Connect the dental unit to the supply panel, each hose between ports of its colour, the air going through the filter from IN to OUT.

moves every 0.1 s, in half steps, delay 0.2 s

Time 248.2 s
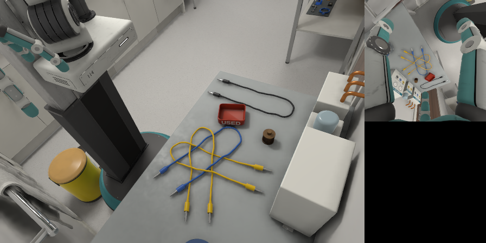C551 R407557327500600500548500588158t500410647i585472647m553573647r447573647l415472647e381485425

hold
R506504502502502498500t500504500i496501500m498497500r502497500l504501500
R514510504504506496500t500507500i493502500m496494500r504494500l507502500
R532522507508514494500t500510500i491503500m494492500r506492500l509503500
R552534512512524490500t500510500i491503500m494492500r506492500l509503500
R573546517517532485500t500509500i490503500m494492500r506492500l510503500
R587556521523540483500t500506500i490504500m494491500r506491500l510504500
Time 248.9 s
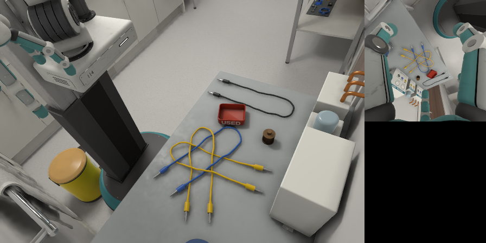C551 R413560329504600504555494583146t500419647i577475647m548565647r453565647l423475647e381485423

R595562521527544485500t500505500i490504500m494491500r506491500l510504500
R597562521532546489500t500505500i490504500m494491500r506491500l510504500
R597562523534546491500t500506500i490503500m493491500r506491500l510503500
R595562523534546495500t500507500i489503500m493491500r507491500l511503500
R593560523534546497500t500508500i489503500m493491500r507491500l511503500
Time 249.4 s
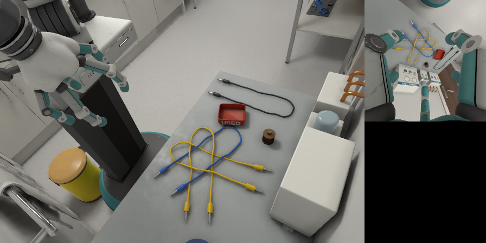C551 R438576335521595524580470551118t500430647i562480647m538552647r462552647l438480647e386486411

R591560523536544499500t500509500i489503500m493491500r507491500l511503500
R591560521536544503500t500509500i489504500m493491500r507491500l511504500
R591558521536544507500t500509500i489504500m493491500r507491500l511504500
R591558523536544507500t500509500i489504500m493490500r507490500l511504500
R591558523536544509500t500510500i489504500m493490500r507490500l511504500
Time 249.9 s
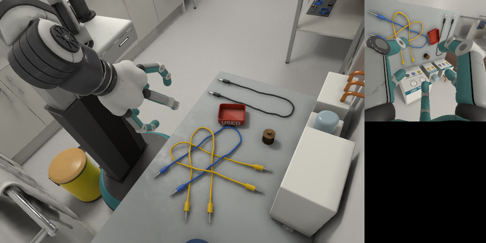C551 R464593342534584542593462502087t500443647i546485647m528539647r471539647l454485647e397491395

R589558523538542511500t500510500i493502500m497495500r504494500l507502500
R589558521536542513500t500511499i494502499m497495499r503495499l506502499
R589558521537542515500t500511499i495501499m497496499r503496499l505501499
R589556523537542515500t500511500
R589558523537540515500t500503499i493502498m496495498r504495498l507502498
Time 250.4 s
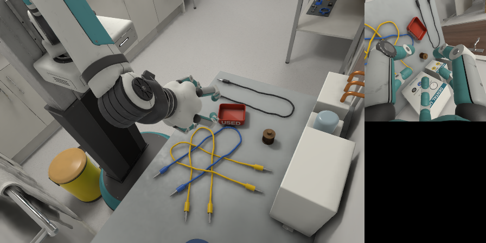C551 R490609348544572554587482454059t500458647i534489647m521529647r479529647l466489647e412502381

R589558523537540517500t500510496i483506493m489485493r511485493l517506493
R583552521535536517500t500502500i501500501m500500501r500501501l499500501
R571544518528532513500t500503500i499501500m499499500r501499500l501501500
R552534512520524509500t500498503i509497504m506508504r494508504l491497504
R532520509514516506500t500499501
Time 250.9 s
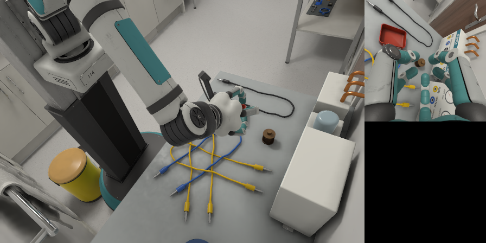C551 R514625355553560559565516426038t500469645i524492644m515520644r485521644l476492644e427517373

R516508503508508504500
hold
hold
hold
hold
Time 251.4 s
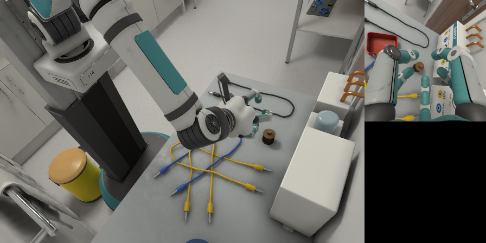C551 R521629356556557560557526422049t500468646i531490647m519526647r481526647l469490647e433523371

hold
hold
R496496500
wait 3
R498500500498502504500
R500502498494506508500
R500502496491510516500
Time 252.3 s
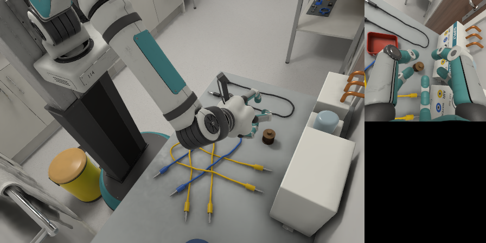C551 R521628356556557559557526422049t500468646i531490647m519526647r481526647l469490647e432523371

R502506494489514522500
R504508492485518529500
R504510492481522531500
R504510490479528529500
R502514490477530527500
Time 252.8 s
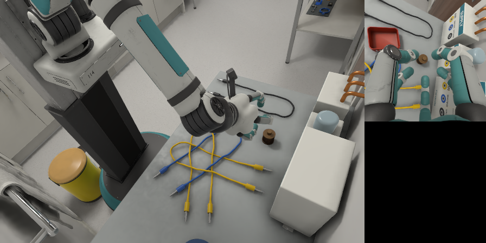C551 R521631354551572548543527414049t500468646i531490647m519526647r481526647l469490647e433518376

R504514488475532523500
R504516488475534519500
R504516488474536513500
R504518488474538507500
R504520486476538499500
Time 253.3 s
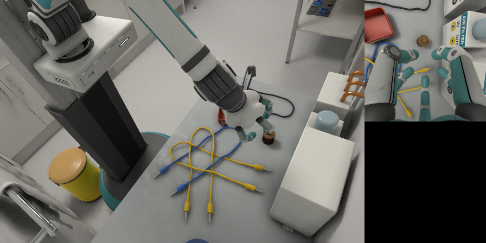C551 R523636350541590516511513401049t500468646i531490647m519526647r481526647l469490647e434513385

R503522484478538493500
R502520486484532489500
R500518490490526486500
R498518488492524486500
R498516488494522486500
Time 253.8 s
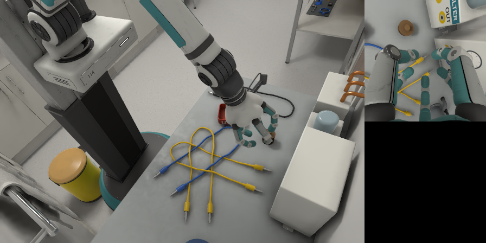C551 R524642345543589484477493403049t500468646i531490647m519526647r481526647l469490647e436512391

R500516492497518484500
R500516492499514484500
R500516492501514482500
R498520488503516478500
R498532486509520472500
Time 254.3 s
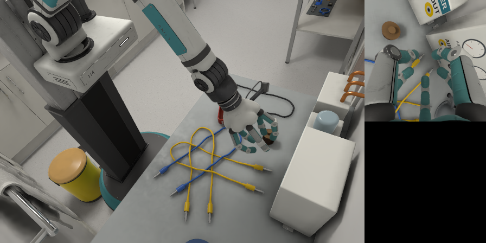C551 R525646342550582471458494409049t500468646i531490647m519526647r481526647l469490647e439514391

R500538486513520468500
R500540488515518469500
R498530492513512476500
R498518496509506486500
R498508498506504492500
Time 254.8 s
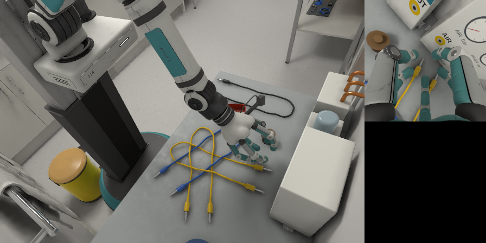C551 R526655339564570468444515418049t500468646i531490647m519526647r481526647l469490647e443522385

R498502500
hold
hold
R498506496
R496514490
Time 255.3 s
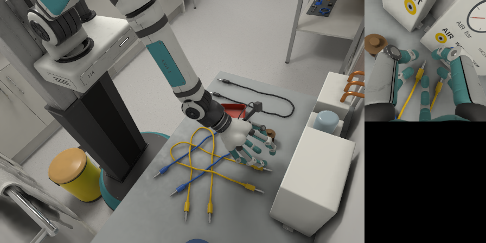C551 R526658339568566469443523421049t500468646i531490647m519526647r481526647l469490647e444525383

R495524484500498500500
R495530480
R495530484
R496526492
R496522498
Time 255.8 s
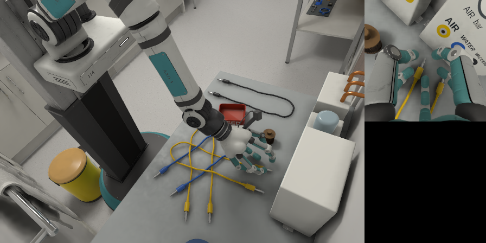C551 R526664335569566470443523421049t500468646i531490647m519526647r481526647l469490647e445530379

R498516500
R498510500
Rl496501501
Rr496502501
Rr495502501l495502501
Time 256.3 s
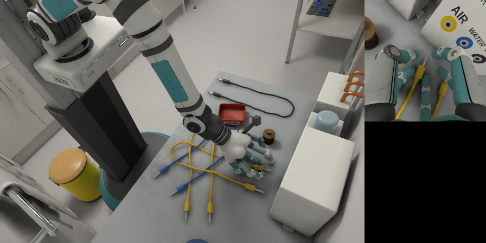C551 R526668335569566470443523421047t500468646i531490647m519526647r484525646l472489646e447534378

Rt500501500i498501500m498498500r498500501l498502501
R498506500t500505500i494502500m496495500r501496501l502503501
R496506502t500508500i491503500m495492500r503494501l506504501
Rt500510500i489503499m494491499r504492500l508505500
R494504502t500511500i489503499m493491499r505491500l509505500
R494502502i494502500m496495500r502495500l504503500
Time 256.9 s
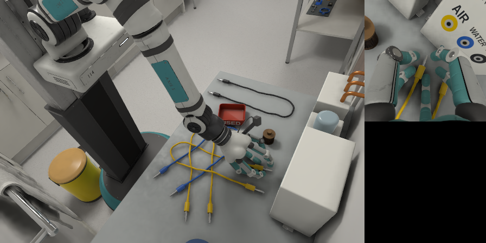C551 R526668335568567470443523421038t500472647i526492647m516522647r486522646l476490646e447534378

R494502500t500505500i495502500m497496500r497500500l504503500
R496502500t500501499i498501499m499498499r500495498l503504498
Rt500506496i491503494m494492494r505489494l510506494
Rt500510493i485505490m491487490r509483490l516509489
Rt500511493i484505489m490486489r509482488l518510488
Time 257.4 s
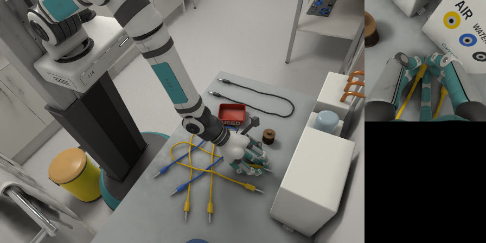C551 R525669335569566470443523421020t500483646i516495647m510514647r491517646l483491647e447535377

R498496500t500508495r507482489l516511489
Rt500501500i498501499m499498499r501489496l507508496
Rt500495503i506499503m503505503r495497500l498505500
Ri506499503l498505500
hold
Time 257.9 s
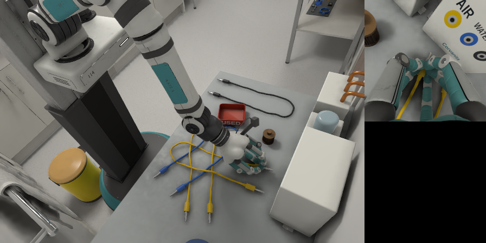C551 R525670335569566470443523421008t500488642i509496641m505508641r496515644l488491644e447535377

Rt500502498i497502498m497497498r502490496l506507496
Rt500512492i484505489m490486489r510480487l519511487
Rt500520487i473508480m484478480r516472477l529515477
Ri478508482
Rt500509495i486506490m491487490r509479485l519513486
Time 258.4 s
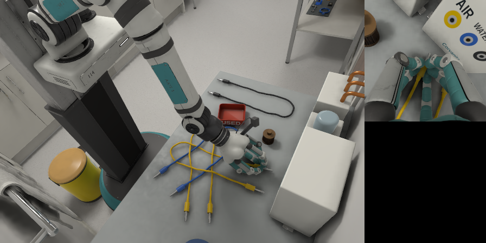C551 R525670335569566470443523421009t500488643i510497642m505508642r495515645l487491644e447535377

Rt500513491i480507484m487482484r512474479l524515479
hold
Rm488482483r513474478
hold
Rl525516479
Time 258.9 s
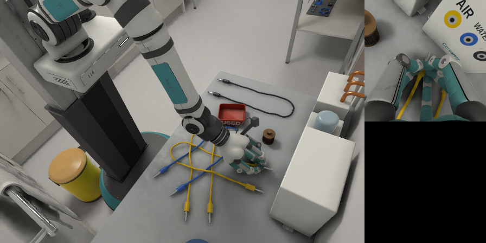C551 R525670335569566470443523421005t500491641i508497641m504507641r496514644l489490644e447535377

R498496500
hold
R498494500
R498492500
R498490500
R498488500
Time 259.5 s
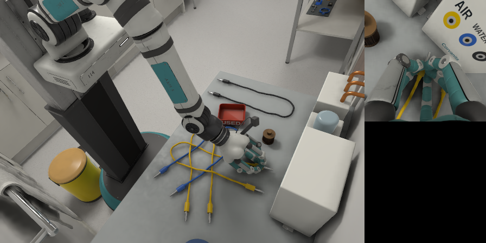C551 R525669335569566470443523421005t500491641i508497641m504507641r496514644l489490644e447534378

R498486500
R498486500
R498486500
R498490500
hold
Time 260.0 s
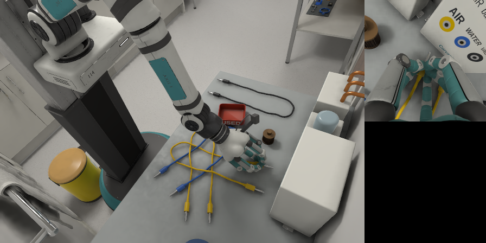C551 R525666335569566470443523421005t500491641i508497641m504507641r496514644l489490644e446532378

hold
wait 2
R500486504
R502470508498500498500
R507446516496500496500
R511424528496502494500
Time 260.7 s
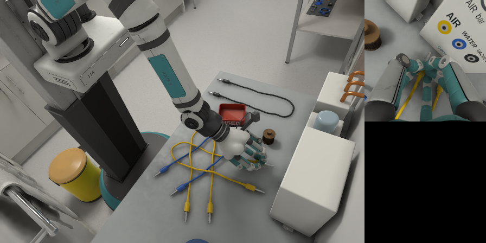C551 R525663336569566470443523421005t500491641i508497641m504507641r496514644l489490644e445530379

R520408543494504492500
R528406561492504492500
R539428583492504496500
R546458600494504498500
R548482610498504500500
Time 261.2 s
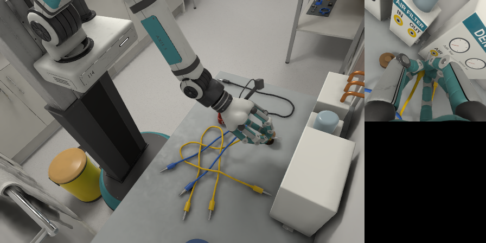C551 R531642347572560464443521421005t500491641i508497641m504507641r496514644l489490644e441517390

R550492612500504502500
R548498612500506502500
R548500612502506502500
R552504608504508504500
R556514604506510504500
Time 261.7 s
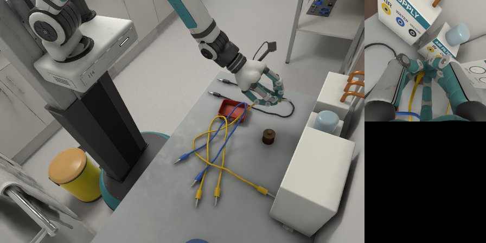C551 R545639378569560460439519423005t500491641i508497641m504507641r496514644l489490644e446514410

R559532592508512504500
R561544572510512502500
R556544544510510502500
R549536518508508502500
R544526496
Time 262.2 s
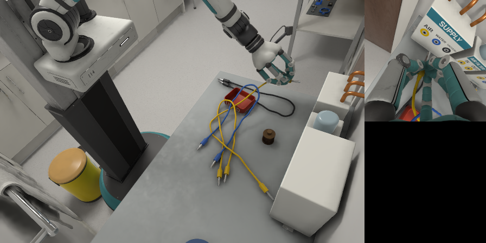C551 R561647403563565458431521431005t500491641i508497641m504507641r496514644l489490644e456525425

R539520483
R529514479
R521510483
R510502492
hold
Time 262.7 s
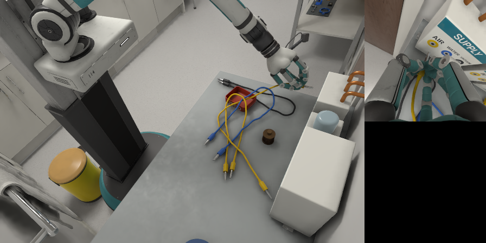C551 R572654401561567458429523433005t500491641i508498641m504507641r496514644l489490644e462538425

R498496498
hold
hold
hold
R500496498500502500500
R504496496
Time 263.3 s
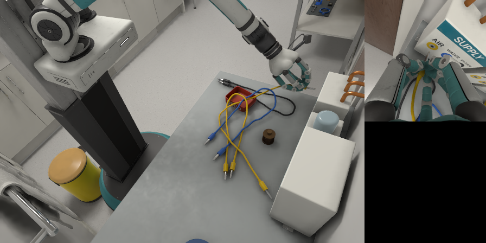C551 R573654400561567458429523433005t500491641i508498641m504507641r496514644l489490644e463540425

R508498494502502502500
R510498492502504502500
R512496492
R510498492
R510498492
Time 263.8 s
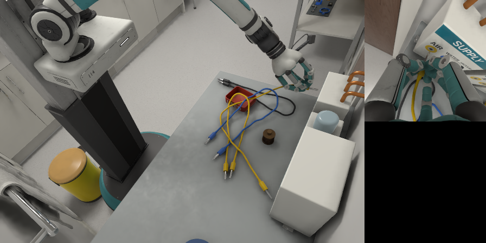C551 R576654399560568457428523435005t500491641i508498641m504507641r496514644l489490644e464541424

R506496492
R504496496
hold
hold
R496496500
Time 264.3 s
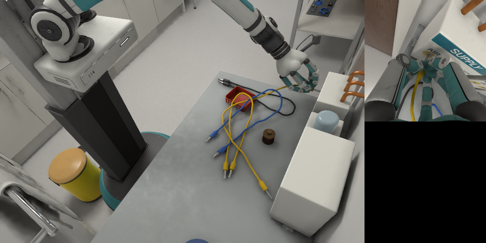C551 R578654398560568457427522435005t500491641i508498641m504507640r495514644l489490644e465544424

hold
hold
R500498498500500498500
R502498496496502494500
R506498494492502490500
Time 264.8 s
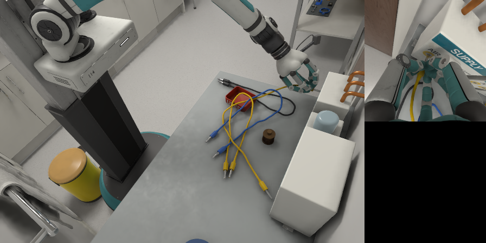C551 R578654398560568457427522435005t500491641i508498641m504507641r495514644l489490644e465544424

R510498492492500486500
R512496490492498486500
R514496490494498488500
R516496487498500492500
R519494485
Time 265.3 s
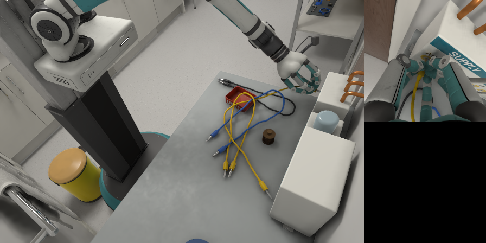C551 R581655396565560453429524434005t500491641i508498641m503507640r495514644l489490644e466547424

R523494483
R521496485
R518494487i480506484
Rm489482484
R510496492r514473478
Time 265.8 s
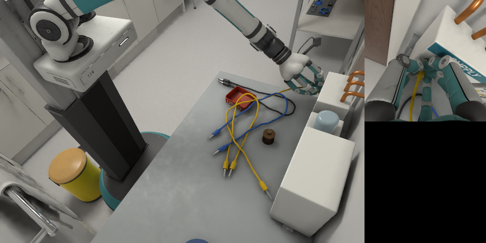C551 R583655395567557452430526433005t500492641i507499641m503507640r495515644l489491644e467549423

R508496494
hold
hold
R498498498500500500500
Ri481506484m488482484r513473478l524516479
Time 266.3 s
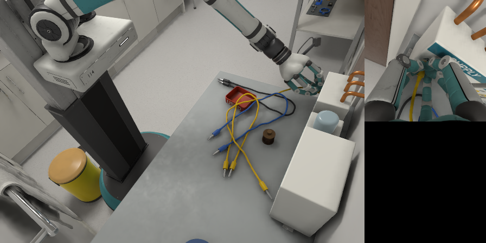C551 R583655395567557452430526433005t500492641i507499641m503507641r495515644l489490644e467549423

R500498498t500511491i482506484m487482484
hold
Ri483506484m486482484l523516479
Ri482506484m487482484
Rl524516479
Ri481506484
Rm488483484
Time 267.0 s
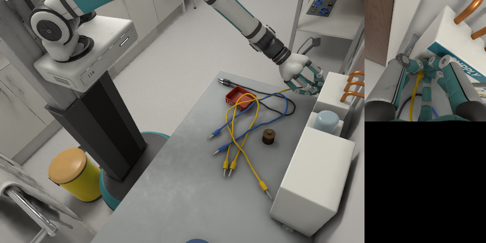C551 R583655395567556452430526433005t500491640i508498640m503507641r495514644l489490644e467549424

Rt500512492
R498498500500500500500r514474478
Rr513474478
Rt500511491i482506484m487483484
hold
Ri483506484m486483484r512474478l523517479
Rt500507494i488505488m488487488r509478483l518515484
Rt500501498i496502495m492493494r504484490l511512491
Rt500495502i504500501m497499500r499491496l502509497
Rt500490505i511498506m500505504r495497500l495506502
R498498498t500491504i511498505l496506501
hold
Rt500504498i500501499m496495496r502486493l507509495
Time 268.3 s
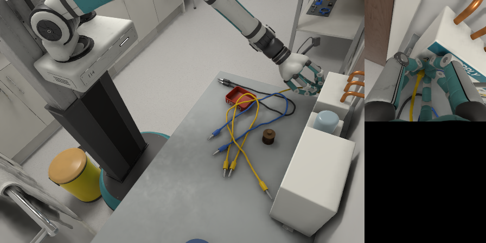C551 R583654395567556451430525433009t500487642i510497640m503508642r493516645l487490644e466549424

Rt500514493i488504491m489485487r510476484l519512486
Rt500520488i480506484m486479479r515470476l526515478
Ri481506486m487481481r515472477
Rt500513491m488482481
Rm488482482
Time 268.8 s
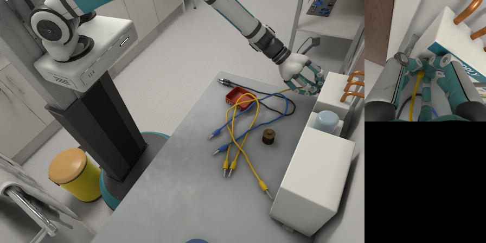C551 R582654395567556451430525433006t500490641i508497639m502507642r494515644l488490644e466549424

Ri481506486r514474478
Rm489483482
R498498500m488483482
R494496502502500500500t500508495i487504491m491487488r510478484l519514485
R494494504t500502499i495502497m495493495r505485491l511512492
Rt500496502i503499502m499500500r499492497l503509497
Rt500492504i509498505m503505503r495497500l497506501
R494496502t500493503
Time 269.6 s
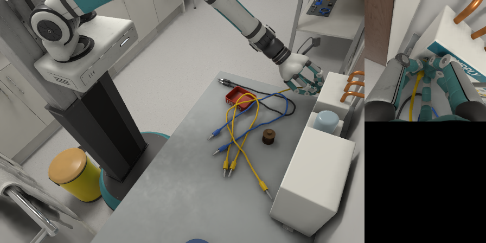C551 R582654395567557452430526433006t500490641i508498640m502507642r494514644l488490644e466548424

Ri508498504m502504502
Rt500502499i501500500m497498498r501490496l504507497
Rt500513493i488504492m489487489r509479487l516511488
Rt500521487i477507482m483478479r515471476l526515477
Ri479507483l525515478
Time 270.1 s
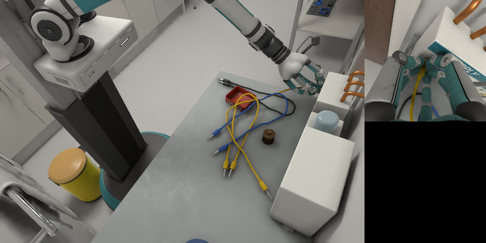C551 R582654395567556452430526433015t500483644i512497642m505510644r492517646l487491645e466548424

Rt500509494i488504491m489487488r509478484l519513485
Rt500501499i496502497m493494495r504485491l511511492
Rt500495502i505499502m498501500r499492496l502508497
Rt500492504i510498505m501505503r495497500l497506501
hold
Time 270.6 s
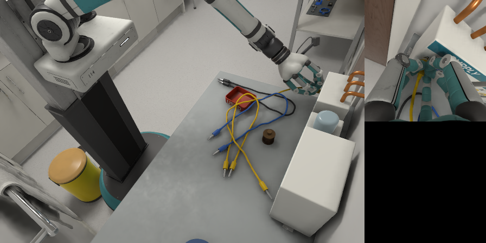C551 R582654395567557452430526433007t500489641i509498640m502507642r494515645l488490644e466548424

hold
Rt500501499i501500500m498500499r500491496l503506497
Rt500512493i488503492m490489490r508480487l515511488
Rt500520487i477507483m483480481r514471477l525514479
Rt500518488i478507483m484481481r514471476l525515478
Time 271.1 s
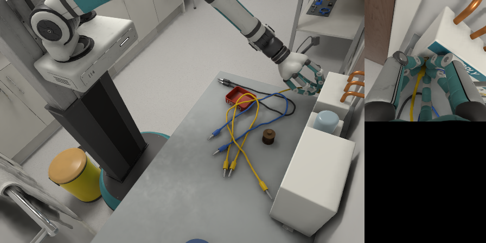C551 R582654395567556452430526433014t500484644i513497642m503509643r492517646l487491645e466548424

Rt500509494i487504491m487486487r510477483l520514484
Rt500502499i495502497m492493494r505484491l512512492
Rt500495502i503499502m496500499r499492496l503509497
Rt500491504i509497505m500505503r495497500l497506501
Rm500505502
hold
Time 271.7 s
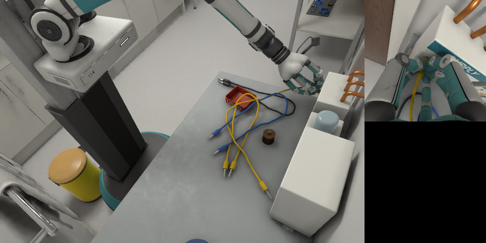C551 R582654395567557452430526433007t500489641i509498640m501507642r493515645l488490644e466548424

Rt500506497i494502496m493495495r503485492l509509493
Rt500517491i482505488m486485486r511475483l521513484
Rt500521487i476507482m483480480r514470476l526515478
Rt500514491i483506487m484483483r512474479l523515481
Rt500505497i491503494m489490490r507481487l516513488
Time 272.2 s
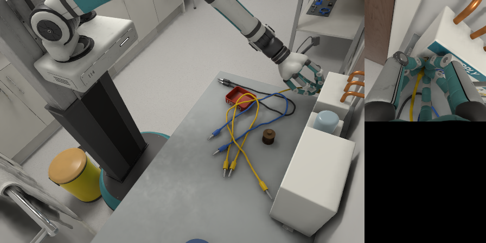C551 R582654395567557452430526433009t500488642i509498640m501507643r493516645l488491644e466548424

Rt500498500i499500499m494497496r502488493l508510494
Rt500492504i508498504m499504501r496495499l499507500
Rt500492504i509497505m500505502r495496500l498506501
Rt500494503l498506500
Rt500499500i500500501m497501500r499491497l503507498
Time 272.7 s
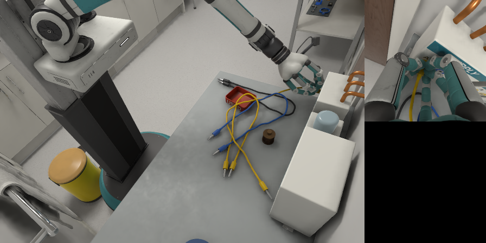C551 R582654395567557452430526433010t500487643i511498641m501507643r491516645l487490645e466548424

Rt500511494i487504492m489490491r507480488l515511489
Rt500520487i477507482m483481481r513471477l526514479
Ri478506482m483481480r513472476l526515478
Rt500507495i489503492m488488488r508479485l518513486
Rt500499501i497500499m493495495r502487493l510511493
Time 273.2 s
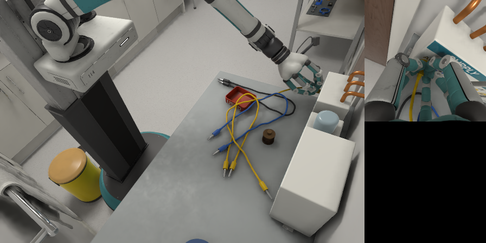C551 R582654395567557452430526433005t500491640i508499640m500507643r492515645l488490644e466548424

Rt500493503i506498503m498502500r497494498l502508498
Rt500491504i509497505m500505502r495497500l498506500
Rr495496499l498506500
hold
Rt500508496i491502494m492493493r504483491l512509492
Rt500518490i479506485m485483484r511474481l523513482
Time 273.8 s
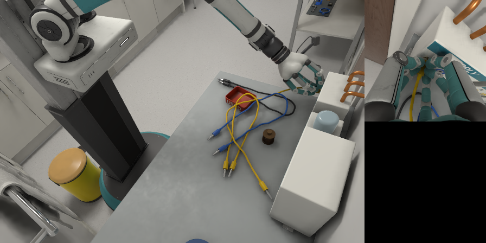C551 R582654395567557452430526433014t500483644i513497643m501508644r491517646l487491645e466548424

Rt500520487i476507481m483481479r513471476l527515477
Rt500512492i485505489m485484484r510475481l523514482
Rt500503498i493502495m490491491r505482489l515512489
Rt500497502i501499501m495498497r500489495l507510495
Rt500491504i509497505m501505502r494497500l498506500
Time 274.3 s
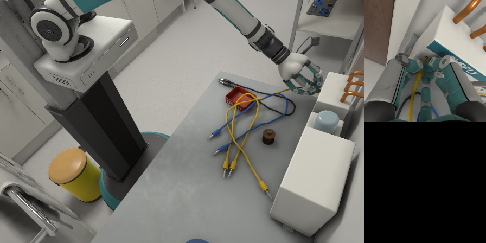C551 R582654395567557452430526433005t500491640i507499639m500507642r492514644l488489644e466548424

Rt500492504i509497505
Rl499506500
Rt500504498i495501497m494496496r501487494l509508495
Rt500515491i483505488m487485487r508477484l520512485
Rt500520487i476507481m483480480r513471477l527515478
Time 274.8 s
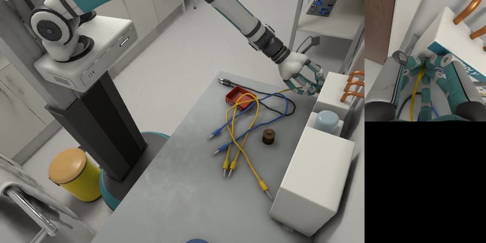C551 R582654395567557452430526433015t500482645i513497643m501509644r490517645l487491645e466548424

Rt500514492i484505488m485484484r510475482l522514482
Rt500504497i493502495m491490491r504482489l515512489
Rt500497501i501500501m496497497r499489496l506510495
Rt500491504i509497505m501505502r493497501l498506500
hold
hold
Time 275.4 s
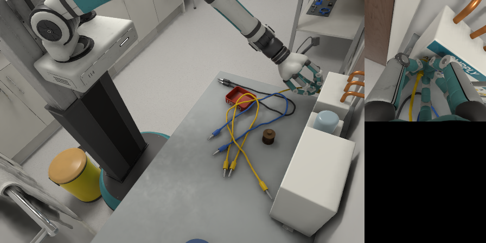C551 R582654395567557452430526433008t500489641i508499640m500507643r491515644l488490644e466548424

Rt500503498i497501498m496498497r499489495l506507496
Rt500513492i485504490m488487488r507478486l518511487
Rt500521487i475507481m483479479r512470476l527515478
Rt500517490i479506484m484481481r511472478
Rt500507496i489504493m488487488r506479486l518514486
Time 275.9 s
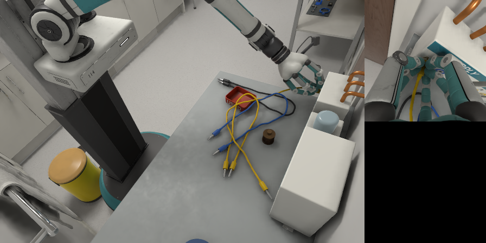C551 R582654395567557452430526433011t500486642i509498641m500508643r491516644l488491644e466548424

Rt500499500i497501499m493494495r501486493l510511493
Rt500494503i505498503m498501500r496493498l502508498
Rt500491504i510497505m501505502r493497500l498507500
Rl498506500
Rr494495500
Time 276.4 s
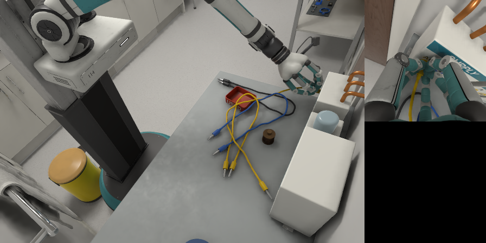C551 R582654395567557452430526433009t500489641i508499640m500507643r490516644l488490644e466548424

Rt500508496i491503495m492492494r503483492l512509492
Rt500518489i479506485m485482483r510474481l523513482
Rt500520487i476507481m483479479r512471477l526515478
Rt500512492i485504488m486484484r509475482l522515482
R498498502t500507495i489503491m487488487r506478485l520512485
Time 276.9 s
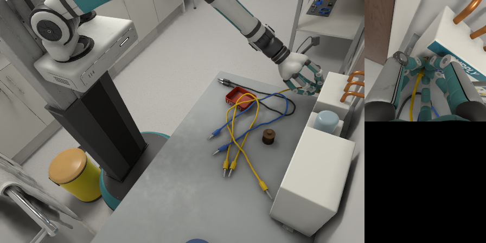C551 R582654395567557452430526433009t500488642i507499640m500508643r491516644l488490644e466548424

R500498500t500497500i500499498m494497494r500488493l510508492
R502498500t500485504i515495505m503510501r490501500l494502500
Rt500480506i522492508m508516505r486507503l486500503
R498498502t500487506i516495507m505512505r488504504l489501504
R496496500t500492503i518493507m508509504r491505503l487501504
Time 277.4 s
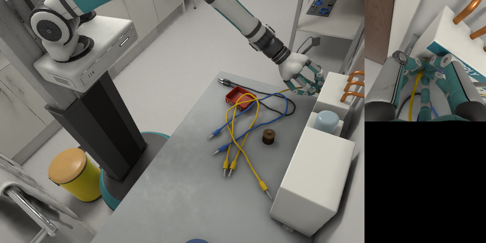C551 R582654395567557452430526433016t500483642i511498640m500510642r488517644l486490643e466548424

R496488500t500494501i520491505m509506501r497506501l491501501
R490480502t500493501i522489505m510506501r499506500l492500500
R482472501t500496500i521490504m508505500r500504499
R470468493502504500500i519491504r501502500
R459470475502508500500m503502500r502501500
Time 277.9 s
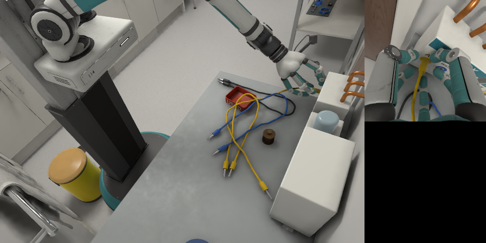C551 R580653397567557452430526433047t500467647i528491645m513524647r477525647l470491647e466546424

R448478444504514502500i508497501m502501500
R439488416506518504500i499501500m502500500r502500500
R433490402506522504500i494503499l501501499
R428490398506524502500i492504499
R428490396506524500500i492504499m501500500
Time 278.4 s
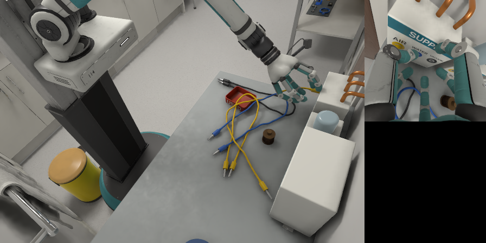C551 R567648383560560447423527442049t500467646i541485648m517526647r479527647l468490647e461535420

R428492396506524500500i494503499r501500500
R428492398506524500500i496502499m501500500
R428492398506526498500
R428494398506528496500
R430500398504526496500
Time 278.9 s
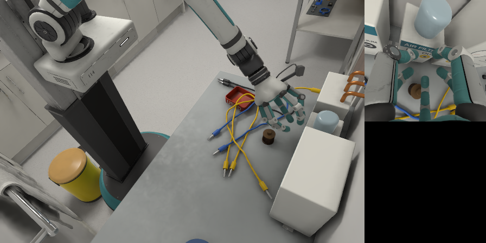C551 R548646354548563439412530463049t500467646i532489647m519526647r480527647l469490646e456528407

R430514400504526498500
R437526406504524500500
R447540424504520500500
R460544443502514500500
R473532465500508502500
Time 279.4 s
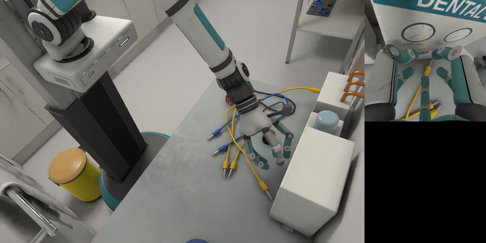C551 R530650327533565432407533486049t500467646i531490647m519526647r480527647l469490646e451527394

R483516481500504502500
R492506492500502500500
hold
hold
R498504500500498502500
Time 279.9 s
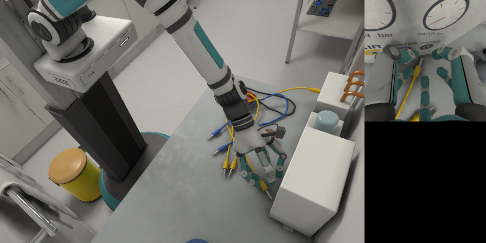C551 R525657320529566431406533492049t500467646i531490647m519526647r480527647l469490646e452533389

R500514498498496506500
R500524494496494510500
R502532492496492512500
R500532494496492510500
R498528496498496506500
R498522498
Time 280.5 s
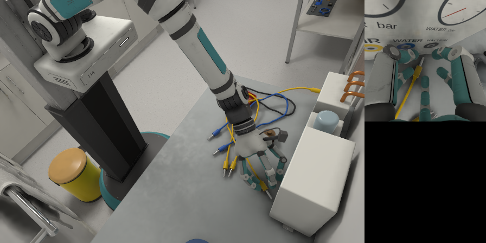C551 R525662319527567431404526487049t500467646i531490647m519526647r480527647l469490646e454537388

R498514500t500501500i498501500m499498500r501499500l501500500
R496508502t500505500i495502500m497496500r503496500l504501500
R496508502t500508500i492503500m495493500r504493500l507502500
R496506502t500510500i490503500m494491500r505492500l509504501
R496506502t500511500i489503500m493490500r505491500l510504501
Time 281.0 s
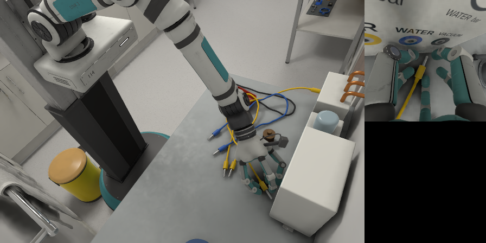C551 R526668319527567430404523485045t500468646i530490647m518525647r483525646l471490646e456542387

R496504504t500510500m497495500r503494500l509504500
R496502504t500505500m496495500r498500500l498501500
Rt500500499i498501499m498498499r499497499l502503499
R496502502t500502498i494502496m495494496r502492496l507505496
Rt500507495i487504492m492489492r507486493l515508492
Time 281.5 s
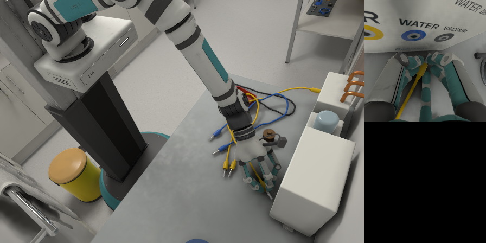C551 R525669320527567431404523485021t500483646i517494647m511515647r490518647l482492647e457543387

Rt500515492i479507486m487482486r512479486l523511485
Rt500519488i475508481m485478480r515473478l529514477
R498496498t500514491i481507485m488483484r511476482l524514481
Rt500506496i490504493m492489491r506483489l515512489
Rt500513491i481506485m488482483r511476481l523515480
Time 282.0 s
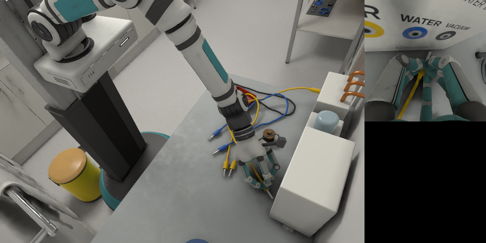C551 R525670320527567431404523485006t500490642i508497641m504507642r496514644l489490644e457543387

Rt500514490i479507483m487481481r513474479l525516478
hold
hold
Rr512475479
R498496500
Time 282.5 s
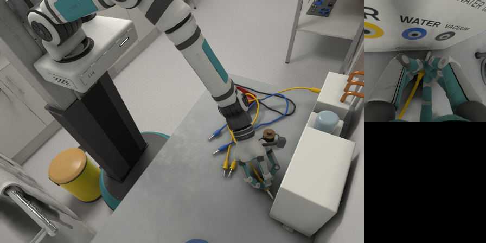C551 R525669320527567431404523485006t500490642i507497641m504507642r496514644l489490644e457543387

R498494500
R498494500
R496492498
R496490498
R498488500
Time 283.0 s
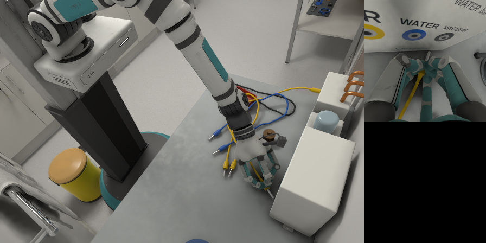C551 R525669320527567431404523485006t500490642i507497641m504507642r496514644l489490644e456542387

R498486500
R498484500
R498486498
R498490498
R496496500
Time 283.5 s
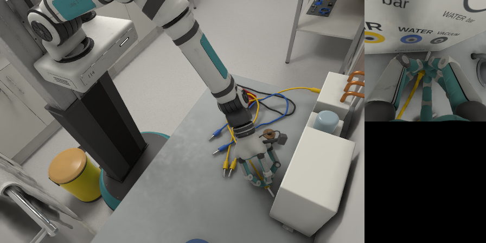C551 R525665320527567431404523485006t500490642i507497641m504507642r496514644l489490644e456540388

hold
hold
hold
hold
R498488502498498500500
R498472504498498498500
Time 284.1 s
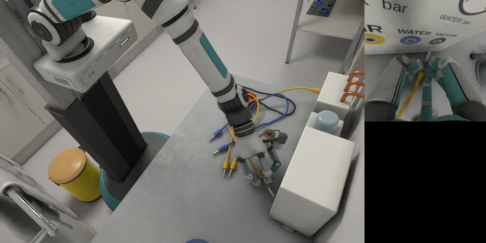C551 R525665320527567431404523485006t500490642i507497641m504507642r496514644l489490644e455539388

R500450510498496496500
R503430516498494494500
R503412528496490494500
R505404542494484494500
R508420568494478496500
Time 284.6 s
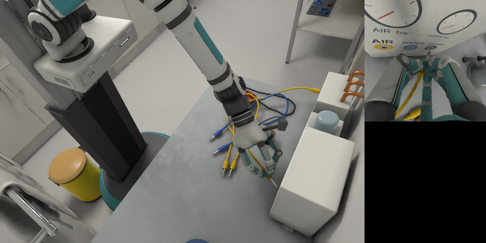C551 R526653323532564430405526481006t500490642i507497641m504507642r496514644l489490644e452531390

R511446590496472498500
R514472604496468500500
R516490610498466502500
R520508609500466502500
R524520603500466502500
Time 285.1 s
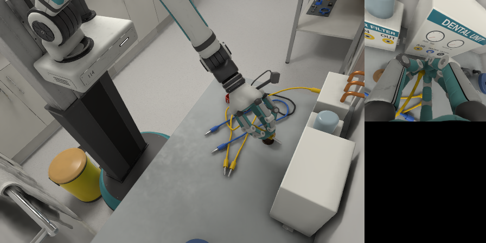C551 R530637346550560438414526457006t500490642i507497641m504507642r496514644l489490644e444515401

R529540583500470502500
R536554557502476502500
R537552529502484502500
R534540505502490500500
R534528489
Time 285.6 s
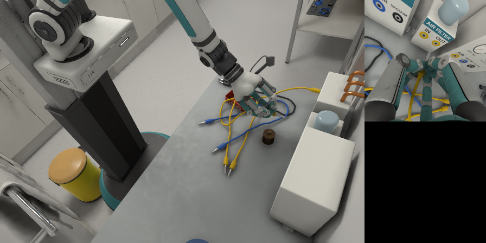C551 R539647369563562453428524435006t500490642i507497641m504507642r496514644l489490644e449518408

R533520481500498500500
R527514481500498500500
R519508485i480507484
R508502492
R500498498
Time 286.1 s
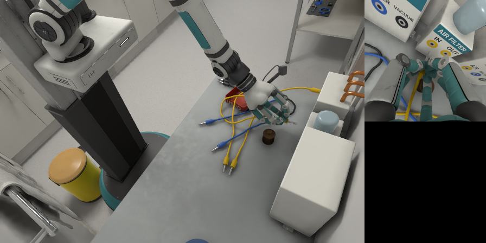C551 R548654366565562456430524433006t500490642i507498641m504507642r496514644l489490644e455528406

hold
hold
hold
R502498496
R506498494
R510498492502502502500
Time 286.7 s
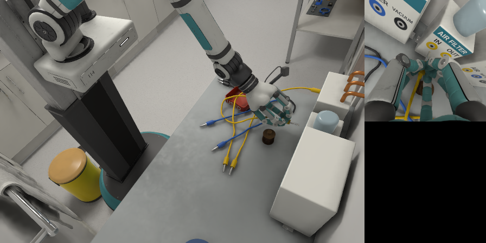C551 R549654366565562456430525432006t500490642i507498641m504507642r496514644l489490644e456529405

R512498492
R510498492
R510498490
R506498492
R504498494
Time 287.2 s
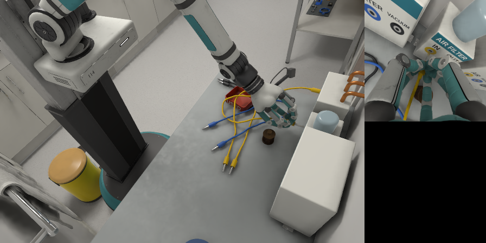C551 R553655364564563456430524433006t500490642i507498641m504507642r496514644l489490644e457530405

hold
hold
hold
R504496496498500498500
R510498494498500496500
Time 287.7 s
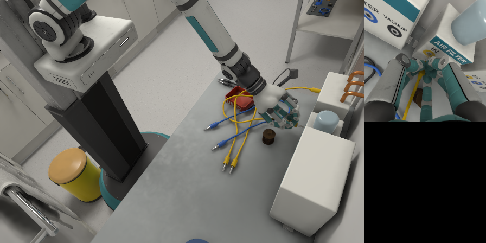C551 R554655363564563456430524433006t500490642i507498641m504507642r496514644l489490644e457531404

R512498490496500494500
R516496487496500492500
R519496485498500494500
R521496483
R525494481
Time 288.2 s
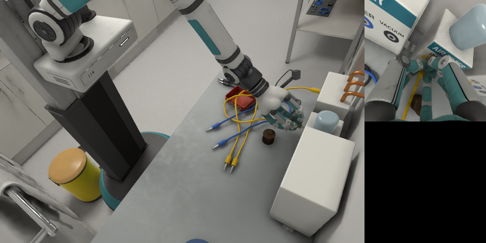C551 R557655361566560454430525433006t500491641i507498641m504507642r495514644l489490644e458534404

R523496483
hold
R514496490
R508496494
R500496498
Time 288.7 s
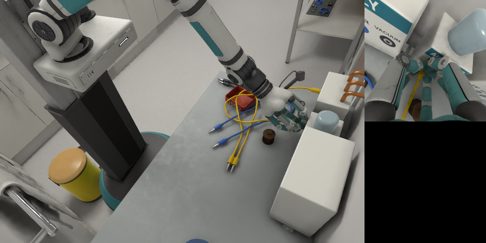C551 R559655359566560454431525433006t500491641i506498640m503508642r495514644l489491644e459536403

R494496502
R492496502
R492496502
hold
hold
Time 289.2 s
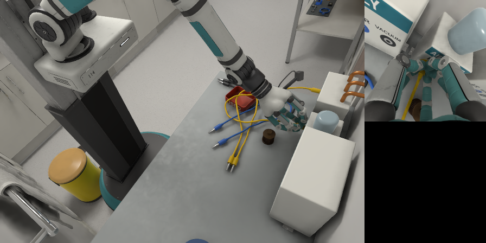C551 R559655360567559454431526433006t500491641i507498640m504507642r496514644l489490644e459535403

R496496500t500511493i484505487m489483485r512478482l522513482
R498496498t500500499i497501497m498495495r504489492l509507493
Rt500487504i513496504m508509503r494503500l492501501
Rt500490505i512496506m508509505r494503502l493501503
R496496500t500489504i515496506m509511505r492505503l489500503
R494494502t500491502i519494506m507509503r489507503l486500503
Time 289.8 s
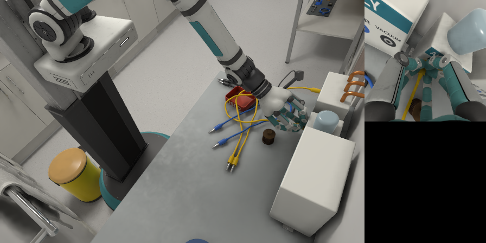C551 R559655360567559454431526433015t500484643i510496641m507511642r494517644l486489644e459535403

R490486504t500490500i523493504m507509501r488509501l484501501
R484478509t500491500i525492503m506508500r493507500l490500500
R474468513500504498500i522493502m504506500
R465460515502508498500i517495502r500501500l499499500
R447450522504518496500i503499501
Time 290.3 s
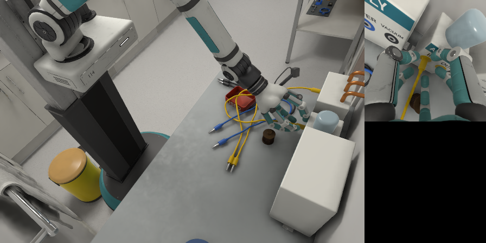C551 R556652362567559454431526433046t500469646i532490646m518524646r481526647l469490647e457532404

R429440527506530492500i493502500
R415438525506542490500i489503499
R409442519506552490500
R412456511506556492500
R420474501506558492500
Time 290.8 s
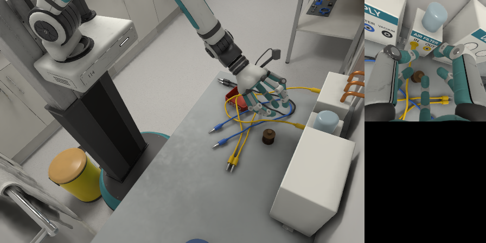C551 R538637367556556440418534455049t500468646i534489647m519526646r481526647l469490647e449517412

R428486493506560494500
R436492488506562496500
R439496486508562496500
R443500486510560496500
R447502484510560496500
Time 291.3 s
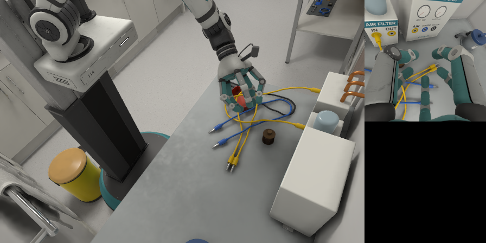C551 R517632366521558421409541506049t500468646i532489647m519526646r481526647l469490647e445512418

R451506484510560498500
R457512485514558500500
R465520483516558499500
R469530483516558499500
R475538483518556499500
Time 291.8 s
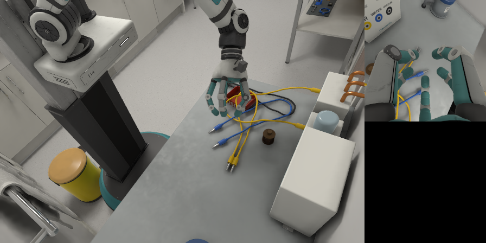C551 R504634362480567428428540557049t500468646i532489647m519526646r481526647l469490647e448516415

R485552481520556499500
R491564480520554499500
R495566480520548499500
R499558484518540497500
R500542488512526498500
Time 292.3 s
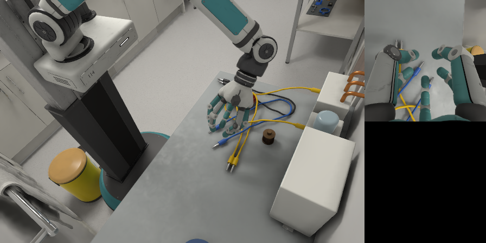C551 R499649358449577461469526591049t500468646i532489647m519526646r481526647l469490647e456530404

R498524494508516498500
R498510498
hold
hold
hold
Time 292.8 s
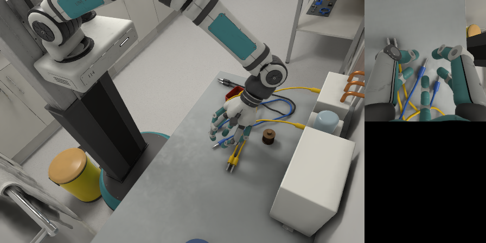C551 R499658357444580478487518597049t500468646i532489647m519526646r481526647l469490647e460542396

hold
R494504502500498502500
R492512508498494502500
R489524514498490502500
R489530518498488504500
R491532514498490504500
R494528506
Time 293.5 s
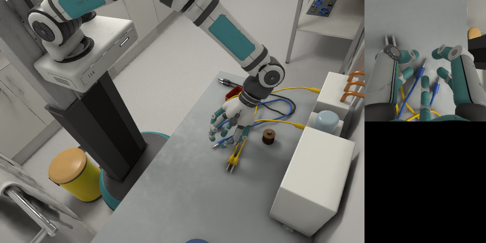C551 R498661358444579474482519597049t500468646i532489647m519526646r481526647l469490647e460543397

R496522502500498500500
R498516500t500501500i498501500m499499500r501499500l502501500
R498510500t500505500i495502500m497496500r503496500l505502500
R498506502t500508500i492503500m495493500r504493500l507503500
R498504502t500510500i490503500m494491500r505492500l508504500
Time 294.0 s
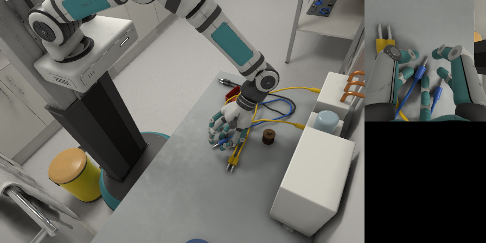C551 R497668360444578471477519595048t500468646i531490647m519526646r482526646l470490646e463547399

R500504502t500511500i489504500m493491500r505491501l509504501
Rt500504500i496501499m498497499r501497500l502502500
R500502500t500503497i493502495m496494495r503494495l506503495
R500502500t500509493i484505489m491487489r509485488l516508488
Rt500517487i475508481m485479481r514476480l525511480
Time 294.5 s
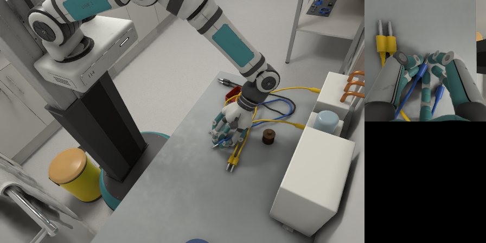C551 R498669361444578471477519595024t500481647i520494647m512517647r489518647l481492647e463548399

Rt500516489i479507484m487482484r512477481l523512482
R498498500t500508494i486506489m491489490r508481486l517512487
Rt500509494i483507486m490487488r509480485l519513485
hold
hold
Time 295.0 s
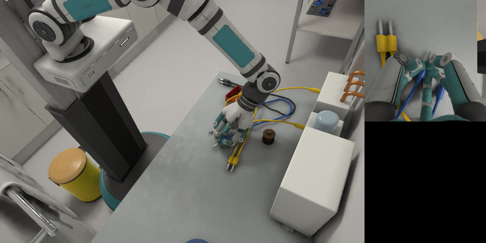C551 R498670361444578471477519595008t500489640i510496640m506508639r496514641l488491641e463549399

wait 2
R498496500
R498494500
hold
R498494498
R498490498
R496486500
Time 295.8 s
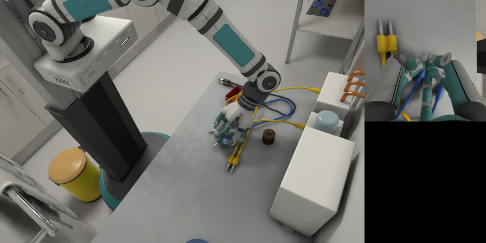C551 R498669361444578471477519595008t500489640i510496640m506508639r496514641l488491641e463549399

R496484500m490486488
R498484500
R498486498l519513486
hold
hold
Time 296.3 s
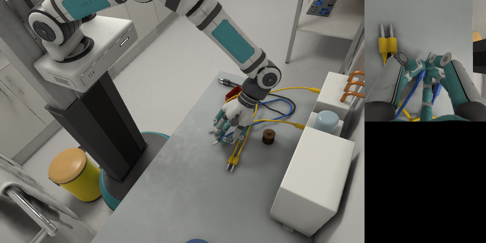C551 R498666361444578471477519595008t500489640i510495640m506508639r496514641l488491641e462546399

R496498500r508480486
hold
R498496500
R498486500500498498500
R498472500500494498500
R496448500498486496500
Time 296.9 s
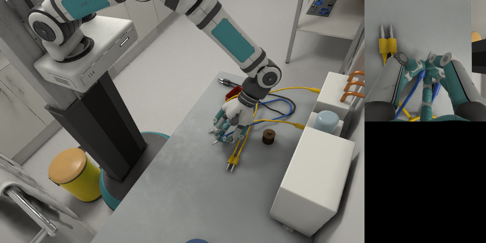C551 R498665361444578471477519595008t500489640i510495640m506508639r496514641l488491641e462546399

R496426502496478494500
R502408508496468492500
R511408518496456492500
R521432529496450494500
R531464539496446496500
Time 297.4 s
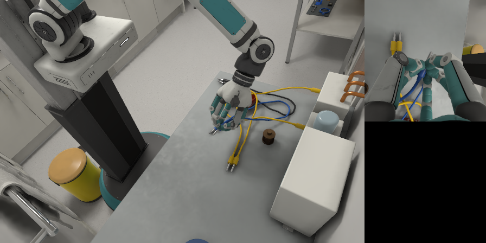C551 R499647362456579458458523588008t500489640i510495640m506508639r496514641l488491641e456529404

R542488543496444500500
R546498544496444500500
R550500542496444500500
R552498542498444498500
R553498540498444498500
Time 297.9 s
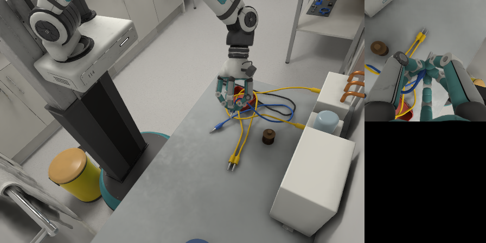C551 R511640373485578439421527554008t500489640i510495640m506508639r496514641l488491641e450518416

R557496540498444500500
R563496540498444500500
R565496538498446498500
R565500538498444500500
R565504536496444500500
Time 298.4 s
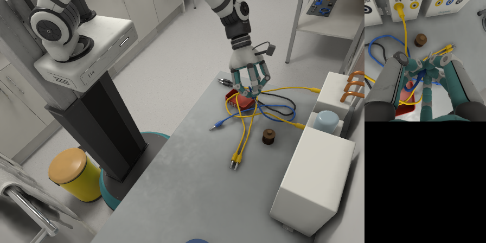C551 R529640384518576438404528505008t500489640i510495640m506508639r496514641l488491641e449516422

R567514532496444502500
R569524530496446504500
R567532522496450504500
R563536514496454502500
R554532502496466502500
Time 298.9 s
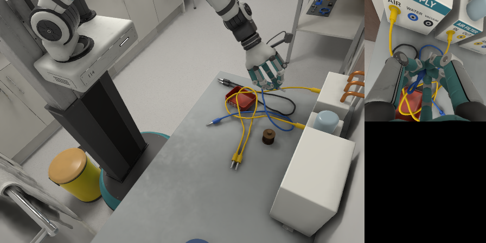C551 R549644394545575452414524456008t500489640i510495640m506508639r496514641l488491641e452520423

R546526492498478500500
R541522485500488500500
R537518479500494500500
R529512479
R519508483
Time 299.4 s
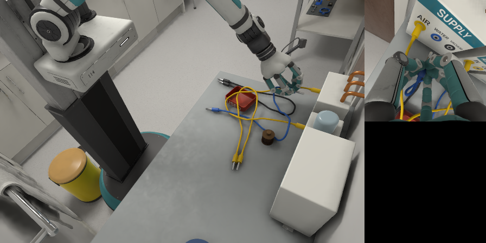C551 R564653394554575462426520436008t500489640i510495640m506508639r496514641l488491641e459531420

R508502492500500498500
R500498496
hold
hold
hold
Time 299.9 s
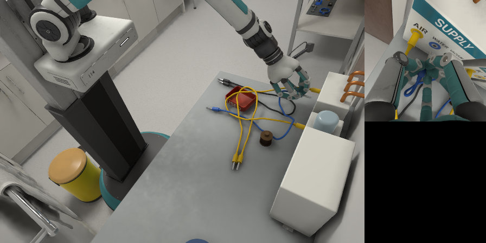C551 R568655391554575462427521435008t500489640i510495640m506508639r496514641l488491641e461535418

R502498496
R506500494
R510500492500500498500
R510498490
R510498490
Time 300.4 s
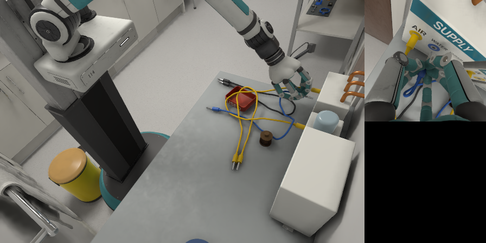C551 R569655390555575462427521435008t500489640i510495640m506508639r496514641l488491641e462536418

R508496492
R506498494
R504496496
R502496498i482507485l519514485
hold
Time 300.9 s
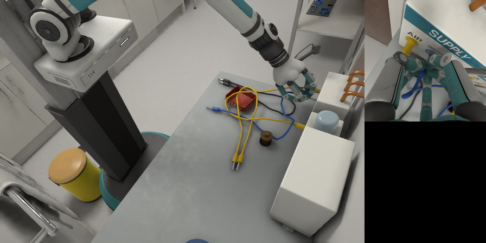C551 R572655388555575462427521435008t500489640i510496640m506508639r496514641l488490641e463539417

hold
R500496500498498498500i482506485
R502496498496498496500
R504496496496500492500
R504496496494500490500
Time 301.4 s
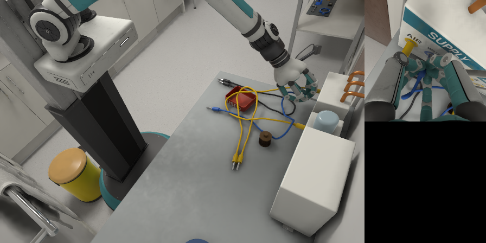C551 R573655388555574462427521435007t500490639i511496640m506508639r496514641l488491641e463539417

R506496494494500490500
R508496494494500490500
R508496494496500492500i485505488r508480486
R508496494498498494500m491487489
Rt500507495
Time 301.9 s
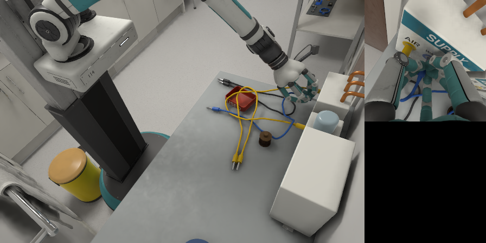C551 R574655387561568458429523434007t500490639i509497639m505508639r496514641l488491641e464541417

Rt500509495i483506488m490485488r510478484l521514484
hold
hold
R498498498t500510494m489485487r511477483l522514483
Ri482506486
R498498498
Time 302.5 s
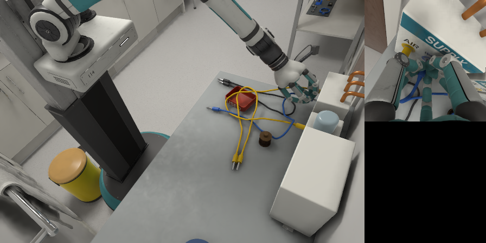C551 R575655386562566458429524433006t500491640i509497640m505508639r496514642l488491642e464541417

hold
R498498500
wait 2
Rt500509493i483506486m488485487r510477482l521514483
Rt500508493i484506487r510479483l521512484
Rt500503497i493504494m493493494r504489493l510507493
Rt500499500i502501500m498500500r499500500l499500500
Rt500499500i503501500m498501500r498500500
Rt500499500i502501500m499501500r499500500l499500500
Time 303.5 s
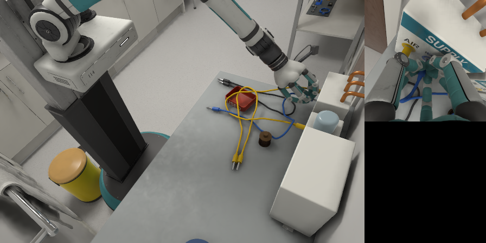C551 R575655387562566458429524433007t500490640i509497640m506508640r496515643l488490642e464541417

R496498498t500499500m500501500
Rt500499500i501500500m501501500r499500499l499500500
Rt500499500
Rl499500499
R498498498m501501500
R498496498i499499500r501499500
R498496498498502498500
R496498500494502494500
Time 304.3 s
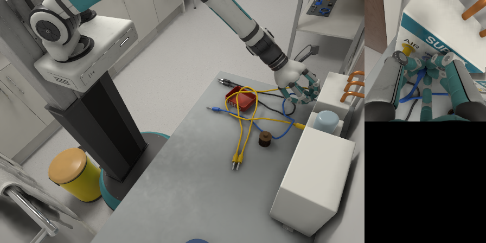C551 R575655387562566458430524433013t500487640i513497641m506510640r493518643l485489642e464541417

R492502502488502490500
R490506502481502485500
R488508504481500479500l500501500
R488506504483496475500t500496503i505499503m503504503r496501502l495503503
R490506504489494476500t500492506i506498505m505506506r494499503l490503504
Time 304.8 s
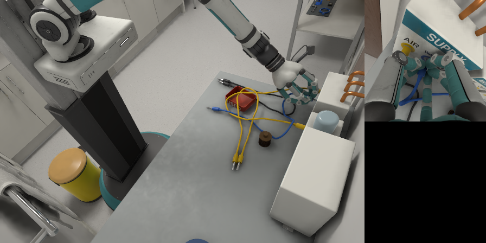C551 R574656387566558452430523432013t500487640i513496641m507510640r494517643l485489642e465543419

R492504502493494482500t500490506i502499505m502502506r497496503l490503504
R494502500i496501503m498497503r501494502
R496500500t500499501i499500501m499499501r501497501l498501501
R498498500500500498500t500513495i488504492m493490492r507489492l515505494
Rt500515494i487504491m492489491r508489491l517506493
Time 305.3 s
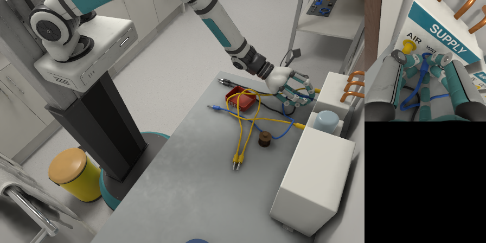C551 R573657388576541450437528428022t500477647i516495647m510514647r490515647l477492646e466547420

Rm493490492l515505493
Rt500508496i488505492m493491493r507490492l511504494
Rt500509496i486505492m492490493r508489492l512504494
Rt500509495i485505491m492489492r508488491l513504493
R500498498t500510494i484506490m491488491r509487490l514504492
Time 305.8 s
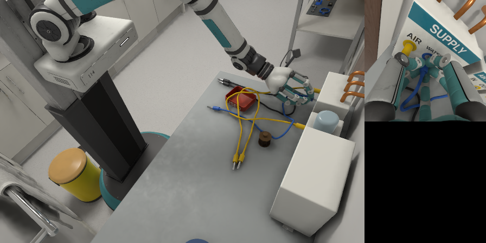C551 R573657388576541450437529428010t500486644i513495644m507510643r492511644l485495643e466548420

R506498494t500511493i482506488m490486489r510485489l515505490
R512498490
R519498483t500512493i481506487m489485488r511484487l517505489
R525498481t500513492i480507486m489484487r512483486l518505488
R529498479i479507486m489483487r513482486l519505488
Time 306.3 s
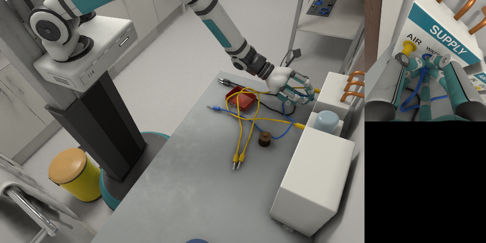C551 R573657387576541450437529427009t500487644i512496644m506510643r492511644l485496643e466548420

R525498481t500514492i478507485m488482486r513481485l520505487
R519498485t500514492i477507484m488481485r514480484l521505487
R510498492t500515491i476508483m487480484r515479483l522506486
R500498498t500515490i475508482m487479483r515478481l523506484
R494498502t500516489i474508480m486479481r516478480l524506483
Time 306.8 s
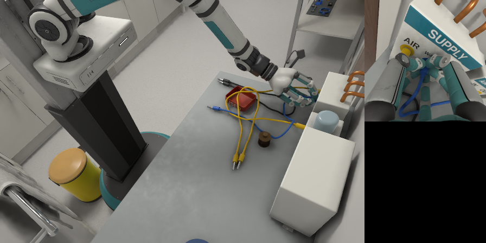C551 R576657386576541450437528427009t500488643i512496644m506510643r492511644l485497643e467550419

R490498504t500517488m485478480r516477479l525507482
Rt500518488i473509478r516476478l525507481
Ri472509478m484477479r516476478l526507481
hold
hold
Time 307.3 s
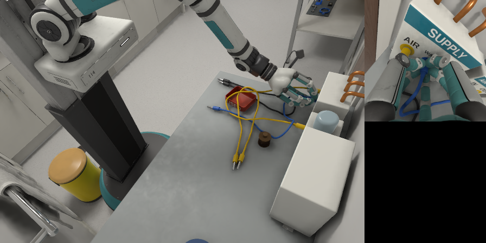C551 R575657386577540450437529428009t500487644i512496644m507509643r493511644l486496643e467549419

R496498500i473509478m484478479l525507481
R498498500t500510493i483506487m490486488r510485487l516505489
R498498500t500495500i501500498m501502499r499500498l500499499
Rt500493503i506498502m504506503r496504502l496498503
R494496502t500489504i511497503m507510504r493508503l491497504
R492494504t500488503i514496503m510513504r490512503l487495504
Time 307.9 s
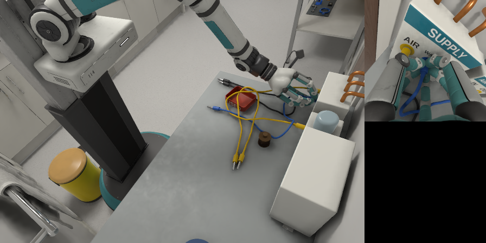C551 R575657386577540450437529428010t500486644i513496644m507510644r493512644l485496643e467549419

R488486506t500489500i513496501m508511501r492511501l484494501
R480478509t500491499i510497500m506508499r494508500l484494500
R470468511i505498500m503504500l487496500
R462460513500504502500t500497500l491497500
R446446510502508502500m501501500
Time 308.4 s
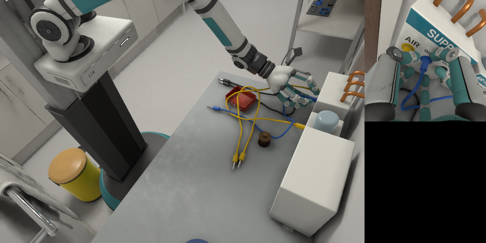C551 R573655387576541450437529428044t500470646i529491646m517524647r482524646l469490647e465546420

R430434504502514504500l499500499
R414428495504522504500l502501500
R403430483504528504500l507502500
R403448459504538504500l507502500
R406468437506550504500
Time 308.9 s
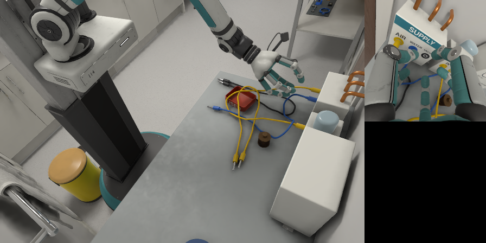C551 R557640389570543443430528435049t500467646i530490646m519526646r481526646l462488646e457527424

R411484421508556504500l503501500
R415494415508560502500
R419498415508562502500
R425500417510560502500
R431510418512560502500
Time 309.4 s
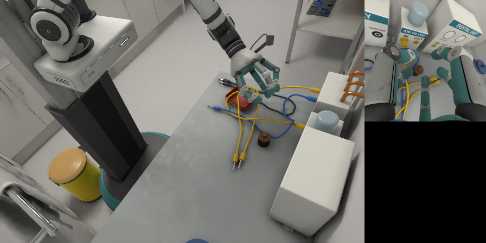C551 R531632372538549422408529474049t500467646i530490646m519526646r481526646l469490647e449517421

R439522422514560502500
R453550428516556501500
R468576435516552501500
R484586449514540502500
R495578464510528502500
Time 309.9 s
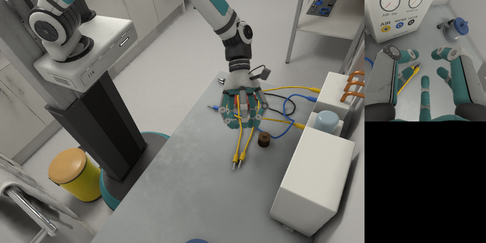C551 R513638350492560420408527529049t500467646i531490646m519526646r481526646l469490647e453523411

R497554478506518500500
R498532486504510498500
R498514492
hold
R498498500500500500500
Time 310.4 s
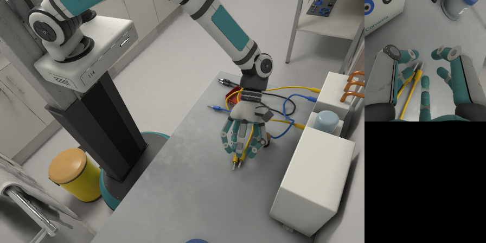C551 R511657341472566430419523554049t500467646i531490646m519526646r481526646l469490647e461540402

hold
Rt500501500i499501500m499499500r501499500l502501500
R496500506500496500500t500504500i496502500m497496500r503496500l505502500
R497504516500492500500
R493508530502486498500t500501500i499500500m499499500r501499500l501500500
R491512540504480498500t500505498i492502497m495494497r505494497l508502497
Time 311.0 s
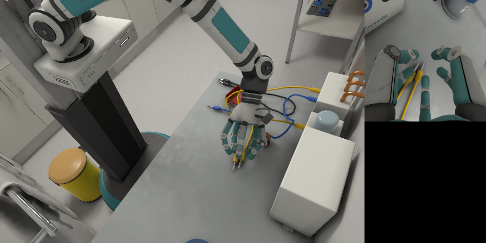C551 R511658342473566430419523554047t500468646i530491647m518525646r482525647l471491647e461541402

R491516542506480498500t500501500i499500500m499499500r500499500l501500500
R493518538504482498500t500502500i497501499m498498499r502498499l503501499
R495518526504486500500t500505498i493502497m496494497r504494497l507502497
R497520516504492500500t500500501i502499501m501501501r499501501l498499501
R496522506m502503502
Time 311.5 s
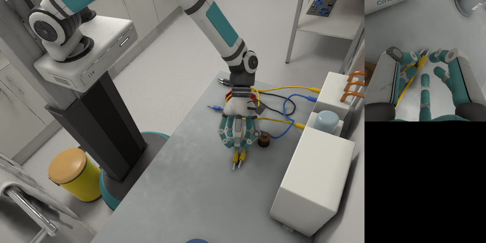C551 R510662352485569429411523540037t500472646i525492646m515521646r485521646l476492646e460536407

R496522500
R494516500
R492510500l499500500
R484504503
R476500505r499501500
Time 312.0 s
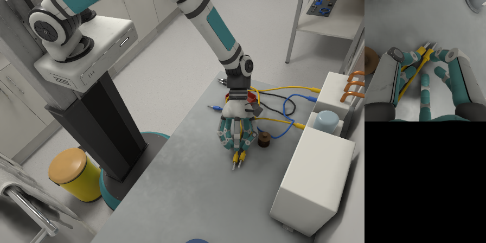C551 R510668354488570430410522538038t500473647i526491646m516522647r484522646l474491647e462539408

R474500505l498501501
R474498505r498502501
R474494505r498503501
R478490503t500498500i501500500m501501500r497504501l496501501
R488476496498504500500t500495500i505499500m503504500r496505501l493499500
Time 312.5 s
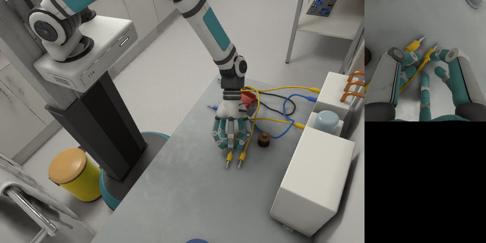C551 R505668355488570430410522538038t500472647i526491646m516522647r485521646l475491646e461537408

R498462488496508500500r498503500l495498500
R505462474496516500500
R509470462496524502500l500499500
R509476460496526502500
R507480466496524502500
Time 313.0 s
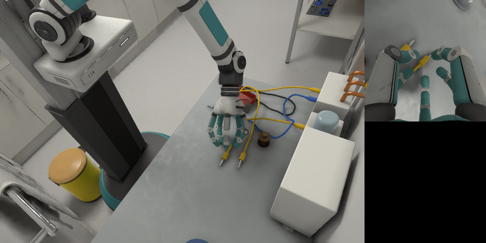C551 R503662353483568429413523543048t500468647i530490646m518526647r481526647l469490647e459533408

R505484476498518500500
R504490486500510500500
R500494492500504500500
hold
hold
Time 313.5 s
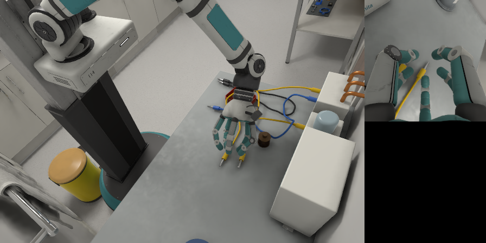C551 R505657345469567432422522558049t500468647i531490647m519526647r481526647l469490647e460537403

hold
R492504500500504500500
R486512500500510500500
R480522503500516500500
R474530505500520500500
R478532503500516500500
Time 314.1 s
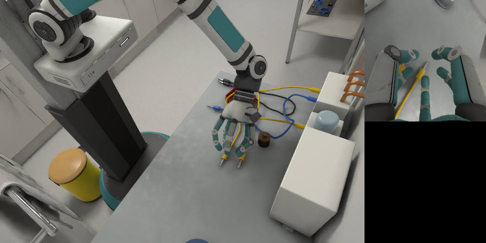C551 R504658345466567434424523561049t500468647i531490647m519526647r481526647l469490647e460539403

R486530502500510500500
R494522500
R496518500t500503500i498500500m499498500r501498500l502501500
R498510500t500506500i495501500m497495500r503496500l505502500
R498506502t500509500i492502500m495493500r504493500l507503500
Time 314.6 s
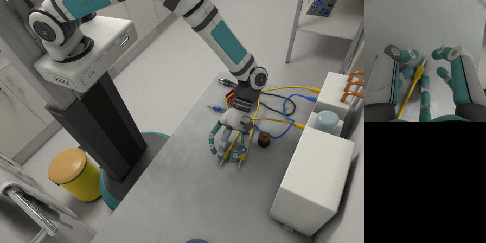C551 R499667346458566438432522570049t500468647i531490647m519526647r481526647l469490647e463546401

R498506502t500510500i490503500m494491500r505492500l509504500
R500504502t500511500i489504500m493491500r506491500l510505500
R500504502t500506500i493503500m497495500r502496500l504503500
R500502502t500505500i495502500m496495500r502495500l498501500
R498500502t500502498i497501498m498497498r500496498l503503498
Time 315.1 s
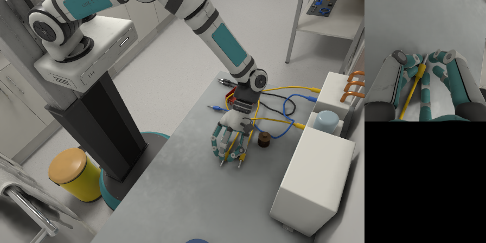C551 R500669347458566438432522570027t500480647i521493647m513517647r488519647l480492647e463548401

R498500502t500506497i493502496m495493496r503491496l508505496
Rt500509494i487504492m492489491r507486491l515508492
Rt500515491i480506486m487483486r512479485l523511485
Rt500519487i475508480m485479480r515472477l528515477
Rt500511493i484506489m491486489r509479486l520512486
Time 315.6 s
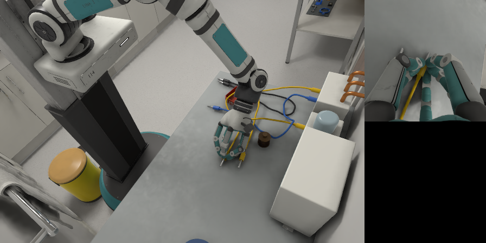C551 R500669347458566438432522570011t500488644i512496643m506509643r493516645l486491645e464548402

Rt500515489i478507482m487481482r513474478l525515478
hold
hold
hold
hold
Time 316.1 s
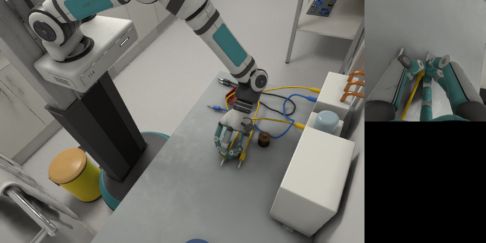C551 R500669347458566438432522570004t500492642i509498641m504507641r496514644l489490644e464548402

R498496498
R498494498
R496492500l525516479
R496490500
R498488500
R498486500
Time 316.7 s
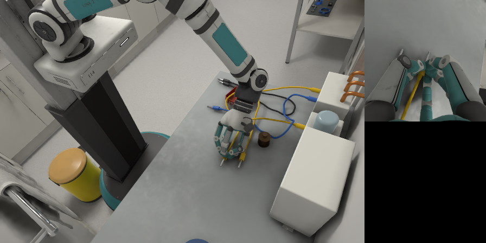C551 R500669347458566438432522570004t500492642i509498641m504507641r496514644l489490644e464548402

R498484500i478507483
R498486498
R498490498
R496494498500502500500
R496498500
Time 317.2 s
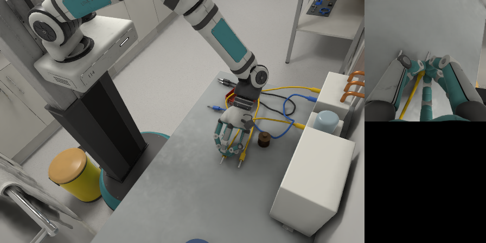C551 R500665347458566438432523570004t500492642i509498641m504507641r496514644l489490644e463545402

hold
hold
hold
R500488500498494498500
R502474502496486498500
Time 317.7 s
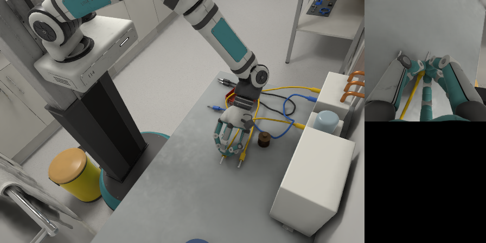C551 R500665347458566438433523570004t500492642i509498641m504507641r496514644l489490644e463545402

R506452506494474498500
R512434508492464498500
R520430511490454496500
R524438513490446496500
R530452513492442498500
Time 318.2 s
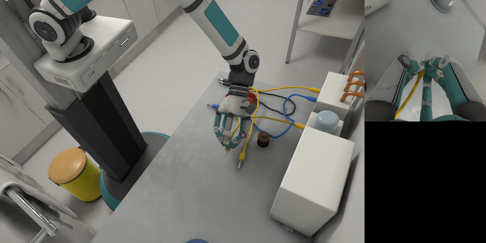C551 R503653348475563427419527552004t500492642i509498641m504507641r496514644l489490644e459535406

R535466515494442498500
R539476515498442500500
R543484517500442502500
R547492516502442502500
R549500516504440502500
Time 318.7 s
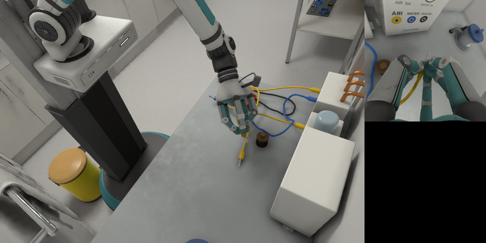C551 R515643353518559422405530500004t500492642i509498641m504507641r496514644l489490644e451520411

R551502518504440504500
R551502518504442506500
R547500514502450506500
R540498513502458506500
R530498509502470506500
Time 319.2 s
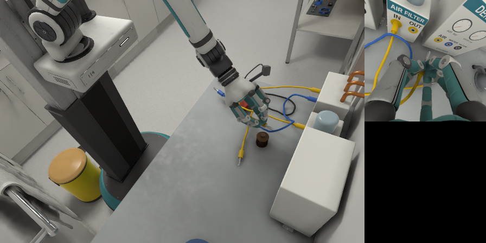C551 R530644359553563443417526451004t500492642i509498641m504507641r496514644l489490644e447516407

R516498503500480504500
R506498500
hold
hold
hold
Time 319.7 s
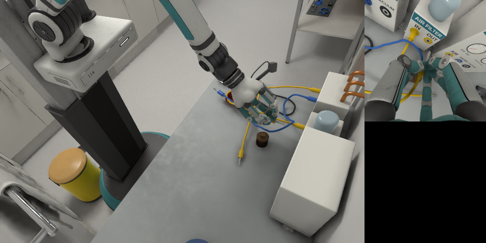C551 R536644361561565455428523435004t500492642i509498641m504507641r495514644l489490644e446516404

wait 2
R504498496
R514498490500498500500
R523500481
R529502477502498500500
R527508479
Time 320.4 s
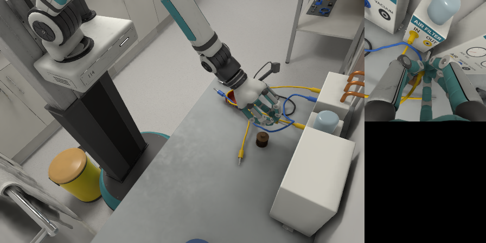C551 R539644359561565456428523435004t500492642i509498641m504507641r495514644l489490644e447517403

R519514483
R510520490500498500500
R504520496
R498522500500500500500
R498522500
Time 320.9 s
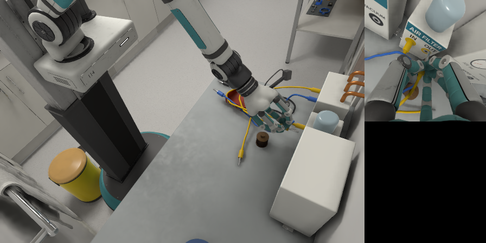C551 R545649355562566457429523434004t500492642i509498641m504507641r495514644l489490644e450523400

R496522500
R496516500
R496508500
hold
hold
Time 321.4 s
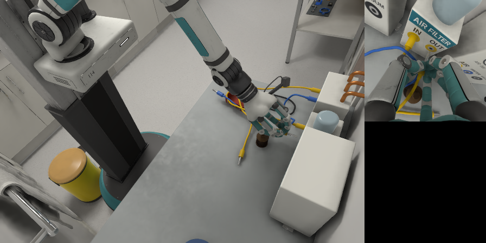C551 R545654355561566457429523434004t500492642i509498641m504507641r495514644l489490644e453527399

hold
hold
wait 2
R500498498500500498500
R504498496498500498500
R508498492498500498500
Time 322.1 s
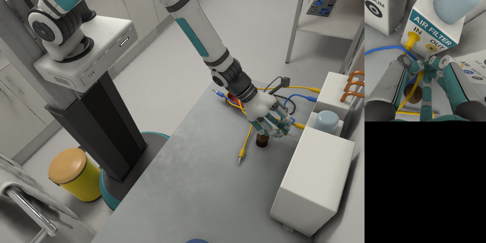C551 R545654355562566457429523434004t500492642i509498641m504507641r495514644l489490644e453527399

R510496492
R508496492
R506498494
Rr514474478
hold
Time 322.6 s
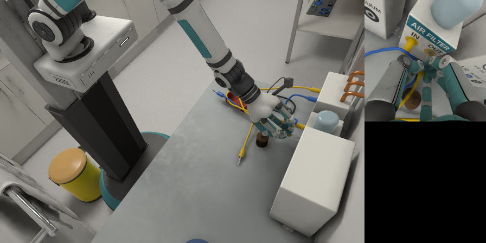C551 R547654354562565456429523434004t500493642i509498641m503507641r495514644l489490644e454529399

hold
hold
R502498496498500496500
R506498494496500492500
R510498492494500490500
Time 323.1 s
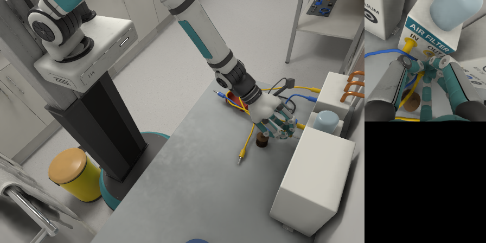C551 R548654353562565456429523434004t500493641i509498641m503507641r495514644l489490644e454529399

R512498490492500488500
R514496488494500488500
R518496487496500490500
R519494485
R523494483
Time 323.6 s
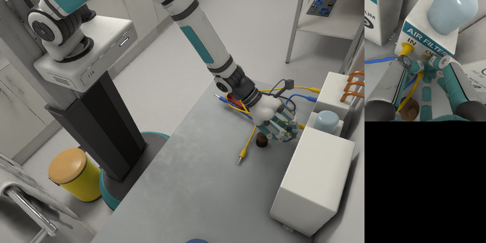C551 R551655352567557453431526433004t500493641i509498641m503507641r495514644l489490644e456533398

R525494481
R521498483
hold
Rm489482484
hold
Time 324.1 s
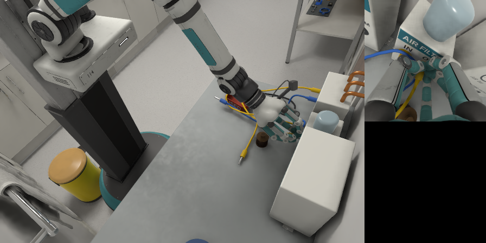C551 R553654350568556453431526432003t500493641i508498641m502506640r495514644l489490644e457535397

hold
R500500498500500500500
hold
R502502496i478506482
hold
hold
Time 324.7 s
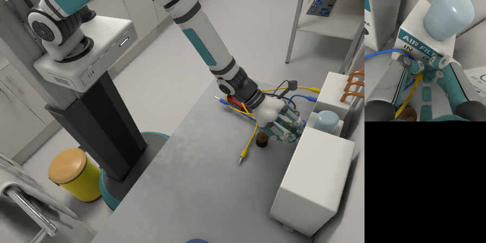C551 R553654350568556452431526432002t500493641i509498641m502506640r495514644l490490644e457534397

hold
R498498498
hold
hold
hold
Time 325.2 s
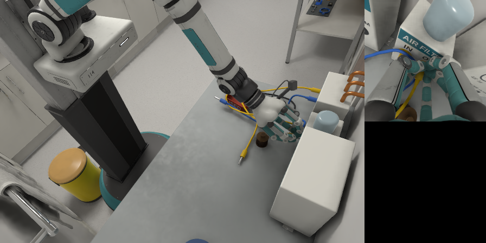C551 R553654350568556452431526432002t500493641i509498641m502506640r495514644l490490644e457534397

hold
R498498500
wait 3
Rt500512491i479506484m490484485r514476480l524513480
Rt500503497i490502493m497493494r507485489l513509490
Rt500489503i507497502m507507503r496499499l497502499
Rt500482505i515494505m512515506r491507502l488499503
R498498498i516494505
Ri517494506r492505503l490500503
Ri517494506r494503502l492503502
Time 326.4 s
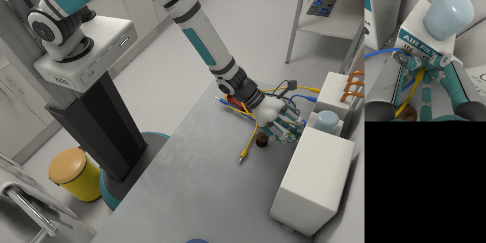C551 R553654350568556452431526432021t500481645i512496642m509514644r492517645l484489645e457534398

Rt500497502i518494506r498501501l496503501
Rt500498501i519493506
R506496494i519493506l500501500
R506500494i520493506
R504502496496500496500i521492506
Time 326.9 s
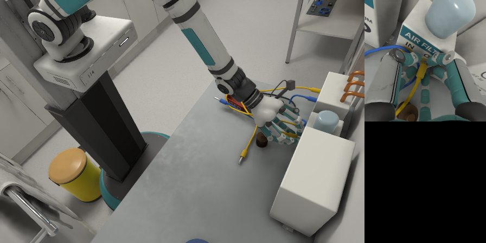C551 R552654351568556453431526432035t500474647i518494644m514520646r485521647l475492647e456534398

R500504498492498492500t500501500i522492507
R494508500490498486500t500501500i522492507
R492508502489496482500t500503500i507497504m500498501r502497500l504501500
R492506504492496486500t500506500i497501502m497496501r504494500l507502500
R492504502494498492500t500509500i490503500m495493501r506492500l510503500
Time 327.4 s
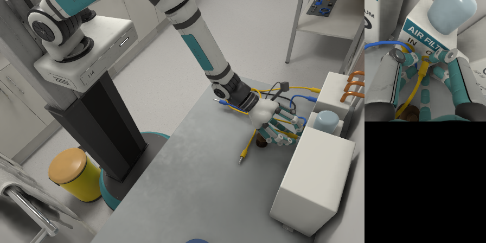C551 R551656351573547450434527430034t500475647i526492647m514520646r485521647l475493647e458537398

R494502502498498496500t500511500i486504499m494491500r507491500l511503499
Rt500506499i490503499m496494499r504495499l507502499
Rt500506499i493502499m496494499r503495499l506501499
Rt500507499i498501499m496495499r501498499l507501499
Rm499499499l505501499
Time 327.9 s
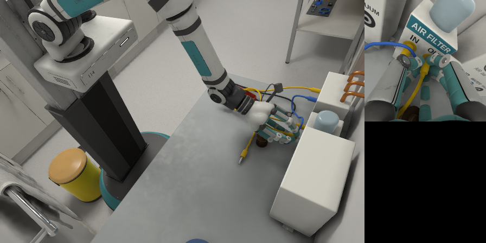C551 R550657352576541450437528427014t500484647i516495648m509512647r491512647l485496648e459540397

Rt500509495i486505493m492489493r508489493l514503493
Rt500519488i472509483m484478482r516478483l527507482
Rt500523484i468510477m481473477r519473477l532509476
R496500500
R498500498t500524483i467511474m480472474r520472474l533510473
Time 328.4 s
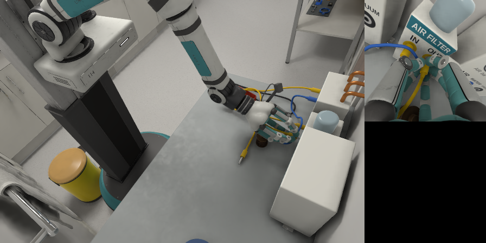C551 R550657352577541450438528427010t500488647i513495647m507511647r492511647l488497648e459540397

R500500496t500526481i464512471m478470471r521470471l535510470
R506500494
R514500490i465512471
R519500483
R527500479
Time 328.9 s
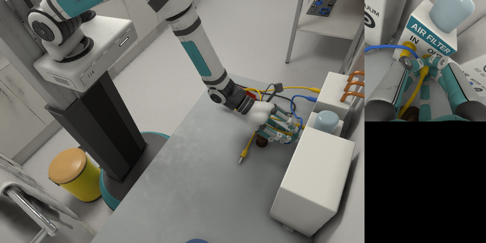C551 R551657352577541450438528427009t500488647i512496647m507510647r492510647l488497647e459540397

R527502479
R521500483
hold
R510502492
R500502496
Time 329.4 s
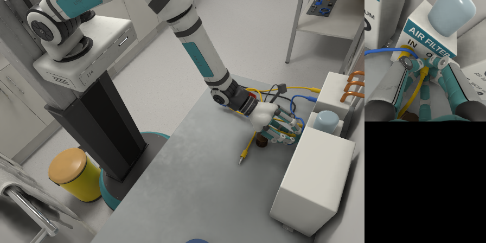C551 R553657351576541450438528427009t500489646i512497646m506511647r492510647l488497647e460542396

R494500500
R492500502
hold
hold
R496500498t500523483i467510473m480472473r521472473l533510472
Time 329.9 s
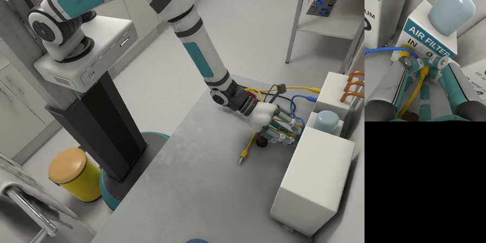C551 R552657351577540450438528427009t500488647i512496647m507511647r492510647l488497647e460541396

R500500498t500511491i481506486m489484485r512484485l519505485
Rt500493498i503499497m502502496r499502496l497498496
Rt500497500i501500500m501500500r500500499l500499499
R494498502t500496501i504499501m503503501r498503501l497498500
R490496504t500494502i507498503m505506502r496506502l494498501
R488488506t500489501i511497501m506508500r494509500l489497500
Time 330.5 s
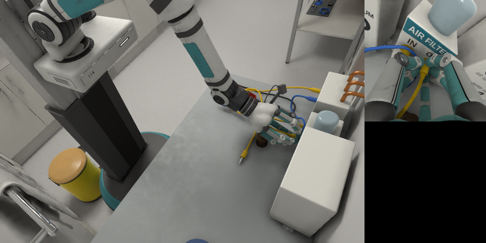C551 R552657350576541450437528427014t500484645i514495645m508512646r491512646l485495646e460541396

R482478509t500500501i499500500m499498500r501499500l501501500
R472470513502498500500t500505500i495502499m497496500
R463464515504496504500t500506500i494502500m497496500r503496500l504501500
R444456512508488510500t500506500i494502500m497496500r503496500l505501500
R426456507515480515500t500505500i495502500m497496500r503496500l505501500
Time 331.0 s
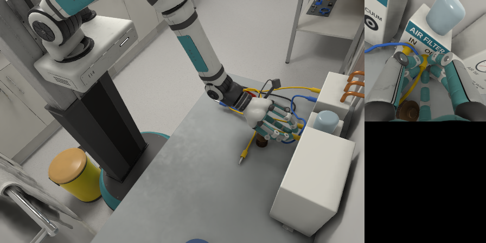C551 R548653353577542452438529427019t500482647i517494647m510514647r489514647l483495647e457536397

R424470489517478519500t500506500i494502500m497496500r503496500
R429488472517478523500t500506500i494502500m497495500r504495500l505502500
R435502466515476527500t500506500i494502500m497495500r504495500l505502500
R439528468509476532500t500507499i492502501m496494500r504495499l506502499
R447558474505478534500i492502501m495493501r505493501l508502501
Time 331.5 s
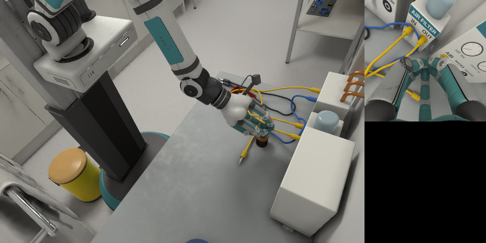C551 R529646352575560472447529420007t500489648i511497648m507510648r493510648l488496647e443518392

R467564481503484528500t500504498i491502499m495493500r505493500l509503501
R486556491501492518500t500508496i487504495m493490495r507491494l509503495
R500546496500496510500t500509495r507491493
R508540496t500509496m493490494r507491494l508503492
R508534496r506491495l508503494
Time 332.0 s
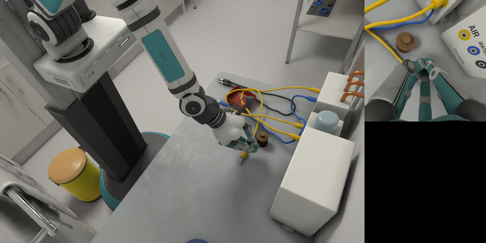C551 R520661347562577485454520414004t500490649i509497651m505508651r494508651l490497651e441521383

R504528498
R500522500t500507496i489504495
R498518500i490504495m493490495l508502495
R498512500r506491495l507503495
Rt500507496m492490494
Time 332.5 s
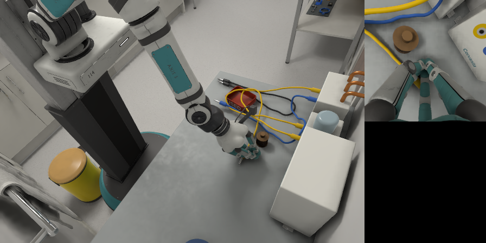C551 R522669347561578485454520413003t500491649i509498651m505509651r494508651l490496649e445529381

Rr504492495
Rt500506496i491504496m492490494l505504496
Ri491505496m491490494
Rr504492495l505504496
R488506502i492505495
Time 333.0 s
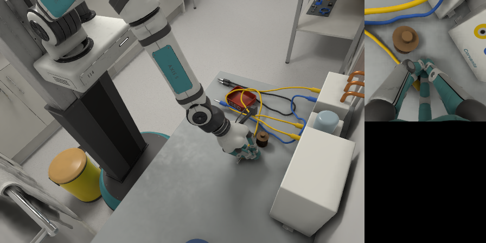C551 R522669347561578485454519413004t500491648i508498651m505509652r493507650l490496648e446529381

R480504507r503492495l504504496
R470504509i492505495
R466504509i492505496m492490494l504505497
R464504509t500505497l504505497
R464502509i492505496m493490494
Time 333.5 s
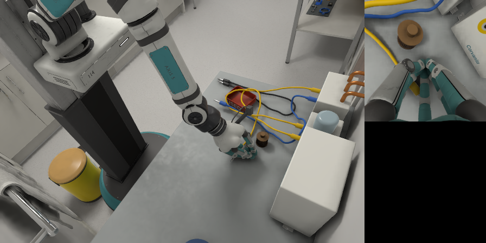C551 R519670348561578485454519413003t500491648i509498651m504509652r493507649l489496647e445529381

R464502511l504505497
R464502511t500505497r504493496
R466498511t500500498i498503498m496493496r502497498l499503498
R468494509t500488500i511499500m505504498r494507499l487500500
R478472507t500478500i524495499m512514497r488516499l477496500
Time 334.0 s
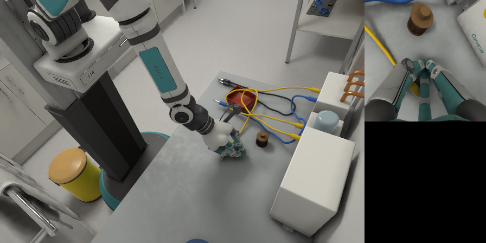C551 R510670350561578485454519413003t500491647i509498651m505509651r493507649l489496647e443526380

R490446502t500478499i526494496m514517497r489516497l476495500
R496442500t500485499i519494496m512515497r490515498
R498456500i509496497r495509499l493497500
R498474500t500498500i502498499l500499500
Rl502499500
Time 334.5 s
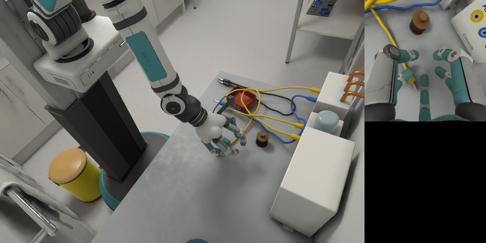C551 R507660351561578485454519413046t500467646i533493647m517524647r481523646l465492647e437518383

Rt500501500i499499500l502499500
Ri499499500l502499500
Ri498499500l502500500
R498496500502504498500r501500500
R498494500502508496500
R498488502502516490500l501500500
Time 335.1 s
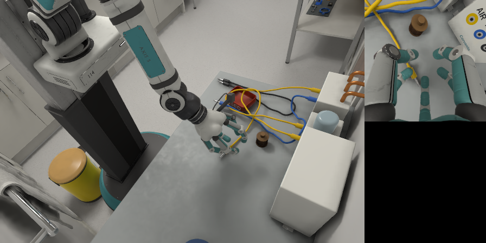C551 R507658351561578485454519413050t500467646i533490647m519527646r480526646l467490647e436515384

R498484502504526486500
R496478502501536484500t500501500i499500500l501500500
R498474502497542482500
R498474502493544482500
R498476502490544486500
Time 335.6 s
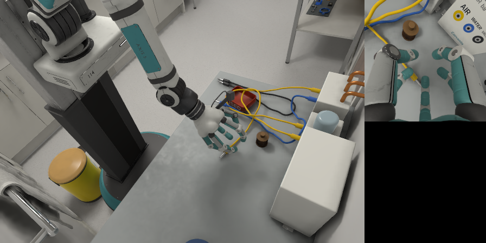C551 R507655351564572474440527425050t500467646i532490647m519527646r481527646l468490646e436514387

R498476500486544489500
R496476500484544489500
R496476500484544491500
R498482500482548495500
R498492498482552497500
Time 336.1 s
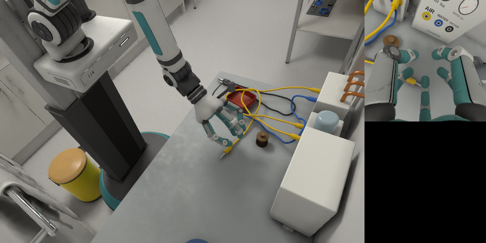C551 R507648351556559442418530451049t500468646i531490647m519527646r481527646l469490646e442514399

R498504498486556496500t500500501
R500514498488556496500
R502520498494556498500
R502520498498556498500
R500518498502556496500
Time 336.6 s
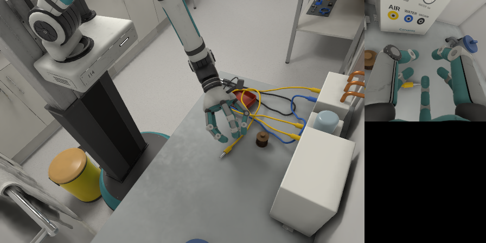C551 R506646350522547415405529491050t500467647i531490647m519527646r481527646l469490646e453523410

R500518500508556494500
R500516498512556492500
R500516496514554492500
R500514496518552493500
R500512496522550491500
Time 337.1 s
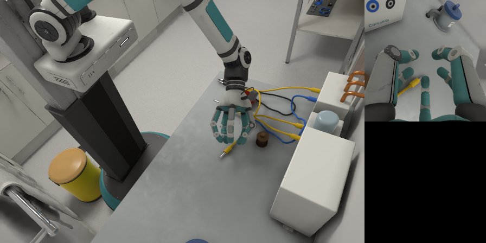C551 R506652350478551417415532542049t500468647i531490647m519527646r481527646l469490646e461537410

R500510496522544491500
R498510496520536493500
R498506498516526493500
R498502498512516496500
R496500498506508498500
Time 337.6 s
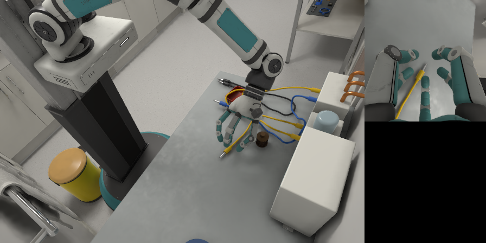C551 R506657350451566444444525579049t500468647i531490647m519527646r481527646l469490646e463546403

hold
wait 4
R496498498
hold
hold
R494506502
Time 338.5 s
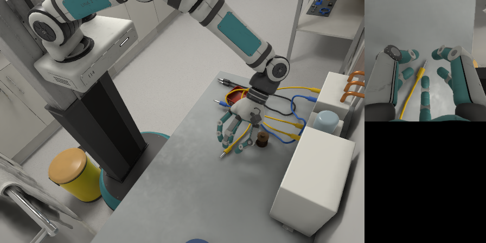C551 R505657350448570451450522584049t500468647i531490647m519527646r481527646l469490646e463546400

R488514504500502500500
R482524507
R478530509500502500500
R484530507
R490526504
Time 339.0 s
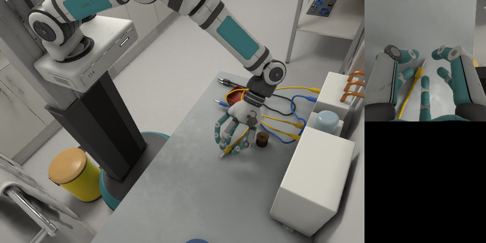C551 R503662351447570452451522585049t500468647i531490647m519527646r481527646l469490646e463548400

R494522502
R496518500t500503500i498500500m499499500r501499500l501500500
R500510500t500506500i495501500m497496500r503496500l505501500
R498506500t500509500i492502500m495493500r503494501l506502501
R498506500t500510500i490503500m494491500r504492501l508504501
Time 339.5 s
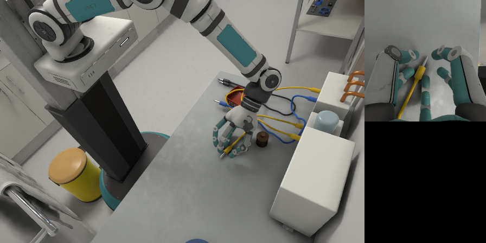C551 R501668352447570452452522585047t500469647i530490647m519526646r483526646l472490646e464551400

R500504502t500511500i489504500m493491500r504491501l509504501
R500504502t500506500i495502500m494491500
R498502502t500505500i494502500m497496500r498501500
R498502502t500502499i497501499m499498499r500496499l502503499
Rt500506496i491503495m496495495r503491495l508506495
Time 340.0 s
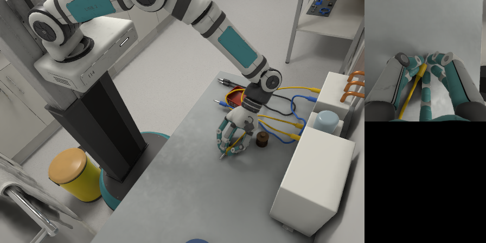C551 R502669352447570452452522585021t500483647i519494647m511515647r490517647l482491647e465553401

Rt500513492i483506488m490486489r509482489l517509488
Rt500519487i474508480m484479481r515474480l527513479
Rt500518488i476508481m485480481r515472478l527515477
Rl525515479
Rm488482483r512474479
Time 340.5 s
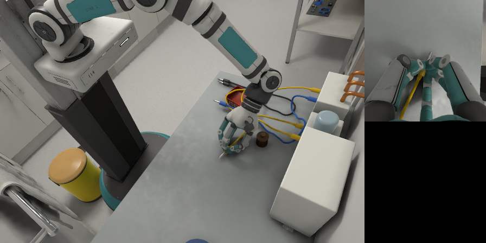C551 R502670353447570452452522585006t500491642i508497641m505508641r496515644l489491644e465554401

hold
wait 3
R498496500
hold
R498494500
R498492498
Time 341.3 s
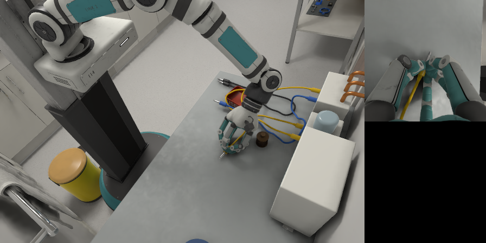C551 R502669353447570452452522585005t500492642i508498641m504508641r496515644l489491644e465553401

R498490498i479506483l524516480
R496488500
R496486500
R498484500r513473478
R498486498
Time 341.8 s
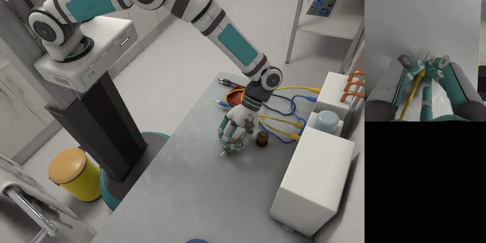C551 R502667353447570452451522585005t500492642i508498641m504508641r496514644l489491644e465552401

R498490498
hold
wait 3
Rl523516480
R498494500498498500500
R496484500496492500500
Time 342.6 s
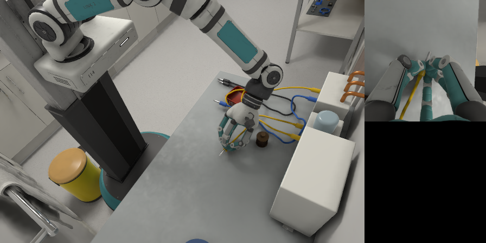C551 R502665353447570452452522585005t500492642i508498641m504508641r496514644l489491644e464550401

R496470500492482500500
R496456498488472500500
R496446494484460503500m488482484
R496442488480450503500r513474478l525515479
R497448478480446503500
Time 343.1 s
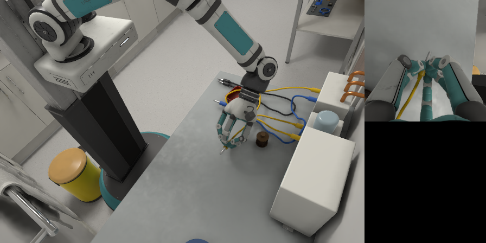C551 R502659352454567441441526576005t500492642i508498641m504507641r496515644l489491644e463543404

R499456468484444501500
R501466462488442500500
R503472460492442502500
R511478462496440502500
R519482467500440500500
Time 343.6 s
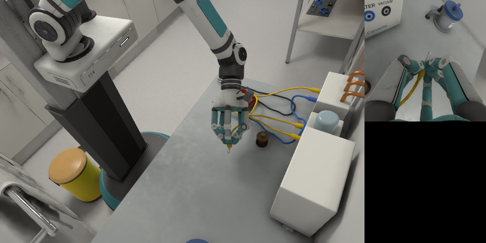C551 R504646345491555417412534532005t500492642i508498641m504507641r496515644l489491644e455526408

R529488479504440502500
R542496491506440504500
R548506498508440506500
R546516504508442508500
R542522507506444510500
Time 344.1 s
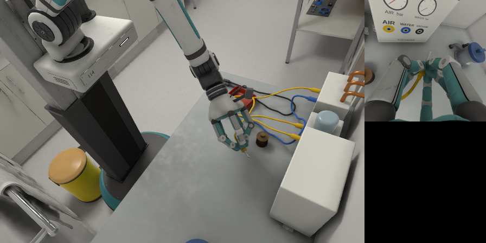C551 R512643338535556425407532480005t500492642i508498641m504507641r496515644l489491644e446517400

R540528507506448512500
R538530501504458514500
R538528491502470510500
R535522485500482506500
R527514483500492502500
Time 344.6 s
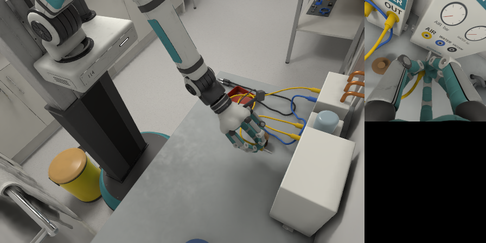C551 R525650341559565452424525440005t500492642i508498641m504507641r496515644l489491644e444519392

R518506487
hold
hold
hold
hold
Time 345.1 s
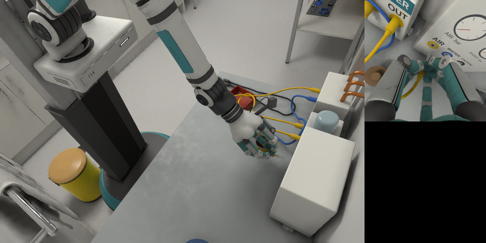C551 R532654338561567457428523434005t500492642i508498641m504507641r496515644l489491644e447525389

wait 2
R502498496
R508498494502498502500
R512498492504498504500
R514498490
R512498490502500502500
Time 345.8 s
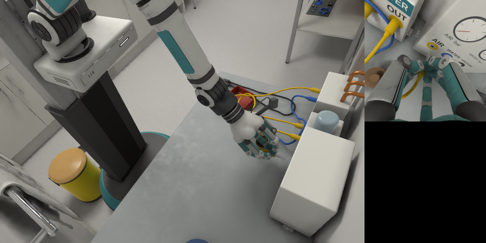C551 R533654338560568458428523434005t500492642i508498641m504507641r496515644l489491644e447525388

R510496490
R506496492
R504498494
hold
R500498498
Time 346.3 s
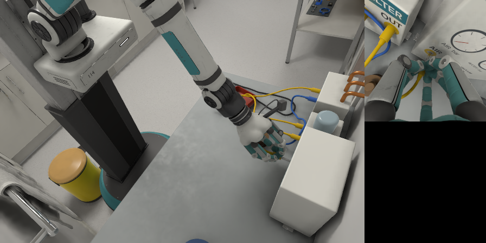C551 R536654335559570459428523434005t500492642i508498641m504507641r496514644l489491644e448526387

hold
hold
R500496498496500496500
R504498498494500492500
R506500494492500486500
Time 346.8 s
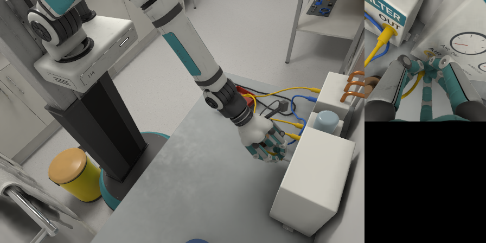C551 R537654335559569459428523434005t500492642i508498641m504507641r496514644l489491644e448527387

R510498492487500482500
R514496490489500484500
R516496487494498488500
R517496485
R521494483498500496500
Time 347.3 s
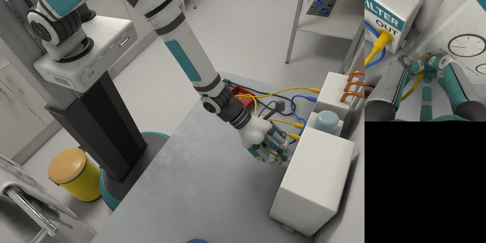C551 R539655333567559454431525432005t500493642i508498641m504507640r495514644l489491644e450531387

R525494481
R525496481
hold
hold
R510494494
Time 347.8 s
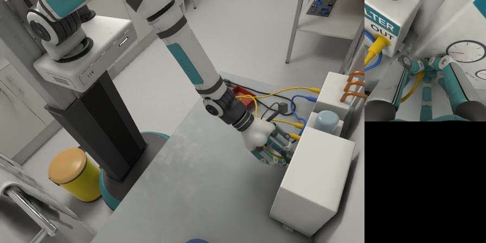C551 R541655332568557454431526432005t500493642i508499641m504507640r495515644l489491644e451533386

R502494498
R496494500
R494494502
R494494502
hold
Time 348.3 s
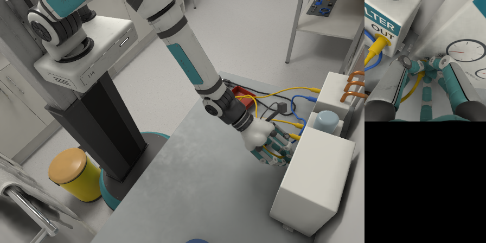C551 R541655332568557453432526432004t500493642i508498641m504507640r495514644l489491644e451532386

hold
R498496500t500507496i489503493m494491493r507486491l514508491
R500496498t500499500i499500500m500499500r500499500l501500500
Ri500500499m500501500r500501500l499500500
Rt500501499i499501499m500499500r501499499l501500499
R496498500t500502499i499501499m500499499r501498499l501501499
R494496502t500501499m500500499r501498499
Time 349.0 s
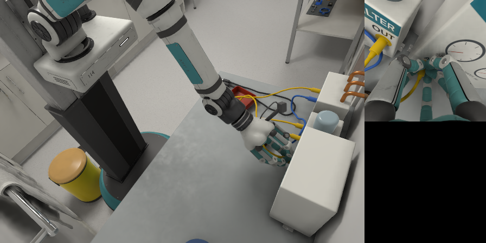C551 R541654332568557453432526432009t500490643i510497642m504508641r494517646l487490645e451532386

R488490506t500497499i502499499m502502500r498501499l498500499
R480482511t500490501i509497501m507508502r494504499l492500500
R475476517498496506500t500484503i514495503m511513504r491507501l487499501
R473474523494490514500t500482504i517494504m512515505r489509502l485499502
R473480527491480522500r492506501l489500501
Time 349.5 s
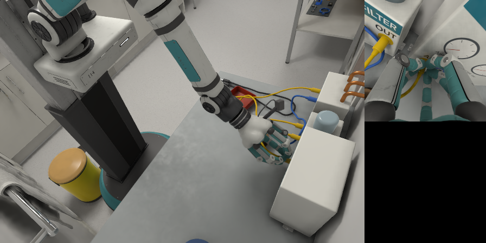C551 R539652333568556453432526432015t500487643i513497642m506511641r492518645l484490644e449529387

R475488531489472532500t500493501m505506502r495503501l494501501
R475492533487468536500r498501500
R475492533487462538500i502499500
R475492533487460538500t500499500i501499501m501501500
R475492533487458536500
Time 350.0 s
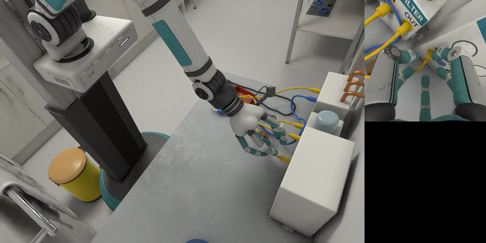C551 R532648341562568461444504417047t500468646i530491646m518526646r481526647l470490646e444520391

R475494535491456534500
R477494533491456532500
R477494531493456530500
R477494531495456528500
R477494533497452528500
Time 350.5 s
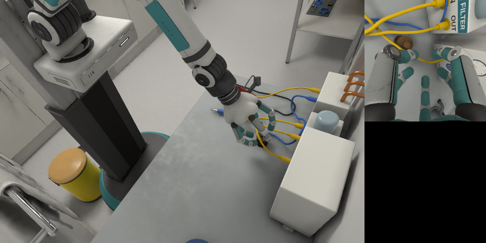C551 R525648351549583475484480403049t500467646i531490647m519526646r481526646l469490646e440514394

R477494533497450526500
R477494533499450526500
R477494533501448524500
R477494533503448522500
R477494533503448522500
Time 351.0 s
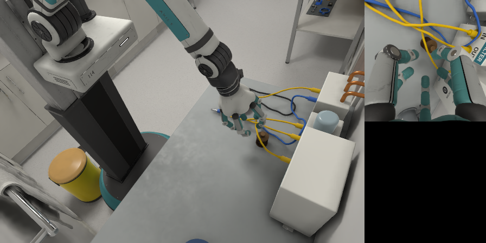C551 R519647361533594490534479408049t500467646i531490647m519526646r481526646l469490646e438511395

R477494533505446520500
R477496533509446520500
R477496531511448518500
R477496531511448516500
R477496531513446516500
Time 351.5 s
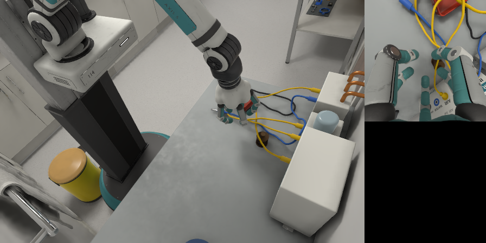C551 R513646371515599507577493437049t500467646i531490647m519526646r481526646l469490646e438511396

R477498533517446515500
R477500533518448513500
R477502533520448511500
R477506533522450511500
R475510533524450511500
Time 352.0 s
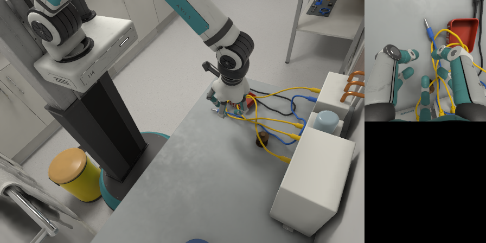C551 R506646380493597522598511483049t500467646i531490647m519526646r481526646l469490646e442515396

R475516535526450511500
R475522535526452511500
R477526533526460511500
R479528531524466509500
R485524523518476507500
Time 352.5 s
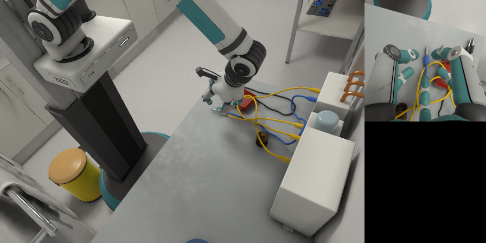C551 R500649390469589534592519534049t500467646i531490647m519526646r481526646l469490646e450524396

R488516512510486506500
R492506504506494502500
R496500502502498500500
R498498500
hold
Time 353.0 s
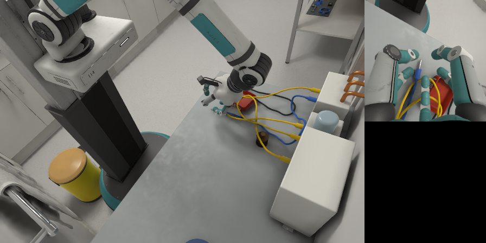C551 R496655396456581540582518554049t500467646i531490647m519526646r481526646l469490646e455532396

hold
R500506500504498498500
R504518502510498496500
R506530502514496496500
R506538504516496495500
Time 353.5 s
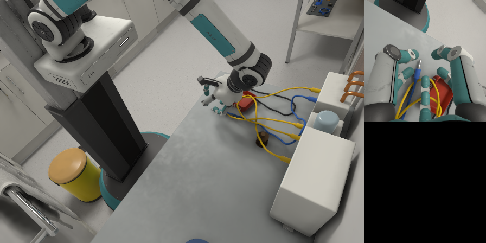C551 R496655396456580540582517555049t500467646i531490647m519526646r481526646l469490646e455533395

R504536504514496496500
R500528502
R498522500
R498518498t500501500i498501500r500499500l501500500
R498512498t500504500i495502500m498497500r502496500l504501500
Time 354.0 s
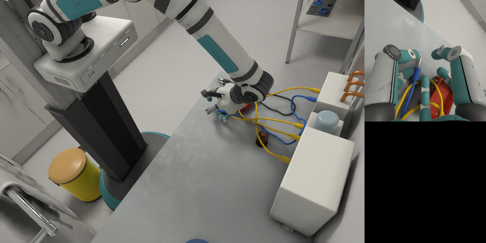C551 R498665397457577548580508559049t500467646i531490647m519526646r481526646l469490646e459543393

R498508498t500507500i492503500m496494500r504493500l507502500
R500504498t500510500i490503499m494491500r505492500l510503500
R500504498t500511500i489503500m493490500r506491500l511504500
R498504498t500510500i495502500m493491500r505491500l510504500
R498502498t500505500i495502500m497496500r502495500l505502500
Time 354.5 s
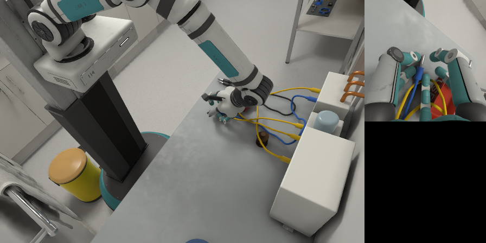C551 R499668396458577548580507559036t500474646i524492647m516522647r486522647l475492647e460545392

R498500498i498501499m499498499l503502499
R498502498t500504498i492502497m497495497r503492496l507504496
Rt500508496i488504494m493491494r506487493l513506493
Rt500511494i484505491m490487491r509483490l517508490
Rt500509495i486504492m492489492r507483490l516509490
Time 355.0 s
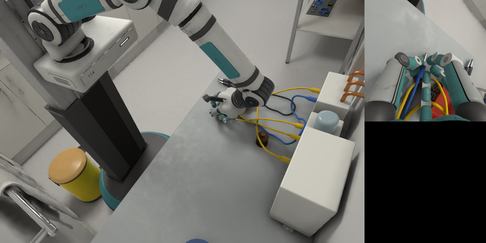C551 R499669396458577547580508559019t500484646i516495646m510513646r491517647l483493647e460546392

Rt500514491i481506486m489484487r511477483l522512483
Rt500518487i476508480m486480481r514473477l527515476
Rr514472477l527515477
Rt500517488i476508480l527516476
hold
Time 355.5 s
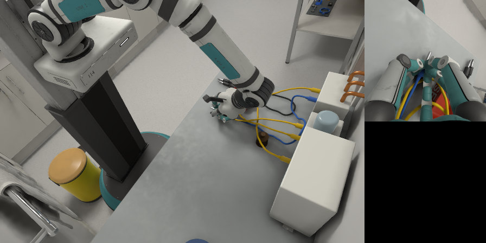C551 R499669396457577547580508559005t500490643i507497642m504507641r496514644l489491645e460547392

hold
hold
hold
hold
hold
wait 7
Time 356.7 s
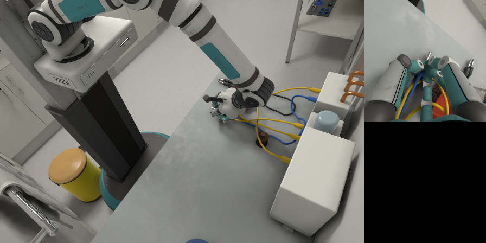C551 R499669396457577547580508559004t500491642i508497642m504506641r496513644l489491645e460547392

R498496500
R498494498
hold
R498494500
R498490500
R496488500t500494504i505498504m506507505r494501502l495505501
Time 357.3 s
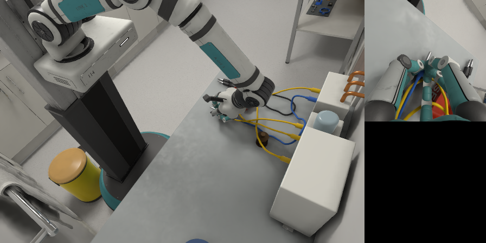C551 R499668396457577547580508559004t500491642i508498642m504506641r496513644l489490645e460546392

R496486498t500497504i503499504
R498484498i502500504m506507505l496504502
R498484498t500502501i498501501l498503500
R498490500t500505500i496501500r498498500
Rt500505500i494501500
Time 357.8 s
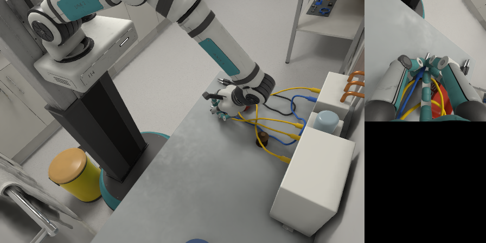C551 R499665396457577547580508559015t500488647i511497647m509513646r491517647l484492647e459544392

Rt500505500i493501502
Rt500505498i491501500m499498499r501495498l503503498
Rt500505497i493500495m497495498r503493497l506504498
Rt500506497i493500494m496495498r503492497l506504498
Rt500508495i489501491m494491495r505489495l510506495
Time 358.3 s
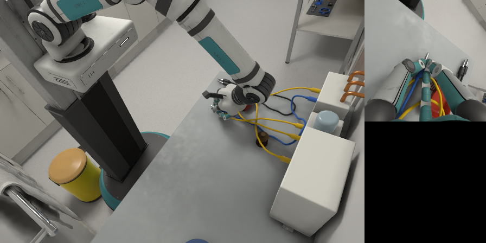C551 R499664396457577547580508559013t500491648i508500650m509514646r491516647l483492646e459543392

Rt500516490i478504483m489483488r511481487l519510487
Rt500522484i469507474m484476479r516474479l528513479
Rt500522484i469507474m484475479r515473478l527514478
Rm485476479
Rt500519487i473505478m487478482r512476481l522514482
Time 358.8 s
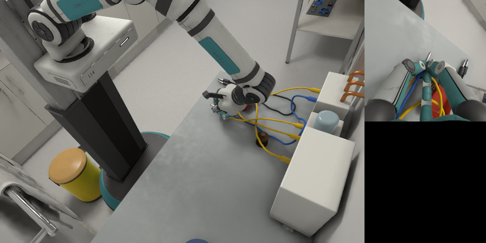C551 R499664396457577547580508559006t500494646i506501646m506511645r495514646l489491645e459543392

Rt500516489i476504481m489481485r510478484l519513485
hold
hold
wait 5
R494496500500496498500
R488496500498492498500
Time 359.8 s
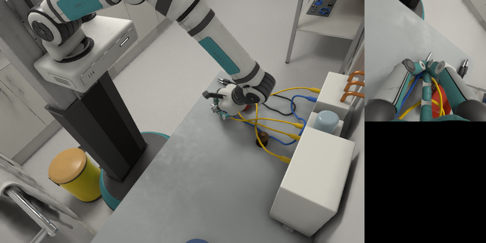C551 R499664396457577547580508559006t500494646i506501646m505511645r495514646l489491645e459543392

R482496501496484498500
R476494503494476498500
R470494501492470498500
R468496499492466498500
R468496495492464500500
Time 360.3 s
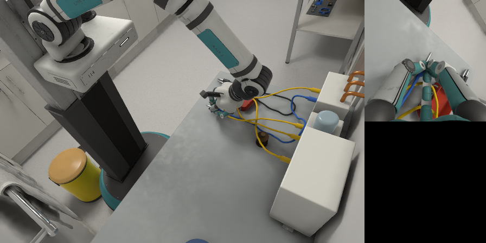C551 R495664396452579538571509570006t500494646i506501646m505511645r495514646l489491645e459540395

R470496493492462500500
R472496487492462500500
R471496483494462500500
R475498479494462500500
R477498475494464500500
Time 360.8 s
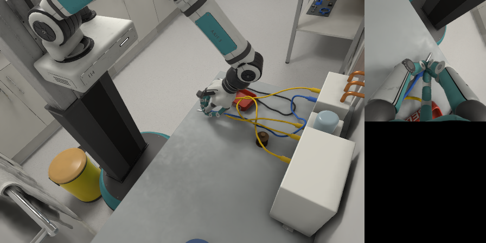C551 R487663393443581514542515589006t500494646i506501646m505511645r495514646l489491645e458535401

R477500471494464500500t500518488i475505480m488480484r512477483l521513483
R479498467496462502500t500517489i476504481m489481485r511479484l519513485
R481498465496462504500t500518488i475505480m488480484r512477483l521513484
R481500465496462504500t500516489i476504481m489481485r511479484l519513485
R481500465498462504500
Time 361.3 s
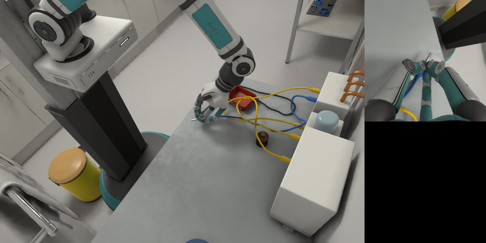C551 R481663385442581489508519598006t500494646i506501646m505511645r495514646l489491645e457532405

R481500465498464506500t500519487i473505478m487478482r513476481l522514482
R481500469498468506500t500517489i476504482m489481486r511479485l519513485
R485500475498472504500
R487500482500480504500
R492498488500488502500
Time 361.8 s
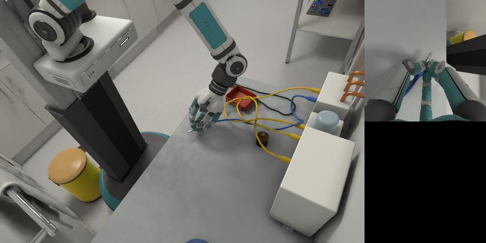C551 R477664375445578469475520595006t500494646i506501646m505511645r494514646l489491645e457530406

hold
hold
hold
R498504494500500502500
R498512490498498502500
R498516488498498502500
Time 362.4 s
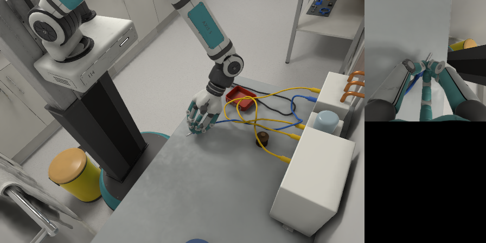C551 R476664373446577465468520593006t500494646i506502646m505511645r494514646l489491645e456529406

R498518490498498502500
R498516490498498502500
R498512490500498502500t500516489i477504482l519511485
Rt500506494i487501489m495489491r506486490l511508491
R498500498t500485502i509494499m505503499r495501498l494502498
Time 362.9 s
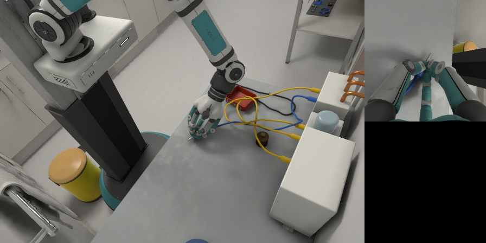C551 R476668370445575463466521592006t500494646i506502646m505511645r494514646l489491645e459534405

Rt500480501i524489502m513514502r488512501l482498501
Rt500477502i522491501m513515503r487514502l482498502
Rt500484500i518493501r487514502l482498503
Rt500492500i508497500l489500502
Rr491509502l490501502
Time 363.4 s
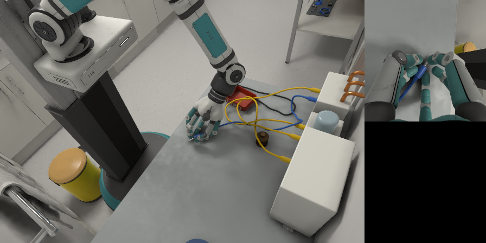C551 R476669369445575463465520592033t500475647i523493646m515521646r487520645l477489645e459535404

Rr491508503l490502502
R498502500r491508504l489502503
R498500500r491508504l489502503
R498500500r490508504l489501503
R498500500l489501503
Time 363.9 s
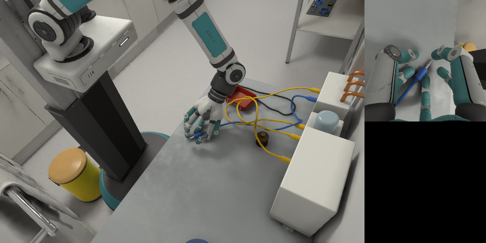C551 R476668369445575463465520592047t500468647i530490646m519526647r483525644l473489645e459535404

R498500500r491507504
R498500500r491506503l490500503
hold
R496500500
R496494500
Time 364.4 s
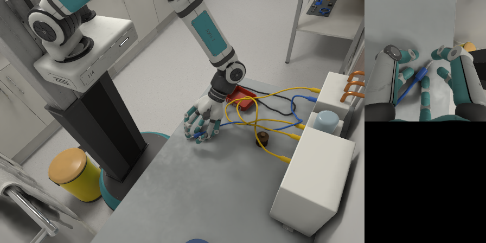C551 R476667369445575463465520592050t500468647i530490646m519526647r481528647l468491646e458534404

R498486498498502500500r494504502
R502474494496504504500l496499501
R506462490494506508500r502498500l503499499
R508464486494508510500r506495498l507500498
R507470484492510510500r507495498l507500498
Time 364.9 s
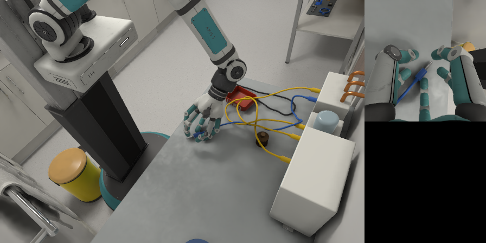C551 R477664369443573463466521592055t500468647i530490646m519526647r474532649l461490649e458533405

R506480488494508508500
R504488492496506506500
hold
hold
R496498500
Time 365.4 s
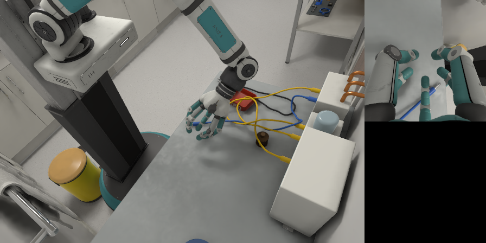C551 R479657365435567463471523593050t500467647i530490646m519526647r481527647l468490647e459535403

hold
hold
hold
R498488502500504496500
R498476506500510494500
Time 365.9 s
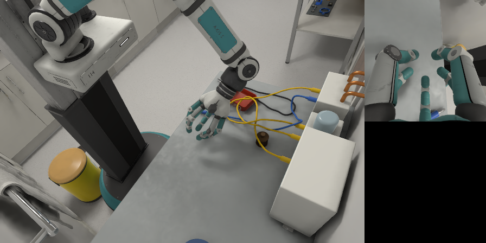C551 R479657365435566463471523593049t500467647i530490646m519526647r481527647l468490646e459535403

R498464514500518490500
R501454526499526484500
R503452538501536480500
R504460550501544482500
R504476558504550486500
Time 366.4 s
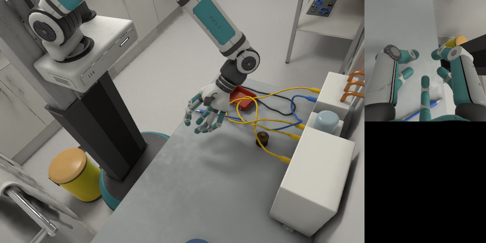C551 R479650369436571471486526596049t500468647i530490646m519526647r481527647l468490646e455528404

R504494562506552488500
R506512560506552492500
R504528554508550498500
R501544542508544504500
R501552528506534506500
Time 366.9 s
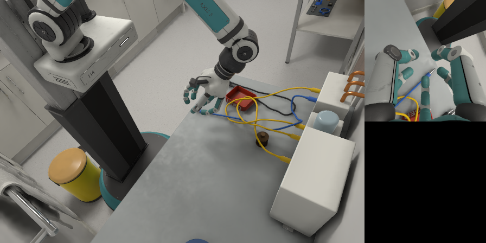C551 R481646386440580502533522592049t500468647i530490646m519526647r481527647l468490646e451522403

R501544516504522504500
R498526508504514502500
R496512504
R496502500500502500500
hold
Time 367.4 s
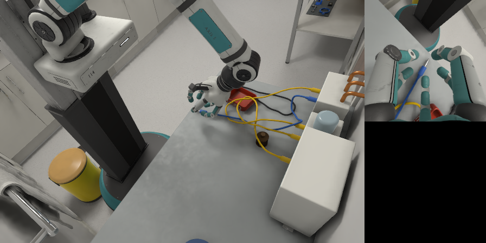C551 R482657394441577523557520580049t500468647i530490646m519526647r481527647l468490646e456531399

hold
R498504502500504500500
R498512508502510502500
R499520516504518504500
R501526520504524504500
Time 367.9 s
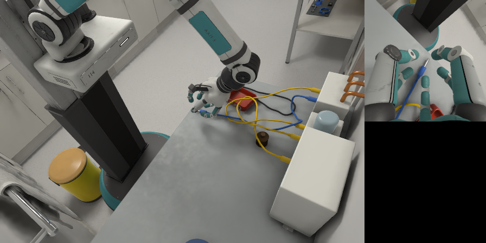C551 R482658394441577524558520579049t500468647i530490646m519526647r481527647l468490646e456532399

R499530516502520504500
R498530510502514504500
R498526506
R498520502t500502500i499500500m499498500r501498500l501500500
R498512500t500506500i496501500m496496500r504495500l505501500
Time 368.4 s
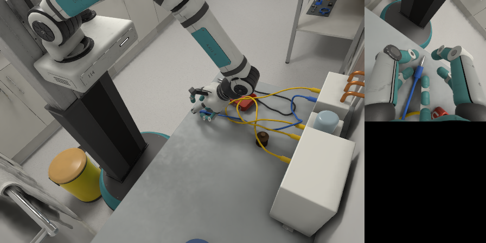C551 R483665399443574536570521569049t500468647i530490646m519526647r481527647l468490646e459539396

R498506498t500509500i492502500m495493500r504493500l506503501
R498504498t500510500i490503500m493491500r504492500l508504501
R500504498500500500500t500511500i489504500m493490500r505491500l509505501
R500504498t500505500i491503500m496495500r502496500l508504500
R500502498t500505500i495502500m496495500r502495500l497501500
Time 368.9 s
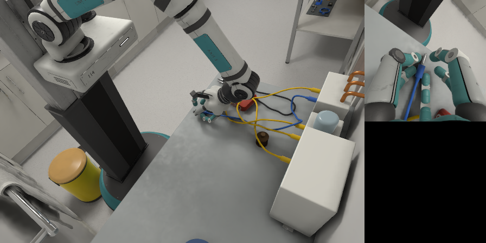C551 R483669399443574536570521568033t500476647i524492647m515520647r487520646l477491646e460542396

R500500498t500502499i498501499m498497499r500496499l502504499
R500500498t500507496i493502495m494492494r504491495l508506495
Rt500510494i487504492m491488491r507486491l515509492
Rt500510494i487504491m491488491r508484490l516509490
Rt500508495i488504492m493490492r507483489l516510489
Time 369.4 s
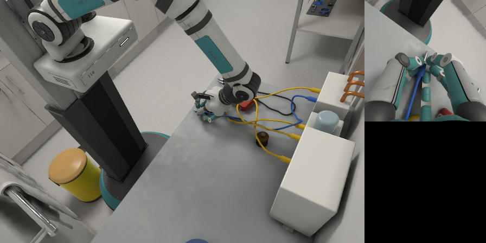C551 R484670399443574536570521568016t500485646i515495645m509512646r492517647l483491646e460543396

Rt500514490i480507484m489483484r512475481l524514481
Rt500516489i477508482m487481482r513473478l526515478
hold
Rt500510494i485505489m491487489r509479486l519513486
Rt500508495i487504491m492488491r507481488l516512488
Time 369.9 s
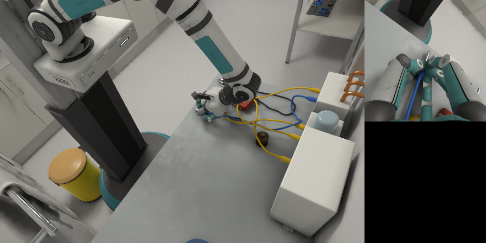C551 R484670399443574536570521568005t500491642i509497641m504506641r496514644l489490644e460543396

hold
R498496500t500509494i486505490m492488490l518512487
R498494500r508480486
R496492500
R496490498
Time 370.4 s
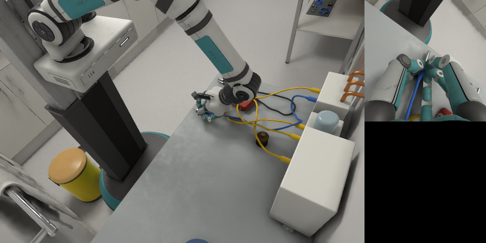C551 R484669399443574536570521568005t500491642i509497642m504507642r496515644l488490644e460543396

R498488498
R498486500
R498484500
R498486500
R498490498
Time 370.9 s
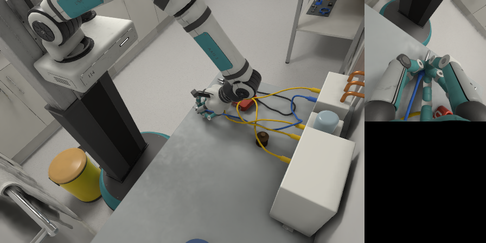C551 R484667399443574536570521568005t500491642i509497642m504507642r496514644l488490644e459541396

hold
hold
hold
R496486500498496498500
R496472500496488496500
R498448502492478492500
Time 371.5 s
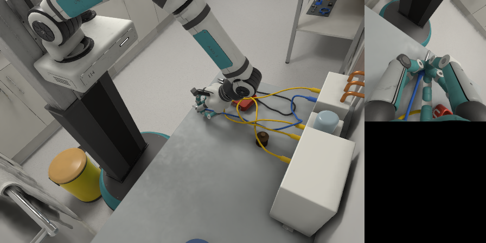C551 R484665399443574536570521568005t500491642i509497642m504507642r496515644l488490644e459539396

R498430502488468488500
R496422498486458487500
R492428494484450487500t500510494i484505489m491486489r509479485l519513486
R492452486484446491500t500513492i481506486m489484486r511476482l522514483
R489478478484446497500t500515490i479507483m488482483r513474479l525515479
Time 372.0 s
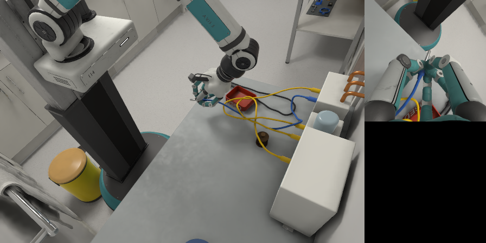C551 R484651398443581515554522581005t500491642i509497642m504507642r496514644l488490644e453524405

R487500472484446501500t500516489i478507482m487481482r514473478l526516478
R485514469486444504500t500515489
R483526467488444508500
R483534465488444512500
R485534461491446514500
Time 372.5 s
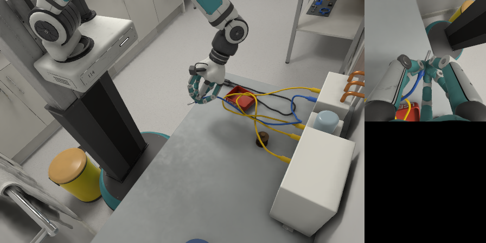C551 R481646391448582475508533594004t500492642i509497642m504507642r496514644l489490644e449517414

R488530456492446512500
R492522452494444512500
R494516448496444514500
R500508442496444514500
R506502436496444512500
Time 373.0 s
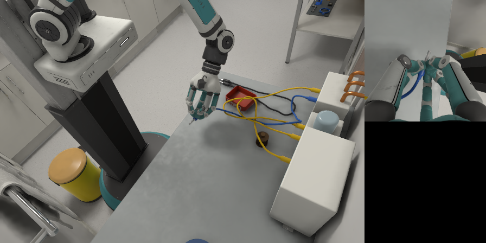C551 R479654379461573444456538581004t500492642i509497642m504507642r496514644l489490644e452521417

R512494432498444512500
R517486425500444512500
R519482421500444512500
R521480419498444512500
R527482425498444512500
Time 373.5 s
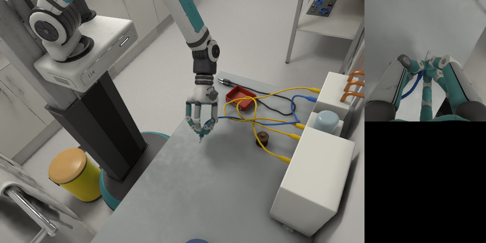C551 R483654361486569429416531545004t500492642i509497642m504507642r496514644l489490644e450519412

R534484433498444512500
R542488444496444512500
R548492456494444514500
R557494466492444514500
R561496474492446512500
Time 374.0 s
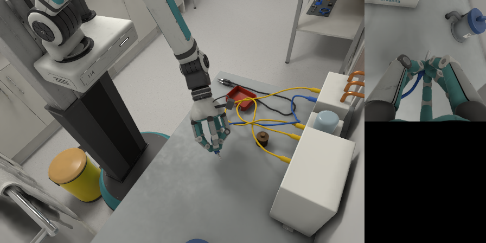C551 R494650342517568428402519495004t500492642i509498642m504507642r496514644l489490644e444515401

R561500478492448512500
R559502478492454512500
R555504478492464508500
R549508476494476506500
R543510474498486504500
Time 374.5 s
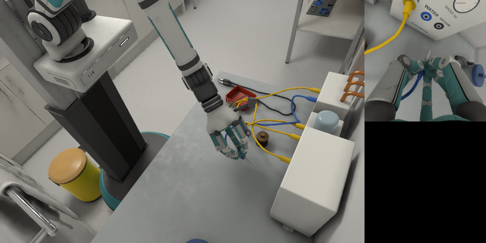C551 R512650336541567438415504448004t500492642i509498642m504507642r496514644l489490644e444518394

R539512475500492500500t500510493i484505488m491486488r509479484l519513485
R531512479t500508495i486504491m492488490r508480487l517512487
R519510483
R508502490i486504490
Rt500509494i485505490m492487490l518513487
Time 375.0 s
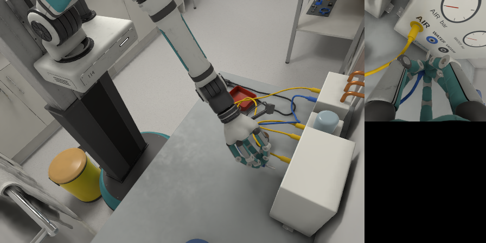C551 R524654330547567442422500437005t500491642i509497642m504507642r496514644l489490644e447525390

R498498500r509480486
hold
hold
hold
R502498496500498500500
R506498494500496502500
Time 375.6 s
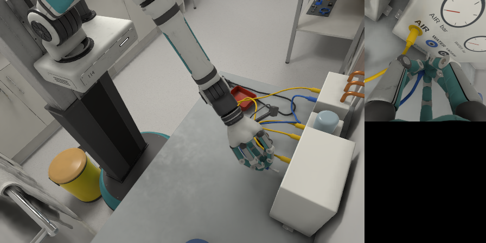C551 R526655329547567442422500437005t500491642i509497642m504507642r496514645l488490644e448526389

R510498492500496502500
R512498492500496500500
R510498492
R508496492500498500500
R508496492
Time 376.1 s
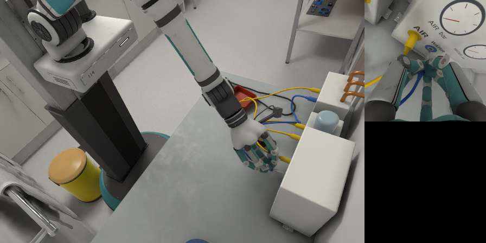C551 R529655327548567443424499435005t500491642i509497642m504507642r496514645l488490644e448527388

R506498494
hold
hold
R498496500
hold
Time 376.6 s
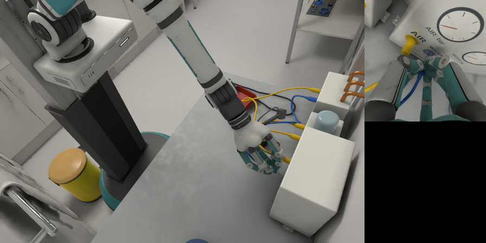C551 R530655326548567443424499435005t500491642i509497642m504507642r496514645l489490644e449528388

hold
R500498498496500496500
R504498496494498492500
R508500494490496488500
R510500490487494484500
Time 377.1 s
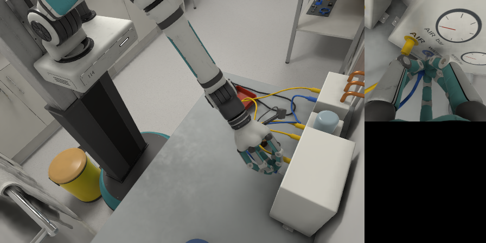C551 R531654326549565442424499435005t500491642i509497642m504506642r496514645l489490644e449528388

R514498490489494482500t500511493i483505488m491486488r510478484l520513485
R514498488494496486500t500513491i481506485m489484485r512476481l522515482
R515496485498498492500t500515490i478507483m488481483r513474479l525516479
R521496483t500515489i477507481m487480481r514473477l526516477
R525496481498498496500
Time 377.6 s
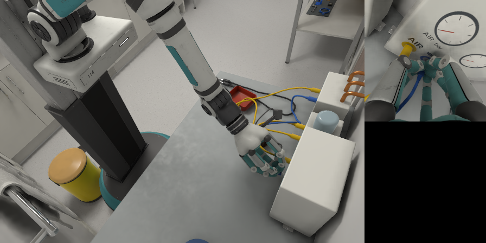C551 R533655324558555440427503432004t500492642i509498642m503506642r495514645l488490644e451533386

R521496483
Rl526516478
Ri478506482
R508496492
R500496498
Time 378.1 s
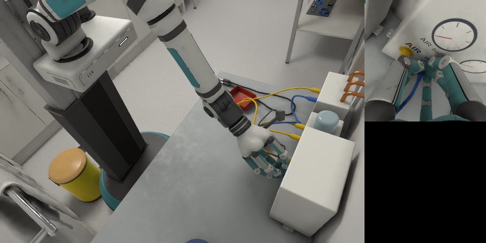C551 R535655323559554440428503431003t500493642i508498641m503507642r495514644l489490644e451534385

R496496500
R492496502
hold
hold
R496496500t500514490m488481482r514474478
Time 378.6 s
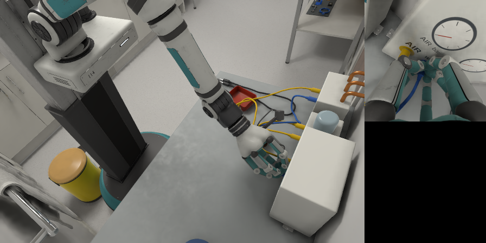C551 R535655323560553440428504431003t500493642i509498642m503506642r495514644l489490644e451533385

R500498498t500506494i486504489m493488489r509481485l517513485
Rt500491501i503498500m504504500r499496497l500506497
R498496500t500490504i507497504m507508504r496500501l496502501
R496496500t500488505i512496505m510511506r493504502l491501503
R492496502t500487504i517495506m510512505r491506502l488501503
R488490504t500487502i523493505m508511503r488509502l483500502
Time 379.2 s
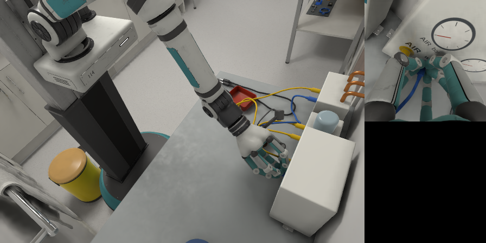C551 R535654323560553440428504431013t500485644i511496643m507510643r494516645l486489645e451533385

R484480509502502500500t500488501i525492504m507510501r488511501l481500501
R479472517504506498500i524492502m505507500r494507500l490500500
R473472525508512496500t500496500i520494501r498503500l498500500
R471478531516520489500i506498500
R473484539523528485500i493502500m501501500
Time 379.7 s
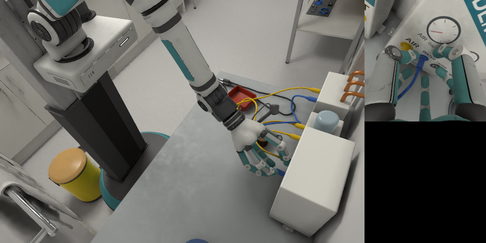C551 R531650326559554439426506433048t500468647i538488647m518525646r480527647l466490647e449529387

R473488543529536481500i489503500
R472488547531540479500
R472488549531542479500i495502499
R472488549529542477500
R472488547529542477500
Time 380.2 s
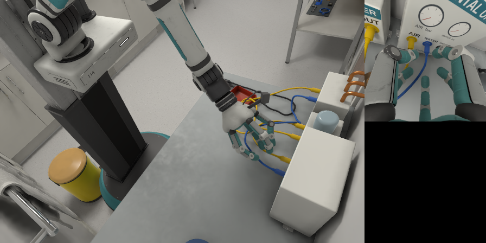C551 R523647338549560437413532464049t500468647i533489647m519526646r481527647l468490647e447521395

R472488545529544477500
R472488545527544477500
R472490547527544477500
R474488545527544477500
R474490545527544477500
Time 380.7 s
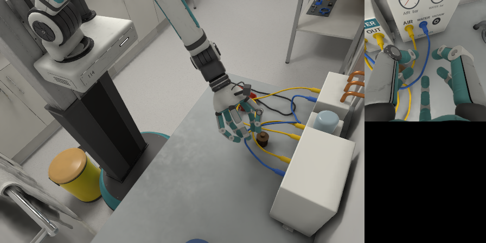C551 R516644351537568437418556512049t500468647i531490646m519526646r481527647l468490647e444514404

R478490545525544477500
R480492545525544479500
R484494547525544479500
R488494544525546477500t500502500i499500500m499499500r501498500l503501500
R492496546525546477500t500505500i496501500m497496500r503495500l506502500
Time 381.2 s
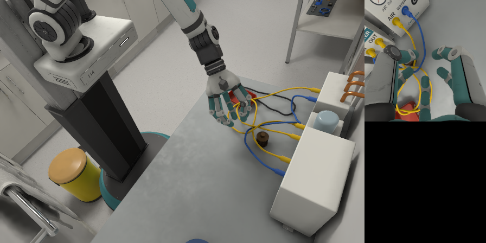C551 R510642364527577442446562557049t500468647i531490646m519526646r481527647l468490647e440508410

R496498546525546477500t500505500r503495500
R500498546525546479500t500504500i496501500m497496500r503496500l505501500
R504498544525546479500t500502499i498501499m499498499r502498498l504501498
R506500546525546479500t500506498i492503497m495494497r506493496l509503496
R508502546525546479500t500501500i498501500m499499500r501499500l500500499
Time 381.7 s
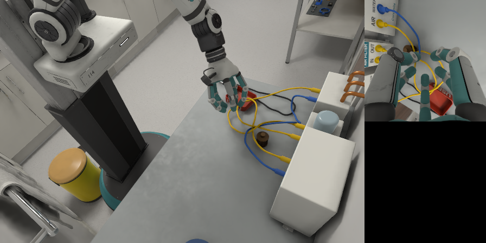C551 R509642377520585451491552585038t500473647i527491646m516522646r484522647l474492647e438506415

R512504546525546481500t500502499i497501499m498498499r502498499l503501499
R512504546525546483500t500498501i501499502m501502502r498503502l496499502
R510504548525548483500
R508506548525548485500
R508510550526548487500
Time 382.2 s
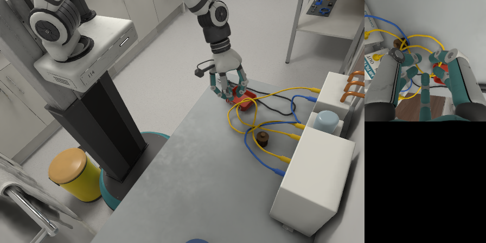C551 R512643391517592464539528588033t500475646i524492646m514520646r486520646l477493646e438506418

R508512552526548487500
R504518554528548489500
R500526556526548493500
R496534556522542497500
R492536552520534501500
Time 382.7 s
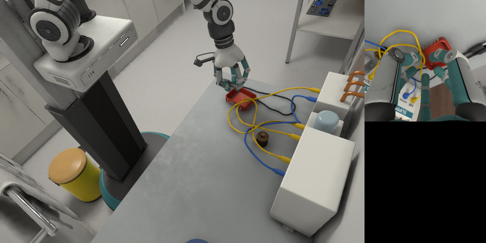C551 R514648406514597480578502563035t500475646i524492647m515521647r485521647l476492646e440508420

R489528538514524502500
R493516522508514500500
R494508510504506500500
hold
hold
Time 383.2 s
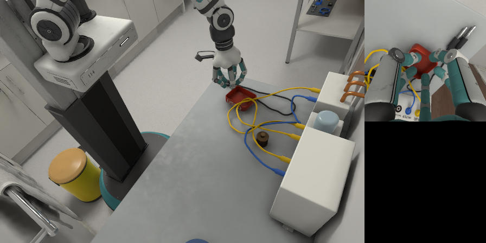C551 R513656417510599489591496542035t500475646i524492647m515521647r485521647l475492646e445512423

hold
R498506498
R498518500
R498532500
R496540500
R496538498
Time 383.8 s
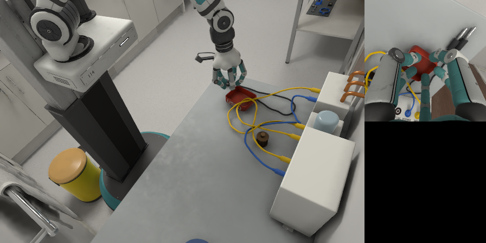C551 R513658417510599489591496542035t500475646i524492647m515521647r485521647l475492646e446513423

R498530498t500501500i498501500m499498500r501499500l502500500
R498522500t500505500i494502500m497495500r503496500l505501500
R498516500t500508500i491503500m495493500r505493500l508502500
R498508498t500510500i494502499m497495499r506492500l505502500
Rt500505500i494502499m496495499r503495500l505502500
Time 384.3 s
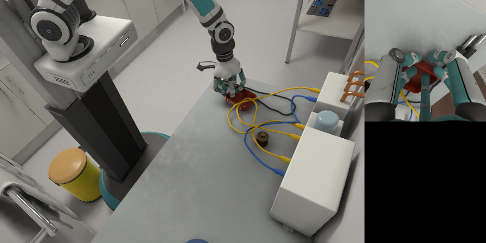C551 R513668417509599489591496542033t500476646i523492647m514520647r486520647l477493647e451520423

R498498498t500501500i498501499m499498499r501499499l502501499
Rt500506497i489504495m493491495r505492495l510503495
Rt500510495i485505492m491487492r509488492l515505492
Rt500506496i491503495m494492495r506492495l509503495
Rt500505497i494502497m494494496r505493495l508503496
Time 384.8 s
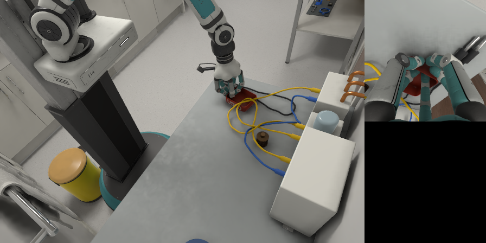C551 R513669417510599489591496542015t500484646i514495646m509512646r491513646l485495646e452521423

Rt500506497i494503497m494494496r506492495l509502496
R494498496500498500500i494503496m493493495r506492494l510503495
R488498490500492500500
R481496481502486500500r505492495l509503495
R475496473502480500500t500505497i496502497m494494496r505493495l508502495
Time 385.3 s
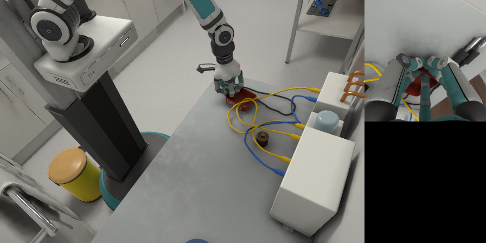C551 R512669417509599490590496543010t500487645i508497643m508509644r493511645l488496645e452520423

R469498469500476500500
R469498469500476500500i497502498m495495496r504494496l507502496
R471498467500476500500
R471498467500476500500
R473498465500476500500i495502497r505493495
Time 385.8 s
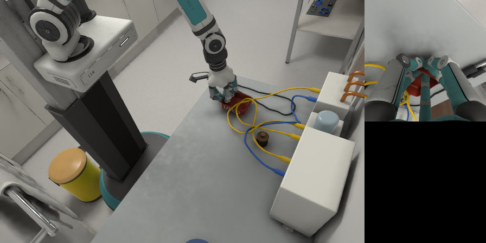C551 R506669409511599493580496560010t500487645i508496643m508509645r493511645l488496645e450518418

R473498465500476500500m494494495l508502495
R475496463500474500500t500506497i494503497m493493495r505492495l509502495
R477496463500474500500
R479498465498476498500
R481498469498480498500i495503496
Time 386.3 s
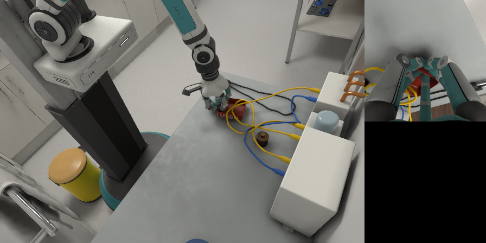C551 R499669400512599496563495578009t500487645i507497643m508509644r493511645l488496645e447515411

R485498479500486500500
R490498486500490500500t500505497i496502497m494494496l508502496
R494498492
Rm494495496r505493496
hold
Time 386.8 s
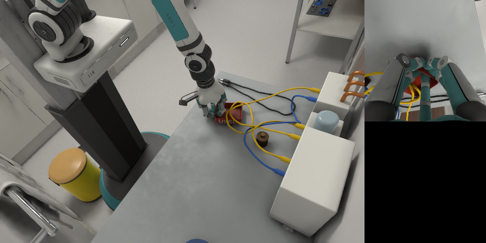C551 R496669393513599497551496586009t500487645i507496643m508509645r493511645l487496645e445515406

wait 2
Ri497502498m495495496l507502496
Rt500501499i501501500m497499498r501498498l503501498
Rt500493500i510498502m503507500r496505500l494498500
Rt500489501i516496503m506512501r493510501l489496501
Rt500488502i515496503m507512502r492510502l488495502
Rt500493501r495507502
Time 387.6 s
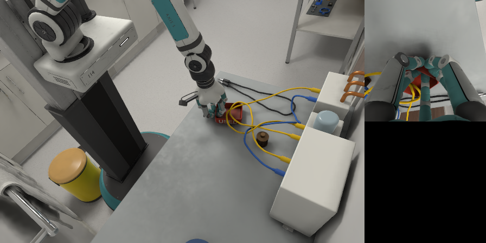C551 R496669393513599497551496586016t500483645i512495644m509511644r491513645l485496645e445514406

Rl496499501
Rl499500500
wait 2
Rm500499500
hold
R498494500t500499500i502500500m501501500r499501500l499499500
R498486500
R496476500
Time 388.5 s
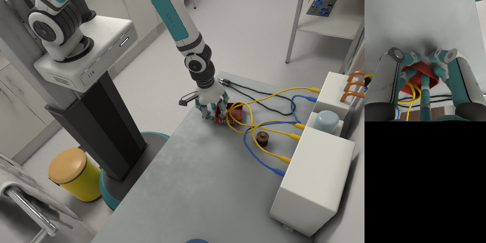C551 R496669393513599497551496586036t500474646i525492647m516521646r485521647l475492646e445514406

R496460500l499500500
R498448502
R506446512504504506500
R511454522508508514500
R519472533511512522500
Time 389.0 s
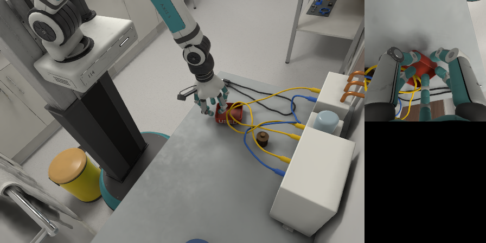C551 R496661394514599497551496586039t500473646i526492647m517522646r484522647l474491647e440509407

R523488541513514526500
R526496545513516528500
R524498545513518530500
R524500545513516532500
R524500545513516530500
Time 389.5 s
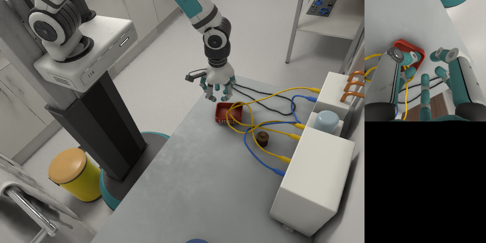C551 R501654404494600506561499579039t500473646i526492647m517522646r484522647l474491647e443511411

R526502547513514530500
R528506549511514530500
R534516549509510524500
R536522545506506514500
R527520533502504506500
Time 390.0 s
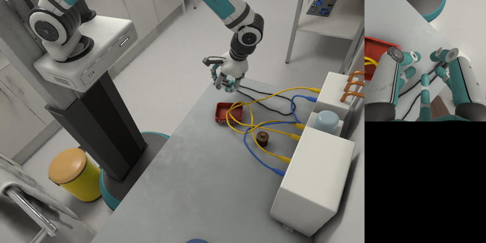C551 R508655417467592520571511569039t500473646i526492647m517522646r484522647l474491647e455526413

R515512517
R504504506
R500500500
hold
hold
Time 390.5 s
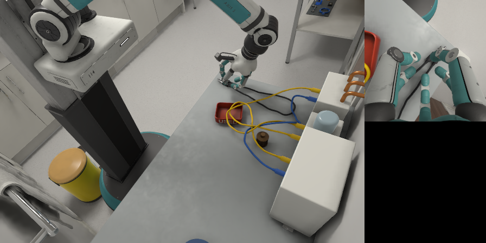C551 R514659425461589523572514568039t500473646i526492647m517522646r484522647l474491647e462536416

R498508502502500502500
R498518502
R500524502
R500524500502500500500
R498524500
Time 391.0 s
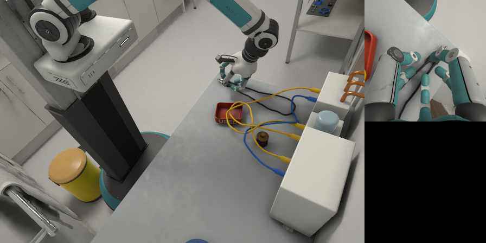C551 R514662426460589524572514568039t500473646i526492647m517522646r484522647l474491647e463539416

R498522500500500500500
R496518498
R494512496
R488506490
R484502487r499501500
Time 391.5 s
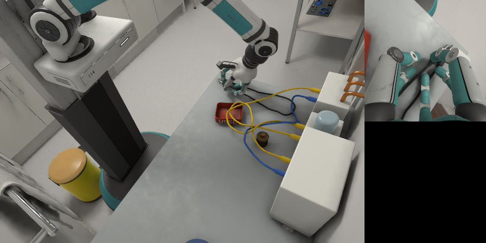C551 R515669426460588524572514568039t500473646i526492647m517522646r484522647l474491647e465544416

R479500483
R477500481
R477498481r497501501l498499501
R479496481
R484482487r497501501l497499501
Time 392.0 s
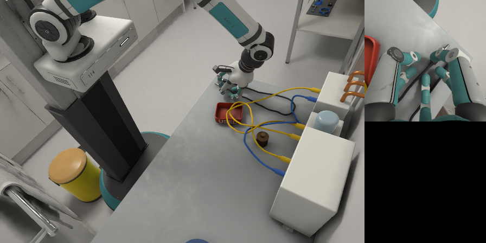C551 R511669422460588524572514568038t500473646i526492647m517522646r485522646l475492646e464542414

R488466494502502504500t500498500i502499500m501502500r496503501l496499501
R488458504506508510500t500495500i505498500m502504500r497504500l495499500
R482462511511512516500i504498500
R478468513513514518500r500502499
R480476513513514516500m501501500r500501500
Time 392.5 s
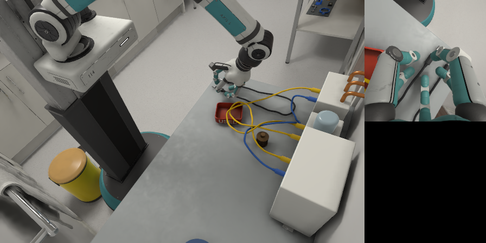C551 R507663420457586529574516565045t500470646i529491647m518525646r481525647l470491647e462537412

R484484509508510512500
R488488504506506508500
hold
hold
hold
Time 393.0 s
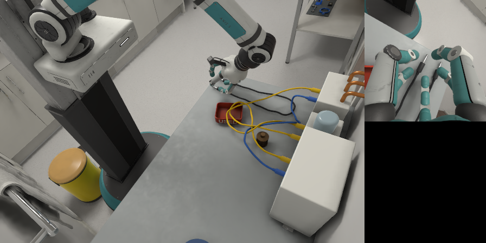C551 R503658423451577540578519560049t500468646i531490647m519526646r481526647l469490647e461538410

R496506504
R494514508500498500500
R492524514
R493530518500496500500
R492530514
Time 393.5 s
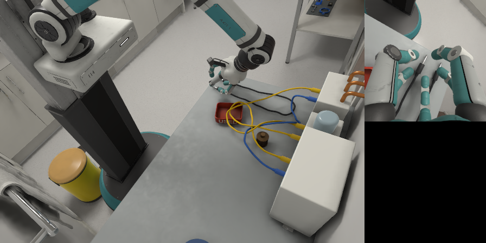C551 R502660425450577539577519560049t500468646i531490647m519526646r481526647l469490647e462539410

R494526506500498500500
R496522502
R498516500t500501500i498501500m499499500r502498500l502500500
R498510498t500505500i495502500m497496500r504495500l505501500
R498506498t500508500i492503500m495493500r504493500l507503500
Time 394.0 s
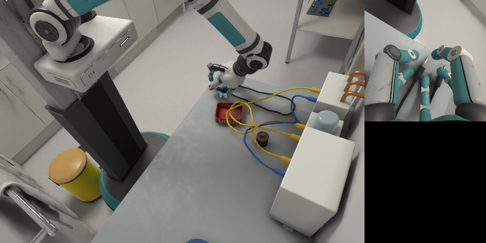C551 R502668427449577538576520562048t500468646i531490647m519526646r481526647l469490646e464544412

R500504498t500510500i490503500m494491500r504492500l508504501
R500504498t500511500i489504500m493491500r505491500l509504501
R500502496t500503499i497501498m498498498r501498499l501502499
R498502496t500506496i489504493m494491493r506490493l509505493
R498502498t500512491i480506485m488483486r511481485l519509485
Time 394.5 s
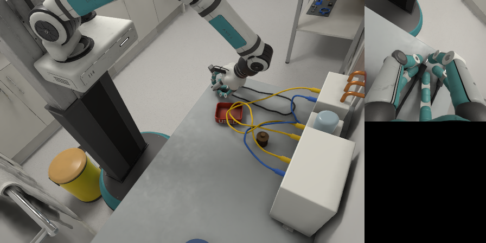C551 R503669427449577538576520562025t500480647i519494647m512517647r489518647l481491647e465546412

R500500498t500518487i474508480m484478481r515475479l526511480
Rt500513491i482506486m488484486r511477482l521512483
Rr510479484l520513485
Rm491488489
Rt500509494l519514485
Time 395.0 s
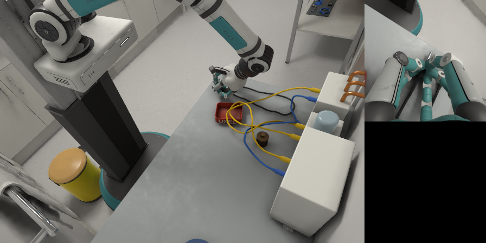C551 R503670426449577538576520562007t500489640i510496640m506507639r496513641l488490641e465547411

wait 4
R498496500
R498494500
R498494498
R496492498
R496490500
R498488500i482507486m491487489
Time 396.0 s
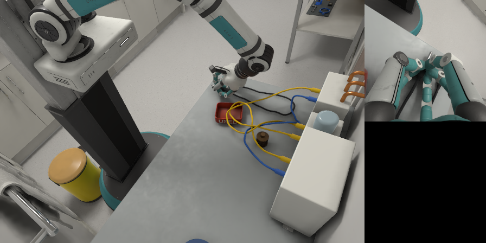C551 R503669426449577538576520562007t500489640i510496640m506507639r496513641l488490641e465547411

R498486500
R498484498
R498484498
hold
R496496500m491487488
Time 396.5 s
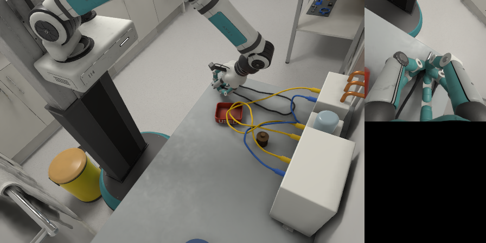C551 R503666426449577538576520562007t500489640i510496640m506507639r496513641l488490641e464544411

Rl518514486
hold
R498496500r510480485
R498484500498496498500
R498468500496490494500
R498444500492482488500
R496420500487474484500
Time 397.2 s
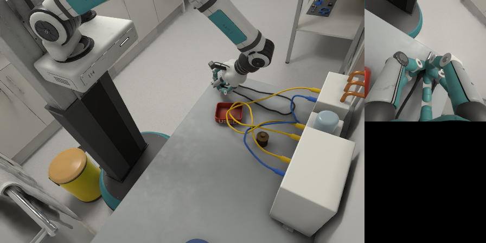C551 R503664426449578537576520562007t500489640i510496640m506507639r496514642l488490641e464542412

R490404492481464481500
R481404483477456481500
R473420469477450483500
R468440455476448487500i482507485
R462458445474448491500
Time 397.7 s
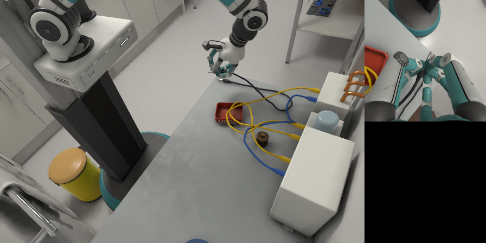C551 R501644424455588512558519579007t500489640i510496640m506507639r496513642l487490641e452521419

R458470441474448495500
R456476438476446499500
R454478436478446501500
R452478434478446503500
R454480432478444505500
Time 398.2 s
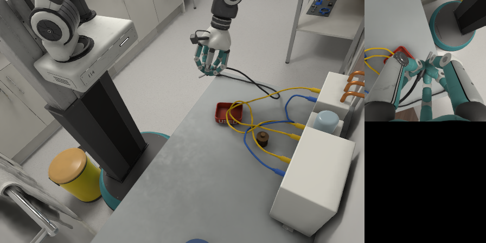C551 R492633408467590471516535592007t500489640i510496640m506507639r496514642l487490641e438506424

R455482428480444509500
R459484421480446511500
R465486411482446511500
R470490401482444513500
R476494391485446517500
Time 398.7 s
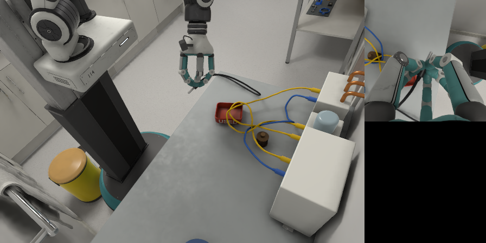C551 R481627388485580442467551580007t500489640i510496640m506507639r496513642l487490641e426497423

R484498382485448519500
R488502378487448518500m491488489
R492504378489448520500
R506510388489448520500
R523518401491448520500i483507487
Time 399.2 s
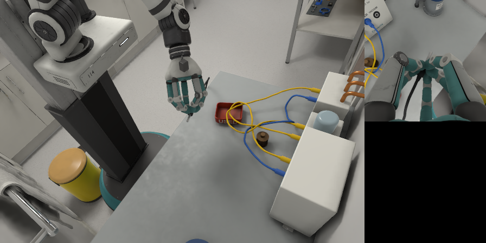C551 R477626358507571430427551545007t500489640i510496640m506507639r496514642l487490641e420495413

R541526416493446522500
R554532430493446522500
R562538442491446520500
R564540450491446520500
R565544460491446520500
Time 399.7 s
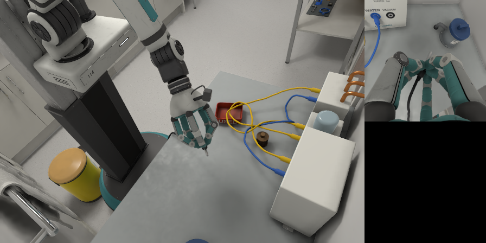C551 R486631333527570434406535498007t500489640i510496640m506507639r496514642l487490641e424500399

R561546468491446520500
R555548480491450520500r510480484
R550546490493456520500
R546542494495464516500
R542534491496474510500
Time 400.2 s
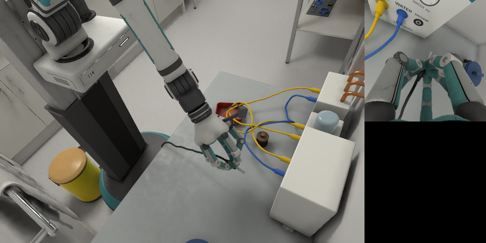C551 R504644324544572445415513449007t500489640i510496640m506507639r496514642l487490641e434511387

R539528483498486506500
R539520479498494502500
R531514481
R521508485i483506486
R510504492l518514486
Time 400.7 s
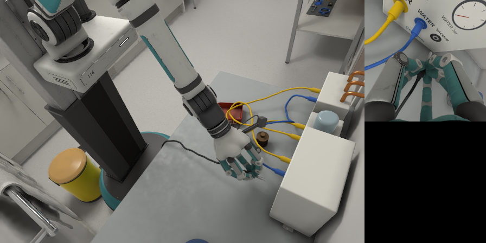C551 R517654321547574452427503432007t500489640i510496640m506507639r496514642l487490641e441522382

R502500496
hold
hold
hold
hold
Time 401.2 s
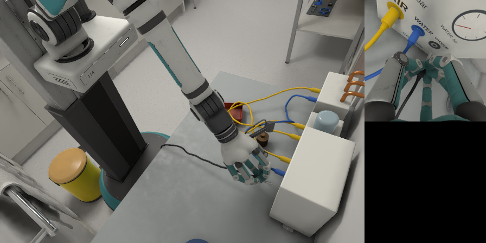C551 R520655319547574452427503432007t500489640i510496640m506507639r496514642l487490641e442525381

R498498502
hold
hold
hold
hold
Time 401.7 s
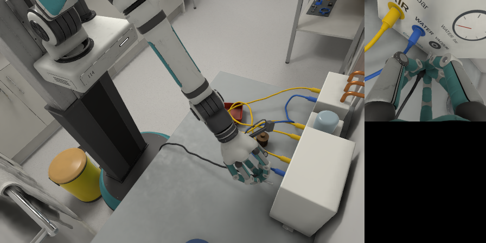C551 R520655319547574452427503432007t500489640i510496640m506507639r496514642l487490641e442524381

hold
R498498500
hold
hold
hold
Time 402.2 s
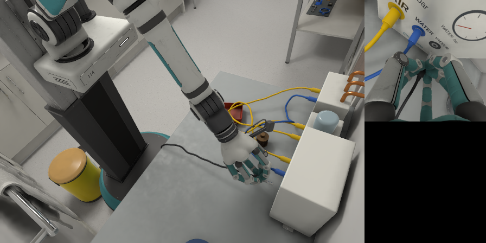C551 R520655319547574452427503432007t500489640i510496640m506507639r496514642l487490641e442524381

hold
hold
hold
hold
hold
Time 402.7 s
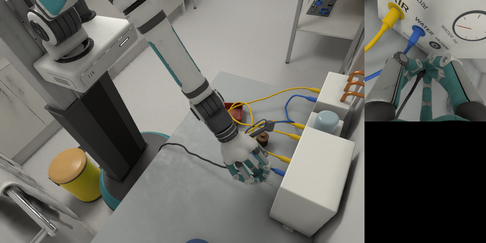C551 R520655319547574452427503432007t500489640i510496640m506507639r496514642l487490641e442524381

hold
hold
Rr510479484
Rm490488489
hold
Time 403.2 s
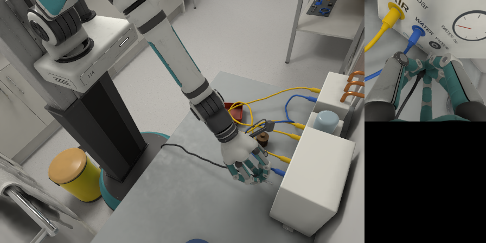C551 R520655319547574452427503432007t500489640i510496640m506507639r496514642l487490641e442524381

hold
hold
hold
Rl517515487
hold
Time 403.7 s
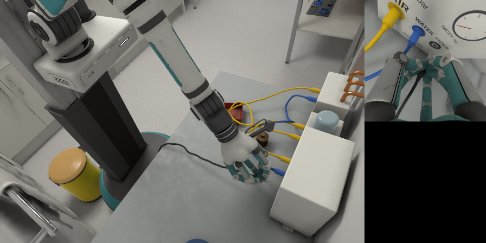C551 R520655319547574452427503432007t500489640i510496640m506507639r496514642l487490641e442524381

hold
Rl518515486
hold
hold
hold
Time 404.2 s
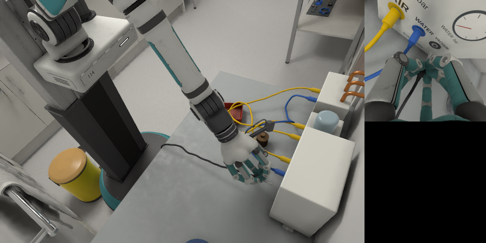C551 R520655319547574452427503432007t500489640i510496640m506507639r496514642l487490641e442524381

hold
hold
hold
R504498496
R508498494500498498500
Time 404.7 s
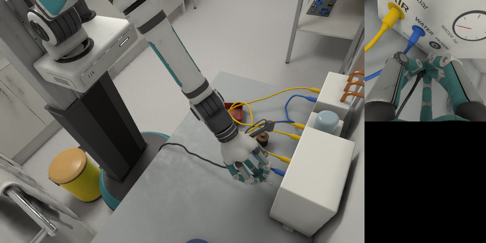C551 R520655319547574452427503432007t500489640i510496640m506507639r496514642l487490641e442524381

R510498492
R512496490498500498500
R512496492
R510498494
R508498494
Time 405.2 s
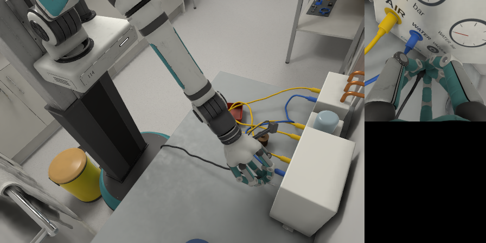C551 R523655317548573452427504432007t500489640i510496640m506507639r496514642l487490641e443526380

R504498496
R504496496r510479483
Rl518514486
Ri483506487
hold
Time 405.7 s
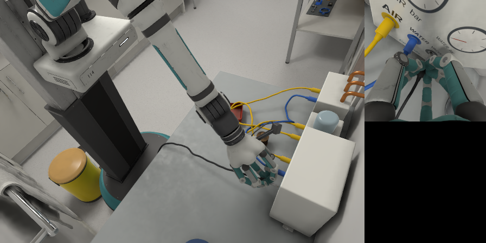C551 R524655316548573452427504432006t500490639i509496640m505507639r496514642l487491641e444527380

hold
hold
hold
hold
hold
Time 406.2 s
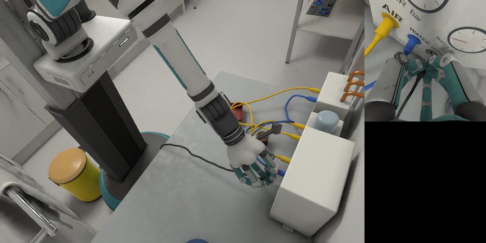C551 R524655316548573452427504432006t500490639i509497640m505507639r496514642l487491641e444527380

hold
hold
hold
Rm491488490
hold
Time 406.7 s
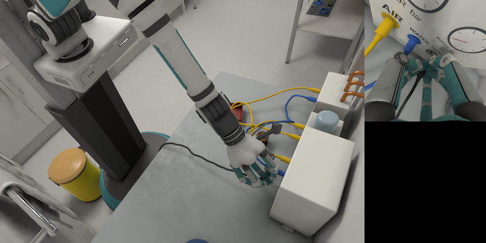C551 R524655316548573452427504432006t500490639i509497640m505507639r496514642l487491641e444527380

hold
hold
hold
Rt500507495
hold
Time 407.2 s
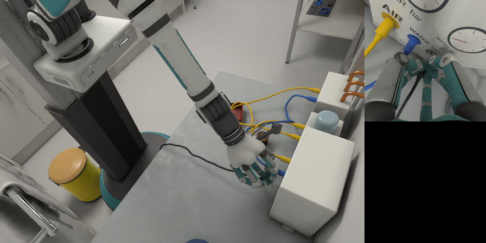C551 R524655316548573452427504432006t500490639i509497640m505507639r496514642l487491641e444527380

hold
hold
Rr510478483
hold
R504496496
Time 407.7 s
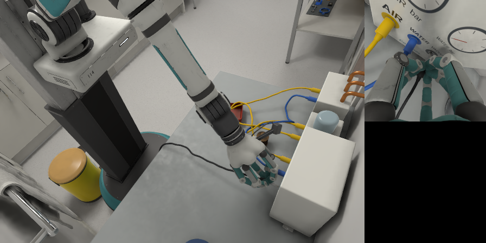C551 R524655316548573452427504432006t500490639i509497640m505507639r496514642l487491641e444527380

hold
hold
R500496498
R496496500
R492496504m491487488
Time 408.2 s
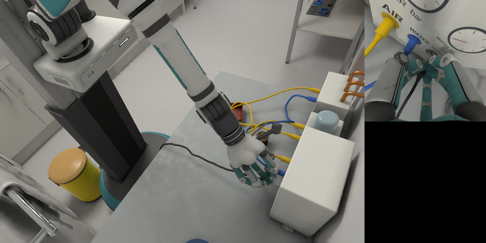C551 R524655316548574452427504432006t500490639i509497640m505507639r496514642l487491641e444527380

R488498508
R488498506i483506486
R492498502500502502500m491488489
R496498500500502504500
R500498500502502504500
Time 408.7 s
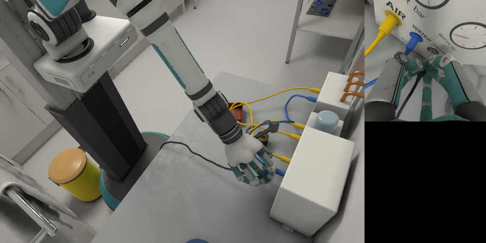C551 R523655318549573452427504432006t500490639i510496640m505507639r496513642l487490641e443526381

R500498498502504504500
R500498496502504506500
R500498496504504506500
R500500498504504504500
R500500498504504502500
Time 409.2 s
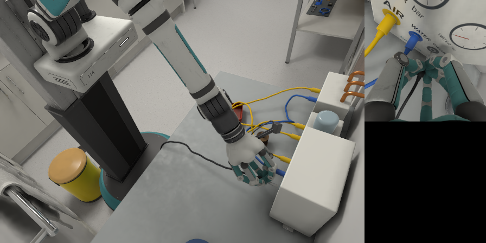C551 R523655317544576452425501434006t500490639i510496640m505507639r496513642l487490641e444526381

R502498496504502502500
R504498494
R506498494
R506498494
R506498496
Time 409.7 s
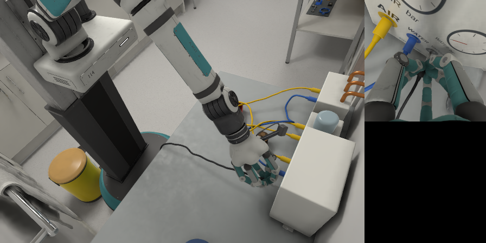C551 R524655316541579453423501436005t500490639i510496640m505507639r496513642l487490641e444527381

R502498498
Rr509478482
hold
hold
hold
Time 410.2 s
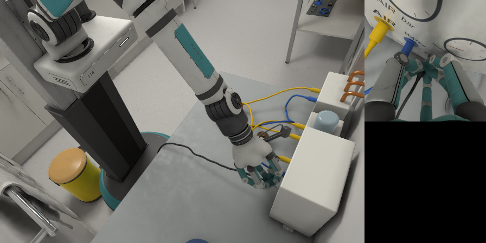C551 R526655315541579453423501436005t500491639i510496640m505507639r496513642l487490641e445528381

R498498500
R500498500496500500500
R500498500492500498500m491489490
R500498500492502496500
R500498500492500496500
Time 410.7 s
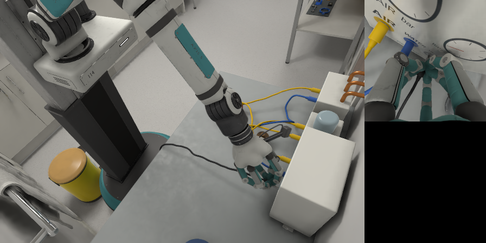C551 R526655315541578452423501436005t500491639i510496640m505507638r496513642l487490641e445528381

R500498498490500494500
R500498498490500492500
R502498498492498492500
R502496496492498490500
R502496496492498488500m491488489
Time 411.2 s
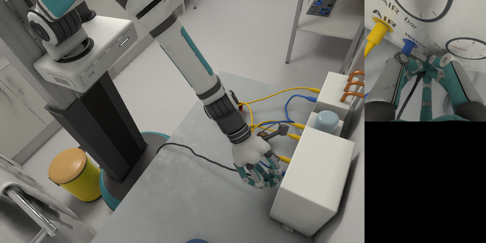C551 R526655315543572446423498436005t500491639i510496640m505507638r496513642l487490641e446529382

R504498494494496488500
R504496494496496486500
R504496494498496486500
R502496496500496486500
R502496496500496488500
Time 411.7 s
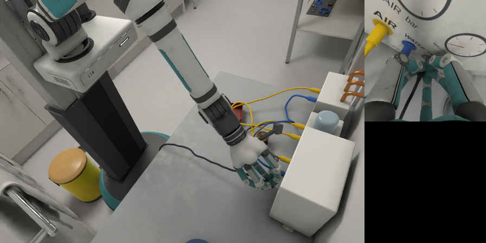C551 R527655315552564444425502434005t500491638i509497640m505507638r496513642l487490641e446530381

R502494498500498492500
R502494498
Rr509480484l519513484
hold
Rl519513485
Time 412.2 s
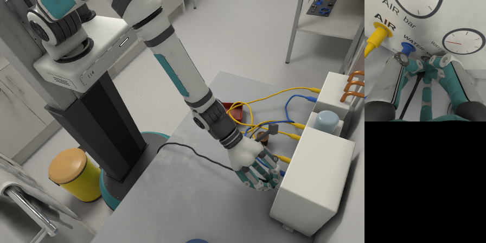C551 R527655314558561445427508432005t500491638i509497639m505507638r496513642l487490641e446531379

hold
R498498500500500500500
hold
hold
hold
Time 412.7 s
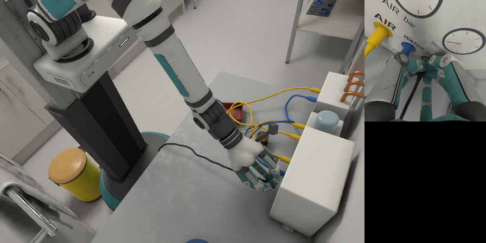C551 R527655314558561445427508432005t500491638i509497639m505507638r496513642l488490641e446531379

hold
R498498500
hold
Ri485506487m490488489
Rt500505496i485506488l518514485
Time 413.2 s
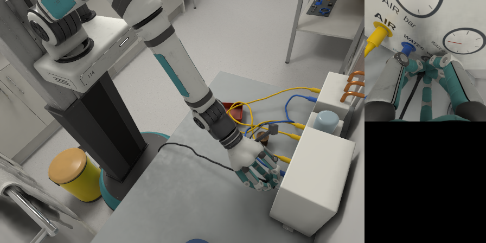C551 R527655314557561445427508432005t500491638i509497639m505507638r496513642l488490641e446531379

Rt500504497i487506489m490489491r508481486l518511487
Rt500497501i496503496m495497498r502489493l509507494
Rt500487506i511498505m503508506r493502502l495502503
Rt500483508i518496507m507514508r489508505l488500505
Rr488508504l487500505
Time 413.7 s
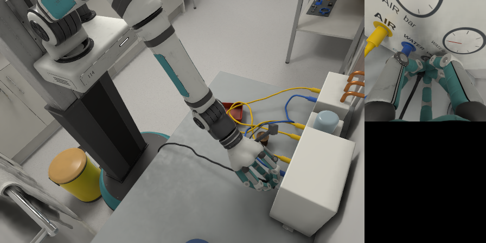C551 R527655314557561445427508432005t500490638i510497640m505506639r496513642l488489641e446531379

Ri510497504m506509504r489506504l488501505
Rr495502502l495503502
R502494498i507497503r499500500l499502500
R504494498498498498500i507496503m502501500r502499499
R502494498496498496500l501500499
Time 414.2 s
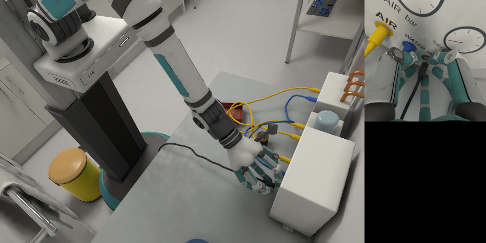C551 R527656315558561445427508432036t500474646i521494645m512520647r482522647l474491648e446531379

R500498500496500496500t500501500i508495504
Ri509495504m501500500l501500500
R500498500498500500500
Ri508494503m501500500
Ri509494503
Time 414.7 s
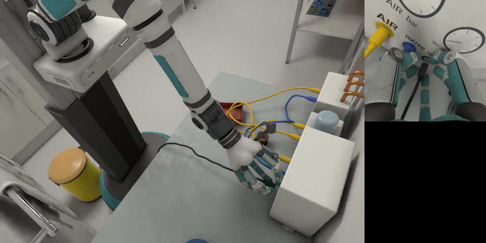C551 R527655315559558444428508432036t500474646i522494646m514521647r484521646l475492647e446531379

Ri509493503
Ri510493504
hold
Ri510493504
Ri510493504
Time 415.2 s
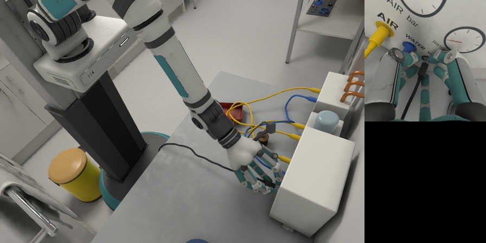C551 R527655315559558444428508431036t500474646i523493646m515521647r484521646l476492647e446532379

hold
Ri511493504
hold
hold
Ri512492504
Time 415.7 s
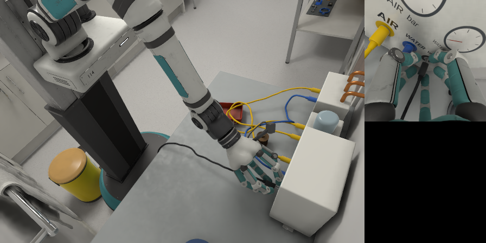C551 R527655315559558444428508432036t500474646i523493646m515521647r484521646l476492647e446532379

hold
hold
Ri512492504
Ri513492504
hold
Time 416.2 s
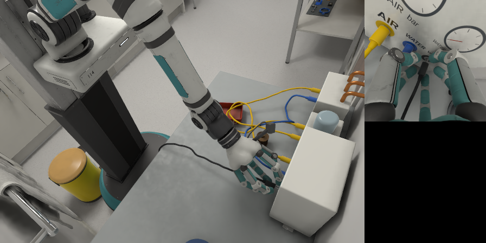C551 R527655315559558444428508432036t500474646i523492646m515521647r484521646l476492647e446532379

hold
hold
Ri513492504
hold
hold
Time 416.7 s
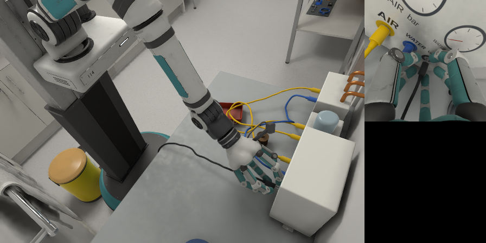C551 R527655315559558444428508432036t500474646i524492646m515521647r484521646l476492647e446532379

hold
Ri514492504
hold
Ri514492505
hold
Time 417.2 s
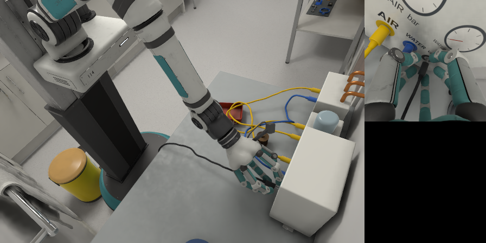C551 R527655315559558444428508432036t500474646i524492646m515521647r484521646l476492647e446532379

hold
hold
hold
hold
hold
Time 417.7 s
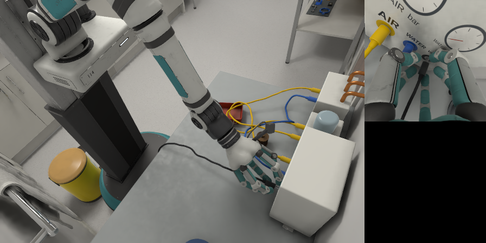C551 R527655315559558444428508432036t500474646i524492647m515521647r484521646l476492647e446532379

hold
hold
hold
hold
hold
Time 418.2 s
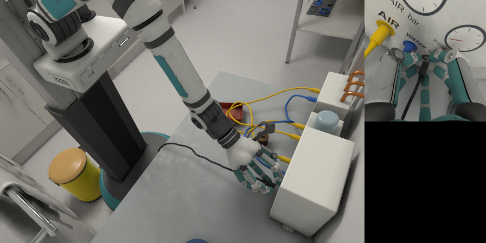C551 R527655315559558444428508432036t500474646i524492647m515521647r484521646l476492647e446532379

hold
hold
Ri514492504
hold
hold
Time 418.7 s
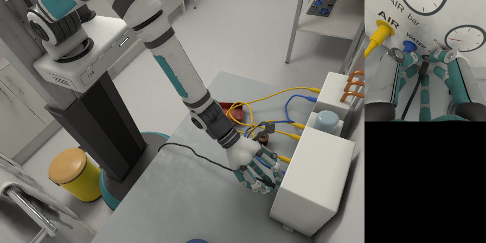C551 R527655315559558444428508432036t500474646i524492647m515521647r484521646l476492647e446532379

R504496496500502498500i515492504
R502498496498504494500t500501500i506496503m499498500r501499500l502501500
R500500498496506492500i501500500m499498499l502501499
R498500498494508490500t500505498i493503497m495493496r505494497l509503496
R494502498494508490500t500510495i485506493m491488493r509488493l515505492
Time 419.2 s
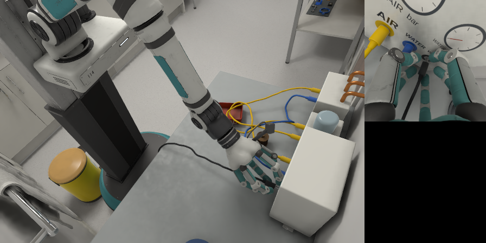C551 R527656315560556443427509432035t500475646i524491646m515521647r484521646l476492647e447532379

R490504500494508490500t500513493i481507490m489485490r512485490l518506490
R490502500496506492500t500516491i478508485m487482486r513481485l522508485
R492500502498504494500t500511494i484505489m490487489r510483487
R494500504498504496500t500511493i480507485m488484486r512481484l522511483
R494500504
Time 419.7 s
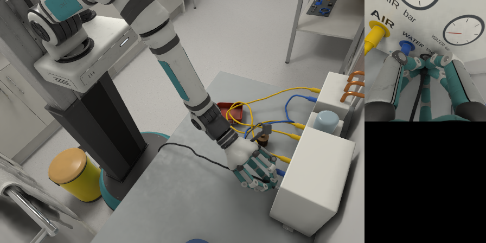C551 R526656314560548436423512437011t500486641i512495641m507509640r492513642l486493642e449535380

R494500504
R496500504
R498500502
R504500498
R510500494
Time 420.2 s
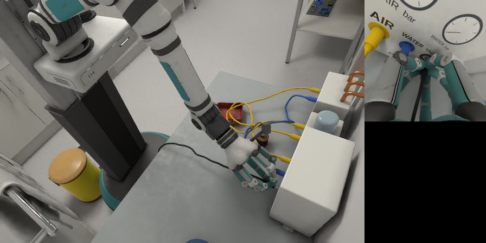C551 R526656315560546434423513438010t500487640i512496641m507508640r493513642l487493642e450536380

R518500489t500510494i481507486
R523500483r512480484
R527498479
R529498479r512480484l522509483
R525500483t500509494
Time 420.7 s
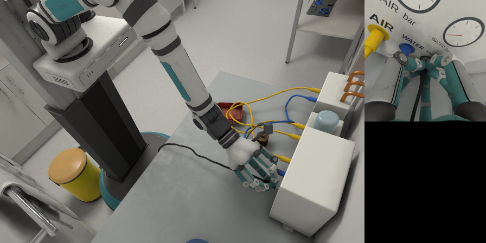C551 R527656314560546434422512438009t500489640i511497640m505509640r492514642l486494642e450538380

R508498494
R498498500i482505487
R492498504r513480484
R490498508i481506486m489484486
R490498508
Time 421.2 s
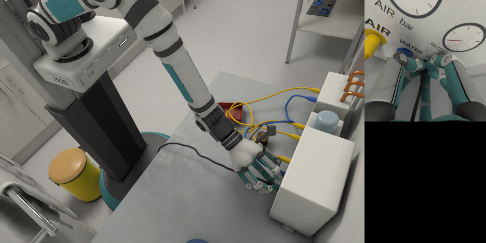C551 R529657313560546434423512438010t500489640i511497640m506509640r492514642l487494642e450538380

R490498506502500502500
Rt500510493l521511484
Rr512481484
hold
Rm488485486
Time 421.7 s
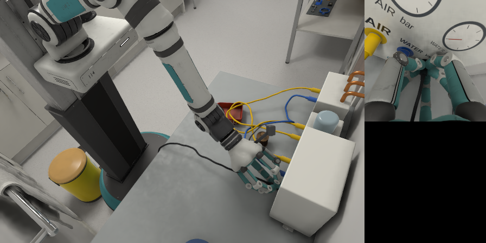C551 R529657313560546434423512438010t500488640i512496640m506509640r492514642l487493642e450537380

Rl521511483
hold
hold
Rr511480484
hold
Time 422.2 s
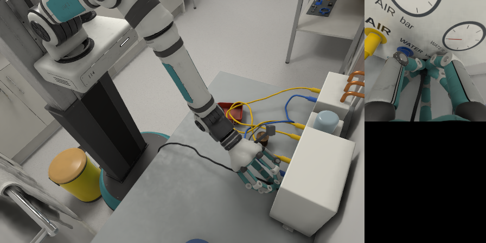C551 R529657313560546434423513438010t500488640i511496640m506509640r492514642l487493642e450537380

hold
hold
Ri480507485
hold
hold
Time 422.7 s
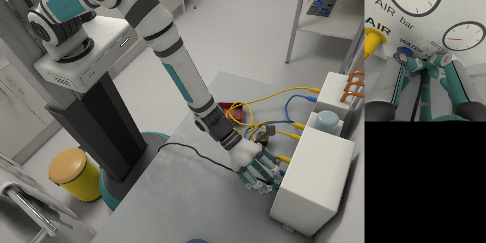C551 R529657313560546434423512438010t500488640i511496640m506509640r492514642l487493642e450537380

hold
hold
hold
hold
Rm488486486
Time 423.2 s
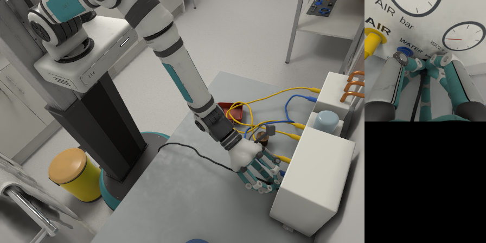C551 R529656313560546434423512438010t500488640i511496640m506509640r492514643l487493642e450537380

hold
Rt500506496i488504492m492491493r507488492l514507491
R492498504504502502500t500501500i498501499m499498499r501498499l503501499
R492496504508504502500t500499500i501500500m501500500r499500500l499500500
R490494504510504500500i501500500
R490492506512504500500t500501499i499500500m499499499r501499499l501501499
R490490506510502502500i500500499r501499499
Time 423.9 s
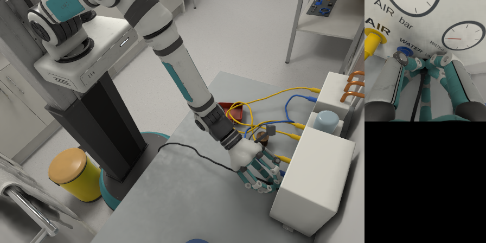C551 R528656313559547435422514439013t500487641i512496641m507510642r491515644l486492644e450537380

R490486504510504504500t500498500i502500500m501501500r500500499l500500499
R490480504510506508500t500493501i507498501m504506501r496504499l494499499
R488470506512506514500t500486504i513496504m509512504r492508502l487498501
R482458511521508517500t500486505i514495505m509513505r492509503l484498503
R475452517530512513500t500489504i512496504m508510504r494507503l487498503
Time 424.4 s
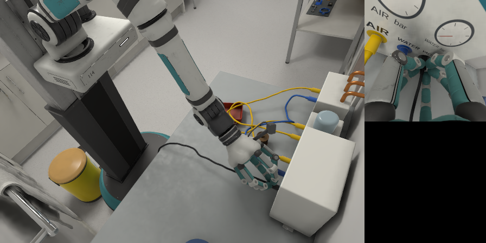C551 R526654315555555438419517444016t500484641i514495641m508511641r491516643l483492643e447531381

R467456527536520501500t500494502m505506502r496504502l495499502
R459466535538532489500t500496501i504499501m503504501l499500501
R452480544535546481500
R446488552533556475500r499501500
R444490556531562473500
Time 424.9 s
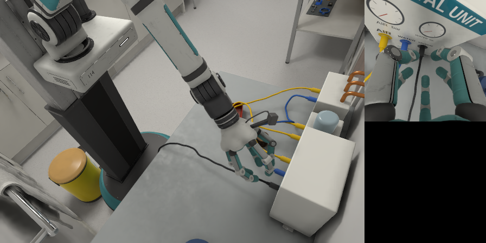C551 R519644321543574448411527464046t500469646i529490646m518525646r482526646l468490646e439516387

R442492554529562475500
R440494554529562475500
R440498554527564475500i501500500
R442502554525566477500
R442506554525566479500
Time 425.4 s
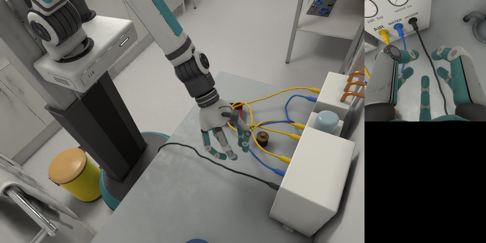C551 R503641336533580449418551527049t500468646i530490646m519526646r481526646l469490646e432507395

R442506554523566479500
R440510554521566479500
R440514554519566481500
R440514554517568481500
R440516554517570483500
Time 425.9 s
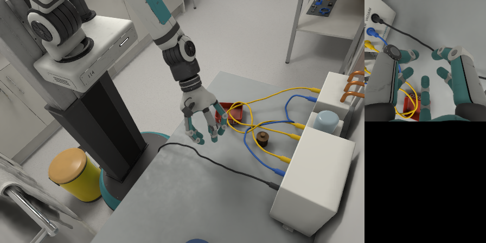C551 R487643351519585452465552578049t500468646i531490646m519526646r481526646l469490646e428501402

R440516554515570485500
R440516552513570486500
R440516554510572488500
R440516554508572490500
R440516554508572490500
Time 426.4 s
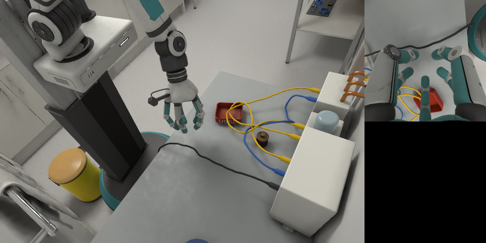C551 R471648367503590457530540587049t500468646i531490646m519526646r481526646l469490646e427499407

R438516554506572492500
R440518554502572494500
R440518554498574496500
R440522552494574498500
R440532550488572500500
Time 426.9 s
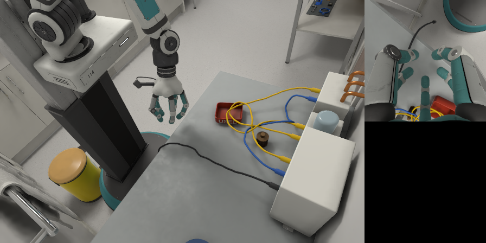C551 R454653382484593466582532547049t500468646i531490646m519526646r481526646l469490646e428499412

R444546544482562503500
R455560530474544503500
R463570519466530501500
R468576513464520497500
R476582505466508491500
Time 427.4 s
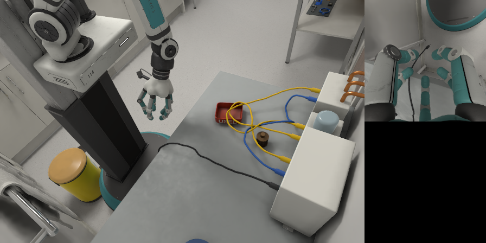C551 R438664395465588467593533487049t500468646i531490646m519526646r481526646l469490646e441509417

R482586497468498487500
R484586495473496481500
R484588495479500475500
R482588495483502471500
R484586491489506468500
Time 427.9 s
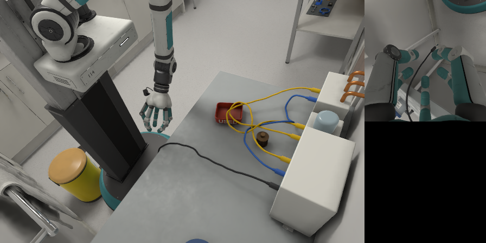C551 R433687395469576444594518472049t500468646i531490646m519526646r481526646l469490646e462537431

R486584489495510470500
R489576484499508478500
R491564484500506486500
R496548486
R498532488
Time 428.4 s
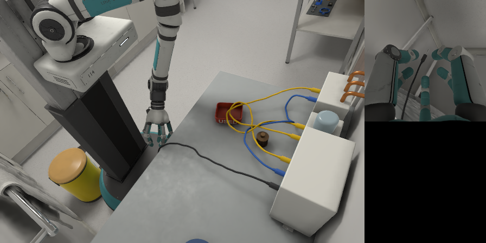C551 R429710392484576437594492466049t500468646i531490646m519526646r481526646l469490646e469565436

R498516492
hold
hold
R500504490502500500500
R501512476
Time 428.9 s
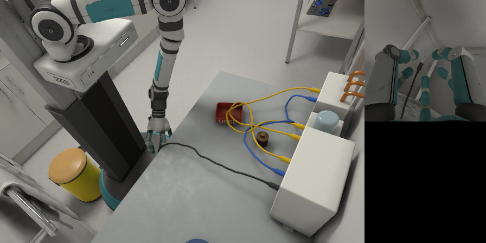C551 R429718390485577438593489465049t500468646i531490646m519526646r481526646l469490646e470574432

R505520460502502500500
R506526450
R506526448502500498500
R502524454502498498500
R501514462
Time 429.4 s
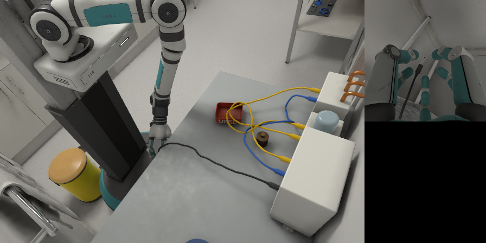C551 R430723382484578439593490464049t500468646i531490646m519526646r481526646l469490646e470577419

R497506472
R497502478
R497500480
R498500488
hold
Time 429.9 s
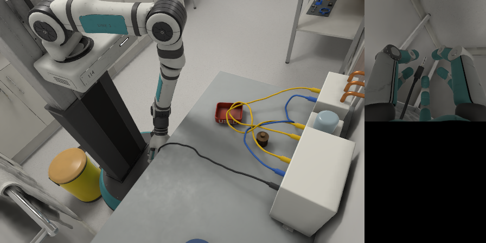C551 R431727372485578439593490465049t500468646i531490646m519526646r481526646l469490646e468580404

hold
hold
R498498496t500503500i498500500m498498500r502497500l503501500
R498496494502500500500t500507500i494501500m496495500r504495500l506502500
R498494494t500510500i491503500m494492500r506492500l509503500
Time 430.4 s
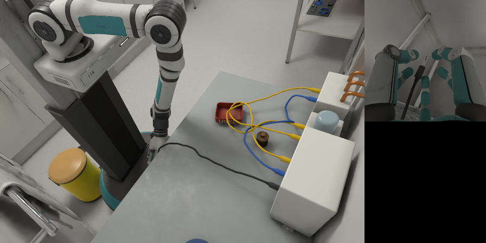C551 R431727371486578439593490465049t500468646i531490646m519526646r481526646l469490646e468580402

R498496496t500511500i490503500m493491500r506491500l511503500
R498496496t500511500i489504500m493490500r507490500l511504500
R498496496t500505500i496501500m497496500r500499500l500501500
R498496496t500504500i495502500m497496500l498500499
Rt500501499i498501499m499498499r502495498l504503498
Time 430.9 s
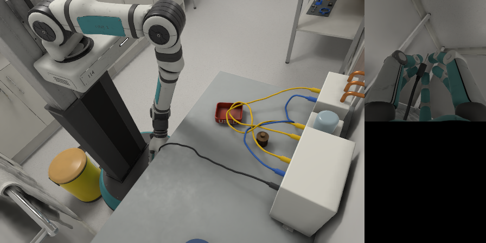C551 R431726369485579440593490465025t500481647i520493647m512517647r488518647l479492647e467579400

R498498498t500506497i492503496m495492495r507488495l513505495
Rt500510494i485505491m491487490r512482490l520508491
Rt500516490i478507485m486481484r515476483l526511484
Rt500519487i475508480m484479480r516472476l528515477
Rt500515490i480507484m487482484r512474480l524514481
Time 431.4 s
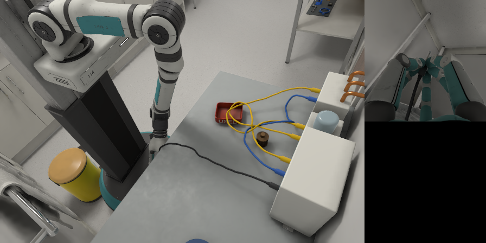C551 R431726369486579440593490465010t500488644i511496643m506509643r494515646l486491645e467579399

Rt500510494i486505490m491487489r508480486l518512487
hold
Rr508479486
hold
hold
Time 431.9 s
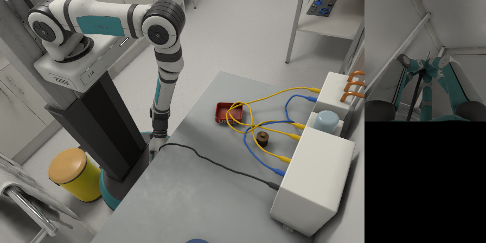C551 R431726369485579440593490465007t500490643i509497642m506508642r496515645l487491645e467579399

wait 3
R498496500
R498494500r507479486l518513486
R498490498
R498486498
R498486500
R498490500
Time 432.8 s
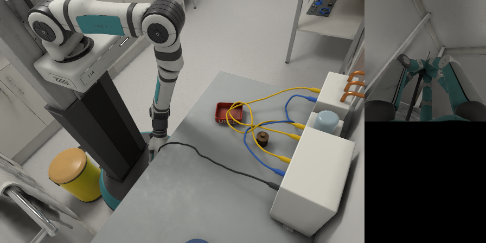C551 R431724369485579440593490465007t500490643i509497642m506508642r495515645l487491645e467578399

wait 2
Rr506478486l518514486
R498498500
R498488506
R494474512
R491450524
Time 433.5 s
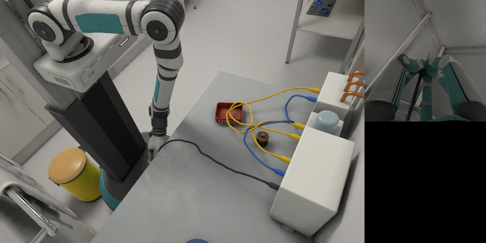C551 R431723369485579440593490465007t500490643i509497642m505508642r495514645l487491645e467576399

R489426538500500502500
R492406548496494508500t500511493i485505489m490486488r507477485l519515485
R496396554495486516500t501513491i482506486m488483485r508474482l522516482
R506394556493480528500t501515489i480507483m486481482r510472479l524517479
R516396551495478536500t501516488i478507482m486480481r511471477l526518477
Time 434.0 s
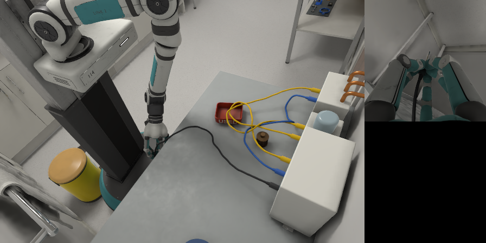C551 R429706377485578439594492466007t500490643i509497642m505508642r495514645l487491645e469561412

R520406547503488534500t500517488m485479481r515472477l527515478
R521414541511502530500
R525416539521512525500
R525416537533520517500
R527416537540526507500
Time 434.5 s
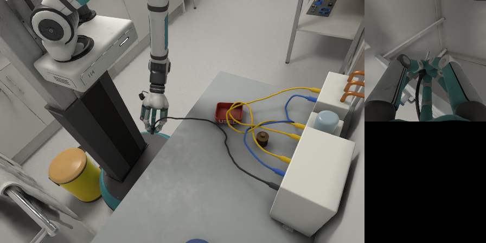C551 R433679391472572437596519479006t500490643i508497641m505507643r496514645l488491644e459533431

R531418535544532492500
R537422533543536480500
R543428528537536471500
R549434526529538463500
R555440524521540459500
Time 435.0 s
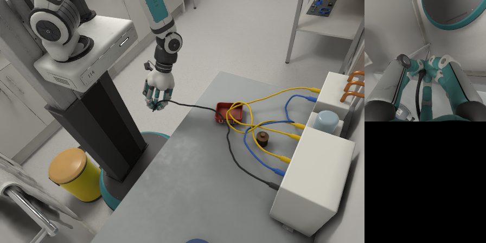C551 R441658403462589475589529465006t500490643i508497641m505507643r496514645l488491644e436504420

R557444522515540457500
R561448520511540458500
R565448520509542458500
R569446524511542458500
R571444526511542458500
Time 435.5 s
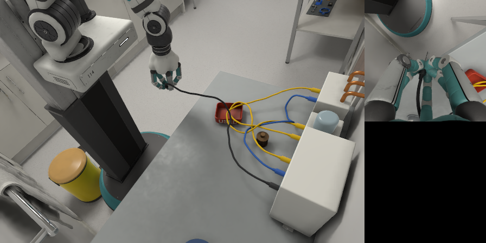C551 R457642411495600501578505437006t500490643i508497641m505507643r496514645l488491644e411491418

R575442525511540458500
R579438527513540458500
R585436529515542457500
R589436529515544459500
R593440523515546463500
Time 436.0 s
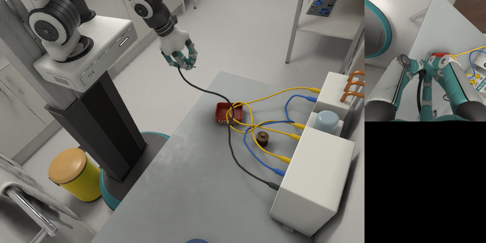C551 R479626418535593505545488412006t500490643i508497641m505507643r496514645l488491644e396486421

R597444515517546467500
R600454502517550471500
R600464488515552475500m485480480
R599476476513554480500
R599484468513554480500
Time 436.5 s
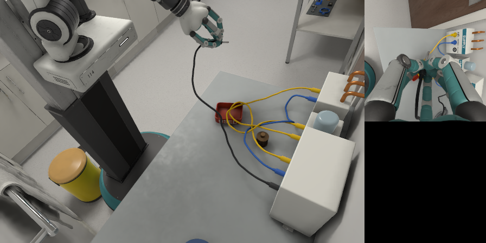C551 R507611423564577494498494400006t500490643i508497641m505507643r496514645l488491644e399487423

R599490462513556482500
R597494459513556482500
R595500459513554482500
R590510455511550484500
R572528449508538488500
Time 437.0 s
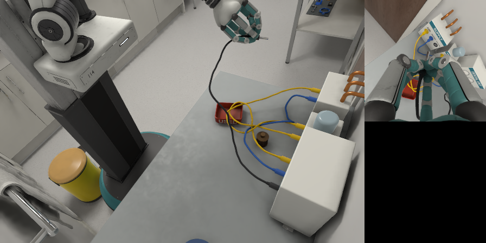C551 R534607413567568469449511415006t500490643i508497641m505507643r496514645l488491644e419494426

R552546448504524490500
R534560447502512494500
R522568447500504498500
R516570447
R516570449
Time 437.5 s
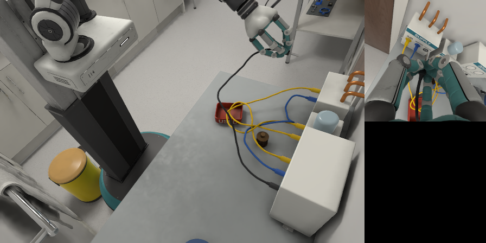C551 R553617400561564453427523436006t500490643i508497641m505507643r496514645l488491644e440507425

R514568449502500498500
R510560456
R507542468
R503524482i479507483r513473477
R500508492t500511493i486505491m490486488r509478485l520512486
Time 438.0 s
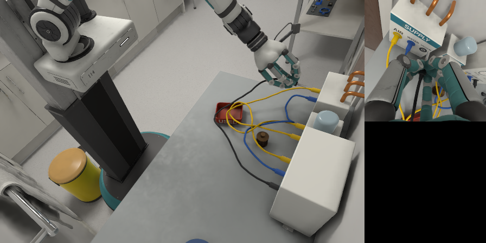C551 R558636386561564453426524437006t500490643i508497641m505507643r496514645l488491644e451520419

Ri487505491r509479485l519512486
hold
hold
R502506496
R508516494
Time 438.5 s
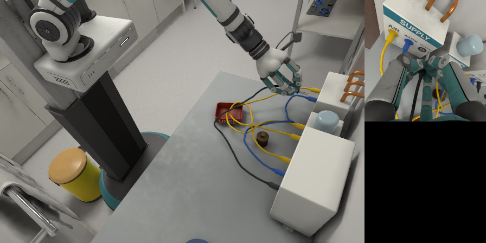C551 R558640384561564453427524436007t500490643i508497641m506507643r496514645l488491645e453522417

R512526490500502498500
R512532490
R510530492500502498500
R504528496
R498526498
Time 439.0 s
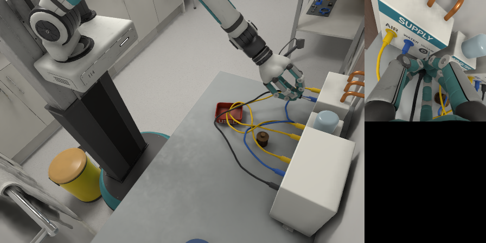C551 R561645382561563452426524437007t500490643i508497641m506507643r496514645l487491645e457528417

R496524498
R496522498
R498518500
R498510500
hold
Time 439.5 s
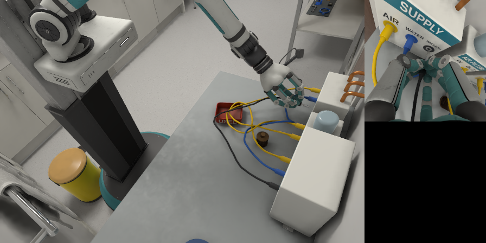C551 R562653381561563452426524437007t500490643i508497641m506507643r496514645l487491645e460534416

hold
Rr508479486
hold
R498498498
R504498496500500498500
R508498492
R510498490
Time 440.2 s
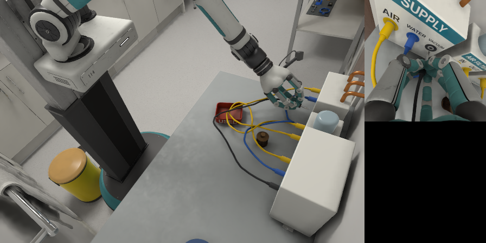C551 R563655381561563452426524437007t500490643i508497641m506507643r496514645l487491645e461535416

R508498492
R506498494
hold
R500498498
hold
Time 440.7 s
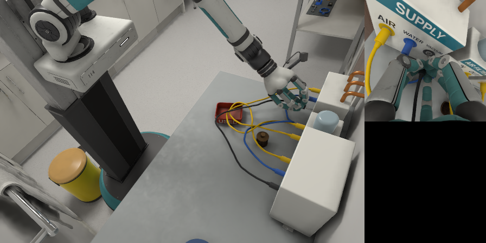C551 R565655379562562452426525437007t500490643i508497641m506507643r496514645l487491645e462537415

hold
R502496496498500496500
R508498494496500492500
R512498490494500492500
R516496487494500492500t500512492i485505490m489485487r510478484l521513484
R521494485496500492500t500515490i482506487m487483484r511475481l524513481
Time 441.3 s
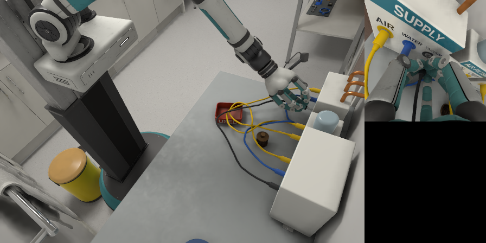C551 R566655379563560451427526437007t500490643i508497641m505507643r496514645l487491645e462538415

R523494483t500517488i480507484m486480481r513473478l527514478
R525494481i479507483m485479479r514472476l527515477
R525494483t500517488
R518494487
R514494490
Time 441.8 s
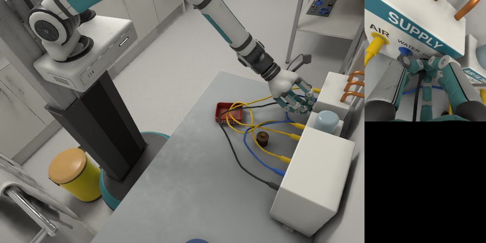C551 R570655376565556449428527436007t500491643i507498641m505508643r496515645l488492644e464542414

R508494496
R500494500
R494494502l527514478
R492494504
Rr514471476
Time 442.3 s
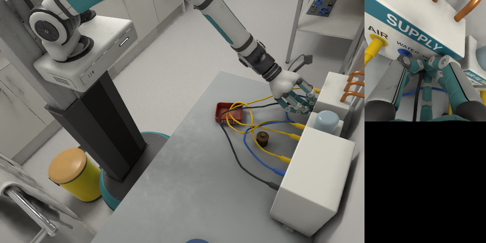C551 R570655376565556449428527436006t500491643i507498641m505508643r496515645l488492644e464542414

hold
hold
R496494502t500514490i482506486m487482483r514475479l524513481
R498494500t500502497i496501496m496494494r505487491l510507492
Rt500487502i512496504m507509502r494503499l493501500
Rt500491504i510497506m505507504r495501502l495502503
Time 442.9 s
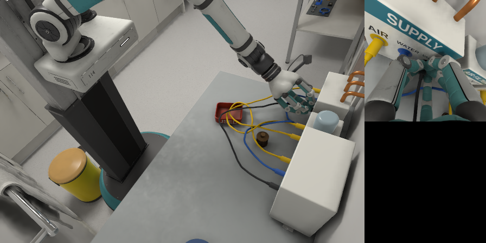C551 R570655376566556449428527436007t500490643i507498641m505508643r496515645l488491644e464541414

R496494502t500490504i511497506m507509504r493503502l492501503
R494492504t500490503i515495506m506508503r491505502l489501503
R488488506t500486501i519494503m507509500r488508500l486499500
R482478509t500484500i523492502m507509500r486510499l489498499
R474466513500502500500t500492499i521493501m505507500r493506499
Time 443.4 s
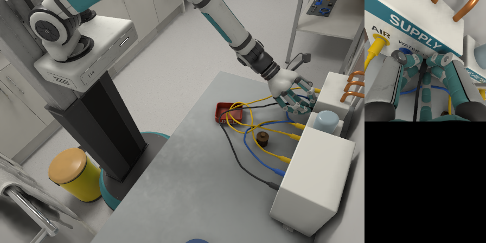C551 R569654377566556449428527436031t500476647i518495645m513518647r487521647l477492647e463541415

R467456519500504500500t500501500i513495501m501502500r501500500l500499500
R459440529498512498500t500501500i502499500m502502500r502500500l499499500
R453428540496520498500t500497500m503504500r499502500l496498500
R456428550498530500500t500492500i500501500m505507500r496506500l492497500
R462434553500540500500t500493500i501500500m505507500r496506500
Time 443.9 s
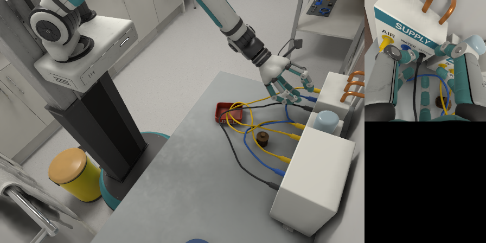C551 R561642383563554445425527440049t500467647i538487647m519525646r481527646l469490646e458530419

R466438555502546504500l495498500
R466438557510550508500
R468442555516550507500
R472450549520544509500
R477460539522536509500
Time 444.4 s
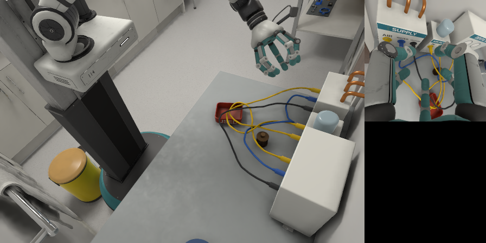C551 R551625397536559427407526475065t500460646i538488647m524533646r476533646l462487646e452521431

R485472525518524507500
R490482512510514504500
R494492504504506502500
R496496502
hold
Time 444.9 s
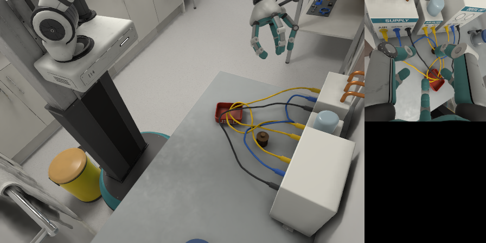C551 R546617405515570431403522502065t500460646i538488647m524533646r476533646l461487646e451520434

hold
hold
hold
hold
hold
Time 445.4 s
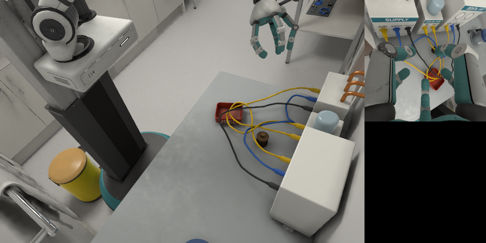C551 R546617405514571431402522502065t500460646i538488647m524533646r476533646l461487646e451520434

hold
hold
hold
hold
hold
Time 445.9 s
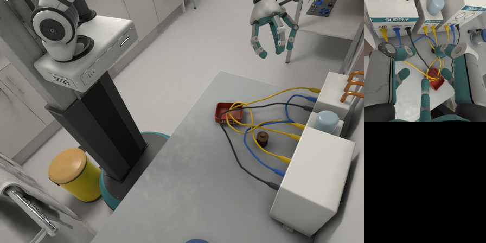C551 R546617405514571431402522502065t500460646i538488647m524533646r476533646l461487646e451520434

done
